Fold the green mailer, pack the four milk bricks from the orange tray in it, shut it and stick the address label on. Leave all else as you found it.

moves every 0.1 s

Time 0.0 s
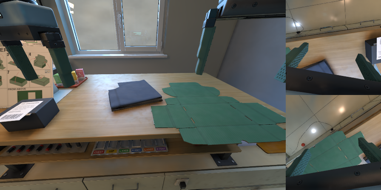C529 R542515293500600501405499531110e590497246 L448522304500600500405499532110e386487262 E519529

hold
R500498500 L500498500
R500494499e499494498 L500494499e500492497
R499488498e499487497 L499488499e501485495
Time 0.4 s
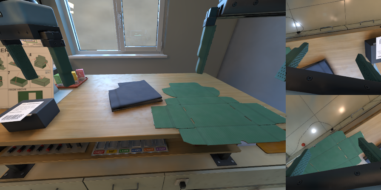C529 R542514293500600501405499531110e590497246 L448522304500600500405499532110e387487262 E519529

R499482498e498482496 L499482498e501479494
R500479500e496480496 L500479499501500500500e502476494
R500475500501500500500e495478496 L500475500e503474494
R500476500e495478497 L500476500e503476496
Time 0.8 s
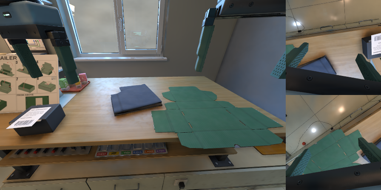C529 R543514296500600502405499531110e589498248 L449522307500600501405499532110e389487262 E519529

R500479500e496479497 L500479500e502477497
R500481500e497480497 L500481500e501478497
R500480500e496479497 L500480500e501478497
R500479500e496479497 L500479500e502478497
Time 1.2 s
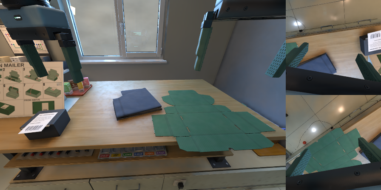C529 R544514299500600502405499531110e589499249 L450522310500600501405499532110e390487264 E519529

R500481500e496480497 L500481500e502478497
R500481501e496480498 L500481501e502479497
R500481501e496480498 L500481501e502479498
R500480500e496480497 L500480500e502479498
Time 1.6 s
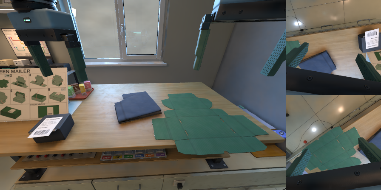C529 R545515302500600502405499531110e588499250 L451523312500600501405499532110e392486265 E519529

R500481500e497481498 L500481500e501480498
R500481500e497480498 L500481500e501480498
R500479501e496479497 L500479501e502479498
R501479500e496479497 L500479500e502479498
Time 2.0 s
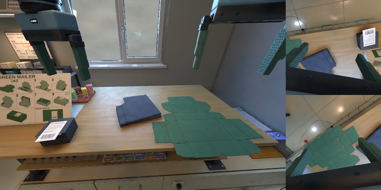C529 R545515304500600502405499531110e587499251 L452523315500600501405499532110e394486266 E519529

R501480500e496480498 L500480500e501480498
R500481500e496481498 L500481500e501481499
R500482501e496481498 L500481501e501481499
R500482501e496481498 L500481501e502480499
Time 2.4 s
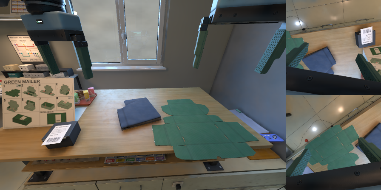C529 R546515307500600502405499531110e586499252 L452523317500600501405499532110e395486268 E519529

R500484501e497482499 L500484500e501481499
R500488500499500500500e500484499 L501489500e500482500
R500494501e501490500 L500494501499500500500e500489501
R501499501 L500498501
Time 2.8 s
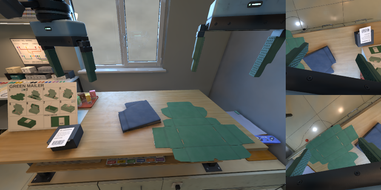C529 R547518309499600501405499531110e587500254 L453526319499600500405499532110e396486270 E519529

hold
L500499500
R499498499
hold
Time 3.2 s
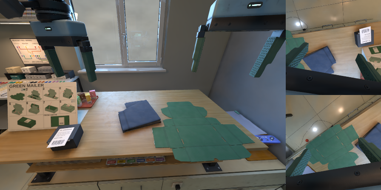C529 R547518309500600501405499531110e587500254 L453526319500600500405499532110e396486270 E519529

hold
B502497502
B504494504
B506490507
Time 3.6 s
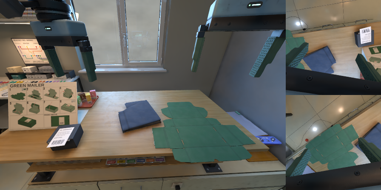C529 R547518309500600501405499531110e586500254 L453526319500600500405500532110e396486270 E519529

B507487509
B509484511
B511481513
B514478515
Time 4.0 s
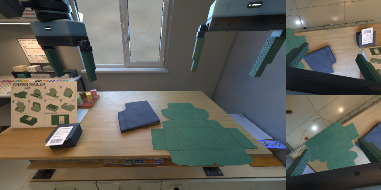C529 R547518309500600501405499531110e586500253 L453526319500600500405500532110e395486270 E519529

B515475517
B517473518
B518471520
B519469522
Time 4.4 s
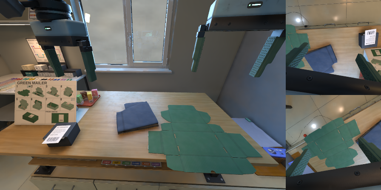C529 R547518309500600501405499531110e585500253 L453526319500600500405500532110e395486270 E519529

B520467523
B521465524
L501500500 B522464525
B523463526
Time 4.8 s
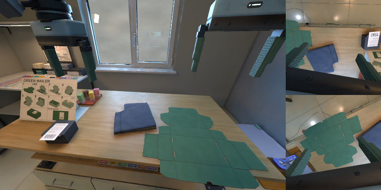C529 R547518309500600501405499531110e585500253 L453526319500600500405500532110e394486270 E519529

B524462526
B524461527
B524462527
B524462527
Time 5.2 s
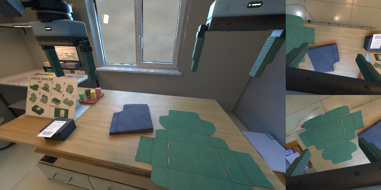C529 R547518309500600501405499531110e586500254 L453526319500600500405500532110e396486270 E519529

B523462526
B523463526
B523463525
B522465524
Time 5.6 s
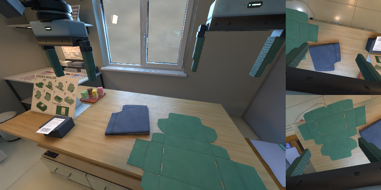C529 R547518309500600501405499531110e585500253 L453526319500600500405500532110e394486270 E519529

B521466524
B519468522
B518470521
B517473519
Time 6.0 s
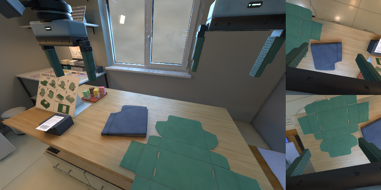C529 R547518309500600501405499531110e585500253 L453525319500600500405499532110e394486270 E519529

B516475518
B514477516
B512480514
B510483511
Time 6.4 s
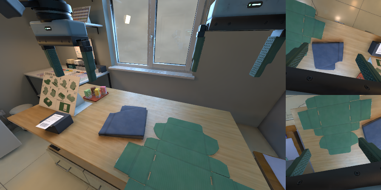C529 R547518309499600501405499531110e585500253 L453525319499600500405499532110e395486270 E519529

B508486509
B506490507
B504493505
hold
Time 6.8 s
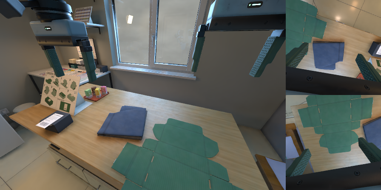C529 R547518309499600501405499531110e586500254 L453526319499600500405499532110e396486270 E519529

hold
hold
hold
hold
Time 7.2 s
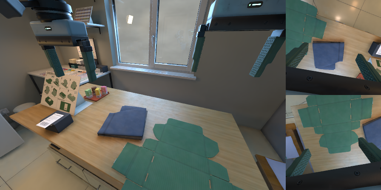C529 R547518309500600501405499531110e587500254 L453526319500600500405500532110e396486270 E519529

hold
E492507
E470527
E444550
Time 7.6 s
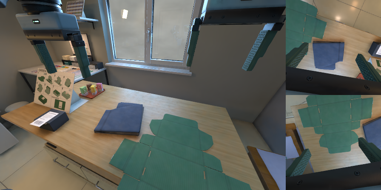C531 R544517310500600501404499528110e586499257 L450525317500600500404499529110e394485266 E517531

E429563
E436557
hold
hold
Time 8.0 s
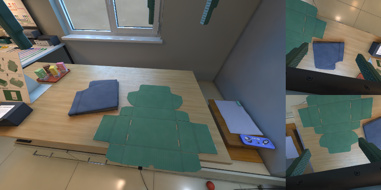C545 R520512321499600501400499501110e574494281 L427520302499600500400499502110e388480238 E501545

hold
hold
hold
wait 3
L498500500
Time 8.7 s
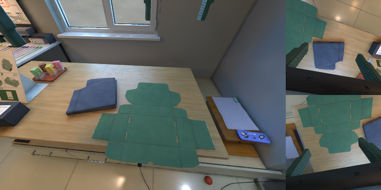C546 R519511321499600501400499500110e574493282 L427519302499600500400499501110e388480237 E500546

L495500499501498500500
L490499498501497499500
L486499497502496498500
L482499496503495498500
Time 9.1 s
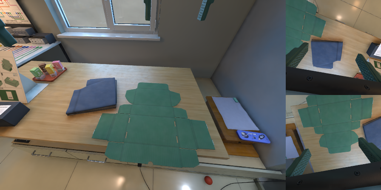C546 R519511321499600501400499500110e574494282 L422519301501600503400502496110e385481234 E500546

L479500495503494498500e488506484
L477501493503493497500e486508482
L474503492503492496500e483513481
L472505492503491495500e481517480
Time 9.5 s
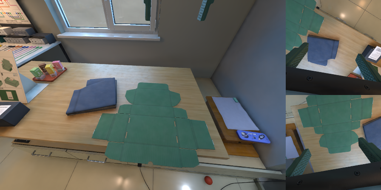C546 R519511321499600500400499500110e574493282 L411520298506599508401507485110e378486227 E500546

L472507491503491495500e480519480
L472510490504491494500e479523479
L473513491504491493500e478527480
L476517492503492492500e478531483
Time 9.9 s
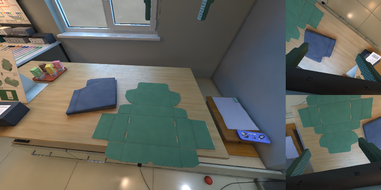C546 R519511321499600501400499500110e574494282 L399524294515598515406519472110e369496218 E500546

L479520493503493492500e479534486
L484523495502493491500e480537489
L489525497502495490500e482540493
L495527500502497490500
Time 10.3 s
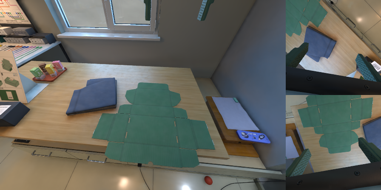C546 R519511321499600500400499500110e574493282 L393535292527594521412533465110e360512213 E500546

L503528503502498490500
L511528507501499491500
L518528509500501491500e492540516
L524525510500503491500e493542521
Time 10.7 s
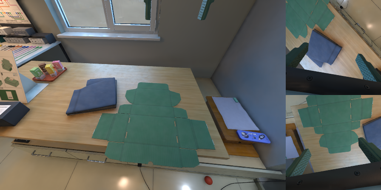C546 R519511321499600501400499500110e574493282 L397545295539589522418545465110e355531217 E500546

L532523511499504491500e498540528
L538521511498505493500e501535533
L544520511497507494500e504530536
L548515509497508495500e508523539
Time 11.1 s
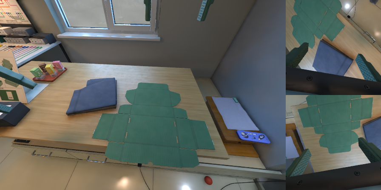C546 R519512322499600500400499500110e574493282 L415556300551584515421554471110e355547230 E500546

L550511506496508497500e511518541
L551509503496508499500e514512542
L551507499497509501500e516505541
L550506496497510503500e517501540
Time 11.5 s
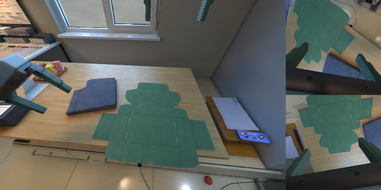C546 R519512322499600500400499500110e574494282 L437560301553585504417552479110e361553249 E500546

L547504494498509505500e520496540
L544504492499509506500e522491538
L540504490500508507500e522488534
L536504489500508508500e523485532
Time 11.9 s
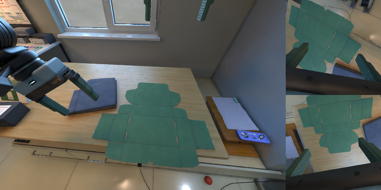C546 R519512322499600500400499500110e574494282 L456562297544590496410543489110e371549266 E500546

L531504488501507509500e522483528
L526504488502506509500e522482524
L522504489502505509500e520480520
L519505490502505509500e520481518
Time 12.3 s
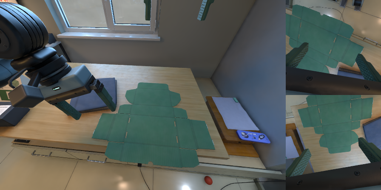C546 R519511321499600501400499500110e574493282 L467564292530595495405530498110e380541277 E500546

L515505491503504508500e518482514
L512504492503503507500e516483511
L509504493502503507500e513484509
L507503494502502506500e513487508
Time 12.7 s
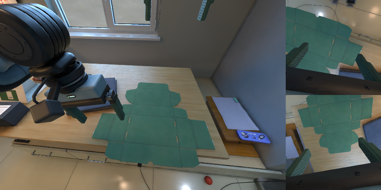C546 R519511321499600500400499500110e574494282 L472566289519598497402519504110e387533282 E500546

L505502496502501505500e509489505
L503502497501501503500
L502502498501501502500
hold
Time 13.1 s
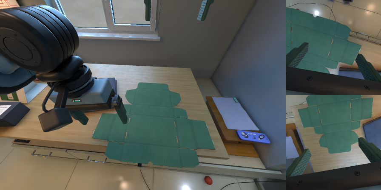C546 R519512322499600501400499500110e574494282 L473566288514599499401514505110e391530284 E500546

hold
R501503501500502500500 L502501501500500500486
R507522510500514500500 L511510505500500499500
R514542519499526499500 L522520510500500498477
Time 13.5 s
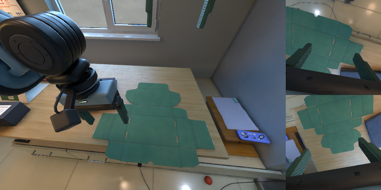C546 R521518325500600501401500514110e576495283 L477569289515599499401515505089e393531285 E500546

R517551524499531499500 L528525512499501498500
R517552524499533500500 L529524512500501498486
R516551522499533500500e516519507 L527524511500501498500
R517551522499532499500 L527524511500501498486
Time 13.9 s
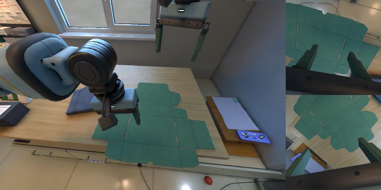C546 R528540335500600498419501559110e583504287 L489580294518598498402518507062e402537291 E500546

R517550523500532499500 L527524511500500498500e521511510
R516551523500532500500 L528524512501500498486
R516551523500532500500 L528524512501501497500
R516551523499532499500 L527524511500501497486
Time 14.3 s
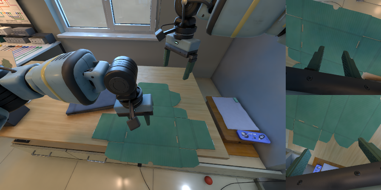C546 R535562345500600497457503590110e587514290 L501590299521598498402521508034e412543295 E500546

R516551523499533499500 L527524511
R516551523500532499500e499523508 L527524511500501498487
R517551523500532499500e498522506 L528523511501501497500
R515550522500532500500e495525508 L527524511501500497492
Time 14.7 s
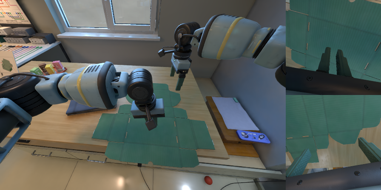C546 R542585355499600495505505600110e587525294 L513601304524597498403524508008e422550298 E500546

R514552523499531500500e491529508 L526526511500500498500e511509501
R514553524499528499500 L523528510500501498495e521515501
R510553524500519499500 L516531507
R506551522501510500500 L508532503
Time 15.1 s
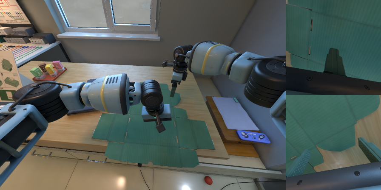C546 R548608365498600494539506592110e579539298 L521614308526597497404526509000e431557298 E500546

R502531514501504500500 L502520501
hold
L500500500
R500499500
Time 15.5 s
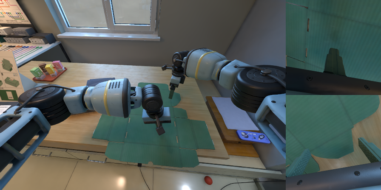C546 R548613368498600495541505591110e574545299 L522617308526597498404526509000e432560298 E500546

R500503500 L500501500
R501513500 L500508501
R502522499 L500516502
R502520499 L500516502
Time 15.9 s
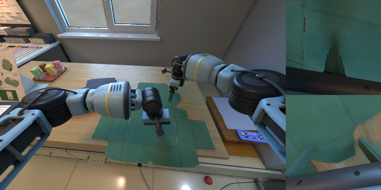C546 R549618367498600495541505591110e574548299 L522621309526597497404526509000e432562297 E500546

R501513500 L500512501
R500508501 L500511500
R500508500 L500515500
R501506501 L499515500
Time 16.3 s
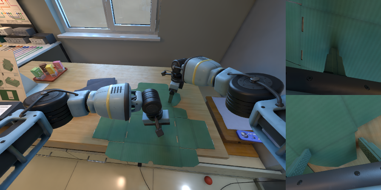C546 R549623368498600496541504591110e573551300 L522623310527596498404527509000e432563298 E500546

hold
hold
R501503501
R501501501499500501497
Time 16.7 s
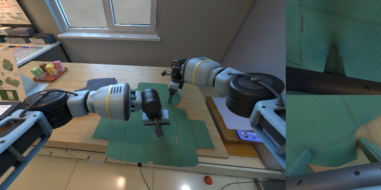C546 R549623368498600496541504591109e574551299 L522623310527596498404527509000e432563298 E500546

hold
hold
R500501500499500500497
hold
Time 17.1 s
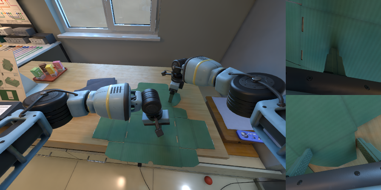C546 R549622368498600496541504591103e574551299 L522623309527596498404527509000e432563298 E500546

R500501501499500500497
hold
R500501501500500500497
hold
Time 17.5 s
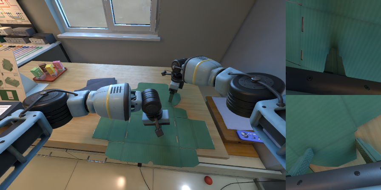C546 R549622368498600496541504591097e574551299 L522623309527596498404527509000e432563297 E500546

R500501501500500500497
hold
R499501500499500500497
hold
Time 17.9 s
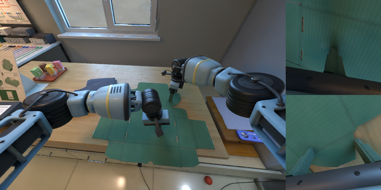C546 R549622368499600496542504591093e573551299 L522623309527596498404527509000e432563297 E500546

hold
hold
hold
hold
hold
R499501499499499501500
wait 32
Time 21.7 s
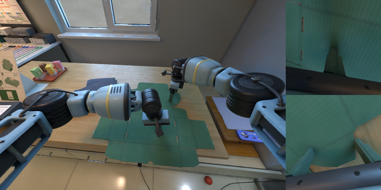C546 R549622368498600496541504591093e574551299 L522623309527596498404527509000e432563297 E500546

R499497499
R499492498
R499490498
R499489498
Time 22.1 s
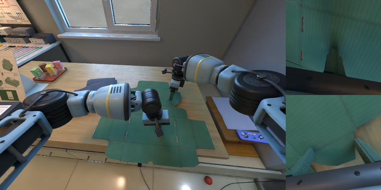C546 R549619368498600497541504591093e575549299 L522623309527596498404527509000e432563297 E500546

R499485497
R499480496
R499479495
R499478494
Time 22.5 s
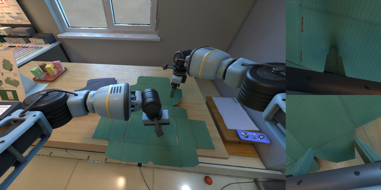C546 R549611367498600497541504591093e578543299 L522623309527596498404527509000e432563297 E500546

R499479493
R498479492499500500497
R498479491
R498479489
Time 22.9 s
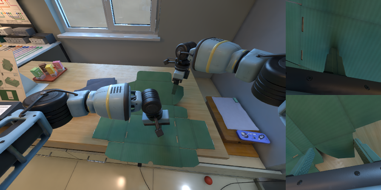C546 R549600363499600497541504591090e583537297 L522623309527596498404527509000e432563297 E500546

R498480488e511481495
R498481488e510483495 Le501504499
R498482487
R498485489
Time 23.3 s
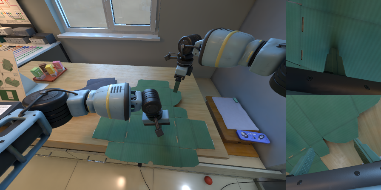C546 R548592358498600496541504591089e588530295 L522623309527596498404527509000e432563298 E500546

R500504502499500500497
R502526517499500500496
R502539521
R502538519
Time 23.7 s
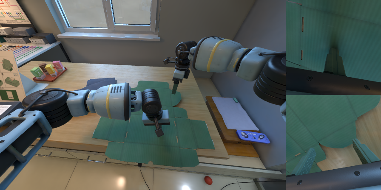C546 R549602363498600495541505591085e583536297 L522623309527596498404527509000e432563297 E500546

R503532515
R503526513501500500509
R502524510
R501525507500500500510
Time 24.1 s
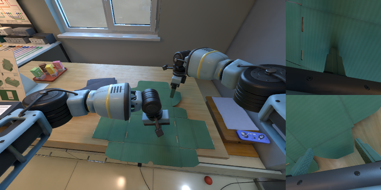C546 R549614368498600496541505591099e576545299 L522623309527596498404527509000e432563298 E500546

R500525504
R500524503
R501515502
R500506501
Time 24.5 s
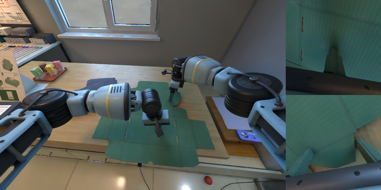C546 R550621368498600496541505591099e572551299 L522623309527596498404527509000e432563298 E500546

hold
hold
R501501502
hold
R500502501
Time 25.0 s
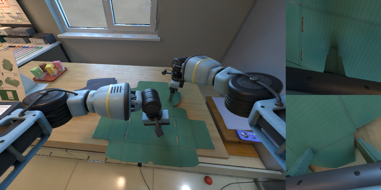C546 R550621369498600496541505591099e572551299 L522623309527596498404527509000e432563298 E500546

R499504500499500501500
R499504499499500501497
R499503500500500500496
hold
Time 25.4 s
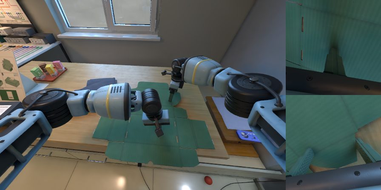C546 R549622368497600495541506591096e573551299 L522623309527596498404527509000e432563298 E500546

R500501501500500500497
hold
R500502500499500500497
hold
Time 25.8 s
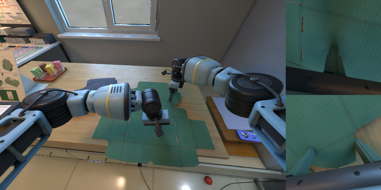C546 R549622368498600496541505591091e573551299 L522623309527596498404527509000e432563298 E500546

hold
hold
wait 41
R499498499
R499491499
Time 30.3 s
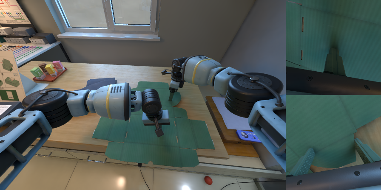C546 R549621368498600496541505591091e573551299 L522623309527596498404527509000e432563297 E500546

R499480496
R499468492
R499461488
R499460484e523467493
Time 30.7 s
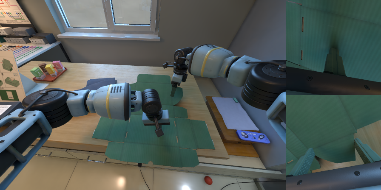C546 R549606365498600496541504591091e580542298 L522623309527596498404527509000e432563297 E500546

R498462480
R498464477
R498466473
R497468470
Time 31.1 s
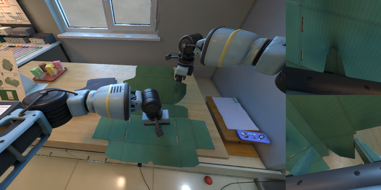C546 R548590355498600497541504591091e590529294 L522623309527596498404527509000e432563298 E500546

R497471467
R497473465
R497477463
R497480462
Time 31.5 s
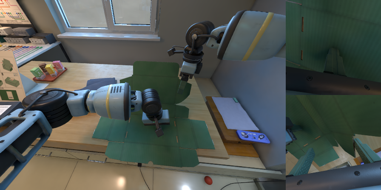C546 R547578340498600496541504591091e600520288 L522623309527596498404527509000e432563298 E500546

R498491480
R501508514
R503523538499500501508e480514515
R504531543
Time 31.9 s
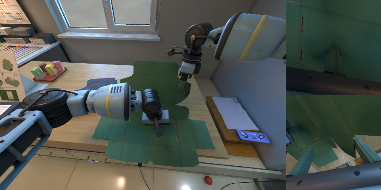C546 R547581344497600495541505591091e598521289 L522623309527596498404527509000e432563298 E500546

R504534540500500500518
R504538536
R503533529 L498502500
R502522517 L495480501500499502500
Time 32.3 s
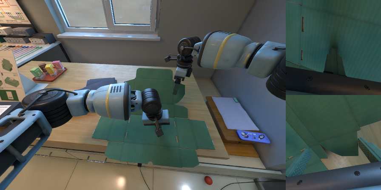C546 R548596359497600495541506591109e587531295 L521622309526597497404526509000e432562297 E500546

R501512509501499500500 L481468501502499502510
R501509505501498500500 L460475499505500503509e465478499
R500509504 L444492499505499505513e454485494
R500510505500499500500 L440498500505499506500e452489490
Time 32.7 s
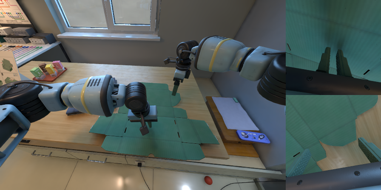C546 R549600361497600495539505592109e585535296 L503613309521598505402520509015e419555297 E500546

R500510506 L440499500506499506507e452491486
R501509505500499500500 L440499499506499506500e453490483
R501509505500498500500 L440499499506500506507e453491479
R500511505 L440500499506500506500e456492476
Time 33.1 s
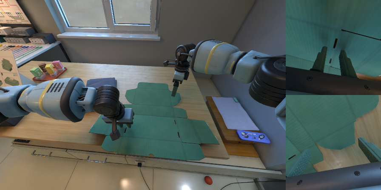C546 R549604364497600495537506593109e582538297 L477612308512598514401511510029e398551289 E500546

R500510505500499500500 L440499499506499506507e456492472
R501510504500499500500 L441499499506499506500e458493469
R501509505500498500500 L447507499505499506504
R500509505 L458522499504499504500
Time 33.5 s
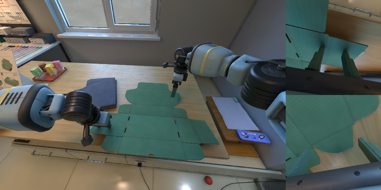C546 R549608366497600495535506593109e579541298 L453614308504597523400502509040e380548276 E500546

R500507504 L474528499502500503500
R501504502 L489523500
L498516500
L500514500
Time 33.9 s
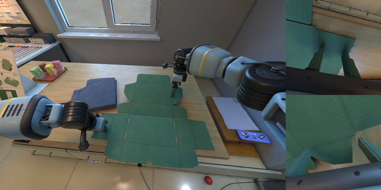C546 R549609367497600495535506593109e577543299 L449622308502597525400500509040e376553272 E500546

L500515500
hold
hold
hold
hold
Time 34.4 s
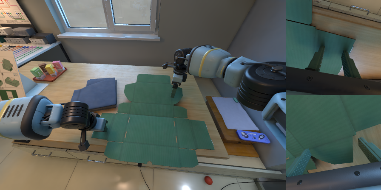C546 R549609367497600495535506593109e577543299 L449622309503597525400500509040e376553272 E500546

hold
hold
R499502503
hold
hold
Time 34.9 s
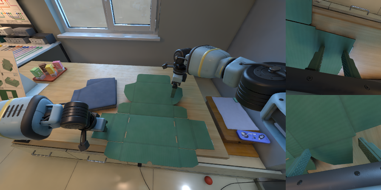C546 R549610367497600495535506593109e576543299 L449622309503597525400500509040e376553272 E500546

R500500502
hold
R499501501
R498504495500499499500
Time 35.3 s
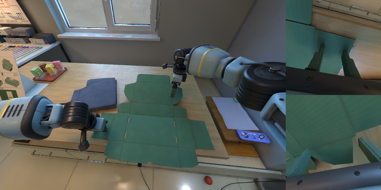C546 R549610367498600495535506593109e576543299 L449622309503597525400500509040e376553272 E500546

R498505490
R499504490
R499501493
R499496496500500500500
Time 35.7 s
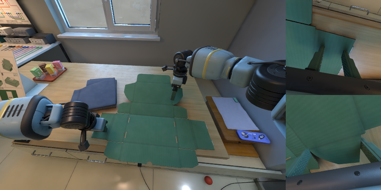C546 R549610363499600496535505594110e582541298 L448622309503597525400500510040e376553272 E500546

R498490495
R497475488
R496462480e520470491
R496458474
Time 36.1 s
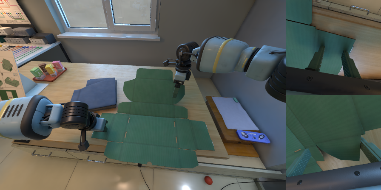C546 R548598356499600496535504594110e588533296 L448622309503597525400500510040e376553272 E500546

R495459470
R495463467
R495466464
R496470460
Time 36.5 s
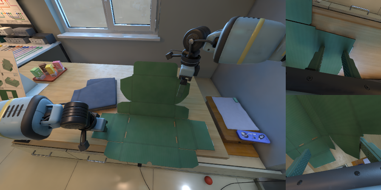C546 R546582341498600496534504594110e598522289 L449622309503597525400500510040e376553272 E500546

R498475459499498500500
R503484464500487502500e524487481
R508491470501475503500
R512496475501470504500
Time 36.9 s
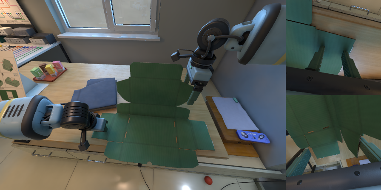C546 R548575325496600497510503599110e609517281 L449622309503597525400500510040e376553272 E500546

R512498480502469504500
R512500485503468504500
R512502489503468504500
R512503491503469504500
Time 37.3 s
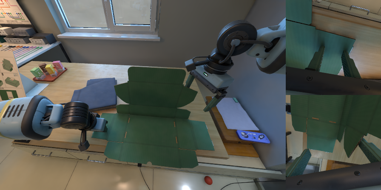C546 R554575318491600500463497593110e619521275 L449622309503597525400500510040e376553272 E500546

R512503492503469503500e514507488
R510505494502468502500e512507490
R508506496502468502500e509508493
R506508497502468502500e507508495
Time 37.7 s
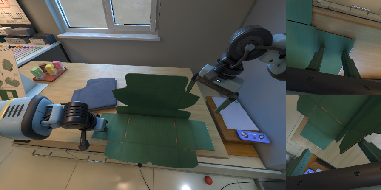C546 R558577315488599499425491565109e625524270 L449622309503597525400500510040e376553272 E500546

R504509498502468501500e505507497
R503512498502468500500e503507499
R502517498502469499500
R500531497500474496500
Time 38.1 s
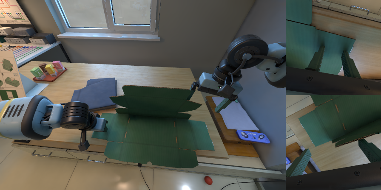C546 R559583314489599497403490524109e626528269 L449622309503597525400500510040e376553272 E500546

R497544494499479494500
R495550489498487493500e491513513
R495547486498496494500
R496533488498500496500
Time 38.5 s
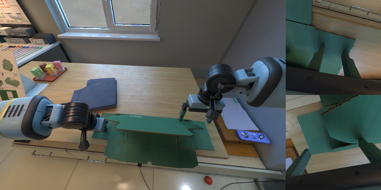C546 R557603309499600494400499509109e623534274 L449623309503597525400500510040e376553272 E500546

R499519491
R499512494
R499511494
R500508496
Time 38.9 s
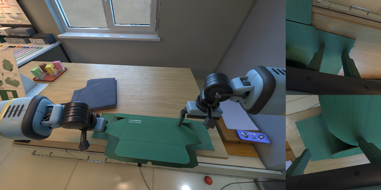C546 R557607306499600494400499510109e623537274 L449623309503597525400500510040e376553272 E500546

hold
hold
R500503500
hold
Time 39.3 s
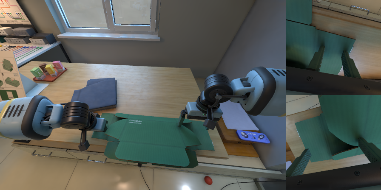C546 R557607306498600494400499510109e624537274 L449623309503597525400500510040e376553272 E500546

hold
hold
hold
hold
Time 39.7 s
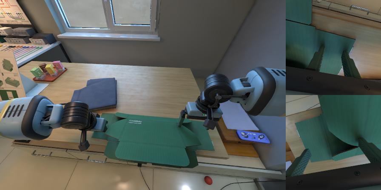C546 R557607306498600493400499510109e624537274 L449623309503597525400500510040e376553272 E500546

hold
hold
hold
hold
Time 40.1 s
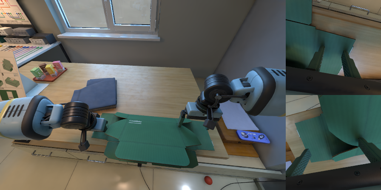C546 R557607306499600493400499510109e624537274 L449623309503597525400500510040e376553272 E500546

R500500503
R501488513498499500500
R503475524497500501500
R503470531496500502500
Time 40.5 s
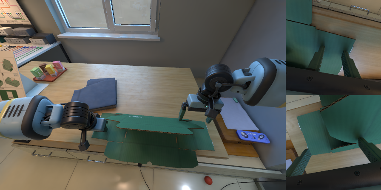C546 R558602310497600491400498509109e623535275 L449622309503597525400500510040e376553272 E500546

R503472532495500504500
R503481527497500504500e491492505
R502490521498500503500
R502495518499500502500
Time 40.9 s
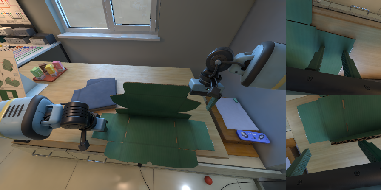C546 R559593321492599486401493509109e619532278 L449622309503597525400500510040e376553272 E500546

R502496518499500502500
R502498516499500502500
R503500514499501502500
R503501513
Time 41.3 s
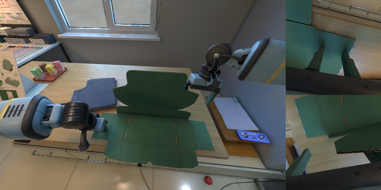C546 R560591328488598485401490510109e617533280 L449622309503597525400500510040e376553272 E500546

R503501513500500501500
R502501513500500502500
R503501512500502502500
R510502504502514502500
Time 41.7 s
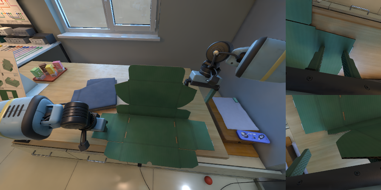C546 R562591333486598486402487514109e616534281 L449622309503597525400500510040e376553272 E500546

R517503495504526502500
R521503490505532503500e532501469
R520503490505533504500e530501467
R517504491505533504500e525503468
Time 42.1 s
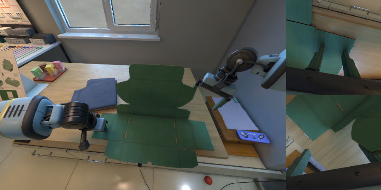C546 R571593328477597502420480556109e628535269 L449623309503597525400500510040e376553272 E500546

R514506491504532504500e521504471
R507508492502532505500e516504476
R500509494501532506500
R493512495500533507500
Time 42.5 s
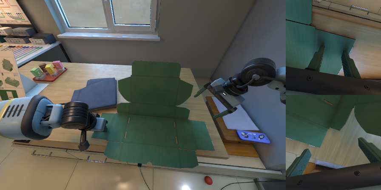C546 R573596324474595517457473586109e636536258 L449622309503597525400500510040e376553272 E500546

R489515495499533508500
R487519495499532508500
R487524495499531508500
R489536497499523507500e499509503
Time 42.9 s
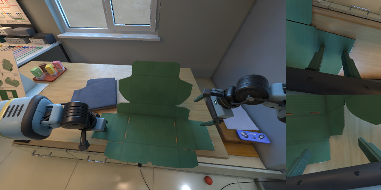C546 R567605322474592528504471596109e637540256 L449622309503597525400500510040e376553272 E500546

R493545499499514504500 Le503505502
R497532500499507502500
hold
R500502501
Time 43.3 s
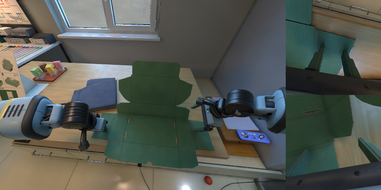C546 R566616321474592530513473595109e636543258 L449622309503597525400500510040e376553272 E500546

hold
R499500502
R493500506
R486501509
R482501508
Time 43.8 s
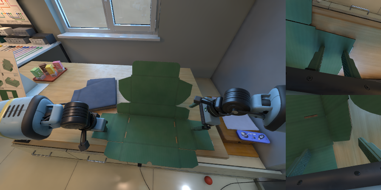C546 R563616323474592530513473595109e634543261 L449622309503597525400500510040e376553272 E500546

R482501503500500499488
R490502489501494495500
R498502477501486491478
R500503476502479488500
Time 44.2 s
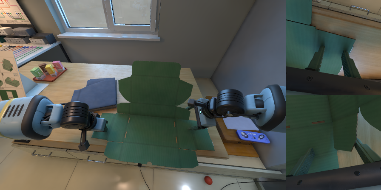C546 R559615319477593530502470595084e633542263 L449622309503597525400500510040e376553272 E500546

R496507478503474486477
R490505487504472486500
R486505494504472487476
R481505500504471488500
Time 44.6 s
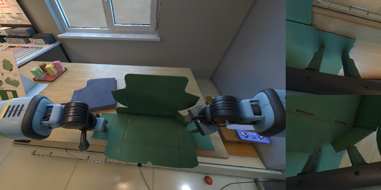C546 R556617313486595528459468586047e630542267 L448622309503597525400500510040e376553272 E500546

R477506502503471489475e478493526
R474505508505471489500
R472503512506471489482
R472503515507473489500
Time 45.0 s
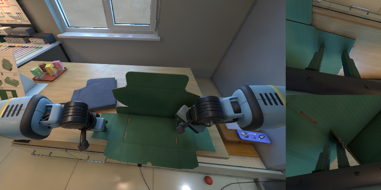C546 R545618315489595529422474557008e619538278 L449622309503597525401500510040e376553272 E500546

R472503516508475489491
R473503518508477489500e467493523
R476502519507480490500
R485501513504488494500
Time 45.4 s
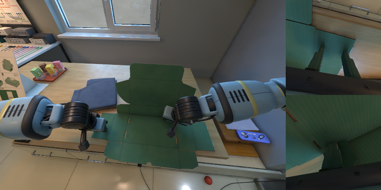C546 R534619322494593537404484524000e606537288 L449623309503597525400500510040e376553272 E500546

R495501505
hold
R500501502
hold
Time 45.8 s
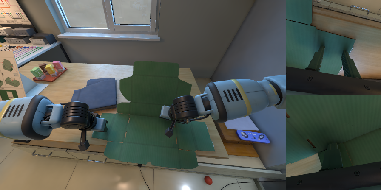C546 R533619323494592538403485520000e604536289 L449623309503597525400500510040e376553272 E500546

R501501500
R508502492497500501500
R517502485494499502500
R524502487493499502500
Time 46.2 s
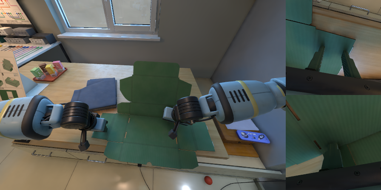C546 R536620319492594534403485521000e609536287 L449623309503597525400500510040e376553272 E500546

R527502493492500501500
R528502499492500501500
R526500498492501501510 L500512499
R517495478491509502500e517493485 L500497500
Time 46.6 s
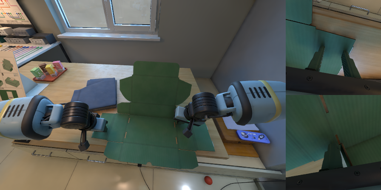C546 R548620317490597524404485523000e618536279 L448622309503597525400500510040e376553272 E500546

R506489457491519503520e514493486 L503480501499500499493
R499485447492524503500e513496488 L516473503498500496500
R496486448493526503511e508498492 L531478503496501493486
R489491458494528504500e499500501 L541490504495501491500
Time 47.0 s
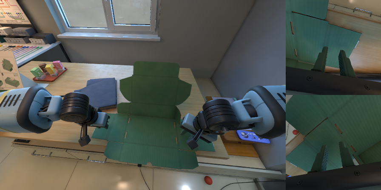C546 R549614296491599515417485554031e624534273 L455614309508597521401506511025e378550275 E500546

R480493472496529504511e488499513 L544495505495501490493
R474496480495530503500e478500521 L545499504495501490500
R472498484495530502510 L545499504495501490492
R472499485497530501500 L545499504495501489500e524508516
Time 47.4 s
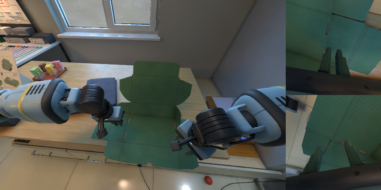C546 R539612286493599512449486585052e616533280 L475612311522597513403521511010e389552283 E500546

R472499486499530500511 L545500504495502489496e524507515
R472498486501531500500 L545500505495502490500e525510514
R473501486503530500506 L542503505495501490495e526512512
R477513488507525500500 L533514508496501492500
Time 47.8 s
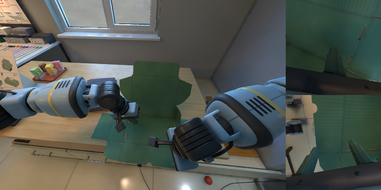C546 R527612280499599515492485598069e598536292 L494613313537593505407536511000e400556289 E500546

R482524491509519500500 L521525509498501495500
R490523494507511500500 L509526506499500498500
R497516498 L502519503
R501512500504500500500 L500516500
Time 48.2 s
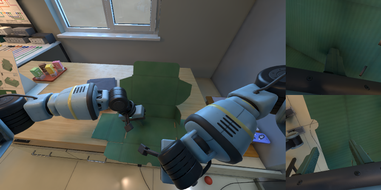C546 R522620277503597524510475596069e586544297 L500622316541591502409541510000e405563290 E500546

R501510500507500499500 L499516500
R500506500505500500500 L499516500
R500502501e496498501
Re499495501
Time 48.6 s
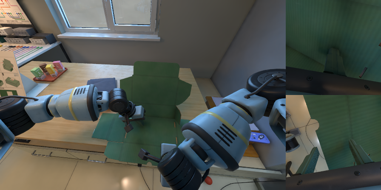C546 R522623277503595531509469595069e583546298 L500622316542591503410542511000e404564291 E500546

hold
R500500502
R498500505 L499517500
R497500508500501500500 L499519500
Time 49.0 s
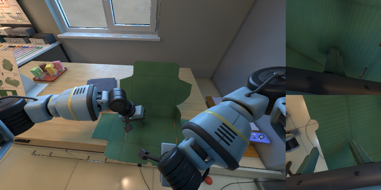C546 R522623278503595531509469595069e583545298 L500622316542591503410542511000e404564291 E500546

R498500508 L499519499
R500500508
R501498507
R501496507 L499520498
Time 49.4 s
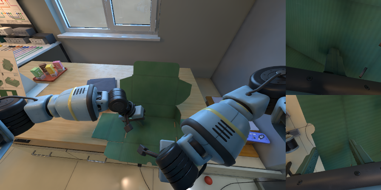C546 R521622280503595530510469595070e584545298 L500622316543590503410542511000e404564291 E500546

R501494507
R501493507
R501491508
R501489509500500500500
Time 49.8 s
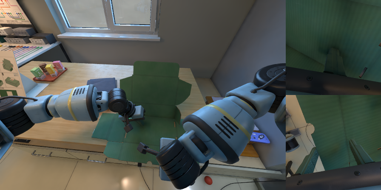C546 R522619281503595530510470595071e585543298 L500622317543590504410542511000e404564291 E500546

R501489510499500500500
R501488512497501500500
R502484517492501500500 L499520497
R503481523487500503491
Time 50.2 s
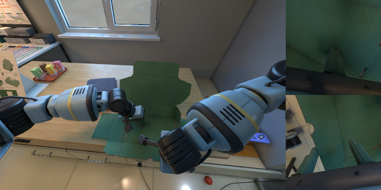C546 R522614283503598521510478597071e589538296 L500622317543590504410542511000e404564291 E500546

R504483528489500511500
R506489530495500517494
R507495531499499515500
R507498534501500509500e524503486
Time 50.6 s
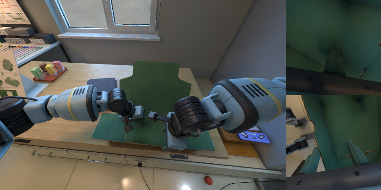C546 R524608293484598510511492599060e607538288 L500622316543590504410542511000e404564290 E500546

R506504535501500504500e511502493 Le504505500
R504509533e502504499
R503510524
R502509514
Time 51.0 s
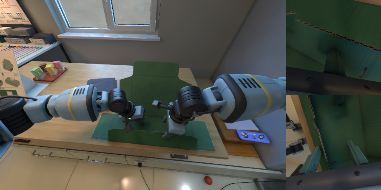C546 R525610305481598510511492599060e609540286 L500622316543590504410542511000e404563291 E500546

R502507509
R502507508
hold
R501503504
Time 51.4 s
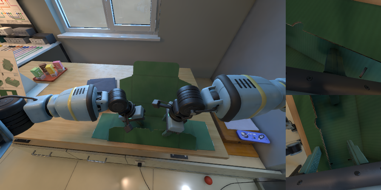C546 R526612307481598510511492599060e609541287 L500622316543590504410542511000e404563291 E500546

hold
hold
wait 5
R501501501
R500495493
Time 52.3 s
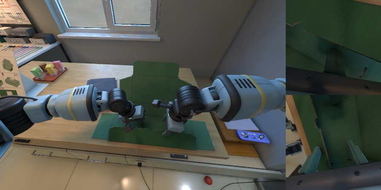C546 R526611307481598510511492599060e609541287 L500622316543590504410542511000e404563291 E500546

R499490483
R498490477
R499494476499500500500
R502499478496500497500e498495501
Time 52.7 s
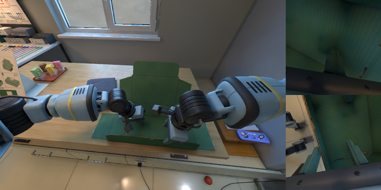C546 R525608296481598509511493599060e610539286 L500622316543590504410542511000e404563291 E500546

R505502481493500494500e494494504
R506504483491499493500e492495505
R508502482490498493489
R517486485490490496500
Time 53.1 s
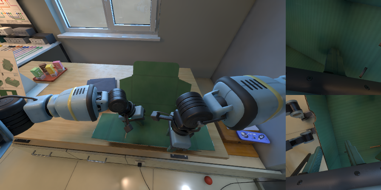C546 R528608288491600496508505600049e608537287 L500622316543590504410542511000e404563290 E500546

R526475486490480500486
R526480486493474502500
R520492486496471503489
R516500486498469504500
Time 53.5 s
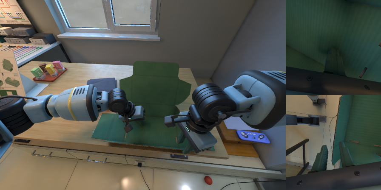C546 R538601281492598485468512594026e617535280 L500622316543590504410542511000e404563291 E500546

R514503486499469504489e513505490
R514504486500470504500e512504490
R514504486500470505493e513503488
R514505488499470505500
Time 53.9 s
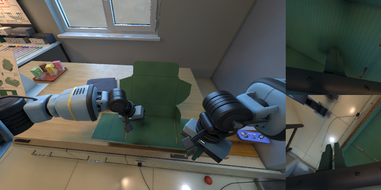C546 R544602274493598481429508570006e623538276 L500623317543590504410542511000e404564291 E500546

R513508490500470504500
R511513492501470504500
R509517495502470505493
R508521497503470506500e505510494
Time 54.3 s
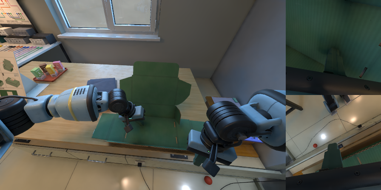C546 R548607271495598481407503537000e626542272 L500623317543590504410542511000e404563291 E500546

R506521499503472506500
R504513500502483503500
R502505501501494501500
hold
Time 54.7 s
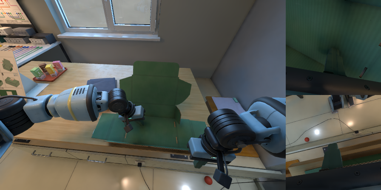C546 R550612270495598483401497511000e628544270 L500622316543590504410542511000e404563291 E500546

hold
R501508504500500500500
R501516506
R502519506
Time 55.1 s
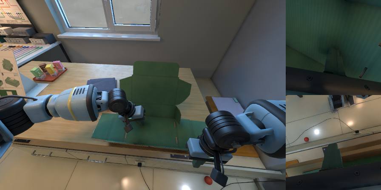C546 R550617271495598483401497511000e627546271 L500622316543590504410542511000e404563291 E500546

R503517508501499501500
R506511518503500503500
R509504530505501504500
R506501537507500503500e503495496
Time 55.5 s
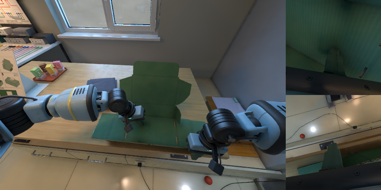C546 R553620278491599487401493511000e630548268 L500622316543590504410542511000e404563291 E500546

R499502539508500501500
R490502538509500499500
R483501534509501499500
R477501528507501499500
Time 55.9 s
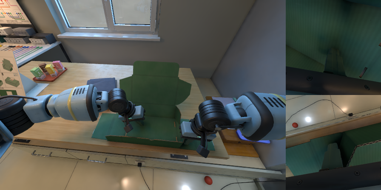C546 R548620295492600501401492510000e625547273 L500622316543590504410542511000e404563291 E500546

R472500523506500500500
R468500514503500500500e472499525
R466501503
R468501492497500500500
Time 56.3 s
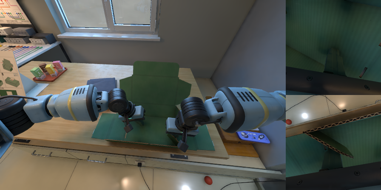C546 R534620299492600504401492510000e614547284 L500622316543590504410542511000e404563291 E500546

R472501484496500501500
R484501488
R495501496
R500501500499500500500
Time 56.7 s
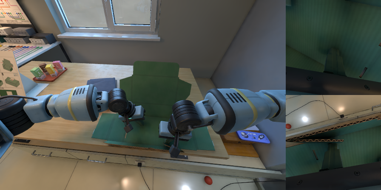C546 R528620294492600502401491510000e607549288 L500622316543590504410542511000e404563291 E500546

hold
hold
R502501503
R511501510503500501500
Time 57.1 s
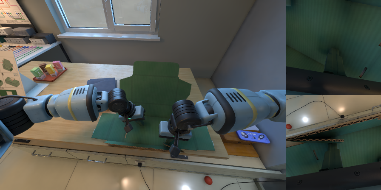C546 R529620295491600502401491510000e608549288 L500622316543590504410542511000e404563291 E500546

R522501517505500502500
R529501513503500501500
R531500506501500500500
R530500496e526495478
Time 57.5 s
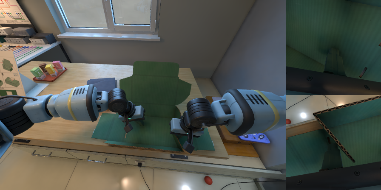C546 R541620299490599506401490510000e618548280 L500622316543590504410542511000e404563290 E500546

R529500490501500500510e524494477 L498515497
R523499493502500499509 L496493497498501503500
R518496499503500497508 L491468495497501506500
R516494501504500496500 L482448488497504511500e498461506
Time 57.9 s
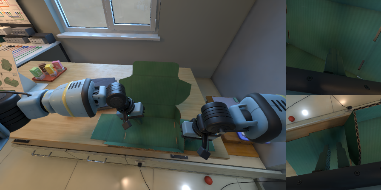C546 R551619295492599510401492509015e626546271 L497613314538593501408537511000e403559290 E500546

R516494501505501497507 L470449476494507518500
R516495501505501497500 L463462465493506519500
R516496502504500497508 L460477457493503516500
R515496502504500497500 L457490451493500512500
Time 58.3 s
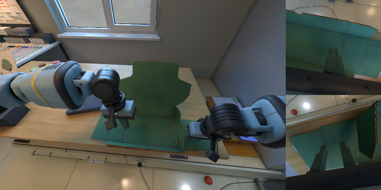C546 R558616296497599517401495509030e630545266 L481599298514599490402515515000e400545290 E500546

R515495502504501496507 L458498448494497510500e471491484
R515497501504501496500 L460506448494497509500e472496483
R515500502505500497500 L463514453495497508500e474503483
R512507501503500498500 L475535470496498505500e486516489
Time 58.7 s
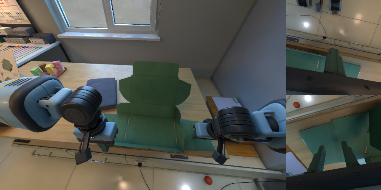C546 R564616297502597523400499510037e634544262 L466604278503599484401505510000e388544283 E500546

R506514500501500499500 L489550488498499503500e496526496
R502517501 L496541498
R501516501501500500503 L499522500
R500515499 L500512500
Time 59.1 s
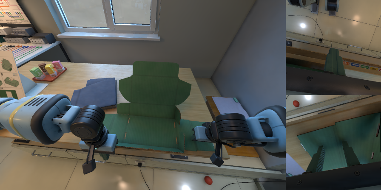C546 R565622297502597524400500510040e634547261 L464619277502598482400503509000e387552282 E500546

R500513499 L500510499
R500512499499500500500 L500507500
hold
hold
hold
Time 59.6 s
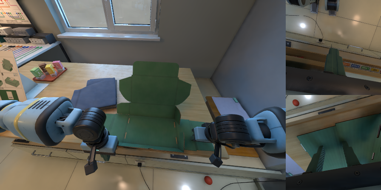C546 R565623298503597525400500510040e634548261 L464621277502598482400503509000e388554282 E500546

L498500515501500497500
L497500529503500495500
L499501534505500496500
L505501534506500497500
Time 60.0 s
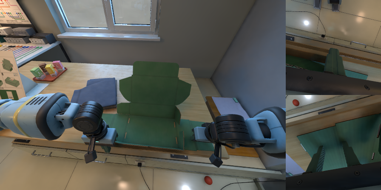C546 R565623298503597525400500510040e634548261 L464621286507599487401508510000e385554281 E500546

L510501533507500498500e509498507
L515501531508499499500e514497511
L520501528508499500500e519498514
L524500524507500500500
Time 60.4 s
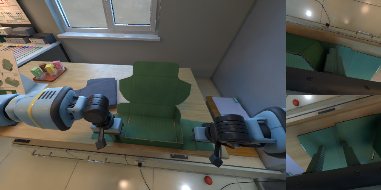C546 R565622298503597525400500510040e634548261 L469621299509600497401509510000e391553285 E500546

L528500518506500499500
L530500512504500499500
L531500503
L531501494499500500500
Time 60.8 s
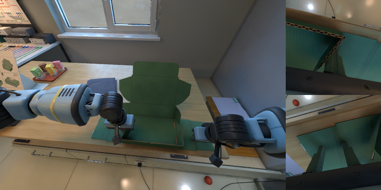C546 R565623298503597525400500510040e634548261 L482621304510599503401509510000e402555291 E500546

L527501485497500501500e525502511
L521501480496500500500e521500508
L512500486e510502503
Le503502500
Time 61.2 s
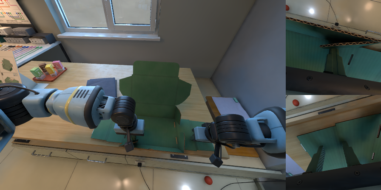C546 R565622298503597525400500510040e634548261 L491621297509600500401509510000e410555294 E500546

L501500500
hold
hold
L499501503500500500500
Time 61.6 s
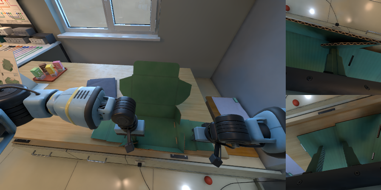C546 R565623298503597525400500510040e634548262 L491621297509600499401509510000e410556294 E500546

L491500512502500499500
L482500520504500498500
L475500519504500499500
L471501511
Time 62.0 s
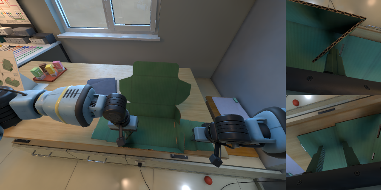C546 R565623298503597525400500510040e634548262 L482621304511599504401510511000e403555291 E500546

L469501502
L469500496500498499511e471494484
L472496504499487496500
L475493515498477494522
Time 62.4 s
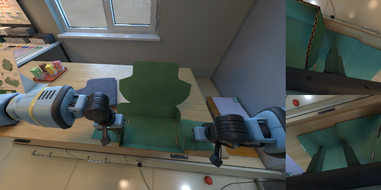C546 R565622298503597525400500510040e634548262 L470619305514599506401515498000e390553284 E500546

L478491521498472493500
L479491522498471493537
L482493522498471493500
L486496522498471493533
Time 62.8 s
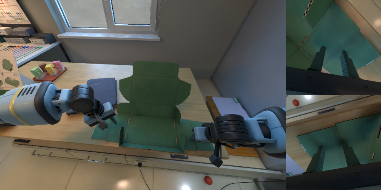C546 R565622298503597525400500510040e634548261 L461616314522597510413524456042e381553277 E500546

L491498523497471492500e493500493
L495499523496472492523
L499500523496472492500
L501502522496471492524
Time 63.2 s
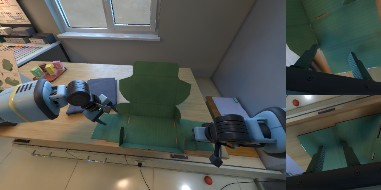C546 R565623298503597525400500510040e634548261 L459615323528595515443529423079e379554275 E500546

L502502522496471492500
L502502522496472492524
L501502523496472492500e504503503
L504501521497474493500e506503505
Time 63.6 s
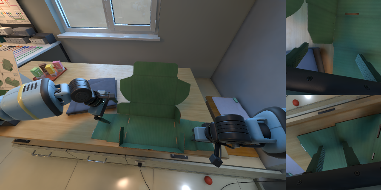C546 R565623298503597525400500510040e634548262 L460616333531592522485528405110e380557276 E500546

L517501512498483495500e511503510
L527502500500495499488
L517501487502506504500
L500501476503514508475
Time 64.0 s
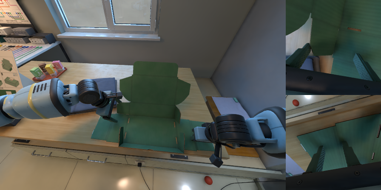C546 R565622297503597525400500510040e634548261 L466615330529592524487529405092e385558279 E500546

L494503475505520511500
L499507477505524512500
L501504488503517508500
hold
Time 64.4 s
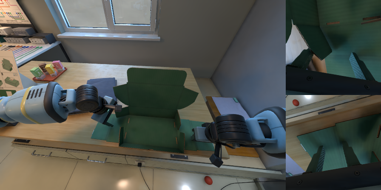C546 R565622298503597525400500510040e634548261 L465617323523594524460531414080e383556278 E500546

L501501500500501501500
hold
hold
hold
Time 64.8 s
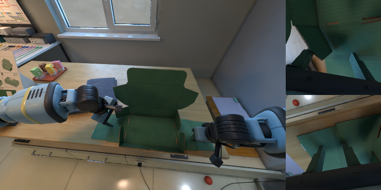C546 R565622298503597525400500510040e634548261 L466617323523594524460531414080e383556279 E500546

L506502496503512505482e505495505
L512504493506524510463e512493511
L519504494506529511500e518494515
L522505498506529511463e520496516
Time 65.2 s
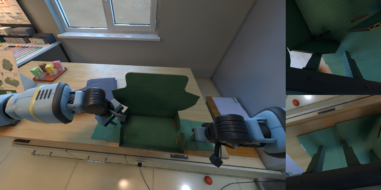C546 R565623298503597525400500510040e634548261 L471618320519595524430530435038e388555283 E500546

L526504502507529510500e526496518
L529504504508529510478
L531502507509528510500
L530502509510526510491
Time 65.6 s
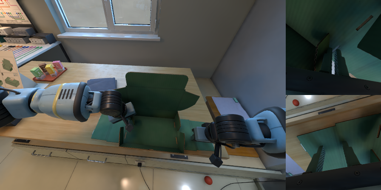C546 R565623298503597525400500510040e634548261 L484619322515594529406523474000e400553290 E500546

L530501513510523509500
L527501514509519508500e528495512
L517501510506512505500e517495507
Le505498502
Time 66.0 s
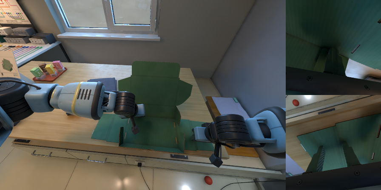C546 R565622298503597525400500510040e634548261 L492620326514592536401515499000e411551295 E500546

hold
hold
hold
L499501500
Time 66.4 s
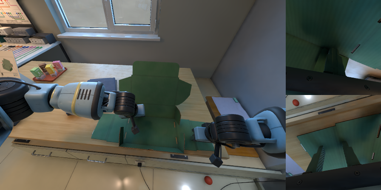C546 R565622298503597525400500510040e634548261 L492620326514592536401515499000e411551295 E500546

L491501494497500499500
L480502489494500499500
L474502492492500499500
L472502499492501500500e477495490
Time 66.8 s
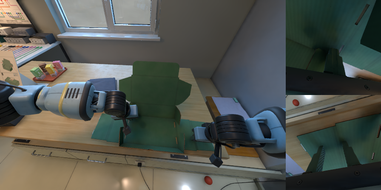C546 R565622298503597525400500510040e634548261 L484620323516595528401517498000e404551292 E500546

L472502505492501501500e480492491
R502507499 L474502508492500501510
R512486497 L479500504493501501509
R521462497498503501505 L484497498495502502513
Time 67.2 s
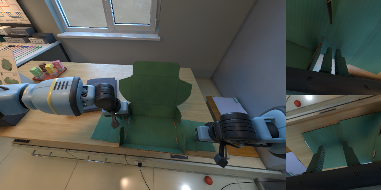C546 R567620296503597524401500510040e636547258 L474620324515597519401515498008e396549288 E500546

R514453501496513505500e510480480 L487495495497502502500
R501462505492524508508e502482497 L486496494497502501514
R491473510490530510500e495487509 L485498495497503501500
R485480512489531510506 L486498495497503501509
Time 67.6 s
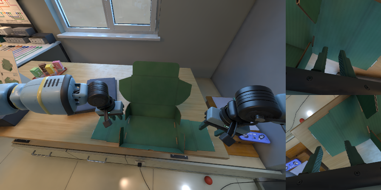C546 R568603299496599513411491546057e638540255 L467618322513598513401513502033e392547285 E500546

R484484511490530510500 L487497494497502501500
R483485511490530511507 L487496495497502501508
R477486510491530511500 L487496495497503501500
R469489510491530510511e487494519 L486497495497502501509
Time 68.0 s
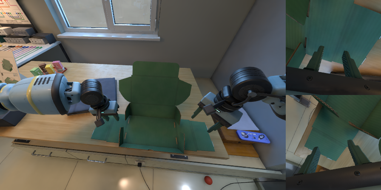C546 R561597303485599503438488578064e634538261 L462617320512599509401512504043e387546283 E500546

R455494508492531509500e479494528 L486497495496502501500
R444497507492532509510e475496532 L486497495496502501508
R438499506492532509500e469500535 L486498494497503501500
R440502506493531508505e467499533 L485498494497503501509
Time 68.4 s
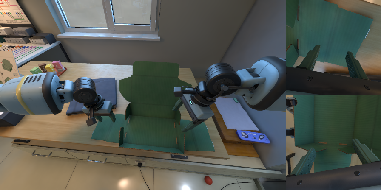C546 R535595307471596501488495599090e623536274 L455615317511599503401511508067e384545280 E500546

R451520504495525507500 L484500495497502501500
R466539503497518505500 L483502496497502501500
R483556501498509503500 L484510497
R495561500 L486515499
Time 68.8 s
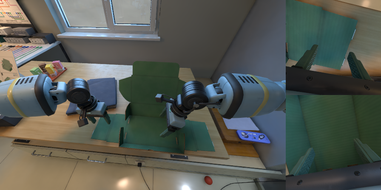C546 R522613308466594503510501599090e613543284 L448618315510599500401510510069e380546276 E500546

R500546499e496522502 L491515500
R501526500 L497511501
R501516500 L500509500
R501515499 L500509500
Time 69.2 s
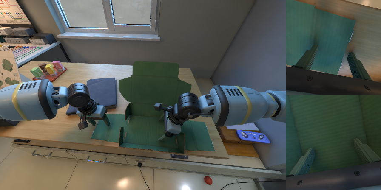C546 R522622309466594504510499599090e611550285 L447623316510599500401510510069e379548276 E500546

R501516499 L500507501
hold
L500505501499500500500
hold
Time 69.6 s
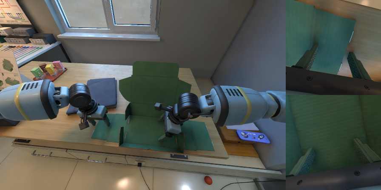C546 R522622309465594504510499599090e611550285 L447623316509600500401509510069e379549277 E500546

hold
R501517499 L503503500
R501518499 L506501499
L508501499e503498503
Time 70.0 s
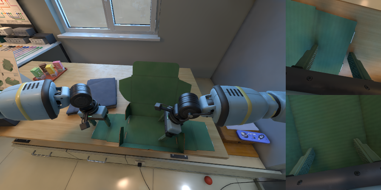C546 R523622309465594504510499599090e612550285 L448623316509600500401509510069e380549277 E500546

R500518499 L508501500e504497504
L507501500
R499518499 L507501500
hold
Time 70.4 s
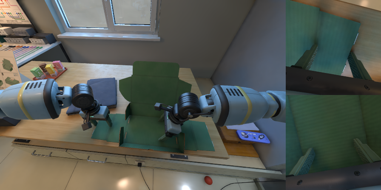C546 R523622309466594504510499599090e612550285 L450623315508600500401508509071e382548278 E500546

hold
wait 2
L506499501
L506496501
L506494501
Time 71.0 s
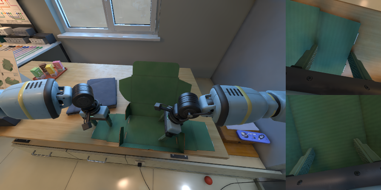C546 R523622309466594504510499599090e612550285 L450622315508600499401508509071e382547278 E500546

L506494500
L507492500
L508489500
L509488500
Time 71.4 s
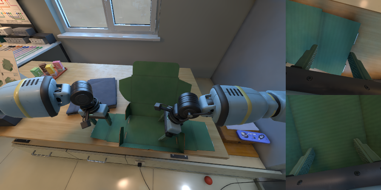C546 R523622309466594504510499599090e612550285 L450619315508600500401508509071e381546278 E500546

L510489500
L513488500
L516486500
L519486499
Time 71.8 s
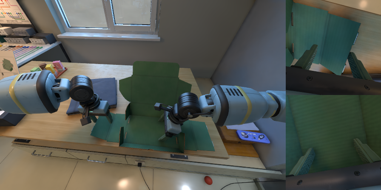C546 R523622309466594504510499599090e612550285 L453612315507600500401507509071e383543280 E500546

L521489499
L522492499
L522495499
L516500500
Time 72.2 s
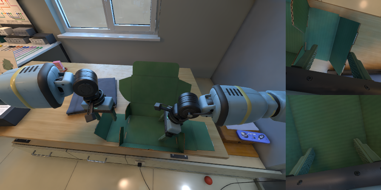C546 R522622309466594504510499599090e611550285 L459606314507600500401507509070e387541283 E500546

hold
hold
hold
L501500501e496497497
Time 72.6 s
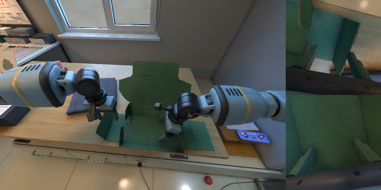C546 R522622309466594504510499599090e611550285 L461606314507600500401507509070e387541284 E500546

R499515499 L496494502500501497482
R500500499 L482493506505500498500
R501481499 L469495510510500499465
R501463500e506478497 L465498511511500499500
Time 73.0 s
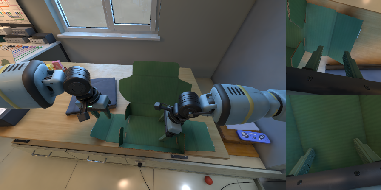C546 R522619308466594503510500600090e612548284 L453603315509599507401508510039e381539277 E500546

R503456499500500499510 L467501511510499499476
R511461499499500491500 L473507511507500498500
R520467499498500482520 L478513512505500497481
R528474499497500477500 L481519512504500496500
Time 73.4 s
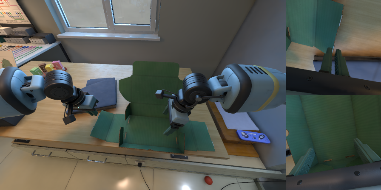C546 R527602308478598502510500599090e611536284 L441606321512598518401510511001e372542268 E500546

R534482498497500477500 L484524511504500496500
R538494497498500485500e506486494 L491530509504500495500e494510492
R537505498e518496486 L497533507503500495500
R523507499500501499500e515501489 L500521503502500497500
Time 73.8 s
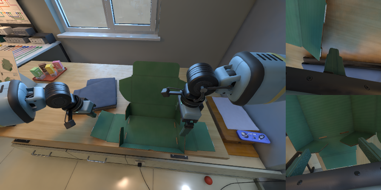C546 R540597307500600500510500599110e614530282 L437616325518596523402516512000e370547264 E500546

R508503500e506503496 L500508500
hold
hold
hold
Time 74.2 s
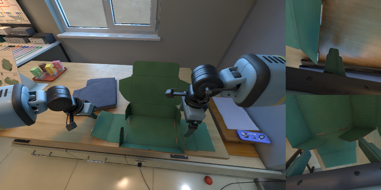C546 R544599306500600500511500599110e615531281 L437620325520595524402517512000e369548264 E500546

hold
R500500499
hold
hold
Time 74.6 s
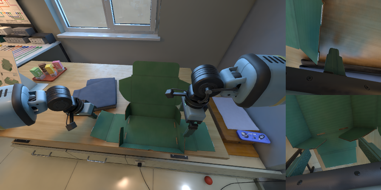C546 R544599306500600500511500599110e615531281 L437620325520595524402517512000e369548264 E500546

hold
R500505498500499500500
R500509497
R500513498
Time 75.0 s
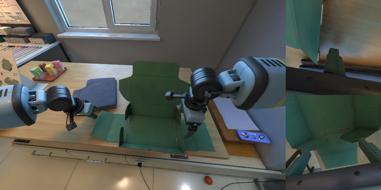C546 R544601306500600500510500599110e615532281 L437620325520595524402517512000e369548264 E500546

R500514499500500500484
R500511499
R501510499499500500470
R501510500
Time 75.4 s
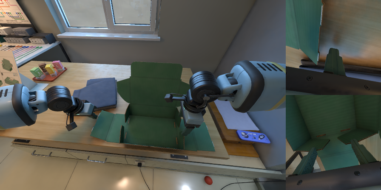C546 R544603306500600500510500599076e615533281 L437620325520595524402517512000e369548264 E500546

R501509500500500500482
R500511500
R500511500500500499482
R500514499
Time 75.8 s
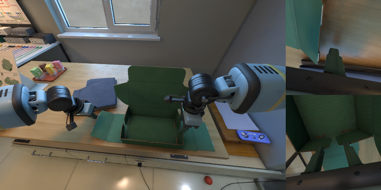C546 R544605306500600501510499599042e615534282 L437620325520595524402517512000e369548264 E500546

R501513499499500500483
R501516499
R501514499
R501513499
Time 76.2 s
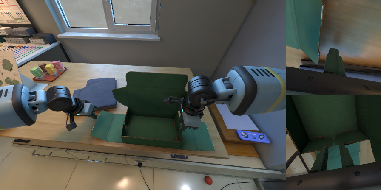C546 R544607306500600501510499599026e615536282 L437620325520595524402517512000e369548264 E500546

hold
hold
L510501500500501498500
L519500499499501497500
L521495499499501495500
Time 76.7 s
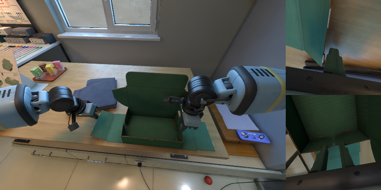C546 R544607306500600501510499599026e615536282 L441620325522595524403520513000e371548266 E500546

L520489500499501493500
L525484499501502489500
L529483499502502487510
L528486499503501487508
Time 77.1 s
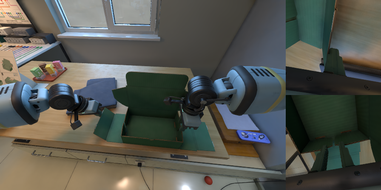C546 R544607306500600501510500599026e615536282 L451613324536590524407534515000e370548266 E500546

L526491499505500491524
L522486499508499498500e505496506
L520478500510497504532
L521476500510496509500
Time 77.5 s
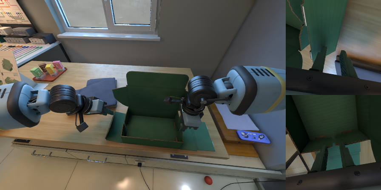C546 R544607306500600500510500599027e615536282 L459608323541585533409537517030e372547268 E500546

L523479500508497511516
L525484499505497512500
L527488499502497514506
L529492498501497513500e544485535
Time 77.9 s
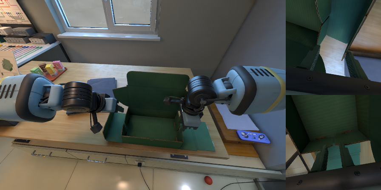C546 R544607306500600500510500599026e615536282 L469600322525587543403520515060e384543280 E500546

L528496498501497511500e543486530
Re500503501 L517499499501498507500e526493517
hold
hold
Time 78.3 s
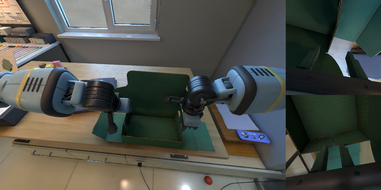C546 R544607306500600501510499599026e615535282 L478598321511589545401507512060e396539289 E500546

hold
hold
hold
L501501502
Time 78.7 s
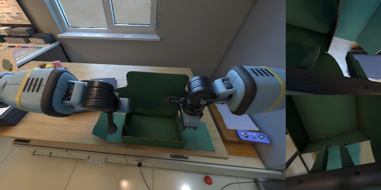C546 R544607306500600501510499599026e615535282 L478598321511589545401507512060e396540288 E500546

L501501503
hold
hold
hold
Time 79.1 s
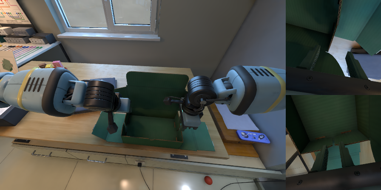C546 R544607306500600501510499599026e615535282 L478598322511589545401507512060e396540289 E500546

L480497501495500500482
L458495501490500501461
L446498501488501501500
L444503501487501501460e462498468
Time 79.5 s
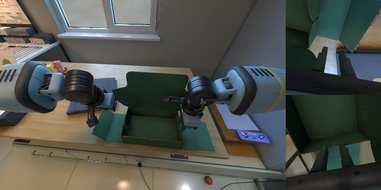C546 R544607306500600501510499599026e615535282 L460597321511594532401507512020e384539280 E500546

L443505501486500501500e466500468
R502512499499500499506 L446507502488500500500e473502471
L461522505494501498500e482510479
R502512500499500500506 L476538509500501496500e488518485
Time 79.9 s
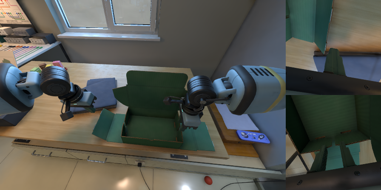C546 R544607306500600501510499599032e614535282 L440604323513597519401511512000e372541268 E500546

L490547510503500494500e493521491
R502512500 L499546510504500492500
L502529505
L501509503
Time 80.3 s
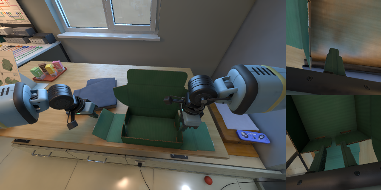C546 R544606306499600501510499599033e615535282 L439619325521595523403519512000e370549265 E500546

hold
hold
R502512500 L513501499500501494500
L525501497500501488500
L529499497501501487500
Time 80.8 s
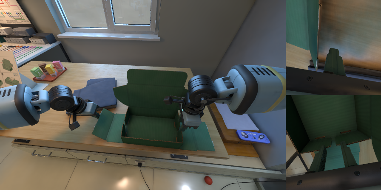C546 R544606306499600501510499599033e615535282 L442619325527594523404524513000e370550265 E500546

L529496498501501488500
L529497498501501489500e503502504
L527498499501501491513
L520490500505500496500
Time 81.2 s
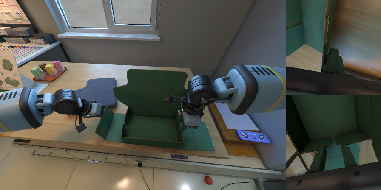C546 R544606306499600501510499599033e615535282 L456617324544586524410541515002e371552267 E500546

L512482500508498501524
L511477500509497504500
L513478500508497506513
L514479501507497507500
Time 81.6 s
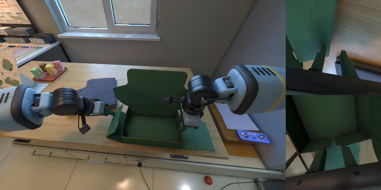C546 R544606306499600501510499599033e615535282 L461608323539585537408535516038e372549268 E500546

L516481500506498508511
L518482500504498509500
L519485500502498510507
L520488499501498510500e527486526
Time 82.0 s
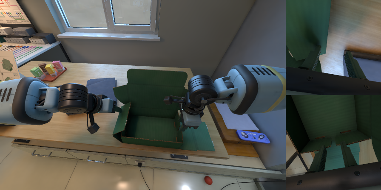C546 R544606306499600501510499599033e615535282 L468601323526586543404522515056e380546277 E500546

L522492499500497510504e531486527
L523496499500497510500
L522498499501498508500
L514499500501499505500
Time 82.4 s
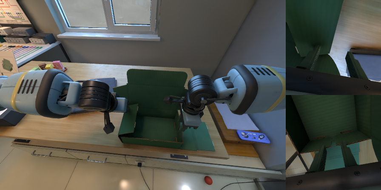C546 R544606306499600501510499599033e615535282 L477598321513588545401509512060e394542288 E500546

hold
hold
hold
hold
hold
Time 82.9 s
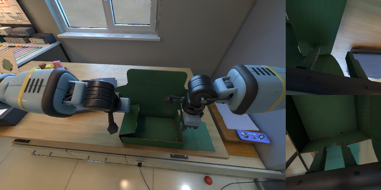C546 R544606306499600501510499599033e615535282 L478598321511588545401507511060e396541289 E500546

L510507500499500503503
L519513500499499505497
L518520500500499505500
L511524501500499503484e518509508
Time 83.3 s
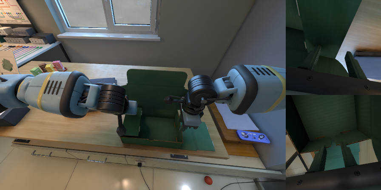C546 R544606306499600501510499599033e615535282 L483603321506589545401502510057e404543293 E500546

R502512500499500499500 L504527500e510510504
R502512500499500499497 L498527501500500501478
R501510500 L494526503
R500509500 L495523502499501500490
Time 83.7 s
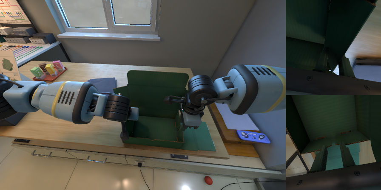C546 R544606306500600501510499599029e615535282 L483611321505589546400500510022e406547294 E500546

L495520502499501500490
L495515502499500500489
L497511502
hold
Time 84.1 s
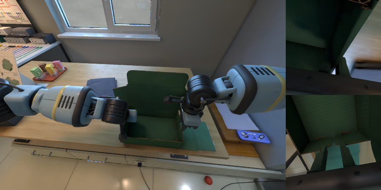C546 R544606306500600501510499599029e614535282 L482615322505589546401501510010e404549293 E500546

hold
L499508501
L499511501
L500515501
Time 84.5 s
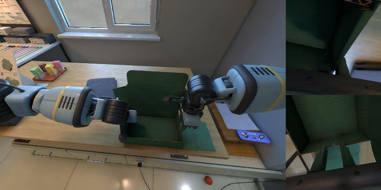C546 R543606306500600501510499599029e614535282 L481616322505589546400501510010e404550293 E500546

L500517501
L500518500
L499516500
L499513500
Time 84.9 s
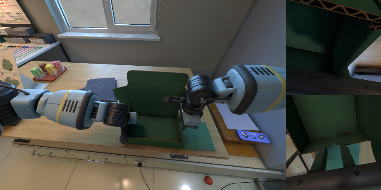C546 R543606306500600501510499599029e614535282 L481620322505589546400500510009e404552293 E500546

L499515500
L500516500
L500518500499501500500
L500518501
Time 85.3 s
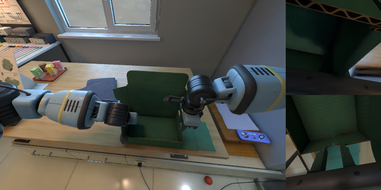C546 R543606306500600501510499599029e614535283 L481621322504590544400500510010e405553293 E500546

hold
hold
L500513501
L500510502501501500503e500501500
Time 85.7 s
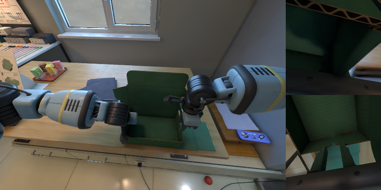C546 R543606306500600501510499599029e614535282 L481621322504590543400500510010e405553293 E500546

hold
hold
L499510502
hold
L499512502
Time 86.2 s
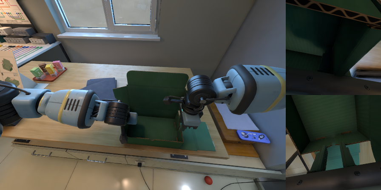C546 R543606306500600501510499599029e614535282 L482621321505590543401501511013e405552293 E500546

L499513502
L499514502
hold
L498514503
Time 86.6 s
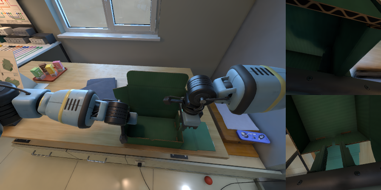C546 R543607306500600501510499599029e614535283 L482621321506591542401501511013e405552293 E500546

hold
L498515503
hold
L498514503504499500508
L499510503
L499505503503499501507
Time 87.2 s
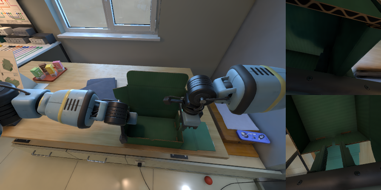C546 R543606306500600501510499599029e614535283 L482621321506591542401501511021e404552293 E500546

L499500503
L500492503503500500503
L500475503503500500500
L500457503502499500503e497474500
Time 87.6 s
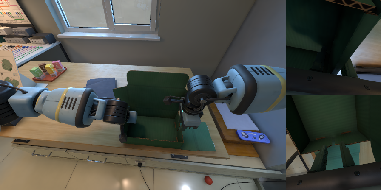C546 R543606306500600501510499599028e614535282 L482616321505590544401500511031e404550292 E500546

L500450502e496469499
R502505500500499500517 L502453501500500500491e498472499
R507493500500493501500 L509472498496500501500e506482503
R513482500500486501517 L516491495491500501491
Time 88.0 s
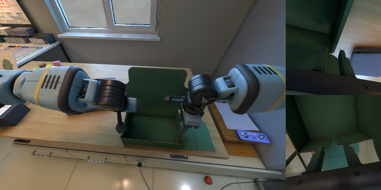C546 R545605306499600501506499600046e616534281 L483598321505590542401500510025e404539293 E500546

R518484500501479502500 L520500494490500501500
R521492498501473503508 L519500493490500501492
R522499497501470504500 L519501492489500501500
R522499498502470504507e522504478 L520501492489500501493
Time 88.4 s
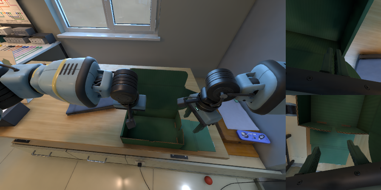C546 R553600305495600502469497595062e625534272 L491598318503596528401501510007e413539296 E500546

R522500498502470503500e521503477 L518505493489500501500
R522502497502470503500e518504478 L516510495489500501500
R521507497502470502500e515505480 L511517498490500501500
R520510498502470500500 L507521500491500501500
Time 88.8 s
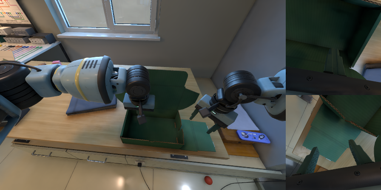C546 R562601304490599502431492572069e632536263 L498601316502599512401500510000e421542298 E500546

R519513498502470499500 L504523501492500501500
R519514499503470499500 L504523502492500501500
R519514499503470500500 L503524501492500501500
R518517498503471500500 L502524500493500501500e507513500
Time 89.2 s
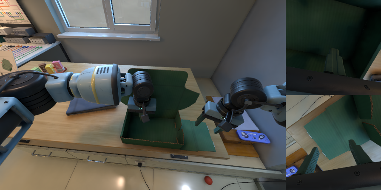C546 R571607303490599501406490534069e636540257 L500612316500600499401500510000e426549298 E500546

R513529498502478499500 L500523500493500500500e506511500
R508539498501485499500 L500522500494500500500
R504531499 L500520500496500501500
R502517500501498500500 L500517500497500501500
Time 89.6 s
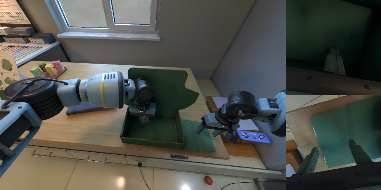C546 R575620302491600501401491510069e637544255 L500621316499600490401500510000e428554298 E500546

R500510500 L500514500498500500500
R500508500500500500500 L500514500498500500500
R500506501 L499515500
hold
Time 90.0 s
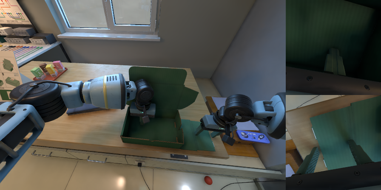C546 R575623303491600502401491510069e637545257 L500623317499599489401500510000e429556299 E500546

hold
R499503500 L499517499
R499502500 L500518500
R497501500
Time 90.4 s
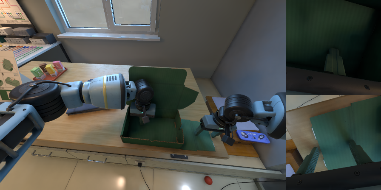C546 R575623303492600502401492510069e637545257 L500623317499599489401500510000e429556299 E500546

R494501500e498498503
R493501502e497498505 L501518499
R494502503500501501500e498498504
hold
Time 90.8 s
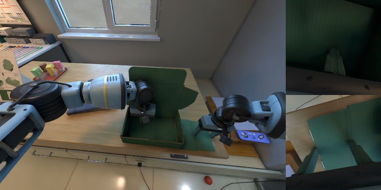C546 R574623303492600501401492510070e636545259 L500623317499599489401500510000e429556299 E500546

hold
R495501502
hold
R495499502
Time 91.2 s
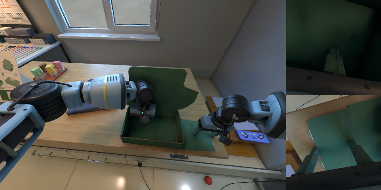C546 R573623303493600501401493511070e636545259 L500623317498599489401500510000e429556299 E500546

R495497502
R495495502
R495494502
R494492503
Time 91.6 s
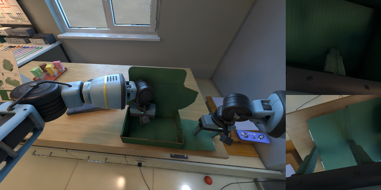C546 R573621303492600501401492511070e636544259 L500623317498599489401499510000e429556299 E500546

R493489503
R492488503
R490489503
R488488503
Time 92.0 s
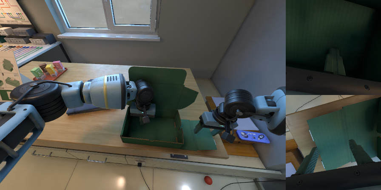C546 R572616303493600501401493511071e636543259 L500623317498599489401499510000e429556299 E500546

R485486503
R482487504
R480489504
R478492504
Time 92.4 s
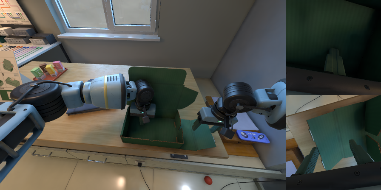C546 R567610304494600501401493511071e634540262 L500623318498599489401499510000e429556299 E500546

R479495504
R485500503
R492505503
hold
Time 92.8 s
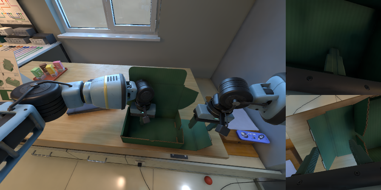C546 R563606304494600501401493511070e632539266 L500623317498599489401499510000e430556299 E500546

hold
R500500502
R505494502501500503478
R523492504506500501500e516497475
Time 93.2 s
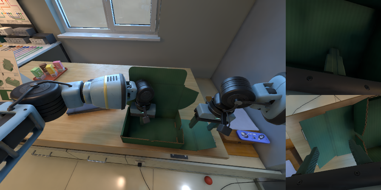C546 R563605304492600502401492511068e633539264 L500623317498599489401500510000e430556299 E500546

R540494505511500498460e524500460
R543502506512500499471e523505457
R538509509510500501461
R532515511508500502500
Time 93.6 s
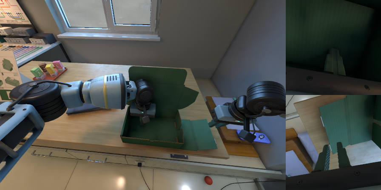C546 R580604306493598518401491509010e642540247 L500622317499599489401500510000e429556299 E500546

R527522512507500503500
R518534511506500505500
R507540509505500506500
R494528507503500506500
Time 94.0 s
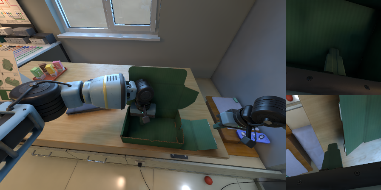C546 R588617309486595527402484508000e644545240 L500622317499599489401500510000e429556299 E500546

R483510505501499507500
R478499505501499509500
R478496504502499511500
R475495504503498511500
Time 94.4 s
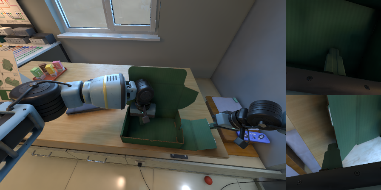C546 R580618311474592530405471507000e644546241 L500622317498599489401499510000e429556299 E500546

R474497504502498508500 L502518499
R474501505502499508500
R474505505502499509515e497500510
R479500504504500503500
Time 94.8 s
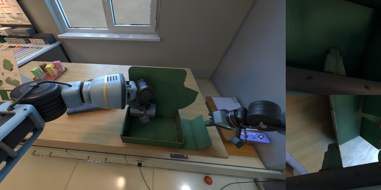C546 R572614313462586534409459503002e644546242 L500623318498599489401499510000e430556300 E500546

R481491504507502496529
R482481505509503492500
R485475505508503491516
R483477505505503490500
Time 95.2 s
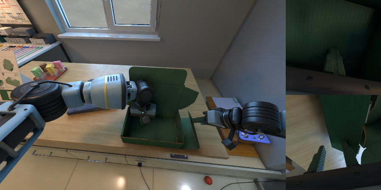C546 R564607313472585545406467502044e642545246 L500623317498599489401499510000e430556299 E500546

R480481505502503489510
R477484505500503488500e476485545
R475488504499503488506
R474493504498503488500
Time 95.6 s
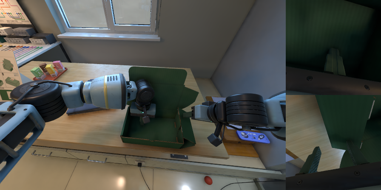C546 R555599314488587547402484506060e633539264 L500623317498599489401499510000e430556299 E500546

R475498504498503490500
R484500504499501494500
hold
R501501502
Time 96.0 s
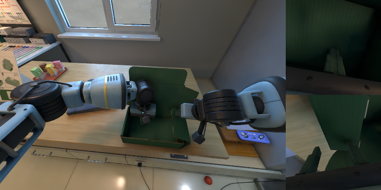C546 R548598314498589546401494509060e623537275 L500623317498599489401499510000e430556299 E500546

hold
hold
hold
R500502503
R501503504
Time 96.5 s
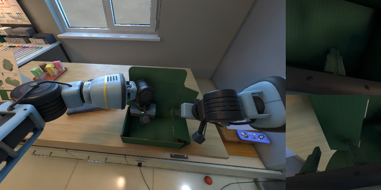C546 R548598314498589546401493509060e623537275 L500623317498599489401499510000e430556299 E500546

R501503504
hold
hold
R491507504500502497503
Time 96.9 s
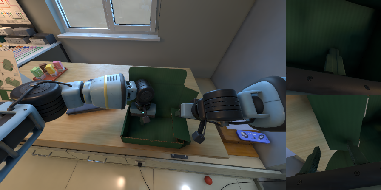C546 R548598315498589546401493508060e623537275 L500623317498599489401499510000e430556299 E500546

R482513505499502494497
R482519505499502495500e472504524
R489524503499501497483e480507516
R497528502
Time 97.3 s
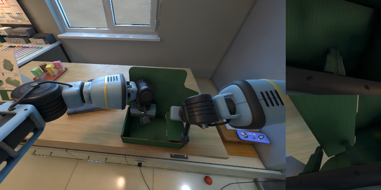C546 R541605316505589546401500511043e613539284 L500623317498599489401500510000e430556299 E500546

R503529501499500500489
R505520502 L500514495500500499500
R504514501500500500492 L499510492502500499500
R504508501500500500500 L498505488503501499500
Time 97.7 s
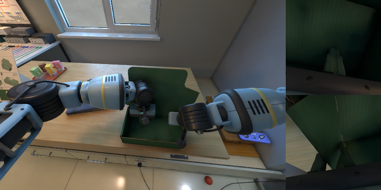C546 R542613315505589545401500511027e612543284 L500622316499600492400500510000e428555298 E500546

R504507501500500500493 L496501485503501499500
R505509502 L496496487503500500500
R504509502500500500486 L497492491504500500500e492491499
R504510502 L498494496e496491500
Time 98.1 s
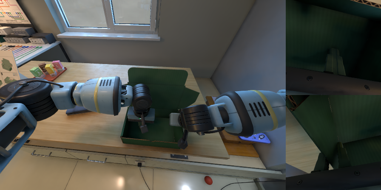C546 R544615316505589545401500511013e614544283 L499621311500600499401500511000e424554298 E500546

R503508501
R503508501 L500501499
hold
hold
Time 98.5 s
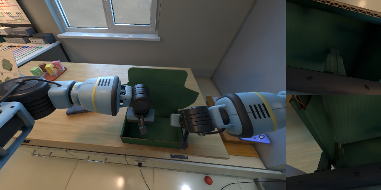C546 R544616316504589546401500510009e614544283 L498620310500600499401500511000e424553298 E500546

R502507501
R502510501
R501514500
R501516500
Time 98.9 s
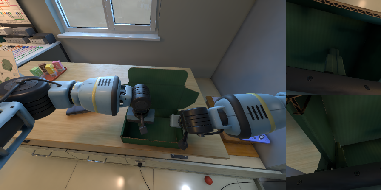C546 R544618316505589546401500511009e614545283 L498620310500600499401500511000e424553298 E500546

R500517500
R500514500
R500513500
R500515500
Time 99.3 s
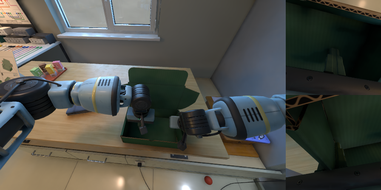C546 R545620316505589546401500511009e614547283 L498620310500600499401500511000e424553298 E500546

R500517500
R499517501
R500517501
R500517501501500500500
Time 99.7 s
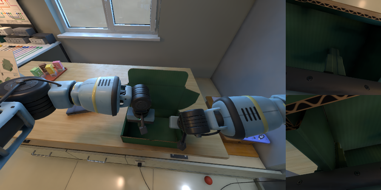C546 R544621316505590544401500511009e614547284 L498620311500600499401500511000e424553299 E500546

hold
R500513502
R500510502502500500503
hold
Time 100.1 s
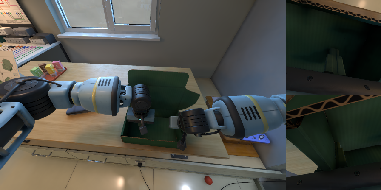C546 R544621315505590543401501511013e614547283 L498620310500600499401500511000e424553298 E500546

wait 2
R500511502
R501512502
R501513502
R501515502
hold
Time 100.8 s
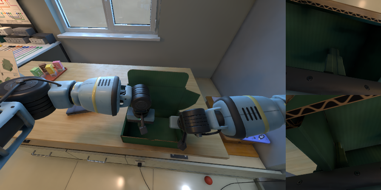C546 R544621316504590543401499511012e614548283 L498620311500600499401500511000e424553298 E500546

R501515502
hold
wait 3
L499501502
hold
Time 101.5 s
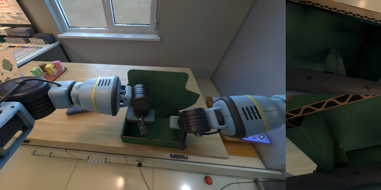C546 R544621316504590542401499510012e614548283 L498620311500600499401500511000e424553298 E500546

hold
hold
R501503503 L498478501500501500500
R501493503503502498497 L495457500
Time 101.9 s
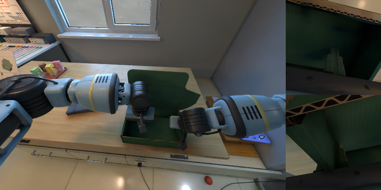C546 R544620315504591542401500511011e614547282 L497613310500600500401500512000e423551298 E500546

R501491503 L493452499
R500495501503501499497 L493459495500500500500
L494463495e492477498
R499500502 L492466495500500500510
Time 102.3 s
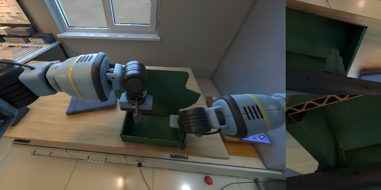C546 R544619316506589544401501512009e613546283 L494596308500600500401500512000e419541297 E500546

R496500511e495496504 L483477492500500500508
R493499520 L472490489499500499506
R492499524 L466495488499500498500
R492500524 L466496488499500498511
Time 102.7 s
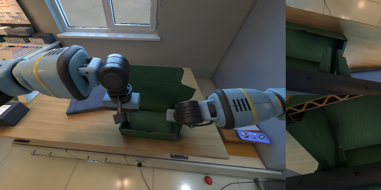C546 R542619324506589545401501512009e610545285 L483591304502600500401502512017e407538293 E500546

R492500524 L467496488
R492500524 L467496487500500499506
R492500524 L467496487
R492500523 L467496488499500499506e467497478
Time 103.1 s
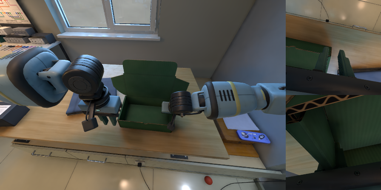C546 R538619335506589544401501512009e605546289 L468589298504600500401504512029e392538286 E500546

R493500523 L467496488499500498500
R492500524 L467495488499500498506
R492500524 L466496487499500499500
R493500523501500501510 L469496488
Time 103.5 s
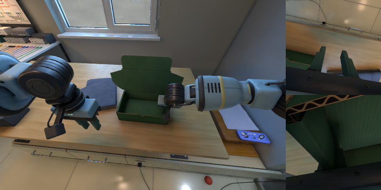C546 R535619345506589545401501512009e599546292 L454587293507600499401507512035e378538274 E500546

R496500514 L481498493500500499500
R499500504 L494499498
R500500500500500500500
R500501500500500500511
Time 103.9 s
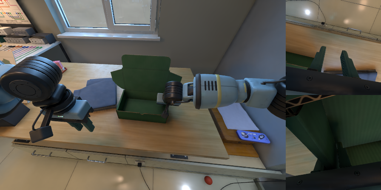C546 R534619347506589545401500512026e597547292 L450586292508600499401508512035e373539269 E500546

hold
R500496500
R500475500
R501454499500500500505
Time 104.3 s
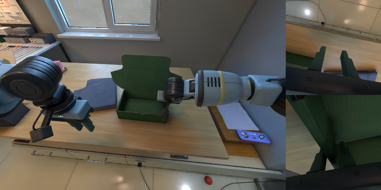C546 R534612347505589545401500512035e598545292 L450586292507600499401508512035e373539269 E500546

R507446494499502503500e514469492
R515451487499504507504
R526463477498506512500
R536477468497508516504
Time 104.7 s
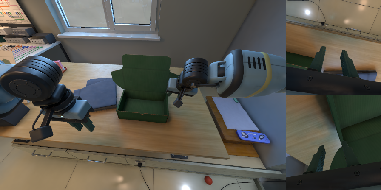C546 R542593340497590543403487519043e610534285 L450586292508600499401508512035e373539269 E500546

R540484463497509518500
R540485463497509519500
R540489463497509519500
R541494462497509519504
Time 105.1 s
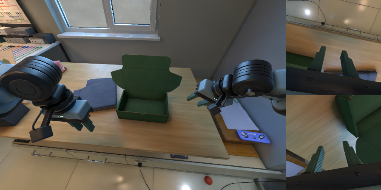C546 R560587323477588542413462532047e634538261 L450586292508600499401508512035e373539269 E500546

R541499461497509519500
R542500461497509520500
R541500463497509520500
R541500463497509519503
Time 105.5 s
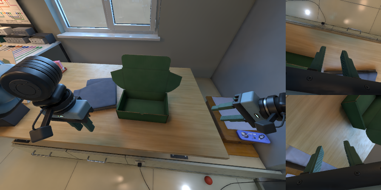C546 R578587307458580543433440545050e646543226 L450586292508600499401508512035e373539269 E500546

R541500463497509519500e500511419 Le501500500
R539499466497509518500e493512428
R524499479498506512500
R508500493
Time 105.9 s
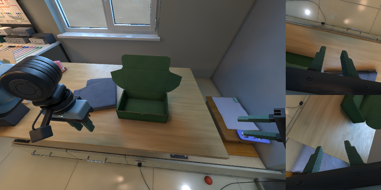C546 R590586295446570546453429552050e645547198 L450586292508600499401508512035e373539269 E500546

hold
hold
hold
hold
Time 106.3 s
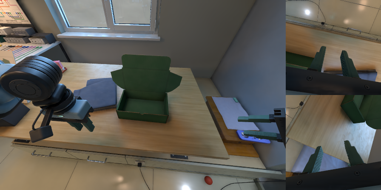C546 R590586295446571546452430553050e645547197 L450586292507600499401508512035e373538269 E500546

R500500499 L500500499
R500499498 L500499499
R500499498 L500499499
hold
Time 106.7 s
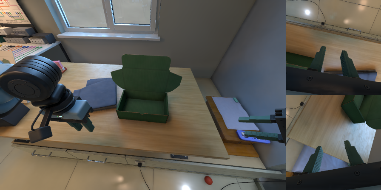C546 R591586294446571546452430553050e645547197 L450586291508600499401508512035e373538269 E500546

hold
hold
E507500
E529499
E561497
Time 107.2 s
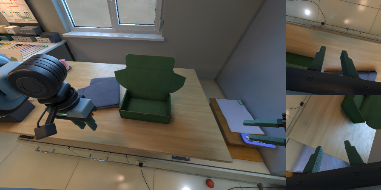C546 R594586289449571549456430555050e642547188 L454586294507600499402508518035e376538277 E504546

E594495
E621494
E636493
E637493
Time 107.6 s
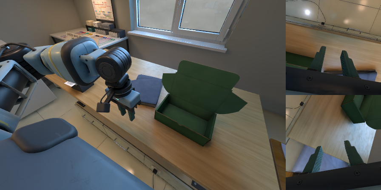C544 R611587235480571568488430570050e604548123 L492587308506600495423508564035e415539331 E533544

E623494
E597496
E561497
hold
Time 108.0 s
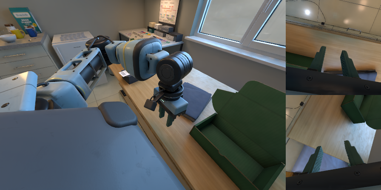C543 R604587191508571570517430569050e554548091 L523587305504600493454508589035e461539357 E556543

hold
hold
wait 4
B500501500
B501503501
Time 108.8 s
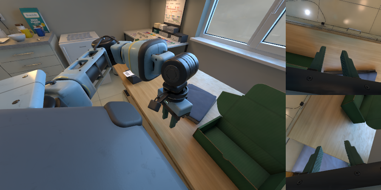C543 R603587189509571570518430569050e550548090 L525587305504600493456508590035e464539358 E557543

B502505501
B503507502
B503509502
B504511503
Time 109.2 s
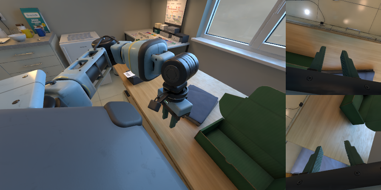C543 R603587189509571570518430569050e550548090 L525587305503600493456507590035e464539358 E557543

B505513504
B506515505
B507517505
B507519505
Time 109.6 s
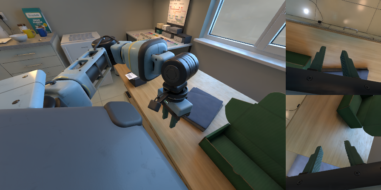C543 R603587189509571570518430569050e551548090 L525587305504600493456507590035e464539358 E557543

B508521505
B509523506
B509525507
B510526507
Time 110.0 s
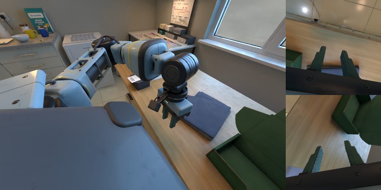C543 R603587189509571570518430569050e550548090 L525587305503600493456507590035e464539358 E557543

B510527507
B511529508
B512531509
B512533509
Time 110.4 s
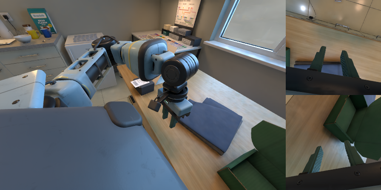C543 R603587189509571570518430569050e551548091 L525587305504600493456507590035e464539358 E557543

B512534509
B513534509
B514535510
B514537510
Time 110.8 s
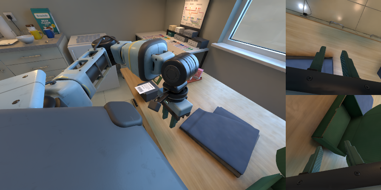C543 R603587189509571570518430569050e551548090 L525587305504600493456507590035e464539358 E557543

B514538510
B514539510
B515539511
B515539511
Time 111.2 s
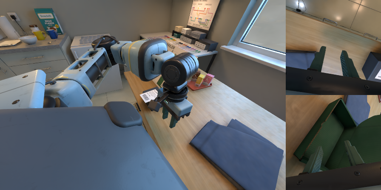C543 R604587189510571570518430569050e551548090 L525587305504600493456508590035e464539358 E557543

B515540511
B515540511
B515541511
B515541511
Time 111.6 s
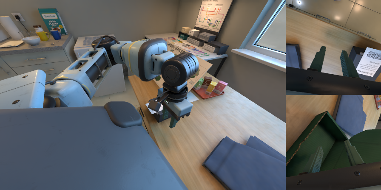C543 R603587189509571570518430569050e551548090 L525587305504600493456508590035e464539358 E557543

B515541511
B515540511
B515540511
B515540511
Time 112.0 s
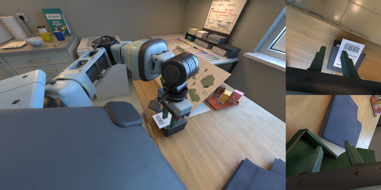C543 R603587189509571570518430569050e551548090 L525587305504600493456508590035e464539358 E557543

B515540511
B515539511
B515538510
L500500499 B514538510
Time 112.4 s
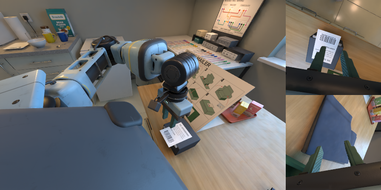C543 R603587189509571570518430569050e551548090 L525587305504600493456508590035e464539358 E557543

B514537510
B513536510
B513534510
B512533509
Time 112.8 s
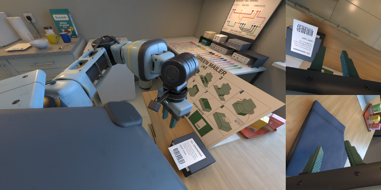C543 R603587189509571570518430569050e551548090 L525587305504600493456508590035e464539357 E557543

B512532509
B512531508
B511530508
B511528508
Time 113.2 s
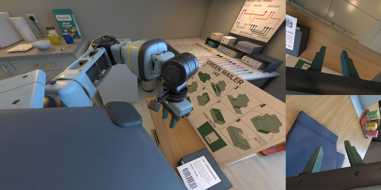C543 R603587189509571570518430569050e551548090 L525587305504600493456508590035e464539357 E557543

B510526507
B509524506
B509523506
B508521506
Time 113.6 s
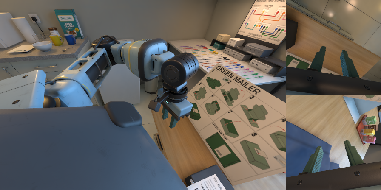C543 R603587189509571570518430569050e551548090 L525587305504600493456508590035e464539358 E557543

B507519505
B506517505
B506515504
B505513504
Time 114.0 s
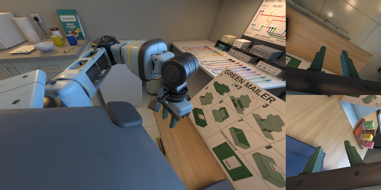C543 R603587189510571570518430569050e551548090 L525587305504600493456508590035e464539358 E557543

B504511503
B503509503
B503507502
B502505501
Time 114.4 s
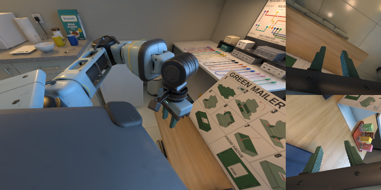C543 R603587189510571570518430569050e551548090 L525587305504600493456508590035e464539358 E557543

hold
hold
hold
E496500
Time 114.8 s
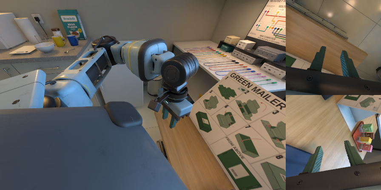C543 R603587189510571570518430569050e551548090 L525587305504600493456508590035e464539358 E557543

E480501
E456501
E426501
E398502
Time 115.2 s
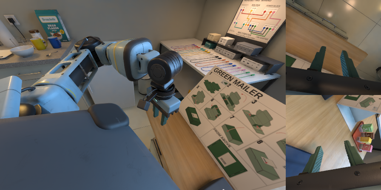C543 R608587205499571571508430571050e571548100 L513587308505600494443508582035e445539351 E548543

E373502
E353502
E339502
E332503
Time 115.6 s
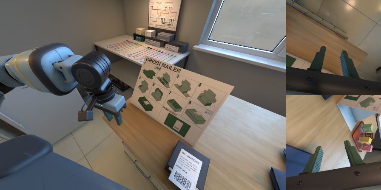C544 R607587261465571561472430566050e625548150 L474587304507600497411508544035e393539309 E519544

E332503
E340503
E354502
E374502
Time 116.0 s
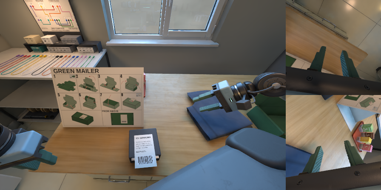C544 R553587327432571517434430526050e645548264 L429586262507600503406508467035e369539208 E474544

E399501
E429501
E459501
hold
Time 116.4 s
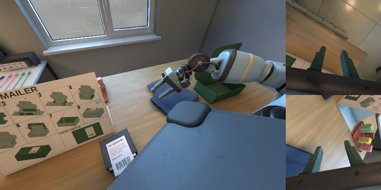C545 R514587340430571492429430500050e623548313 L422586234506600505424508435035e386539162 E453545

hold
hold
hold
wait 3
R498499500499500501500
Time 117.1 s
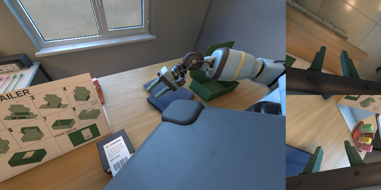C545 R511587340430571490429430499050e621548316 L422586232505600505426508433035e387539160 E451545

R495497499498500502500
R490494499496501504500
R485491499494502506500
R480487499492502509500
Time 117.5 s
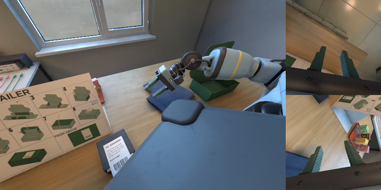C545 R507584340426566487433426504050e619548318 L422586232505600505426508433035e387539160 E451545

R476484500490503511500e491496513
R472481501488504512500e490495514
R470478504487506513500e487496516
R468476507485508513500e485497517
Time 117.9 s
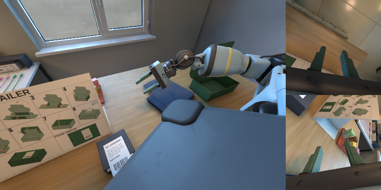C545 R495576340415549482448417521050e614546324 L422586232505600505426507433035e387539160 E451545

R466475512483509514500e484498517
R465475516481511514500e481498519
R466477521480513513500
R467481525479515512500
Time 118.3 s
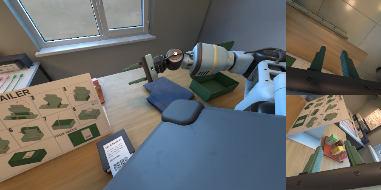C545 R481565347405526486470419551050e606545332 L422586233505600505426507433035e387539160 E451545

R468486530479517510500
R469492533478519508500
R471499535477519506500
R474507535477519503500
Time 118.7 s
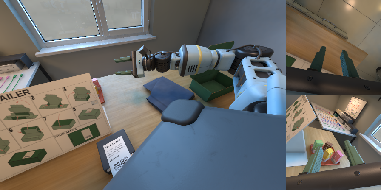C545 R467561361401512505497439580050e595545340 L422586233505600505426507433035e387539160 E451545

R478514533478520500500
R481519530479519498500
R484525526479518497500e477506510
R487529522480517495500e477509509
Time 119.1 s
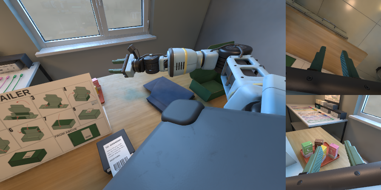C545 R458570375406519527520468593050e584547345 L421587233505600505426507433035e387539160 E451545

R490533516481515494500
R491532511483513493500
R494530507485512493500e480504506
R496527504487510493500e485506504
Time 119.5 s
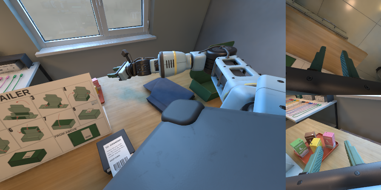C545 R454583380415537538537490592050e576549348 L422586232505600505426507433035e388539160 E451545

R498524500489508493500e487505503
R498518500492506495500e491504502
R499515499494504496500
R499508499496502498500
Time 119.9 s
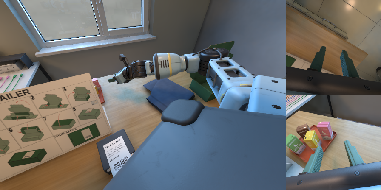C545 R454592380422549540545499589050e571551349 L422586232505600505426507433035e387539160 E451545

hold
R500501500
hold
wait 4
R500499500
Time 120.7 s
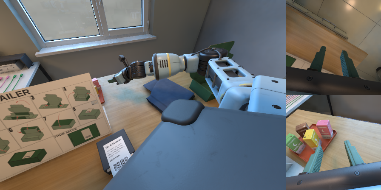C545 R453593380423550540546500589050e571551349 L422586232505600505426508433035e387539160 E451545

hold
hold
hold
R488504493502502503503
R477508485504503506504
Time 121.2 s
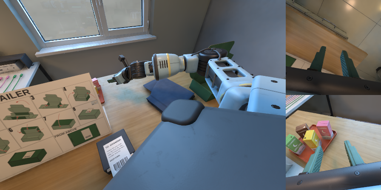C545 R451593379422548541547500588052e569552350 L422586232505600505426507433035e387539160 E451545

R472510481505504508500
R473509482505504509500
R473510482504503508500
R472510485503503506500
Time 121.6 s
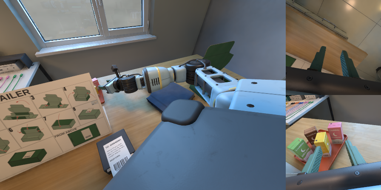C545 R440597371420536548551500586054e559564349 L422586232505600505426507433035e387539160 E451545

R470511487502502504500
R472512491502501502500
R483508495501500501500
hold
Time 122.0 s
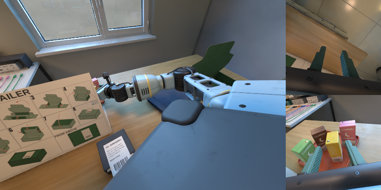C545 R429602367419532550553500585054e548571347 L422586232505600505426508433035e388539160 E451545

hold
hold
R494503504500499500500
R488506507500498501500
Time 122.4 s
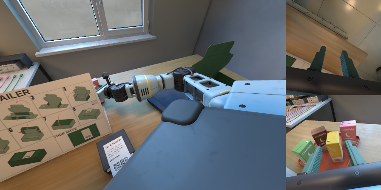C545 R428602368419531550552500585054e548571347 L422586233505600505426508433035e387539160 E451545

R485507508
R486507508500499500500
R486507508
R487507507
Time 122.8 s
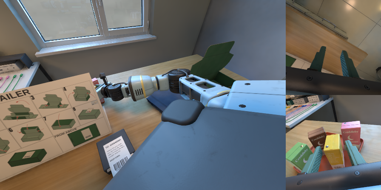C545 R422605372418531548551500586054e542573346 L422586232505600505426507433035e387539160 E451545

R492504505
hold
hold
R500500499500500500475
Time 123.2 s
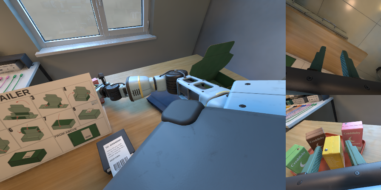C545 R420606373418531548551500586054e540573345 L422586232505600505426507433035e387539160 E451545

R500500500
hold
hold
hold
hold
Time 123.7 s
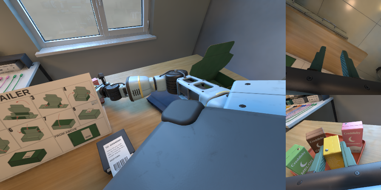C545 R420606373418531548551500586032e540573345 L422586232505600505426508433035e387539160 E451545

R503490501
R509481502499501499500
R532482504494506491500
R557492503488513482500
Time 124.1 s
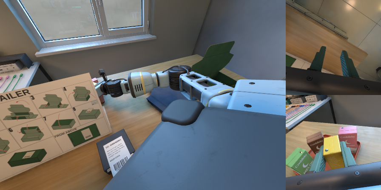C545 R426601374422537550554500584032e545567348 L422586232505600505426508433035e388539160 E451545

R570496503483517477500
R572498500480518476500
R570498497477520477500
R569498494476522479500e521477501
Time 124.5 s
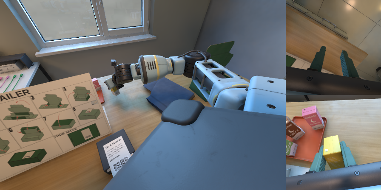C545 R456600374454573551575501566032e558553351 L422586232505600505426508433035e387539160 E451545

R569496493475523482500e522481499
R570494491475525484500e524485498
R570494489476528488500
R569493488477530491500
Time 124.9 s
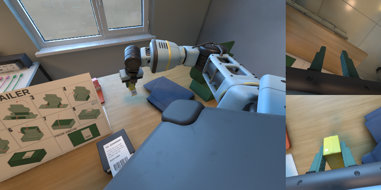C545 R486597369488595530594501534032e569546350 L422586232506600505426508433035e388539160 E451545

R568491487479532495500
R568492487482534498500
R567493488485536500500
R565493489488537501500
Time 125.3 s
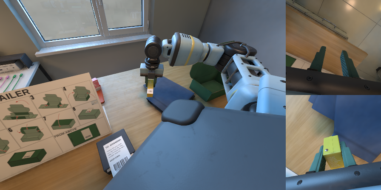C545 R515594364499600505599502486032e590545343 L422586232505600505426508433035e387539160 E451545

R563492492490538502500
R563492494492538502500
R562493498494538503500
R562494502495538504500e543498456
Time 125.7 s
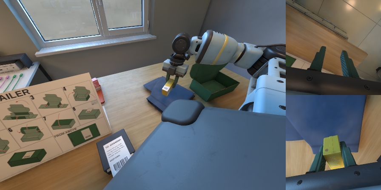C545 R542591361494600495576501435032e612542327 L422586232505600505426508433035e388539160 E451545

R562495506496538504500e537499455
R562495509496537505500e532500455
R563495511497537505500e526501458
R562495514499537506500e521501461
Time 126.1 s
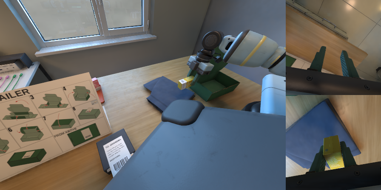C545 R569589364483598495529500404032e626542308 L422586232505600505426508433035e387539160 E451545

R562497517500536506500e515501468
R562498519500534506500e510503476
R561498522501533506500e507503482
R561498523502532505500e505503486
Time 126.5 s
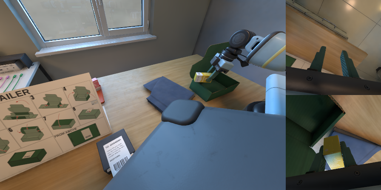C545 R596588373473596507476500403032e631543296 L422586232505600505426508433035e387539160 E451545

R561500525502531504500e502502494
R561502526502531503500e500502501
R561503528502531502500
R562504528501532500500
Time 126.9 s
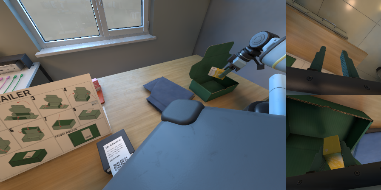C545 R623590384474594521434499425032e631545296 L421587233505600505426508433035e387539160 E451545

R563504528500534498500
R558504526499533497500
R535502516499521498500
R511501506
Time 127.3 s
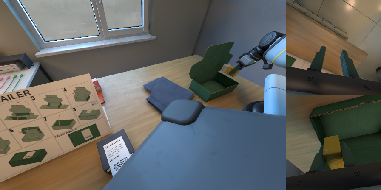C545 R646592393486595528409499459032e627543305 L421587233505600505426508433035e387539160 E451545

R500499502
hold
hold
hold
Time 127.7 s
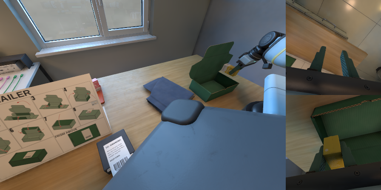C545 R646592394487595528408500460032e627543306 L421587233505600505426508433035e387539160 E451545

hold
hold
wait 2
R496515502
R493531504
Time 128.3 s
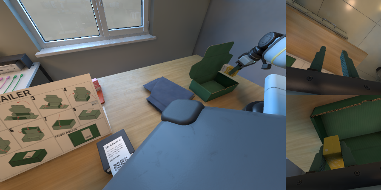C545 R645595394488595528408500460032e627544306 L421587233505600505426508433035e387539160 E451545

R493537505500499500500
R495537504
R497537504
R498534504
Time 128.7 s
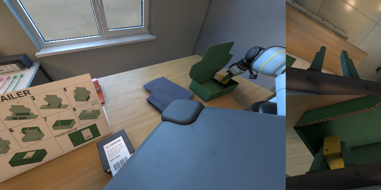C545 R643611396487595528409500459032e626549308 L421587233505600505426508433035e387539160 E451545

R498523503
R499512502
R500506501
R500505502500500500507
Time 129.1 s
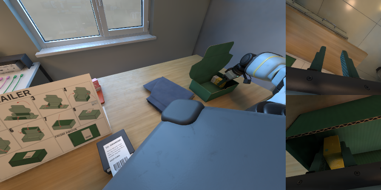C545 R642618397487595528409500459032e624552311 L421587233505600505426508433035e387539160 E451545

R499504502
hold
hold
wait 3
R501500499
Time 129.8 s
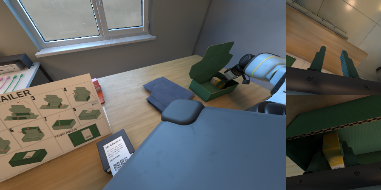C545 R642620398487595528409500459039e624552311 L421587233505600505426508433035e387539160 E451545

hold
hold
hold
R501483497e505496494
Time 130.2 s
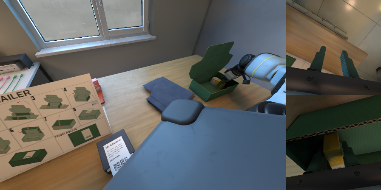C545 R642620397487595528409500459039e624552311 L421587233505600505426508433035e387539160 E451545

R502465495e508491488
R503457493
R498459492500498500500
R476470484497490498500
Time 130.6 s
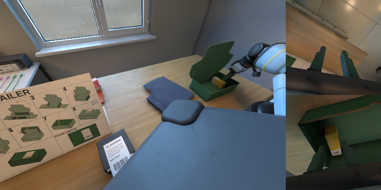C545 R643603394487595528409500458039e627546306 L422586233505600505426507433035e387539160 E451545

R453480476494482497504
R443484471496477498500
R440484470499474500508
R439484471500473502500e506501483
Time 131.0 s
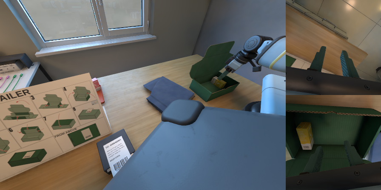C545 R621594383484597519427501432049e631542296 L422586233505600505426507433035e388539160 E451545

R438486473500471503505e503504491
R437488476499469501500e500503501
R436490479499468499505
R434494483498467497500
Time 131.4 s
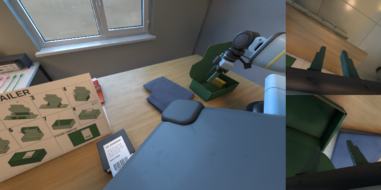C545 R594588373477597510464501407059e632543295 L421586233505600505426507433035e387539160 E451545

R435497486497465495505
R435499490498465492500
R436500493500465490505e475500546
R436501496502465489500
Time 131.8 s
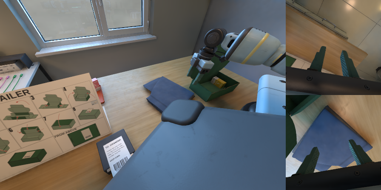C545 R566587368487599498515500401069e624540312 L422586232505600505426507433035e387539160 E451545

R437502499504465488500
R437504501506465487500
R438506504508466488500
R436506506510466488500e445508543
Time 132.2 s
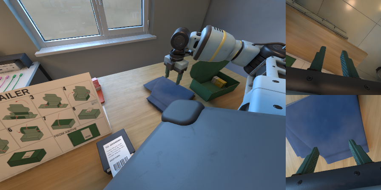C545 R539588368506600505563500422069e604543334 L422586232505600505426507433035e388538160 E451545

R436507507512467489500e443505537
R435508508514467491500e444506529
R435509510516467492500
R435510510518468494500
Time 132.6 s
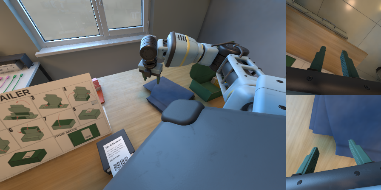C545 R510592372513594530593500462069e579547347 L422586233505600505426507433035e387539160 E451545

R433510511519469496500
R432510512520469498500
R432511512522469501500e463509504
R431510512523469504500e469508502
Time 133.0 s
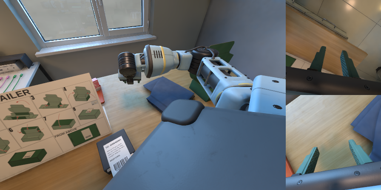C545 R481597377495580560600500508069e560551351 L422587233505600505426507433035e388539160 E451545

R430509511523469506500e473511500
R429508509523469509500e478514499
R429506508522469512500
R429507507520470514500
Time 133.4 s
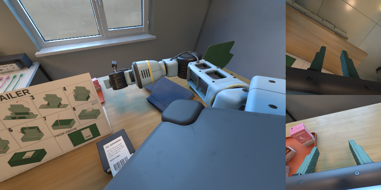C545 R449599381457554572586500552069e548556351 L422586232505600505426507433035e388539160 E451545

R432506506517473515500
R446506504512480511500
R462504504507488507500
R481502503
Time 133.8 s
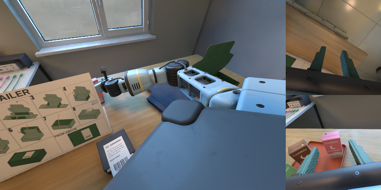C545 R427601382431533564567499574069e538564348 L422586232505600505426507433035e388539160 E451545

hold
hold
R501500502
R499501503
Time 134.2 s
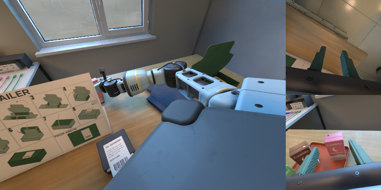C545 R424602383429531563566500575069e537565347 L422586232505600505426507433035e387539160 E451545

R496504506500499501500
R493507510
R490509512
R488508512
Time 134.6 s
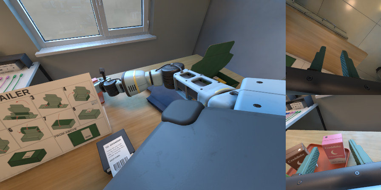C545 R421604387428531562565500576069e534566346 L422586232505600505426507433035e387539160 E451545

R488508511
R489507510
R493504506
hold
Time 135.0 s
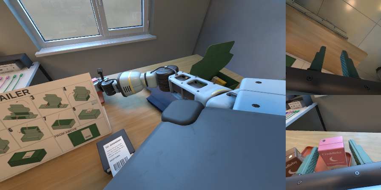C545 R416607391428531562565500576069e528568344 L422586232505600505426507433035e388539160 E451545

hold
R501500500500500500475
hold
hold
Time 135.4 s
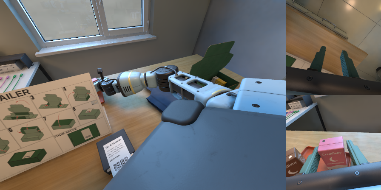C545 R416607391428531562565500576052e528568344 L422586232505600505426508433035e387539160 E451545

hold
hold
hold
R502489500500501500500
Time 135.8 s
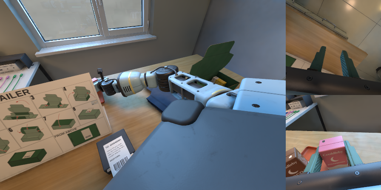C545 R416607391428531562565500576047e528568344 L422586232505600505426508433035e388539160 E451545

R508479500498502499500
R527481499493505493500e519468513
R547492495487509486500e528463514
R560496493482514482500
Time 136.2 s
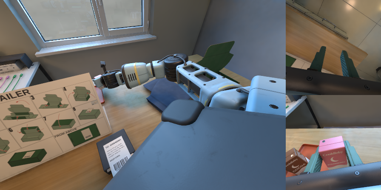C545 R431601389440548564573501568047e536557349 L422586232505600505426508433035e387539160 E451545

R568498490477519481500
R572498488475523482500
R574496487475526484500
R574494487475528488500
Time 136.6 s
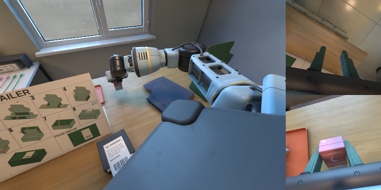C545 R462599384476580554592501539047e549547351 L422586232506600505426508433035e387539160 E451545

R573494487475530491500e531488500
R572493487476531494500e536490498
R571492486478533497500e539494496
R570492487481535500500e544497493
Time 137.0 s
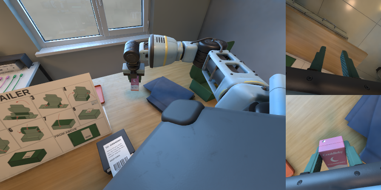C545 R493596378501596529600501492047e565543351 L422586232506600505426508433035e388539160 E451545

R569491488484536502500e548497489
R568491488486537503500
R567491488489538504500
R567492489491539505500
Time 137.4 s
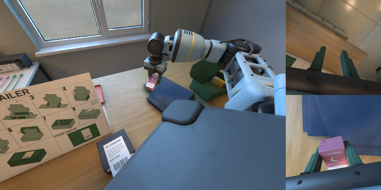C545 R522593373505600508581501441047e588542344 L422586232506600505426508433035e388539160 E451545

R567492490492539506500
R567492490493539506500
R566493491495539507500
R565494493497538507500
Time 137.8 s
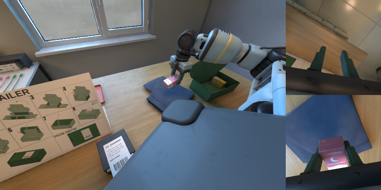C545 R550590369495600499535501406047e612544327 L422586232505600505426508433035e388539160 E451545

R565495494498538507500e541506450
R565497496499538507500e535509449
R564499500500538507500e528508451
R563501504501538507500e521508456
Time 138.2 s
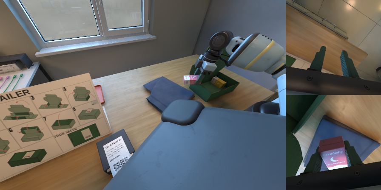C545 R578589368484599504478500402047e627547305 L422586232505600505426508433035e387539160 E451545

R564503508502539507500e516510460
R564505513503539506500e511509468
R563508518504538505500e507506477
R562509523504538503500e504505486
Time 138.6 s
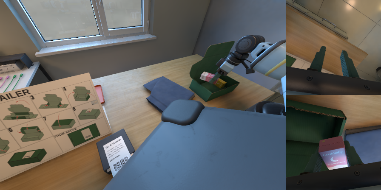C545 R606592374481596518428499431047e633551291 L422586232505600505426508433035e387539160 E451545

R560508527505538502500e502504496
R546506523504530502500
R522503512502514501500
R504500504501503499500
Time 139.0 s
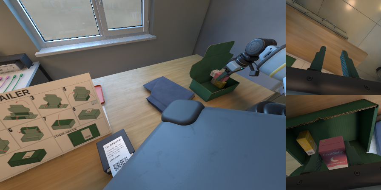C545 R622595381486595527409499459047e633552290 L422586232505600505426508433035e387539160 E451545

hold
hold
R497514504
R495529509501499499500
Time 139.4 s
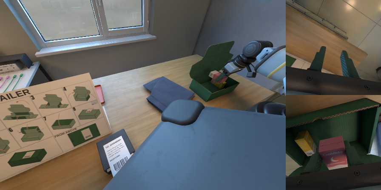C545 R621599382487595528409500459047e633552291 L422586233505600505426508433035e387539160 E451545

R496535509
R497534507e497511504
R498535505e497512504
R498534504e497509505
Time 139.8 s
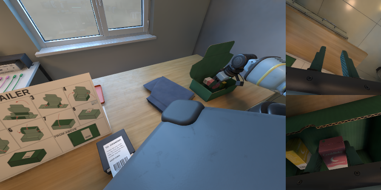C545 R620614385488595528409501459047e631556293 L422586232506600505426508433035e388538160 E451545

R499523503e497508505
R499511503e498504504
R499507501
R499506501500500500507
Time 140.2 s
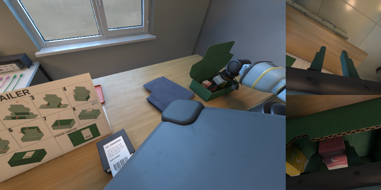C545 R619620386488595528409501459047e630559295 L422587232505600505426508433035e387539160 E451545

hold
hold
hold
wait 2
R501482497
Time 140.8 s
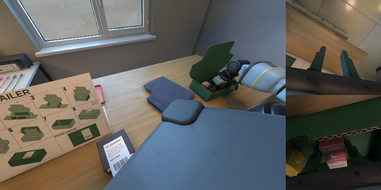C545 R619621387488595528409501459054e630559295 L422586232505600505426508433035e387539160 E451545

R502464495500500501500
R503458493
R499460492498501500500e503490494
R477465489493507498500e501487504
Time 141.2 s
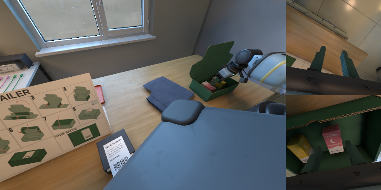C545 R620604384487595528409500459054e632554292 L422586233505600505426508433035e387539160 E451545

R454472485488513496500e496482517
R440478482486514495500e492483526
R437482482486514496500e489487530
R436486483487514497500e484491536
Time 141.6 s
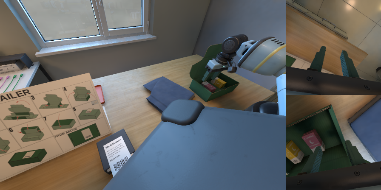C545 R597594377497599511402500478054e629548301 L422587233505600505426507433035e387539160 E451545

R434488484487513498500e481493538
R433492484488512499500e477496540
R432495486488512499503
R432498487488512500500
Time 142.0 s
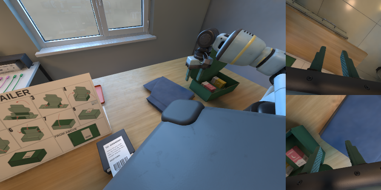C545 R568589370500600494400500497056e620545318 L422586233505600505426507433035e387539160 E451545

R432501488487512501500
R432503490488512501500
R431505491488512502500
R431507492488512503500
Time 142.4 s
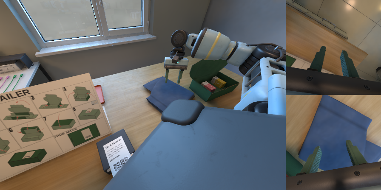C545 R538590366496597475401500515057e603544335 L422586232505600505426507433035e387539160 E451545

R432508492488512503500
R431509493488513503500
R431509493488513504500e454501521
R431509493488514505500
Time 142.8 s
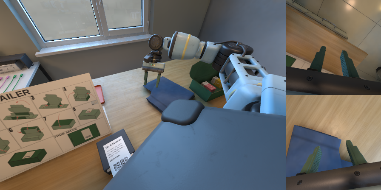C545 R508594362486590459406501533057e582545346 L422586232505600505426507433035e387539160 E451545

R430507494488515506500
R430507493488516508500
R429506493488518509500
R429505494487519510500e463512504
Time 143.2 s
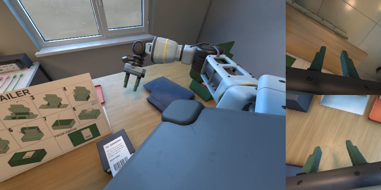C545 R478596359467579448416500554057e563549351 L422586232505600505426507433035e387539160 E451545

R428505494486520512500e465514502
R428504495486521514500
R428504496487522516500
R428504497488522517500
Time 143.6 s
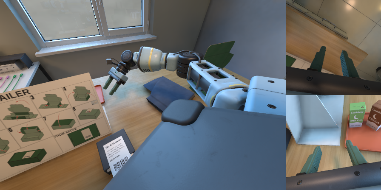C545 R446598356438558447436501576057e548556351 L422586232505600505426507433035e387539160 E451545

R430505498490520516500
R440505499493515513500
R453505500496511510500
R474503501499507506500
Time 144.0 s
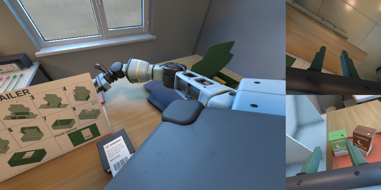C545 R420600355418539457454501589057e534567346 L422586232505600505426507433035e388539160 E451545

hold
R501499503501501501500
R501500502
hold
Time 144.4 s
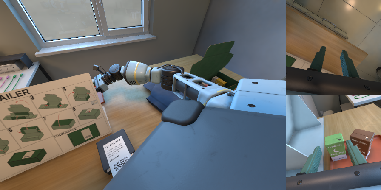C545 R418600355417537459456500590057e533568346 L422586232505600505426508433035e387539160 E451545

hold
hold
R494507497
R486514494
R482516492
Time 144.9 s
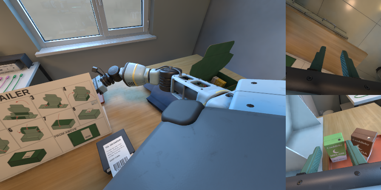C545 R415603354417537459456500590057e530570344 L422586232505600505426507433035e387539160 E451545

R483512492
R489507495
hold
hold
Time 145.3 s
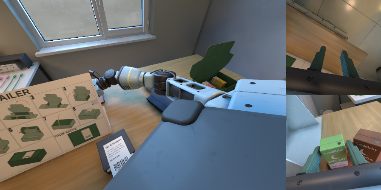C545 R411607352417537459456500590057e525572342 L422586232505600505426508433035e388539160 E451545

R501500500500500499487
hold
R500500500500500500500
hold
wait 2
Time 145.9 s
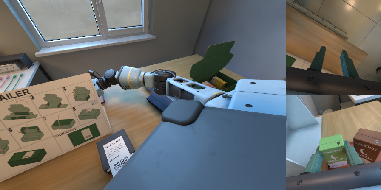C545 R411607352417538459456500590047e525572342 L422586232505600505426508433035e387539160 E451545

R502490502
R508480505500499500500
R532481505501496498500
R557489502503493495500
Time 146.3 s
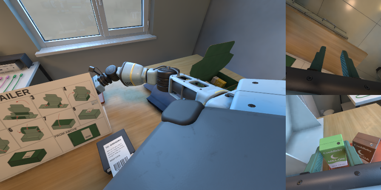C545 R417601353418539458454500589047e531568345 L422586232506600505426508433035e388539160 E451545

R570492503504492493500
R571492502504489492500
R570492501505486491500e545479506
R571491500507484490500e542477503
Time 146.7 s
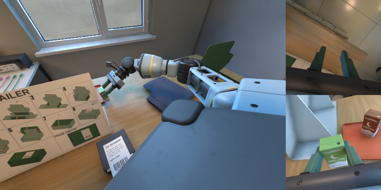C545 R447598354430551450441500581047e554561350 L422586232505600505426508433035e387539160 E451545

R572490500510482489500e540477500
R573490500511481488500e536480498
R573489501512481488500e537480495
R572490501513482489500
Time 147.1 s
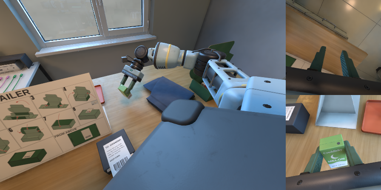C545 R478594354454570445423499563047e571552349 L422586232505600505426508433035e387539160 E451545

R572491501513483490500
R573491502513484491500
R572491504514485492500
R572492505514484493500
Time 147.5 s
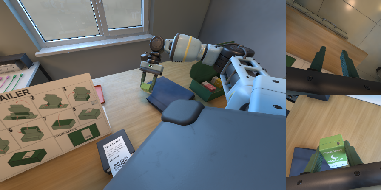C545 R509590355476585453410499544047e589546343 L422586232505600505426508433035e387539160 E451545

R572492506514484494500
R571493507514484495500
R571494509514484495500
R571495511514483496500
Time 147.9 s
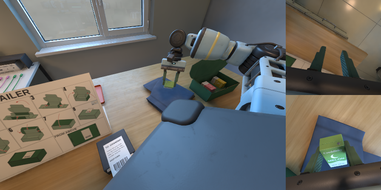C545 R539588358492595469402499522047e607543332 L422586232505600505426508433035e387539160 E451545

R571496512513484497500e538498463
R570496512513485498500
R569498513513485499500
R569499514513486500500
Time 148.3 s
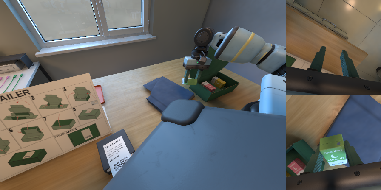C545 R570587363500599488400499499047e622542314 L421587233505600505426508433035e387539160 E451545

R568500515512487501500e523501459
R567502516511488501500e519503461
R566504517511488501500e515505465
R566504518511488501500e511507471
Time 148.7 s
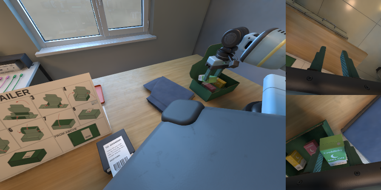C545 R599588370498600505402499480047e631542298 L422586232505600505426508433035e387539160 E451545

R565506521511489502500e507508480
R564508523510489503500e503510490
R562510525510489503500e500511501
R557510525509490503500
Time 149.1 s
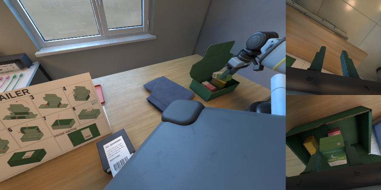C545 R627591379492598519407499464047e633546292 L422586232506600505426508433035e387539160 E451545

R535506517506494501500
hold
R499499502
hold
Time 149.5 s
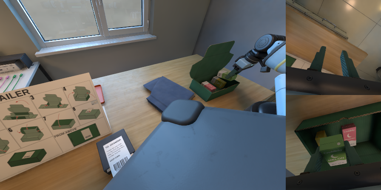C545 R636593383490597524409500459047e632547295 L422586232505600505426508433035e388539160 E451545

R500502501
R499514502
R498526503
R498532503
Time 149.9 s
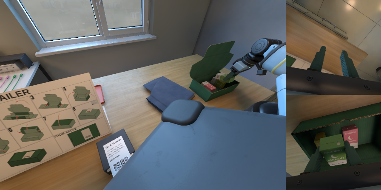C545 R635599384490597524409500459047e632549295 L422586232505600505426508433035e387539160 E451545

R500532501
R500532500
R501531499e498514501
R500523500e499511502
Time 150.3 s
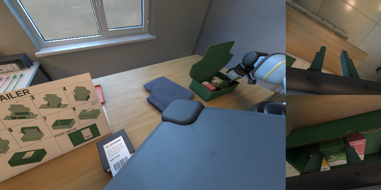C545 R635612384490597524409500459047e631554296 L422586232505600505426508433035e388538160 E451545

R500516500
R500511499
R500514499499500500507
R500515499
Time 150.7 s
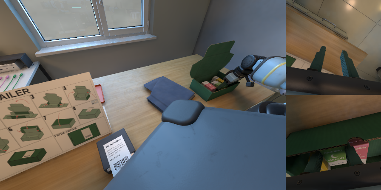C545 R636615385488596525409499459047e631555297 L422585232505600506426508433035e388538160 E451545

hold
hold
hold
hold
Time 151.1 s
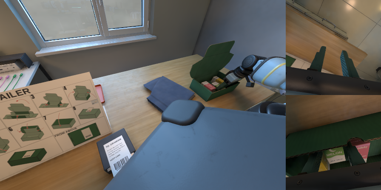C545 R635616385486596525409497459053e631555297 L422586232506600505426508433035e388538160 E451545

R503496497
R504478495
R503461495
R498456492500498498500
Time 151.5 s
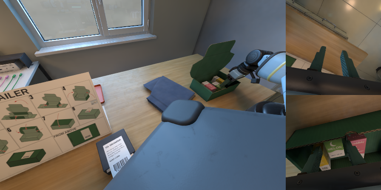C545 R636607382489597523409499459054e632551293 L422585232505600505426507433035e387538159 E451545

R477464487498488498500e503491492
R454473482496477497500
R442478480495470497500
R439480479494467496504
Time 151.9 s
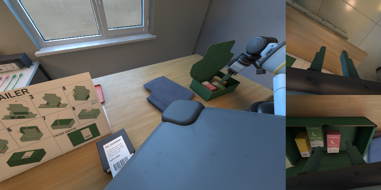C545 R620594376487598516424501435054e633546291 L422585232505600505426507433035e388538160 E451545

R437483480494465495500e497491512
R437487482495464494500e494494520
R437491486495463493500e491494526
R436494488496462492506e486495534
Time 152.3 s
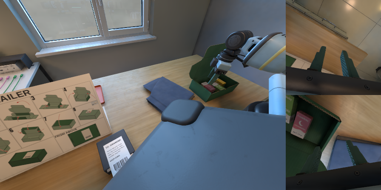C545 R593589368492600503468501405058e630544298 L421587233505600505426507433035e387539160 E451545

R435495491498462492500e481496540
R436498495499463491503e477497543
R436501499501464491500e471497546
R437503501502464491500e466501547
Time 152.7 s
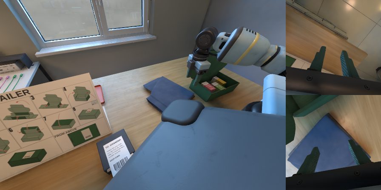C545 R565587366506600502523500403067e621542317 L422586232505600505426507433035e387539160 E451545

R436503503503464491500
R436505505505464491500
R435507505507464491500
R435507506509464492503
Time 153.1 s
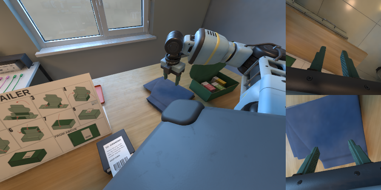C545 R541589368515598513566500425067e601543336 L422586233505600505426507433035e387539160 E451545

R435507506511464493500
R434507505513463494500
R433508504516463496500
R433508503517464498500e460504514
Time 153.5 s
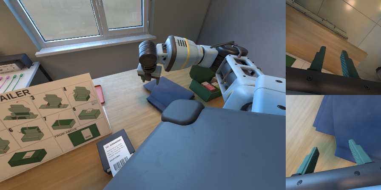C545 R509593370510590542597500477070e580547347 L422586233505600505426507433035e387539160 E451545

R433507503518464500500e464504510
R432506503519464502500
R432507503519464505500
R432507503519465508500
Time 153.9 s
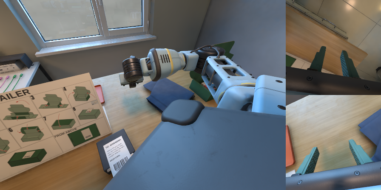C545 R479595371480575563595500531070e565550350 L422586232505600505426507433035e388539160 E451545

R431506503519466511500
R430505503518466513500
R430506502517467516500e485515499
R430506499515468518500
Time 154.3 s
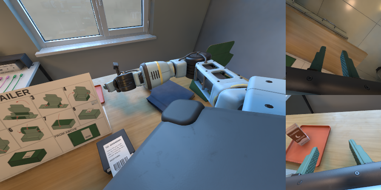C545 R448598372437550559569500573070e557556351 L422586233505600505426507433035e387539160 E451545

R431507494512470517500
R436508491509473516500
R453506492505480512500
R470505494502488507500
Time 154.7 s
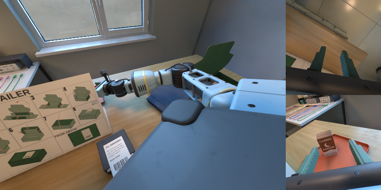C545 R423600369411528537538500592070e545567348 L422587232505600505426507433035e388539160 E451545

R478503495501492505500
R481503495501493505500
R488502497
R497501500500499501500
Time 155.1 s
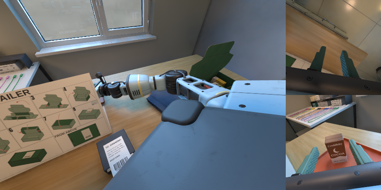C545 R413602366406521526527500596070e539573345 L422587233505600505426507433035e388539160 E451545

hold
hold
hold
hold
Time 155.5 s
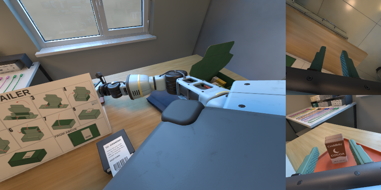C545 R413602367406521526526500596070e539574345 L422586233505600505426508433035e387539160 E451545

R494505502500500500497
R487509504
R484509505
R484507505
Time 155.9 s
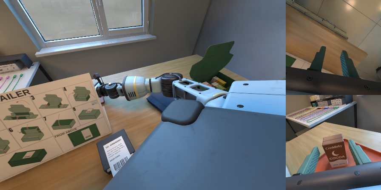C545 R407605369406521526526500596067e534576343 L422587233505600505426507433035e388539160 E451545

R484507504
R484506504
R490503503
hold
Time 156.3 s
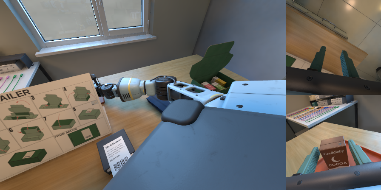C545 R402607370406521526526500597067e527578340 L422587233505600505426508433035e388539160 E451545

hold
R501500500500500500477
hold
hold
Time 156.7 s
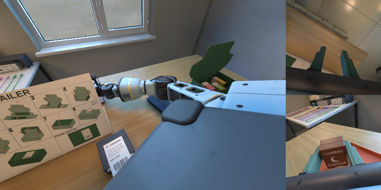C545 R402607370406521526526500596047e527578340 L422586233505600505426508433035e387539160 E451545

hold
hold
hold
R503489500
R509480502500501498500
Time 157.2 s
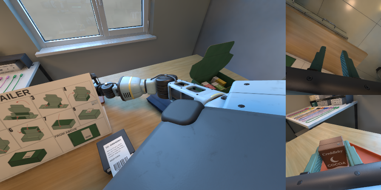C545 R403604370406521526527500596047e528577341 L422587232505600505426508433035e388539160 E451545

R524481511498508493500
R541489520496517488500e523454520
R554493524493523484500e527454517
R563493521490527482500e528460512
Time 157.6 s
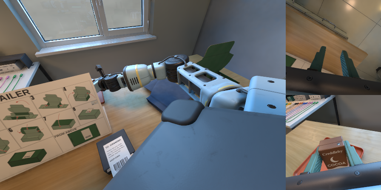C545 R422599378421540547551500586047e538558349 L422586232506600505426508433035e387539160 E451545

R568492516487530481500e526464508
R569491507485531482500
R568492500484532485500
R567490496483534488500
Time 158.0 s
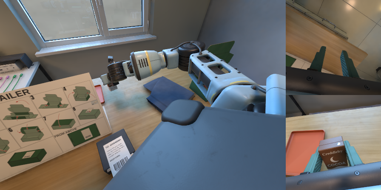C545 R452595380460567562585501553047e548546351 L422586232506600505426508433035e388539160 E451545

R567492493482535490500
R565494491482534492500
R565495490482535495500e521492499
R565496490482535498500e527491498
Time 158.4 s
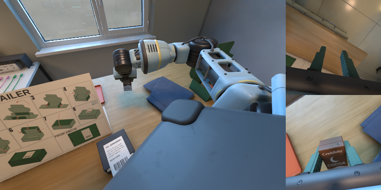C545 R481593376497585552600500505047e557542352 L421587233505600505426508433035e387539160 E451545

R565497489483536500500e533492496
R564498489484536502500
R562496489486537505500
R563498488487537506500
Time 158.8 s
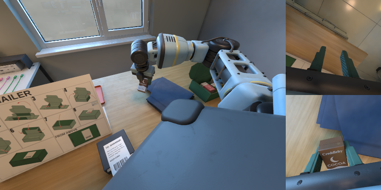C545 R505594372513594531591501459047e574542349 L421588233506600505426508433035e387539160 E451545

R562495489489537507500
R561495490491538508500
R561495491493538508500e554507471
R562495492494539508500e554508465
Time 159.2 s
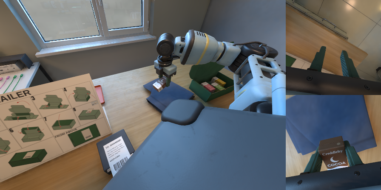C545 R535591366512599507549501413047e598543338 L421587232506600505426508433035e388539160 E451545

R561495493496538508500e552508460
R560494496498538508500e547507457
R560496498499538508500e543510454
R560499500500538507500e536510453
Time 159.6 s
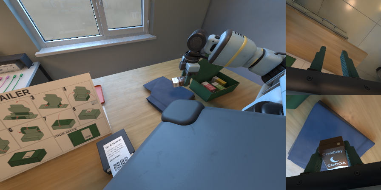C545 R561589364500600500494500400047e618546320 L422586232505600505426508433035e387539160 E451545

R561501502501538506500e530510454
R561502506502538506500e524509457
R561503508504538505500e519509460
R561505510504538504500e513508464
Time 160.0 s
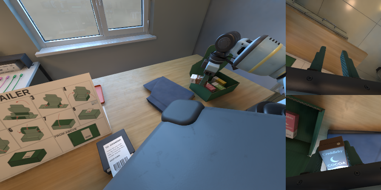C545 R588591367493600506440500420047e629550301 L422586232505600505426508433035e387539160 E451545

R561506512505538504500e510506471
R561507514505538504500e507507476
R550506511505531503500
R525503506503516501500
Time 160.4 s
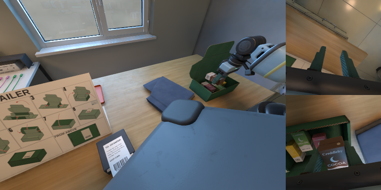C545 R611594371492598516409499458047e632553290 L422586232505600505426508433035e387539160 E451545

hold
hold
R499499500
hold
R500501500
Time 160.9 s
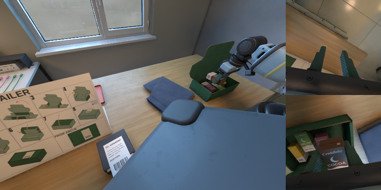C545 R611594372493598516409500459047e633553290 L422586232505600505426508433035e387539160 E451545

R498515499
R497531498e500509495
R497539498e500511494
R499538499e499511497
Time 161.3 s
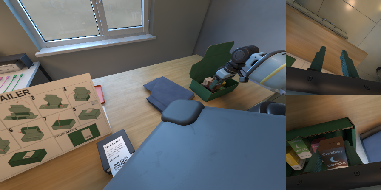C545 R610605371493599516409500459047e633556288 L422586233505600505426508433035e387539160 E451545

R500531499
R500523500
R500518500
R500517500
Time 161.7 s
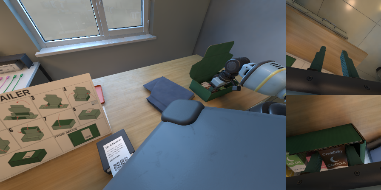C545 R610617371493599516409500459047e632559288 L422587233505600505426508433035e387539160 E451545

R501514500
R500510500500499500510
R500505500500499500506
hold
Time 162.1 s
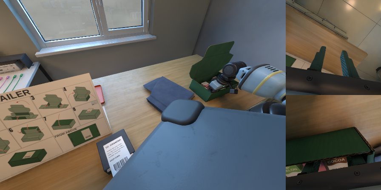C545 R610621371493599516409500458056e632560288 L422587233505600505426508433035e387539160 E451545

hold
R500500499
hold
hold
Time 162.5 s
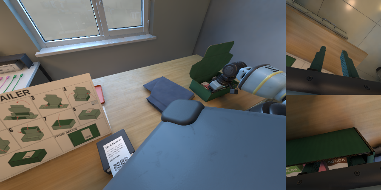C545 R610621371493598516409500458053e632560288 L422587233505600505426508433035e387539160 E451545

hold
R500482499500501500500e501499497
R501464499e502495496
R501457498e502490499
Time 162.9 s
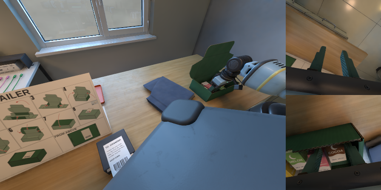C545 R610611371493598516409500459053e633558287 L422586232505600505426508433035e387539160 E451545

R498457496500499500497e502491498
R489456490499488500500e502489499
R478456482497476499500e502488500
R467464476496468497491e501489505
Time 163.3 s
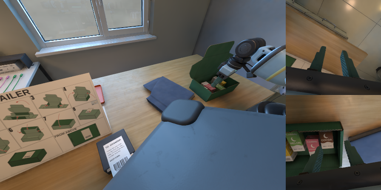C545 R604592365491599512421501439043e633554287 L422586233505600505426507433035e387539160 E451545

R460473475495465496485
R456481476495464495500e498480513
R454487478496463494500e497474516
R451490480496463494500e493476524
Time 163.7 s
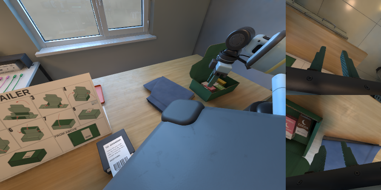C545 R588585356495600504458502409035e633546292 L422586232505600505426507433035e387539160 E451545

R453493483497466495500
R471497490498479497500
hold
hold
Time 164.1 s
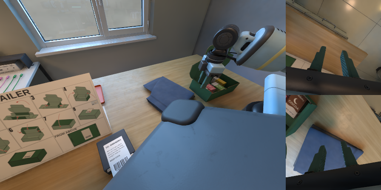C545 R575583351500600500490500401035e630542300 L422586233505600505426507433035e387539160 E451545

R501500500
R500500500500500500500
B500499500
B499497499
B498494497
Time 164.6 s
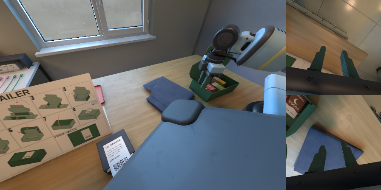C545 R575583351500600500490500401035e630542300 L422587233506600505426508433035e388539160 E451545

B496491496
B495488496
B495486495
B494484493
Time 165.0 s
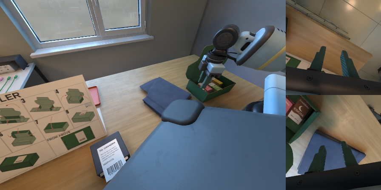C545 R575583351500600500490500401035e630542300 L422586233505600505426508433035e387539160 E451545

B493481492
B492479492
B492477492
B491475490
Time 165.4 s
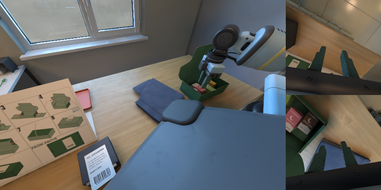C545 R575583351500600500490500401035e630542300 L422586233505600505426508433035e387539160 E451545

B490473489
B489471489
B488469488
B488467487
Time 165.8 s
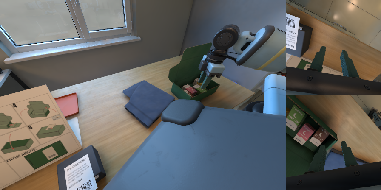C545 R575583351500600500490500401035e630542299 L422587233505600505426508433035e388539160 E451545

B487466487
B487465487
B486464486
B486463485
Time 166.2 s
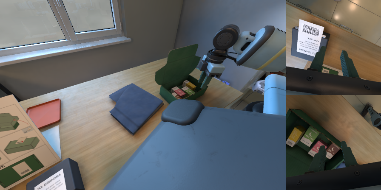C545 R575583351500600500490500401035e630542299 L422587233505600505426508433035e388539160 E451545

B486462485
B485461485
B485460485
B485460484
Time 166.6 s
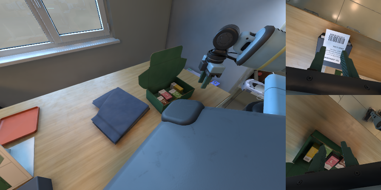C545 R575583351500600500490500401035e630542299 L422587233505600505426508433035e388539160 E451545

B485461484
B485461484
B485460485
B485460485
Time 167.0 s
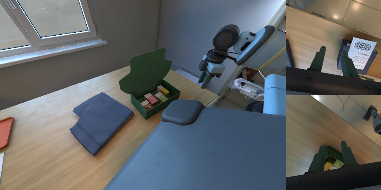C545 R575583351500600500490500401035e630542300 L422587233505600505426508433035e388539160 E451545

B485461485
B485462485
B486463485
B487464486
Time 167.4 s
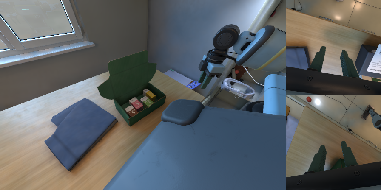C545 R575583351500600500490500401035e630542300 L422586233505600505426507433035e387539160 E451545

B487465486
B487466487
B488468488
B488469488
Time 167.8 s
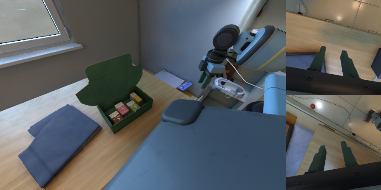C545 R575583351500600500490500401035e630542299 L421586232505600505426507433035e387539160 E451545

B489471488
B490472489
B491474490
B491477491
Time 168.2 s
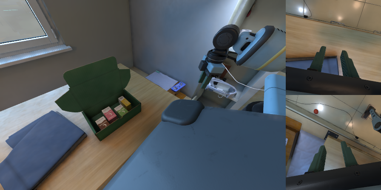C545 R575583351500600500490500401035e630542299 L422586232505600505426507433035e387539160 E451545

B492479492
B493481493
B494484494
B495486494
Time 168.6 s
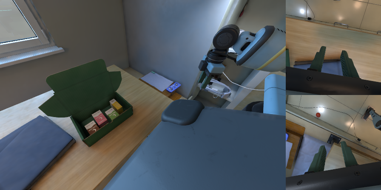C545 R575583351500600500490500401035e630542299 L421586232505600505426507433035e387539160 E451545

B495488495
B496491496
B498494498
B499496499
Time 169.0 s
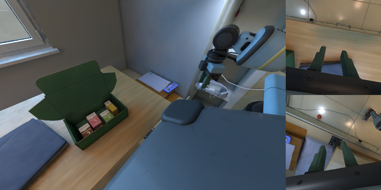C545 R575583351500600500490500401035e630542300 L421586232505600505426507433035e387539160 E451545

hold
hold
hold
E503500
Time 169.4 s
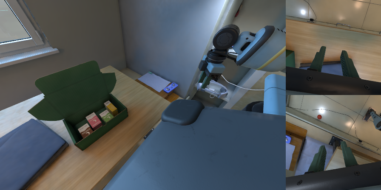C545 R575583351500600500489500401035e630542300 L422586233505600505426508433035e387539160 E451545

E521500
E551501
E585502
E612503
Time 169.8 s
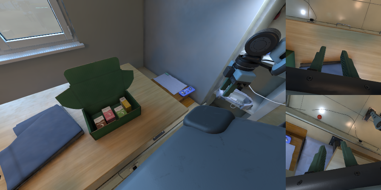C545 R601583331500600500467500406035e643542268 L424586251506600504412508452035e374539188 E465545

E625503
E621503
E599502
E564501
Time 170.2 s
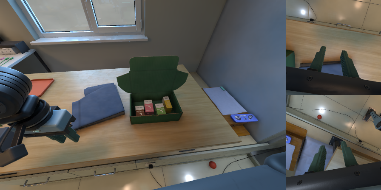C546 R637582271500600500426500433035e644541196 L443586285508600500400508499035e369538253 E493546

hold
hold
hold
hold
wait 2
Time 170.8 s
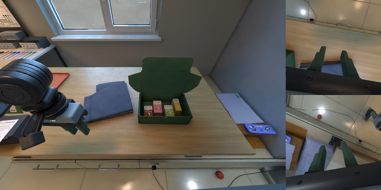C546 R639582261500600500421500438035e641541186 L447586289508600500401508507035e371538262 E497546

R482496522502495503500 L510494516503510498500
R465492544504490505500 L520489533507521496500
R458491555505488506500 L524488540508525496500
R458491554505488507500 L523488539508525496500
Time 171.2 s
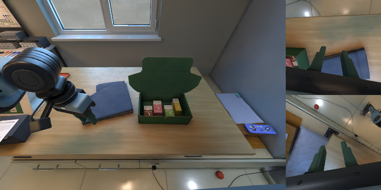C546 R627580276494600505429499429035e645541200 L454582299512599505406510531035e377538268 E497546

R457489552505488507500 L523486538509525496500
R457489552505488507500 L523486538509525496500e518496517
R458490552505488507500 L524486538509525496500
R458490553505488507500 L524487538508525495500
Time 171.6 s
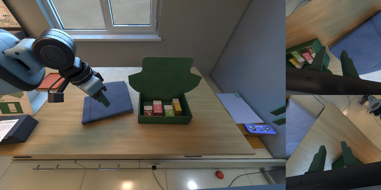C546 R609575299483598510444498417035e647541226 L464576316521597511425509565035e385537277 E497546

R458491552505488506500 L523487537508524495500
R458490551505488506500e487499555 L523487537509524496500
R458489551506488507500e483495552 L524486537509525496500
R458489552506488507500 L524487538508525496500
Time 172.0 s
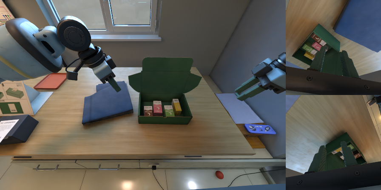C546 R591570322471595512460499408035e641541251 L475570333532594512454504589035e395538284 E497546

R458491552505488506500 L521491538507525496500
R461493552505487506500 L519494538507524496500
R472500551504483504500 L513502536504522498500
R484508549502479502500 L508508534502519500500
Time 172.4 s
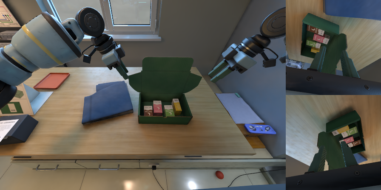C546 R575567344461592510481502402035e628541273 L483568349540591507489498599035e410539291 E497546

R492510537501483501500 L505508525501514500500
R498506518501492500500 L502504512
hold
hold
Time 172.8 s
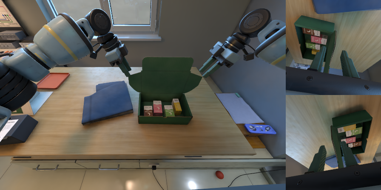C546 R572570354459591504496503400035e619542282 L484570355541591502502497600035e418539294 E497546

R501500500
R498506501500500500495e501499499 L502506501500500500495e500499500
R493514501 L507514501
R490520500500500500478 L511519500500500500482
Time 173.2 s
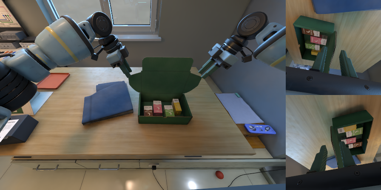C546 R571573354459591505496503400030e619542282 L485573356541591502501497600030e419540294 E497546

R489523500 L512523500
R492517501500501500492 L508517500500500500492
L504508500
R499501500500500500500
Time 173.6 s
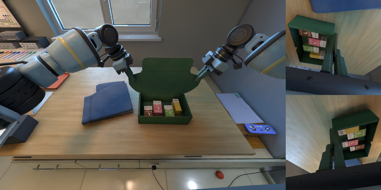C546 R568580354460591505495503400005e619545282 L489580356541591502501497600006e420544294 E497546

hold
R499500497500508500500 L500500497500492500500
R499500492500523500500 L501501492500477500500
R498500487500534501500e523498478 L502500487500466499500e474497493
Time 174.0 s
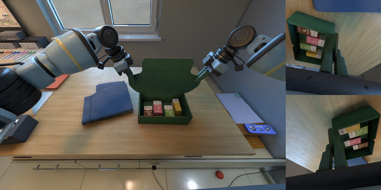C546 R568580353461591511480503402006e622546279 L489580354540591508486497599006e416544293 E497546

R495500486501537501500e520496479 L504499485500462499500e478493493
R493499488501538501500e514496484 L507499487500461499500e488491496
R491499490500537502500e508497491 L509499489501462498500e496491498
R489499491500537502500e502497497 L511500490501462498500e506491502
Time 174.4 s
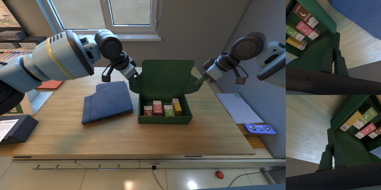C546 R565580347471591531431503428006e629544272 L491580348530591529434497576006e410540291 E497546

R488499492500538501500e497496504 L512500490500462498500e514491504
R487499494500538501500e491496511 L513500492500462499500e523491506
R486499496500537501500e486496516 L514500494500462499500e529491507
R492498498500520501506 L509498497500479499505
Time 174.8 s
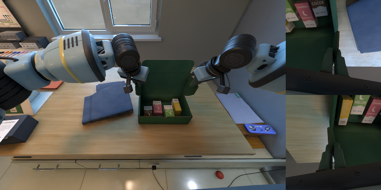C546 R561580345488590541405501469006e626543276 L495580345514590541406499535006e419537294 E497546

R504497500500490500500 L497496501499510500500
R513493502500469499505 L487492503499532501506
R515489503500461499500 L484490504500538501500
R517484503500462499505 L483485504500538501504
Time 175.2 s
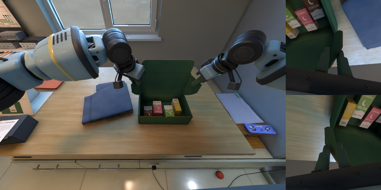C546 R564577345478590537417502445017e629543272 L492577346524590536418498558017e412538292 E497546

R519478503500465499500 L481478504500535501500
R517480508500466499500 L483480508500534501504
R513490516500465500500e490496513 L487490516500535500500e504501501
R510500521500465501506 L491500521500535499503e513504505
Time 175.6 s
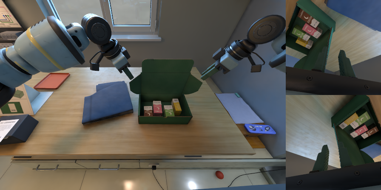C546 R571570349463590521455502411022e628542274 L485570350538591519459498591026e408538291 E497546

R510503523500467501500 L491503523500533499500
R509503521501469501500 L492503521501531500500
R506502513501479500500 L495502513501521500500
R502501505501491500500 L498501505501508500500
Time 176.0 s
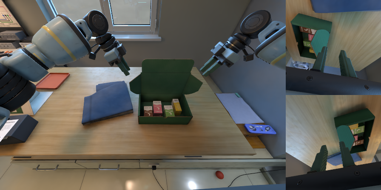C546 R574571357456590503497502400028e618541283 L482571358544590502500498600029e418539293 E497546

hold
hold
L500500501500500500500
L500500501
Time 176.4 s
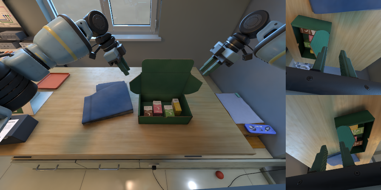C546 R574570357456590503498503400028e617541284 L482571358544590502501497600029e419539294 E497546

L500500500
R501500501
hold
hold
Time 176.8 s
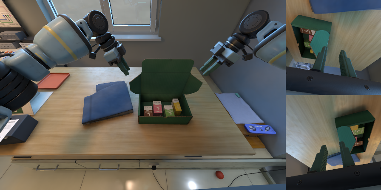C546 R575571357456590503498503400028e617541284 L482571358544590502502497600029e419539294 E497546

R495509494503500500500 L505510494504500499503
R489519490507500500500 L510519489507500497500
R486525493 L512525491
R486524497502500502518 L513524497502500498517
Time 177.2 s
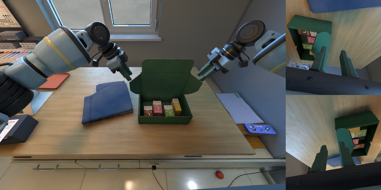C546 R571577355456589509498509400028e622546280 L485577355546588508501491600032e413545293 E497546

R486517495500499507500 L515517495500501494500e496512498
R486507489500499513521e510509490 L516507489500501488509
R482501486500498516500 L517501487500502484500
R479500488500498517500 L520500489500502483500
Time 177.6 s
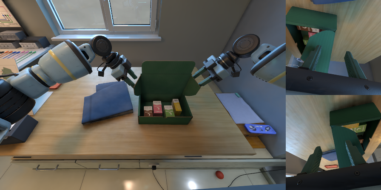C546 R564582351442581509499509400055e625550277 L492582352559581507502490599054e410552291 E497546

R478500493500499517500 L522500493499501483500
R478500496500499517493 L523500495499501484494
R478500497501499515500 L522500497500501485500
R478500499500499513474 L522500499500501487480
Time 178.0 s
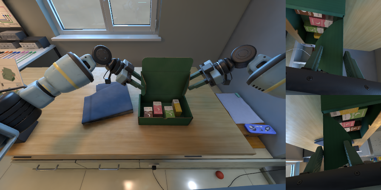C546 R555582349425565508498510401048e626556274 L501582349576565505501490600049e410561289 E497546

R479500502500499511500 L520500502500501489500
R480501505500499510475 L518500505500501491474
R487500507500499507500 L512500507500500494500
R494500508e493500507 L506499508500500497500
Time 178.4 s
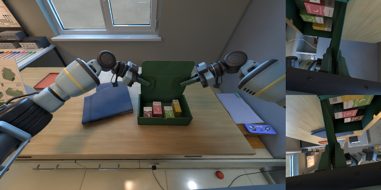C546 R548582351416554507498510400009e623561276 L508582351584554504502491600009e415566290 E497546

R497500506500500501500 L503500506
R498500503500500501497
R498500500500500500500 L502500501501499499500
R499500499500501499524 L501500500501499499523
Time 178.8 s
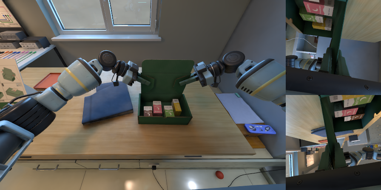C546 R548582352415553506499509400008e622561278 L508582352585553503502491600009e416566290 E497546

R500501496 L499500496500499501500
R504501493500501497540 L496501493500499503540
R514501493500501492529 L487501493501498507530
R522501494500501489516 L478501495501498511518e482484498
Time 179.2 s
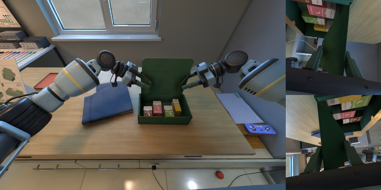C546 R550582350419558507498509400055e624559276 L506582350582557504501490600054e413565289 E497546

R529500498500501486500 L470500499500499514500e484478500
R532499502500501484500 L467497504500499516493
R525494507500501487500 L471482515500498517500
R514488511500501491495 L479464522500498517492
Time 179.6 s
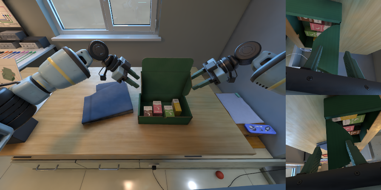C546 R562581350432573508499510400056e626553275 L493579352567574507501490600050e409554290 E497546

R508485513500501493500 L491453512500499515500
R508484512499501492493 L499449497500499512493e516458505
R507483509498501492500 L505447488e509462501
R506482507498500491500 L508452486500500500500
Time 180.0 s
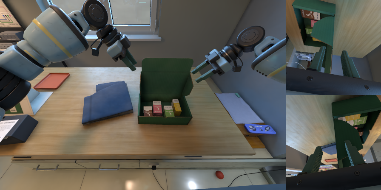C546 R565574355440580508498508400049e621548280 L492557353554584508501490600037e416536293 E497546

R505482505497500490497 L511471491500501488500
R503481503496501489495 L514488496500502476500
R502482500495501489500e487479510 L518505500499503474500
R502482499495500490500 L522510501499503477500
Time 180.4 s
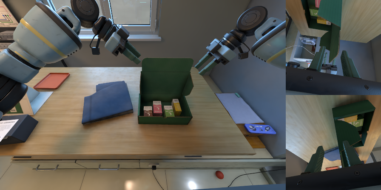C546 R567566356454589503498503400044e616540285 L498550350574567506501490600037e413543292 E497546

R502489499497500494500 L517508500500501486500
L506503500500500495500
R501500499
hold
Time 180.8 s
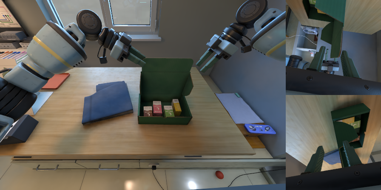C546 R567563356458591501498500400044e614537286 L502552351582557504501491600037e412549292 E497546

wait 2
R499500500 L500501500
hold
L500501500
hold
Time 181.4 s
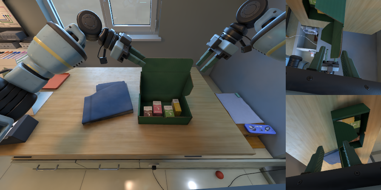C546 R567563356458591501498500400044e614537286 L502553351582557504501491600037e413549292 E497546

hold
hold
L507504504497501500496
L514508507495501500489
L518511507495501500500
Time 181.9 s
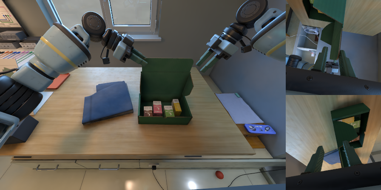C546 R567563356458591501498500400044e614537286 L505554352582557501502494600026e417549293 E497546

L518511506496501500488
L518512503497500500500
L517511501499500500494
L510507500
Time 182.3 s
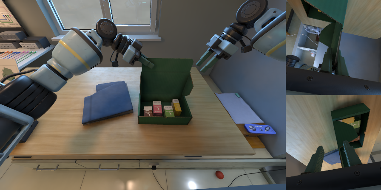C546 R567563356458591501498500400044e614537286 L512559354582557498503499600007e425551295 E497546

L503503499502500500500e497499500
L499502493512499499500
L499502487524500499500
L499502485531500499500
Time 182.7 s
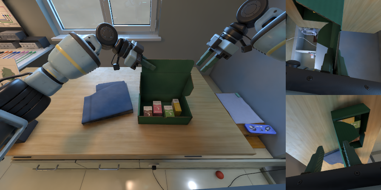C546 R567563356458591501498500400044e614537286 L513560351582556509503480598006e417553293 E497546

L499503487533500499500
L499504490533500499500e470512487
L499506493534500499496e474512487
L499507495535500499497
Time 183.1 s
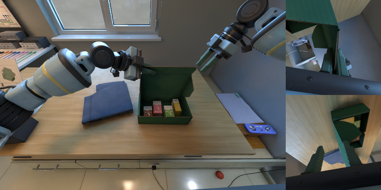C546 R567563356458591501498500400044e614537287 L513562346583544534503436577005e405558288 E497546

L500508496535500498503
L500506497531500499500
L500505499517500500500
L500503502505499500497
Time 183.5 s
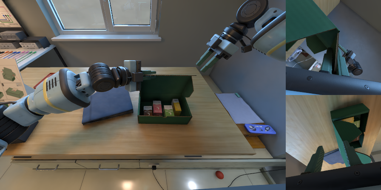C546 R567563356458591501498500400044e614537287 L513563344584526548501411545008e400566284 E497546

hold
L500499502501500500505
L500499501501500500500
hold
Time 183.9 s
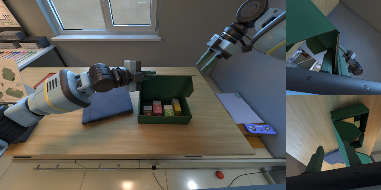C546 R567563356458591501498500400044e614537286 L513564344584526549501411545007e400567283 E497546

L500501500500500500500
hold
L500503499509500500500
L500506498520500499500
L500508498528500499500
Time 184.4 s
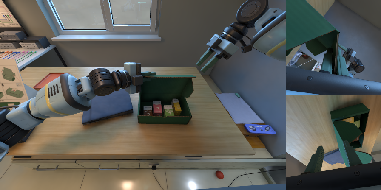C546 R567563356458591501498500400044e614537286 L513565344584519551501405532007e400571282 E497546

R499499500 L500509499531500499505
R492486502 L496504500512499499500
R482469504 L490497499487499500514
R475461505500501500500 L481488496476500500500
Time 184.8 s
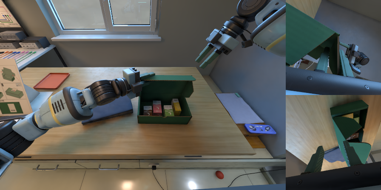C546 R564556356458591501498500400044e610534288 L511565343583511554501402518022e398576279 E497546

R471465504 L473488490477499500505
R465481503500501498500 L467492485484494503500
R458498503500500496500e475490510 L464498482491487507500
R455509503500500495500e474495511 L462504481495481511500
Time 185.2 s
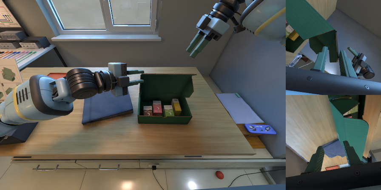C546 R549547358461592501498500400044e599528293 L498562337577528557502409542028e388567275 E497546

R455511502500500495500e472499512 L460507481495476513500
R454511502500500495500e470499511 L460506481496473514503e496495496
R456512502500500495500e468499510 L461508480496472514500e501494505
R471508501 L473505486497481509500
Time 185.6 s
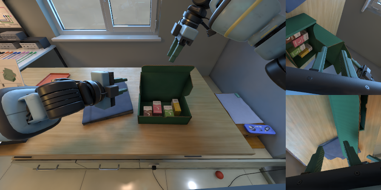C546 R531553359467594500497500400044e586528299 L483566329549543576502412548030e385566273 E497546

R489502501501500499500 L489501495499492504500
hold
R501500500500500500500
hold
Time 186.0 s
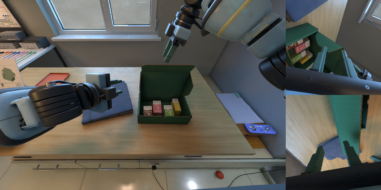C546 R526553359469595501497500400044e584527299 L478566327536547580501413550030e385564274 E497546

hold
hold
R499504492500500500503
R498508484500499500509
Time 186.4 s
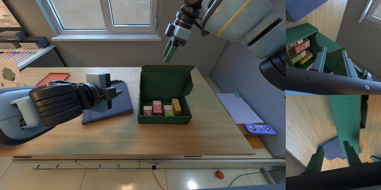C546 R526554358469595501497500400048e585528299 L478566327536547580501413550030e385564274 E497546

R499511481
R500511482500500500506
R500512483
R500514484500500500506
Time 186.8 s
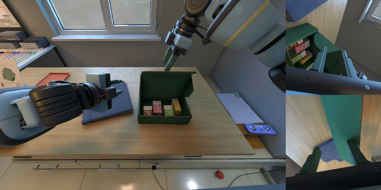C546 R525558350469595501498501400059e593532297 L478566327536547580501413550030e385564274 E497546

R500516486499500500500
R500518488498500500500e511507496
R500520490497500500500
R500521493497500500500
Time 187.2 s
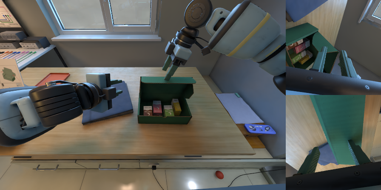C546 R525565344469595499497498400066e597535296 L478566327536547580501413550030e385565274 E497546

R500522498495499500500
R500522503493499500503
R500516504495500499500
hold
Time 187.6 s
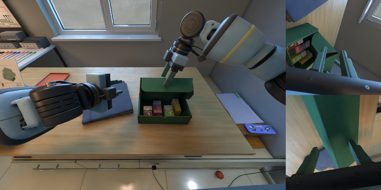C546 R525572344469595490498489401069e595539297 L478566327536547580501413550030e385565274 E497546

hold
hold
hold
hold
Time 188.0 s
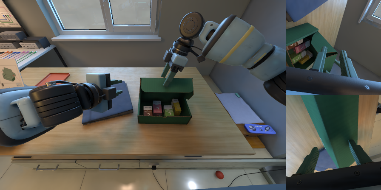C546 R525573344469595490498489401069e595539297 L478566327536547580501413550030e385565274 E497546

R500507499488500498482
R500511496479500497463
R499512499488499497500
R499510502502500498500
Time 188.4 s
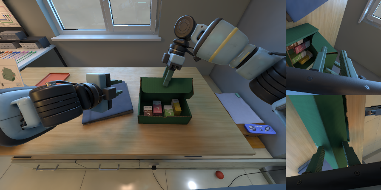C546 R525576343473593474498472404035e588540299 L478566327536547580501413550030e385565274 E497546

R499507501505500499500
R499505499503500499508
R499508492504500499500
R499512483506500500507e523503492
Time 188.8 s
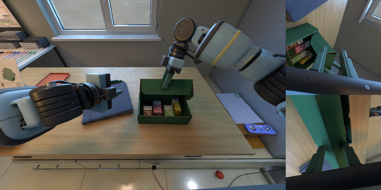C546 R525578341474595481497479402043e591541298 L478566327536547580501413550030e385564274 E497546

R500515479511500500500
R500517480515500499500
R500519482517500499500
R500520484518500500500
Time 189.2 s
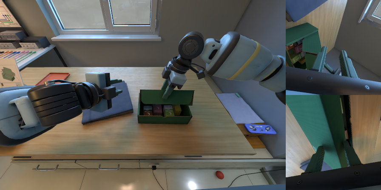C546 R525584333475597503497503400044e603542293 L478565327536547580501413550030e385564274 E497546

R500521486519500500500
R500520488518500500500
R500513492511500500500
hold
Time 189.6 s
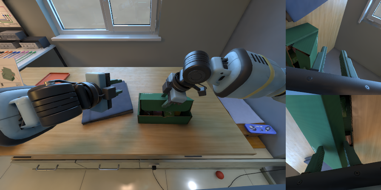C546 R525590328474594524497525403044e610545289 L478566327536547580502413550030e385564274 E497546

L500500500
hold
R500502500
R500506498504500499500
R500511496509499499500
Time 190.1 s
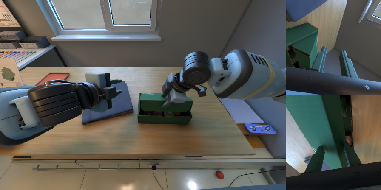C546 R525591328475593527497527404044e611545289 L478566326536547580501413550030e385564274 E497546

R500514495511499500500
R500514495511500500515
R500513492509500500500e504506496
R500513489506499500525e504505496
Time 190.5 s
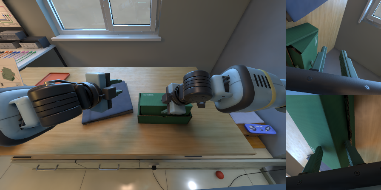C546 R525596325475588541498542409058e613549287 L478566327536547580502413550030e385564274 E497546

R501514489e502505497
R501517489499500500500e501508498
R500519491493500500500
R500519493488500500500
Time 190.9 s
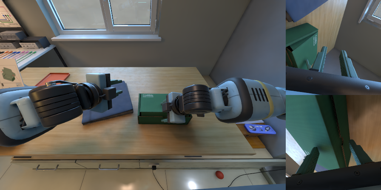C546 R525603321475588540498541409069e614552286 L478566327536547580501413550030e385564274 E497546

R500514496491500500500
R500508498
R500505499
R500505500
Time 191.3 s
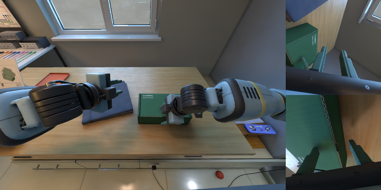C546 R525607320475591533498534406069e614554286 L478566327536547580501413550030e385564274 E497546

hold
R500504500
hold
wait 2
R500497501497500500496
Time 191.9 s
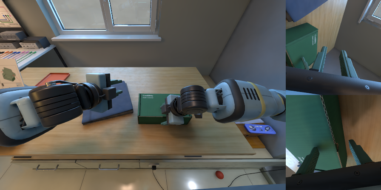C546 R525607320475591534498535406069e614554286 L478566327536547580501413550030e385564274 E497546

R500490502496500500491
R500484504497500500500
R501483503497500500495 L496500501
R504487504497500500500 L477504506500498501500
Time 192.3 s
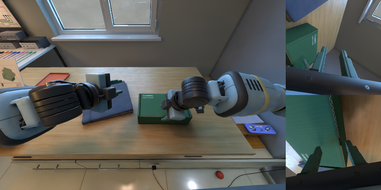C546 R525602321475592530498530405055e613551287 L477566327536547580502413550030e385564273 E497546

R509492505497500500495 L456508511500496501500
R511495505497500499500 L446509513500496501500
R511495505497500499496 L444508512500496502500
R511494506497500500500 L444509509500495502500
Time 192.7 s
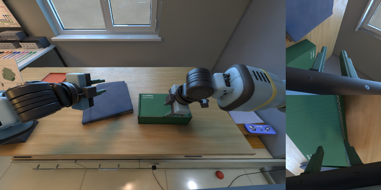C546 R529599323476594525499526403046e616549285 L456570332530548582501413550030e371562258 E497546

R511495506497500500495 L444509506500495502500
R511495506497500499500 L444509503500496502500
R511495505496500499496 L444509500500495502500
R511495505496500499500 L444509496500495502500
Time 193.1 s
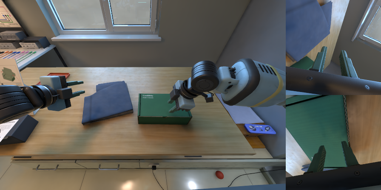C546 R534597325476595521499521402037e617548284 L432573333523549584499413550030e360557239 E497546

R511495505497500499495e503493498 L445509492499496502500
R511495506497500500500 L445509487500495501500
R511495505497500500495 L446509483500495501500
R512495505497500499500 L448509480500496502500
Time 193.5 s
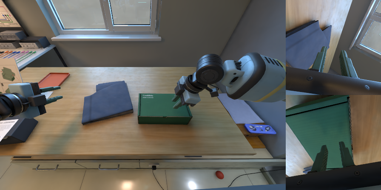C546 R539594328477596516499516401027e619545282 L408577328516549586498414550030e355546218 E497546

R512495505497501499496 L450509477500496502500
R511495506497501499500 L451509472500495502500e504473457
R511495505497500500495 L453509469499495502500
R511495506497500500500 L456509466500495502500
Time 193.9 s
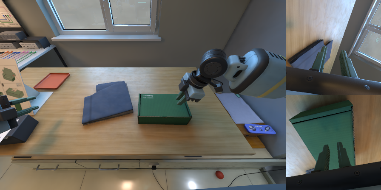C546 R543593330478597512498512401018e620545282 L389581318510549586497413550030e356534199 E497546

R511496505496500499495 L459511463500496502500
R511494506497500499500 L461510461500496502500
R511494505497500499496 L463510459499495502500
R511495505497500499500 L466511457499495502500
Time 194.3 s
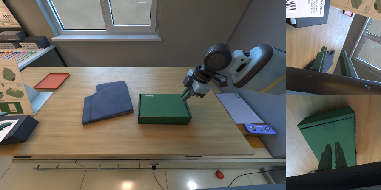C546 R549590332478597507498507400009e620544281 L370586300501550587496413550030e363526182 E497546

R511495505497500499500 L468512456500496502500
R511495505497500500500 L470514455500496501500
R511495505497500500491 L471517456500495501500
R511495506497500499500 L475527466500495502500
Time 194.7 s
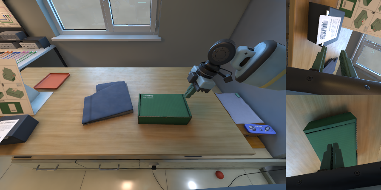C546 R554588335479598502499502400000e621543281 L356592280494550587495413549030e371526167 E497546

R510495505497500499500 L481536478499496502500
R506497504 L489526489
R502499502499500500500 L496510497
L500501500
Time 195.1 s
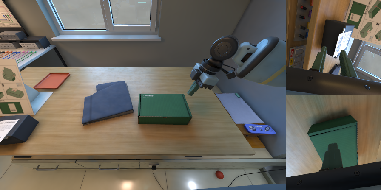C546 R557586336479598499499499400000e620543281 L351602274491550586494413550030e372534163 E497546

hold
hold
hold
L500503507
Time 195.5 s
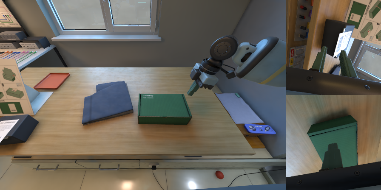C546 R556586336479598499499499400000e620543282 L351602275490550586494414550030e372534163 E497546

L500505514500500501497
L500506517
L499505517
L499503517
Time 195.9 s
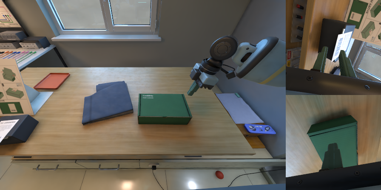C546 R556586336479598499499499400000e620543281 L351604282490550586495413550027e368538168 E497546

L498502516
L499501510
hold
hold
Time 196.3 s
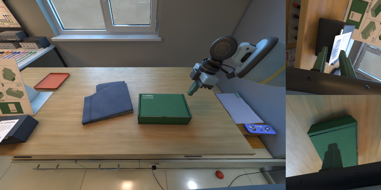C546 R556586336479598499499499400000e620543281 L351605285490550586495413550027e366540172 E497546

L500500499501500500486
L500500500
hold
hold
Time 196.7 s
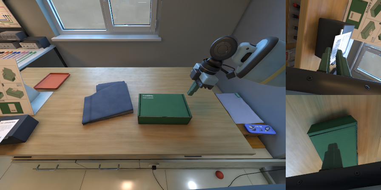C546 R556586336479598499499499400000e620543281 L350605285490549586495413549013e366541171 E497546

L500500500499500500487
hold
L500501500500500500500
hold
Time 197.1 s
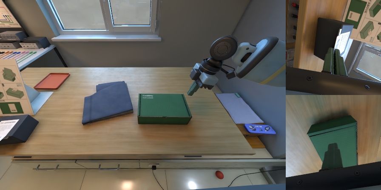C546 R556586336479598499499499400000e620543282 L350604286490549587495413548002e366541171 E497546

R500500500
hold
hold
hold
L500499498
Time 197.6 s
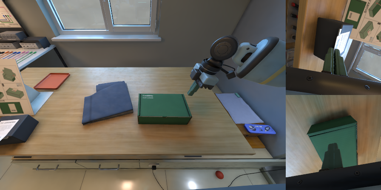C546 R556586336479598499499499400000e620543282 L350604286490548587495412548002e366541171 E497546

L501494496
L501493493
L502492490
L501487491
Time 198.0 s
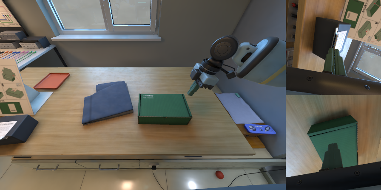C546 R557586336479598499499499400000e620543281 L351601284490549587494413549000e367536169 E497546

L500486494
L501485494
L501481494
L502464498
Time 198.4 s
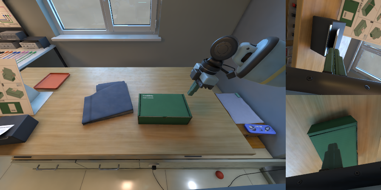C546 R556586336479598499499499400000e620543281 L351593281490550586495413550000e370528168 E497546

L507449507500501500500
L520455523
L532471538
L537486547501501499500e480512528
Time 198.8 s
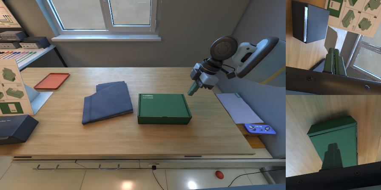C546 R556586336479598499499499400000e620543281 L359575289491550586496414550000e371513174 E497546

L539495549e473528533
L543499548500502500500
L545500547
L548502544
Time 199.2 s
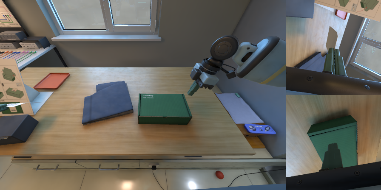C546 R556586336480598499499499400000e620543281 L377574310493551586496414550000e360525192 E497546

L551501540501501500500
L554501535
L556501530500501500500
L559501524
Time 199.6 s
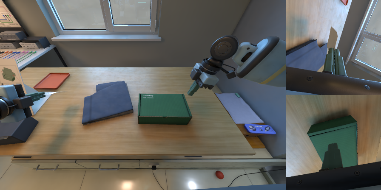C546 R556586336480598499499499400000e620543281 L400575326494550586497414550000e355546218 E497546

L562501520500501501500e516545568
L564500515501501501500
L564500512501501500500
R500500500 L564501508500501500500
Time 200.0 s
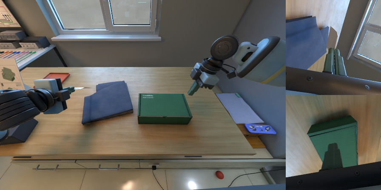C546 R556586336480598499499499400000e620542281 L427575332495550587498413550000e365564247 E497546

L565500505500501500500
L565500502500501500500
L565501501500501500500e552513549
L565502499500501500500
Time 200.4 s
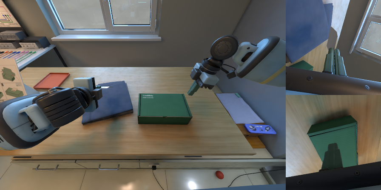C546 R556586336480598499499499400000e620543281 L456575334497550587498413550000e386573271 E497546

L564502498500501500500
L564503497500502500500
L564504497
L564505496e560500521
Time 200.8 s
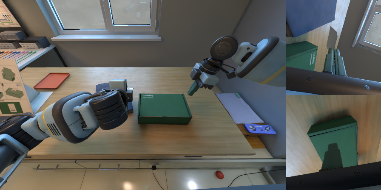C546 R556586336480598499499499400000e620543281 L483576333498550587499413550000e412577285 E497546

L565506496501501500500
L564508496501502500500
L562511495500502500500
L562514495
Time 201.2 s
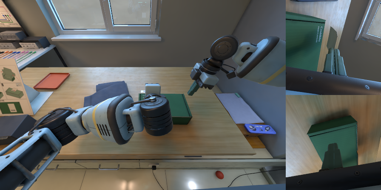C546 R556586336480598499499499400000e620543281 L511580331499550587500413550000e439577289 E497546

L558515496
L536510497
L511504499
L499502501500501499500
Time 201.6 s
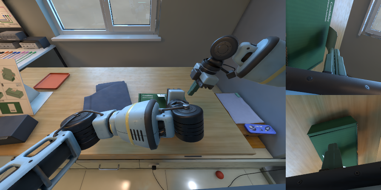C546 R556586336479598499499499400000e620543281 L527584330499550587500413550000e453577288 E497546

hold
L500500500500501500500
L500501499
L500507498
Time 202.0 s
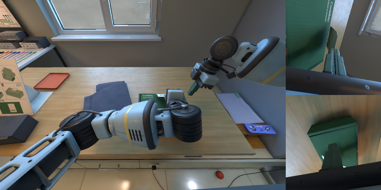C546 R556586336479598499499499400000e620543281 L527584330501550587500413550000e453578288 E497546

L500513497499501500500
L500515495e497505498
L500515494e498505498
L500515493
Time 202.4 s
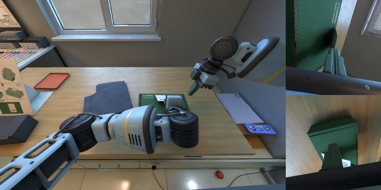C546 R556586336479598499499499400000e620543281 L527590329501550586501414550000e452580287 E497546

L500515492
L500515492
L500515493
L500515495
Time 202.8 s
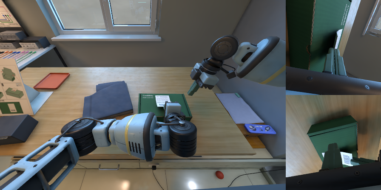C546 R556586336479598499499499400000e620543281 L527597325501550586501414550000e451584285 E497546

L499514496
L499507498
L500500499500500500518
L500497499
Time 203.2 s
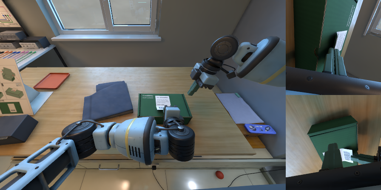C546 R556586336479598499499499400000e620543281 L527600324502550587501413550007e451586284 E497546

hold
hold
L500500499
L500499495
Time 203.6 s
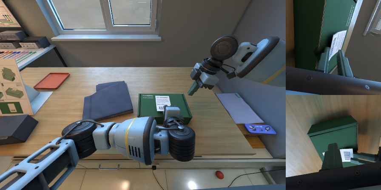C546 R556586336479598499499499400000e620543281 L527600324501550586501414550018e451586284 E497546

L500498491
L500498489
L500499486
L500501475
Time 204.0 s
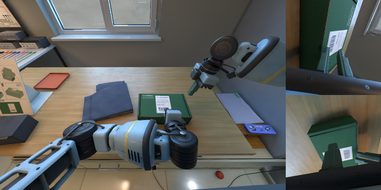C546 R556586336479598499499499400000e620543281 L527599319502550586501414550018e452587283 E497546

L499502466e507505495
L499501475
hold
L500501500
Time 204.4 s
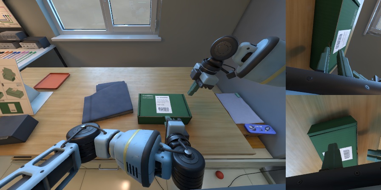C546 R556586336479598499499499400000e620543281 L527600309502550587501413550018e453588282 E497546

hold
R497501501 L500501500500501500495
R483505505498500498500 L500505499500509500500
R468509511496500496500e469497525 L499509499500517500496
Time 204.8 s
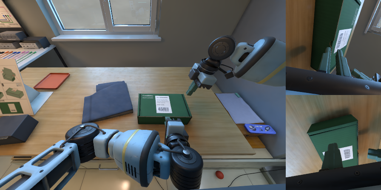C546 R553587337480598498499498400000e617543284 L527601309506550586504413550013e450588282 E497546

R460511514495500496500 L497511500500521500500
R460510514495500496500 L497512499500522500500
R461511512495500496500 L498511497500522500500
R462513512495499496500 L498512498499521500492e460490502
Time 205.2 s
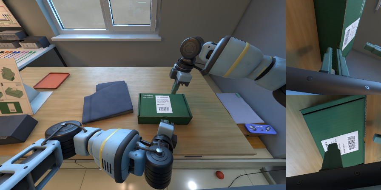C546 R536591343486599490498490401000e599542295 L526605308533550580519413546008e434587284 E497546

R471520514497499497500 L498514504499519500500
R481526514498500498500 L498515509500515500500
R491523509 L499511511500509500500
R498513503 L500504511
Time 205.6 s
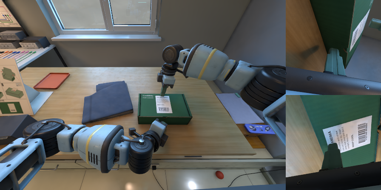C546 R527601348490598485499485401000e586547300 L525611311549550571529414541000e422584284 E497546

R501509500 L500500510
R501508500 L500499509
L500499507
R500503500 L499500504
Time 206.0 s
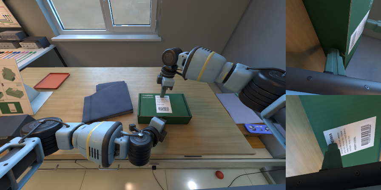C546 R527603348490599486498486401000e586548300 L525611315550550570529414541000e422583284 E497546

hold
hold
R500503499
R500504497
R500504490
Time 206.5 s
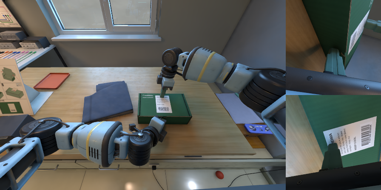C546 R527603348490599487498487401000e586548300 L525611315550550570529414541000e421583284 E497546

R500504482
R500505478e513501496
R500505477e513499496
R500505477
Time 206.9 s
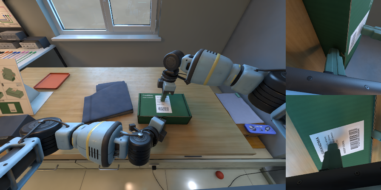C546 R527603340490599488498488401000e591548298 L525611315550550570529414541000e421583284 E497546

R500505477
R500505477
R500505476
R500505476
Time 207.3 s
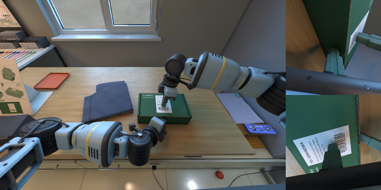C546 R527604332490599488498488401000e596548296 L525611315550550571529414541000e421583284 E497546

R499504477
R500504478
R500504479
R500504485
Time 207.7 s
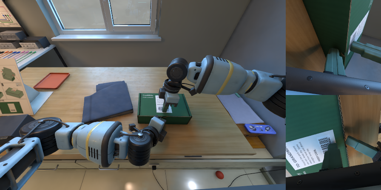C546 R527604324490599488499487401000e600549295 L525611315550550571529414541000e421583284 E497546

hold
hold
hold
R507483499500500500510e505489498 L492494487499500501510
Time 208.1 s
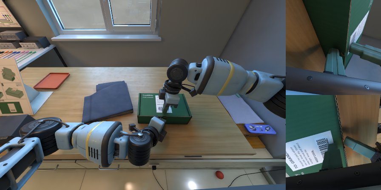C546 R527604323490599487499487401000e600549294 L525610314550550571529414541000e421583284 E497546

R516465500501500501518e515480493 L482487473498500502524
R530463503504500502500e527481485 L471478476497500502500
R543475504505500502514e537489477 L463473489495499503519
R549481506506500502500 L459470498494499504500
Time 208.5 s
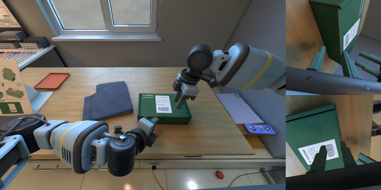C546 R542591324487599494499493400032e611542288 L511601306548556568532417546037e412578284 E497546

R550482507507500502514 L458470501494500504512
R550481506507500502500 L458469504495500504500e459463494
R550481506507500501514 L458469506495500504511
R550481506507500501500 L458468508495500504500
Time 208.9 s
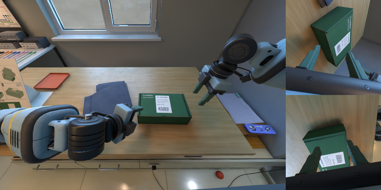C546 R564582327485599504499504400059e626541275 L493587308544564563537423552060e395563281 E497546

R546483505506500502500 L461471507495500503500
R529490503 L476482504497500502500
R510497501501500500500 L492494501
hold
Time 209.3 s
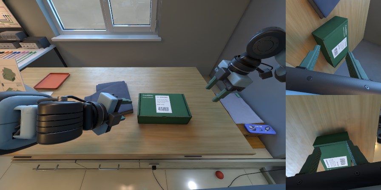C546 R574579328483598509499509400059e633540267 L484581309543567561539426554060e385555276 E497546

R499500501 L500500501
hold
hold
hold
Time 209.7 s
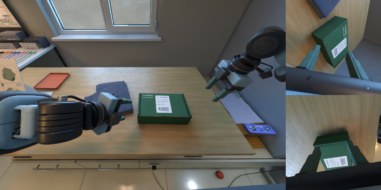C546 R574578328483598509499509400059e633540267 L485581309543567561539426554060e385555276 E497546

hold
hold
hold
hold
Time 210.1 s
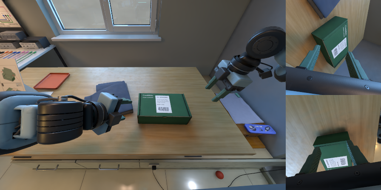C546 R574578328483598509499509400059e633540267 L485581309543567561539426554060e385555276 E497546

done
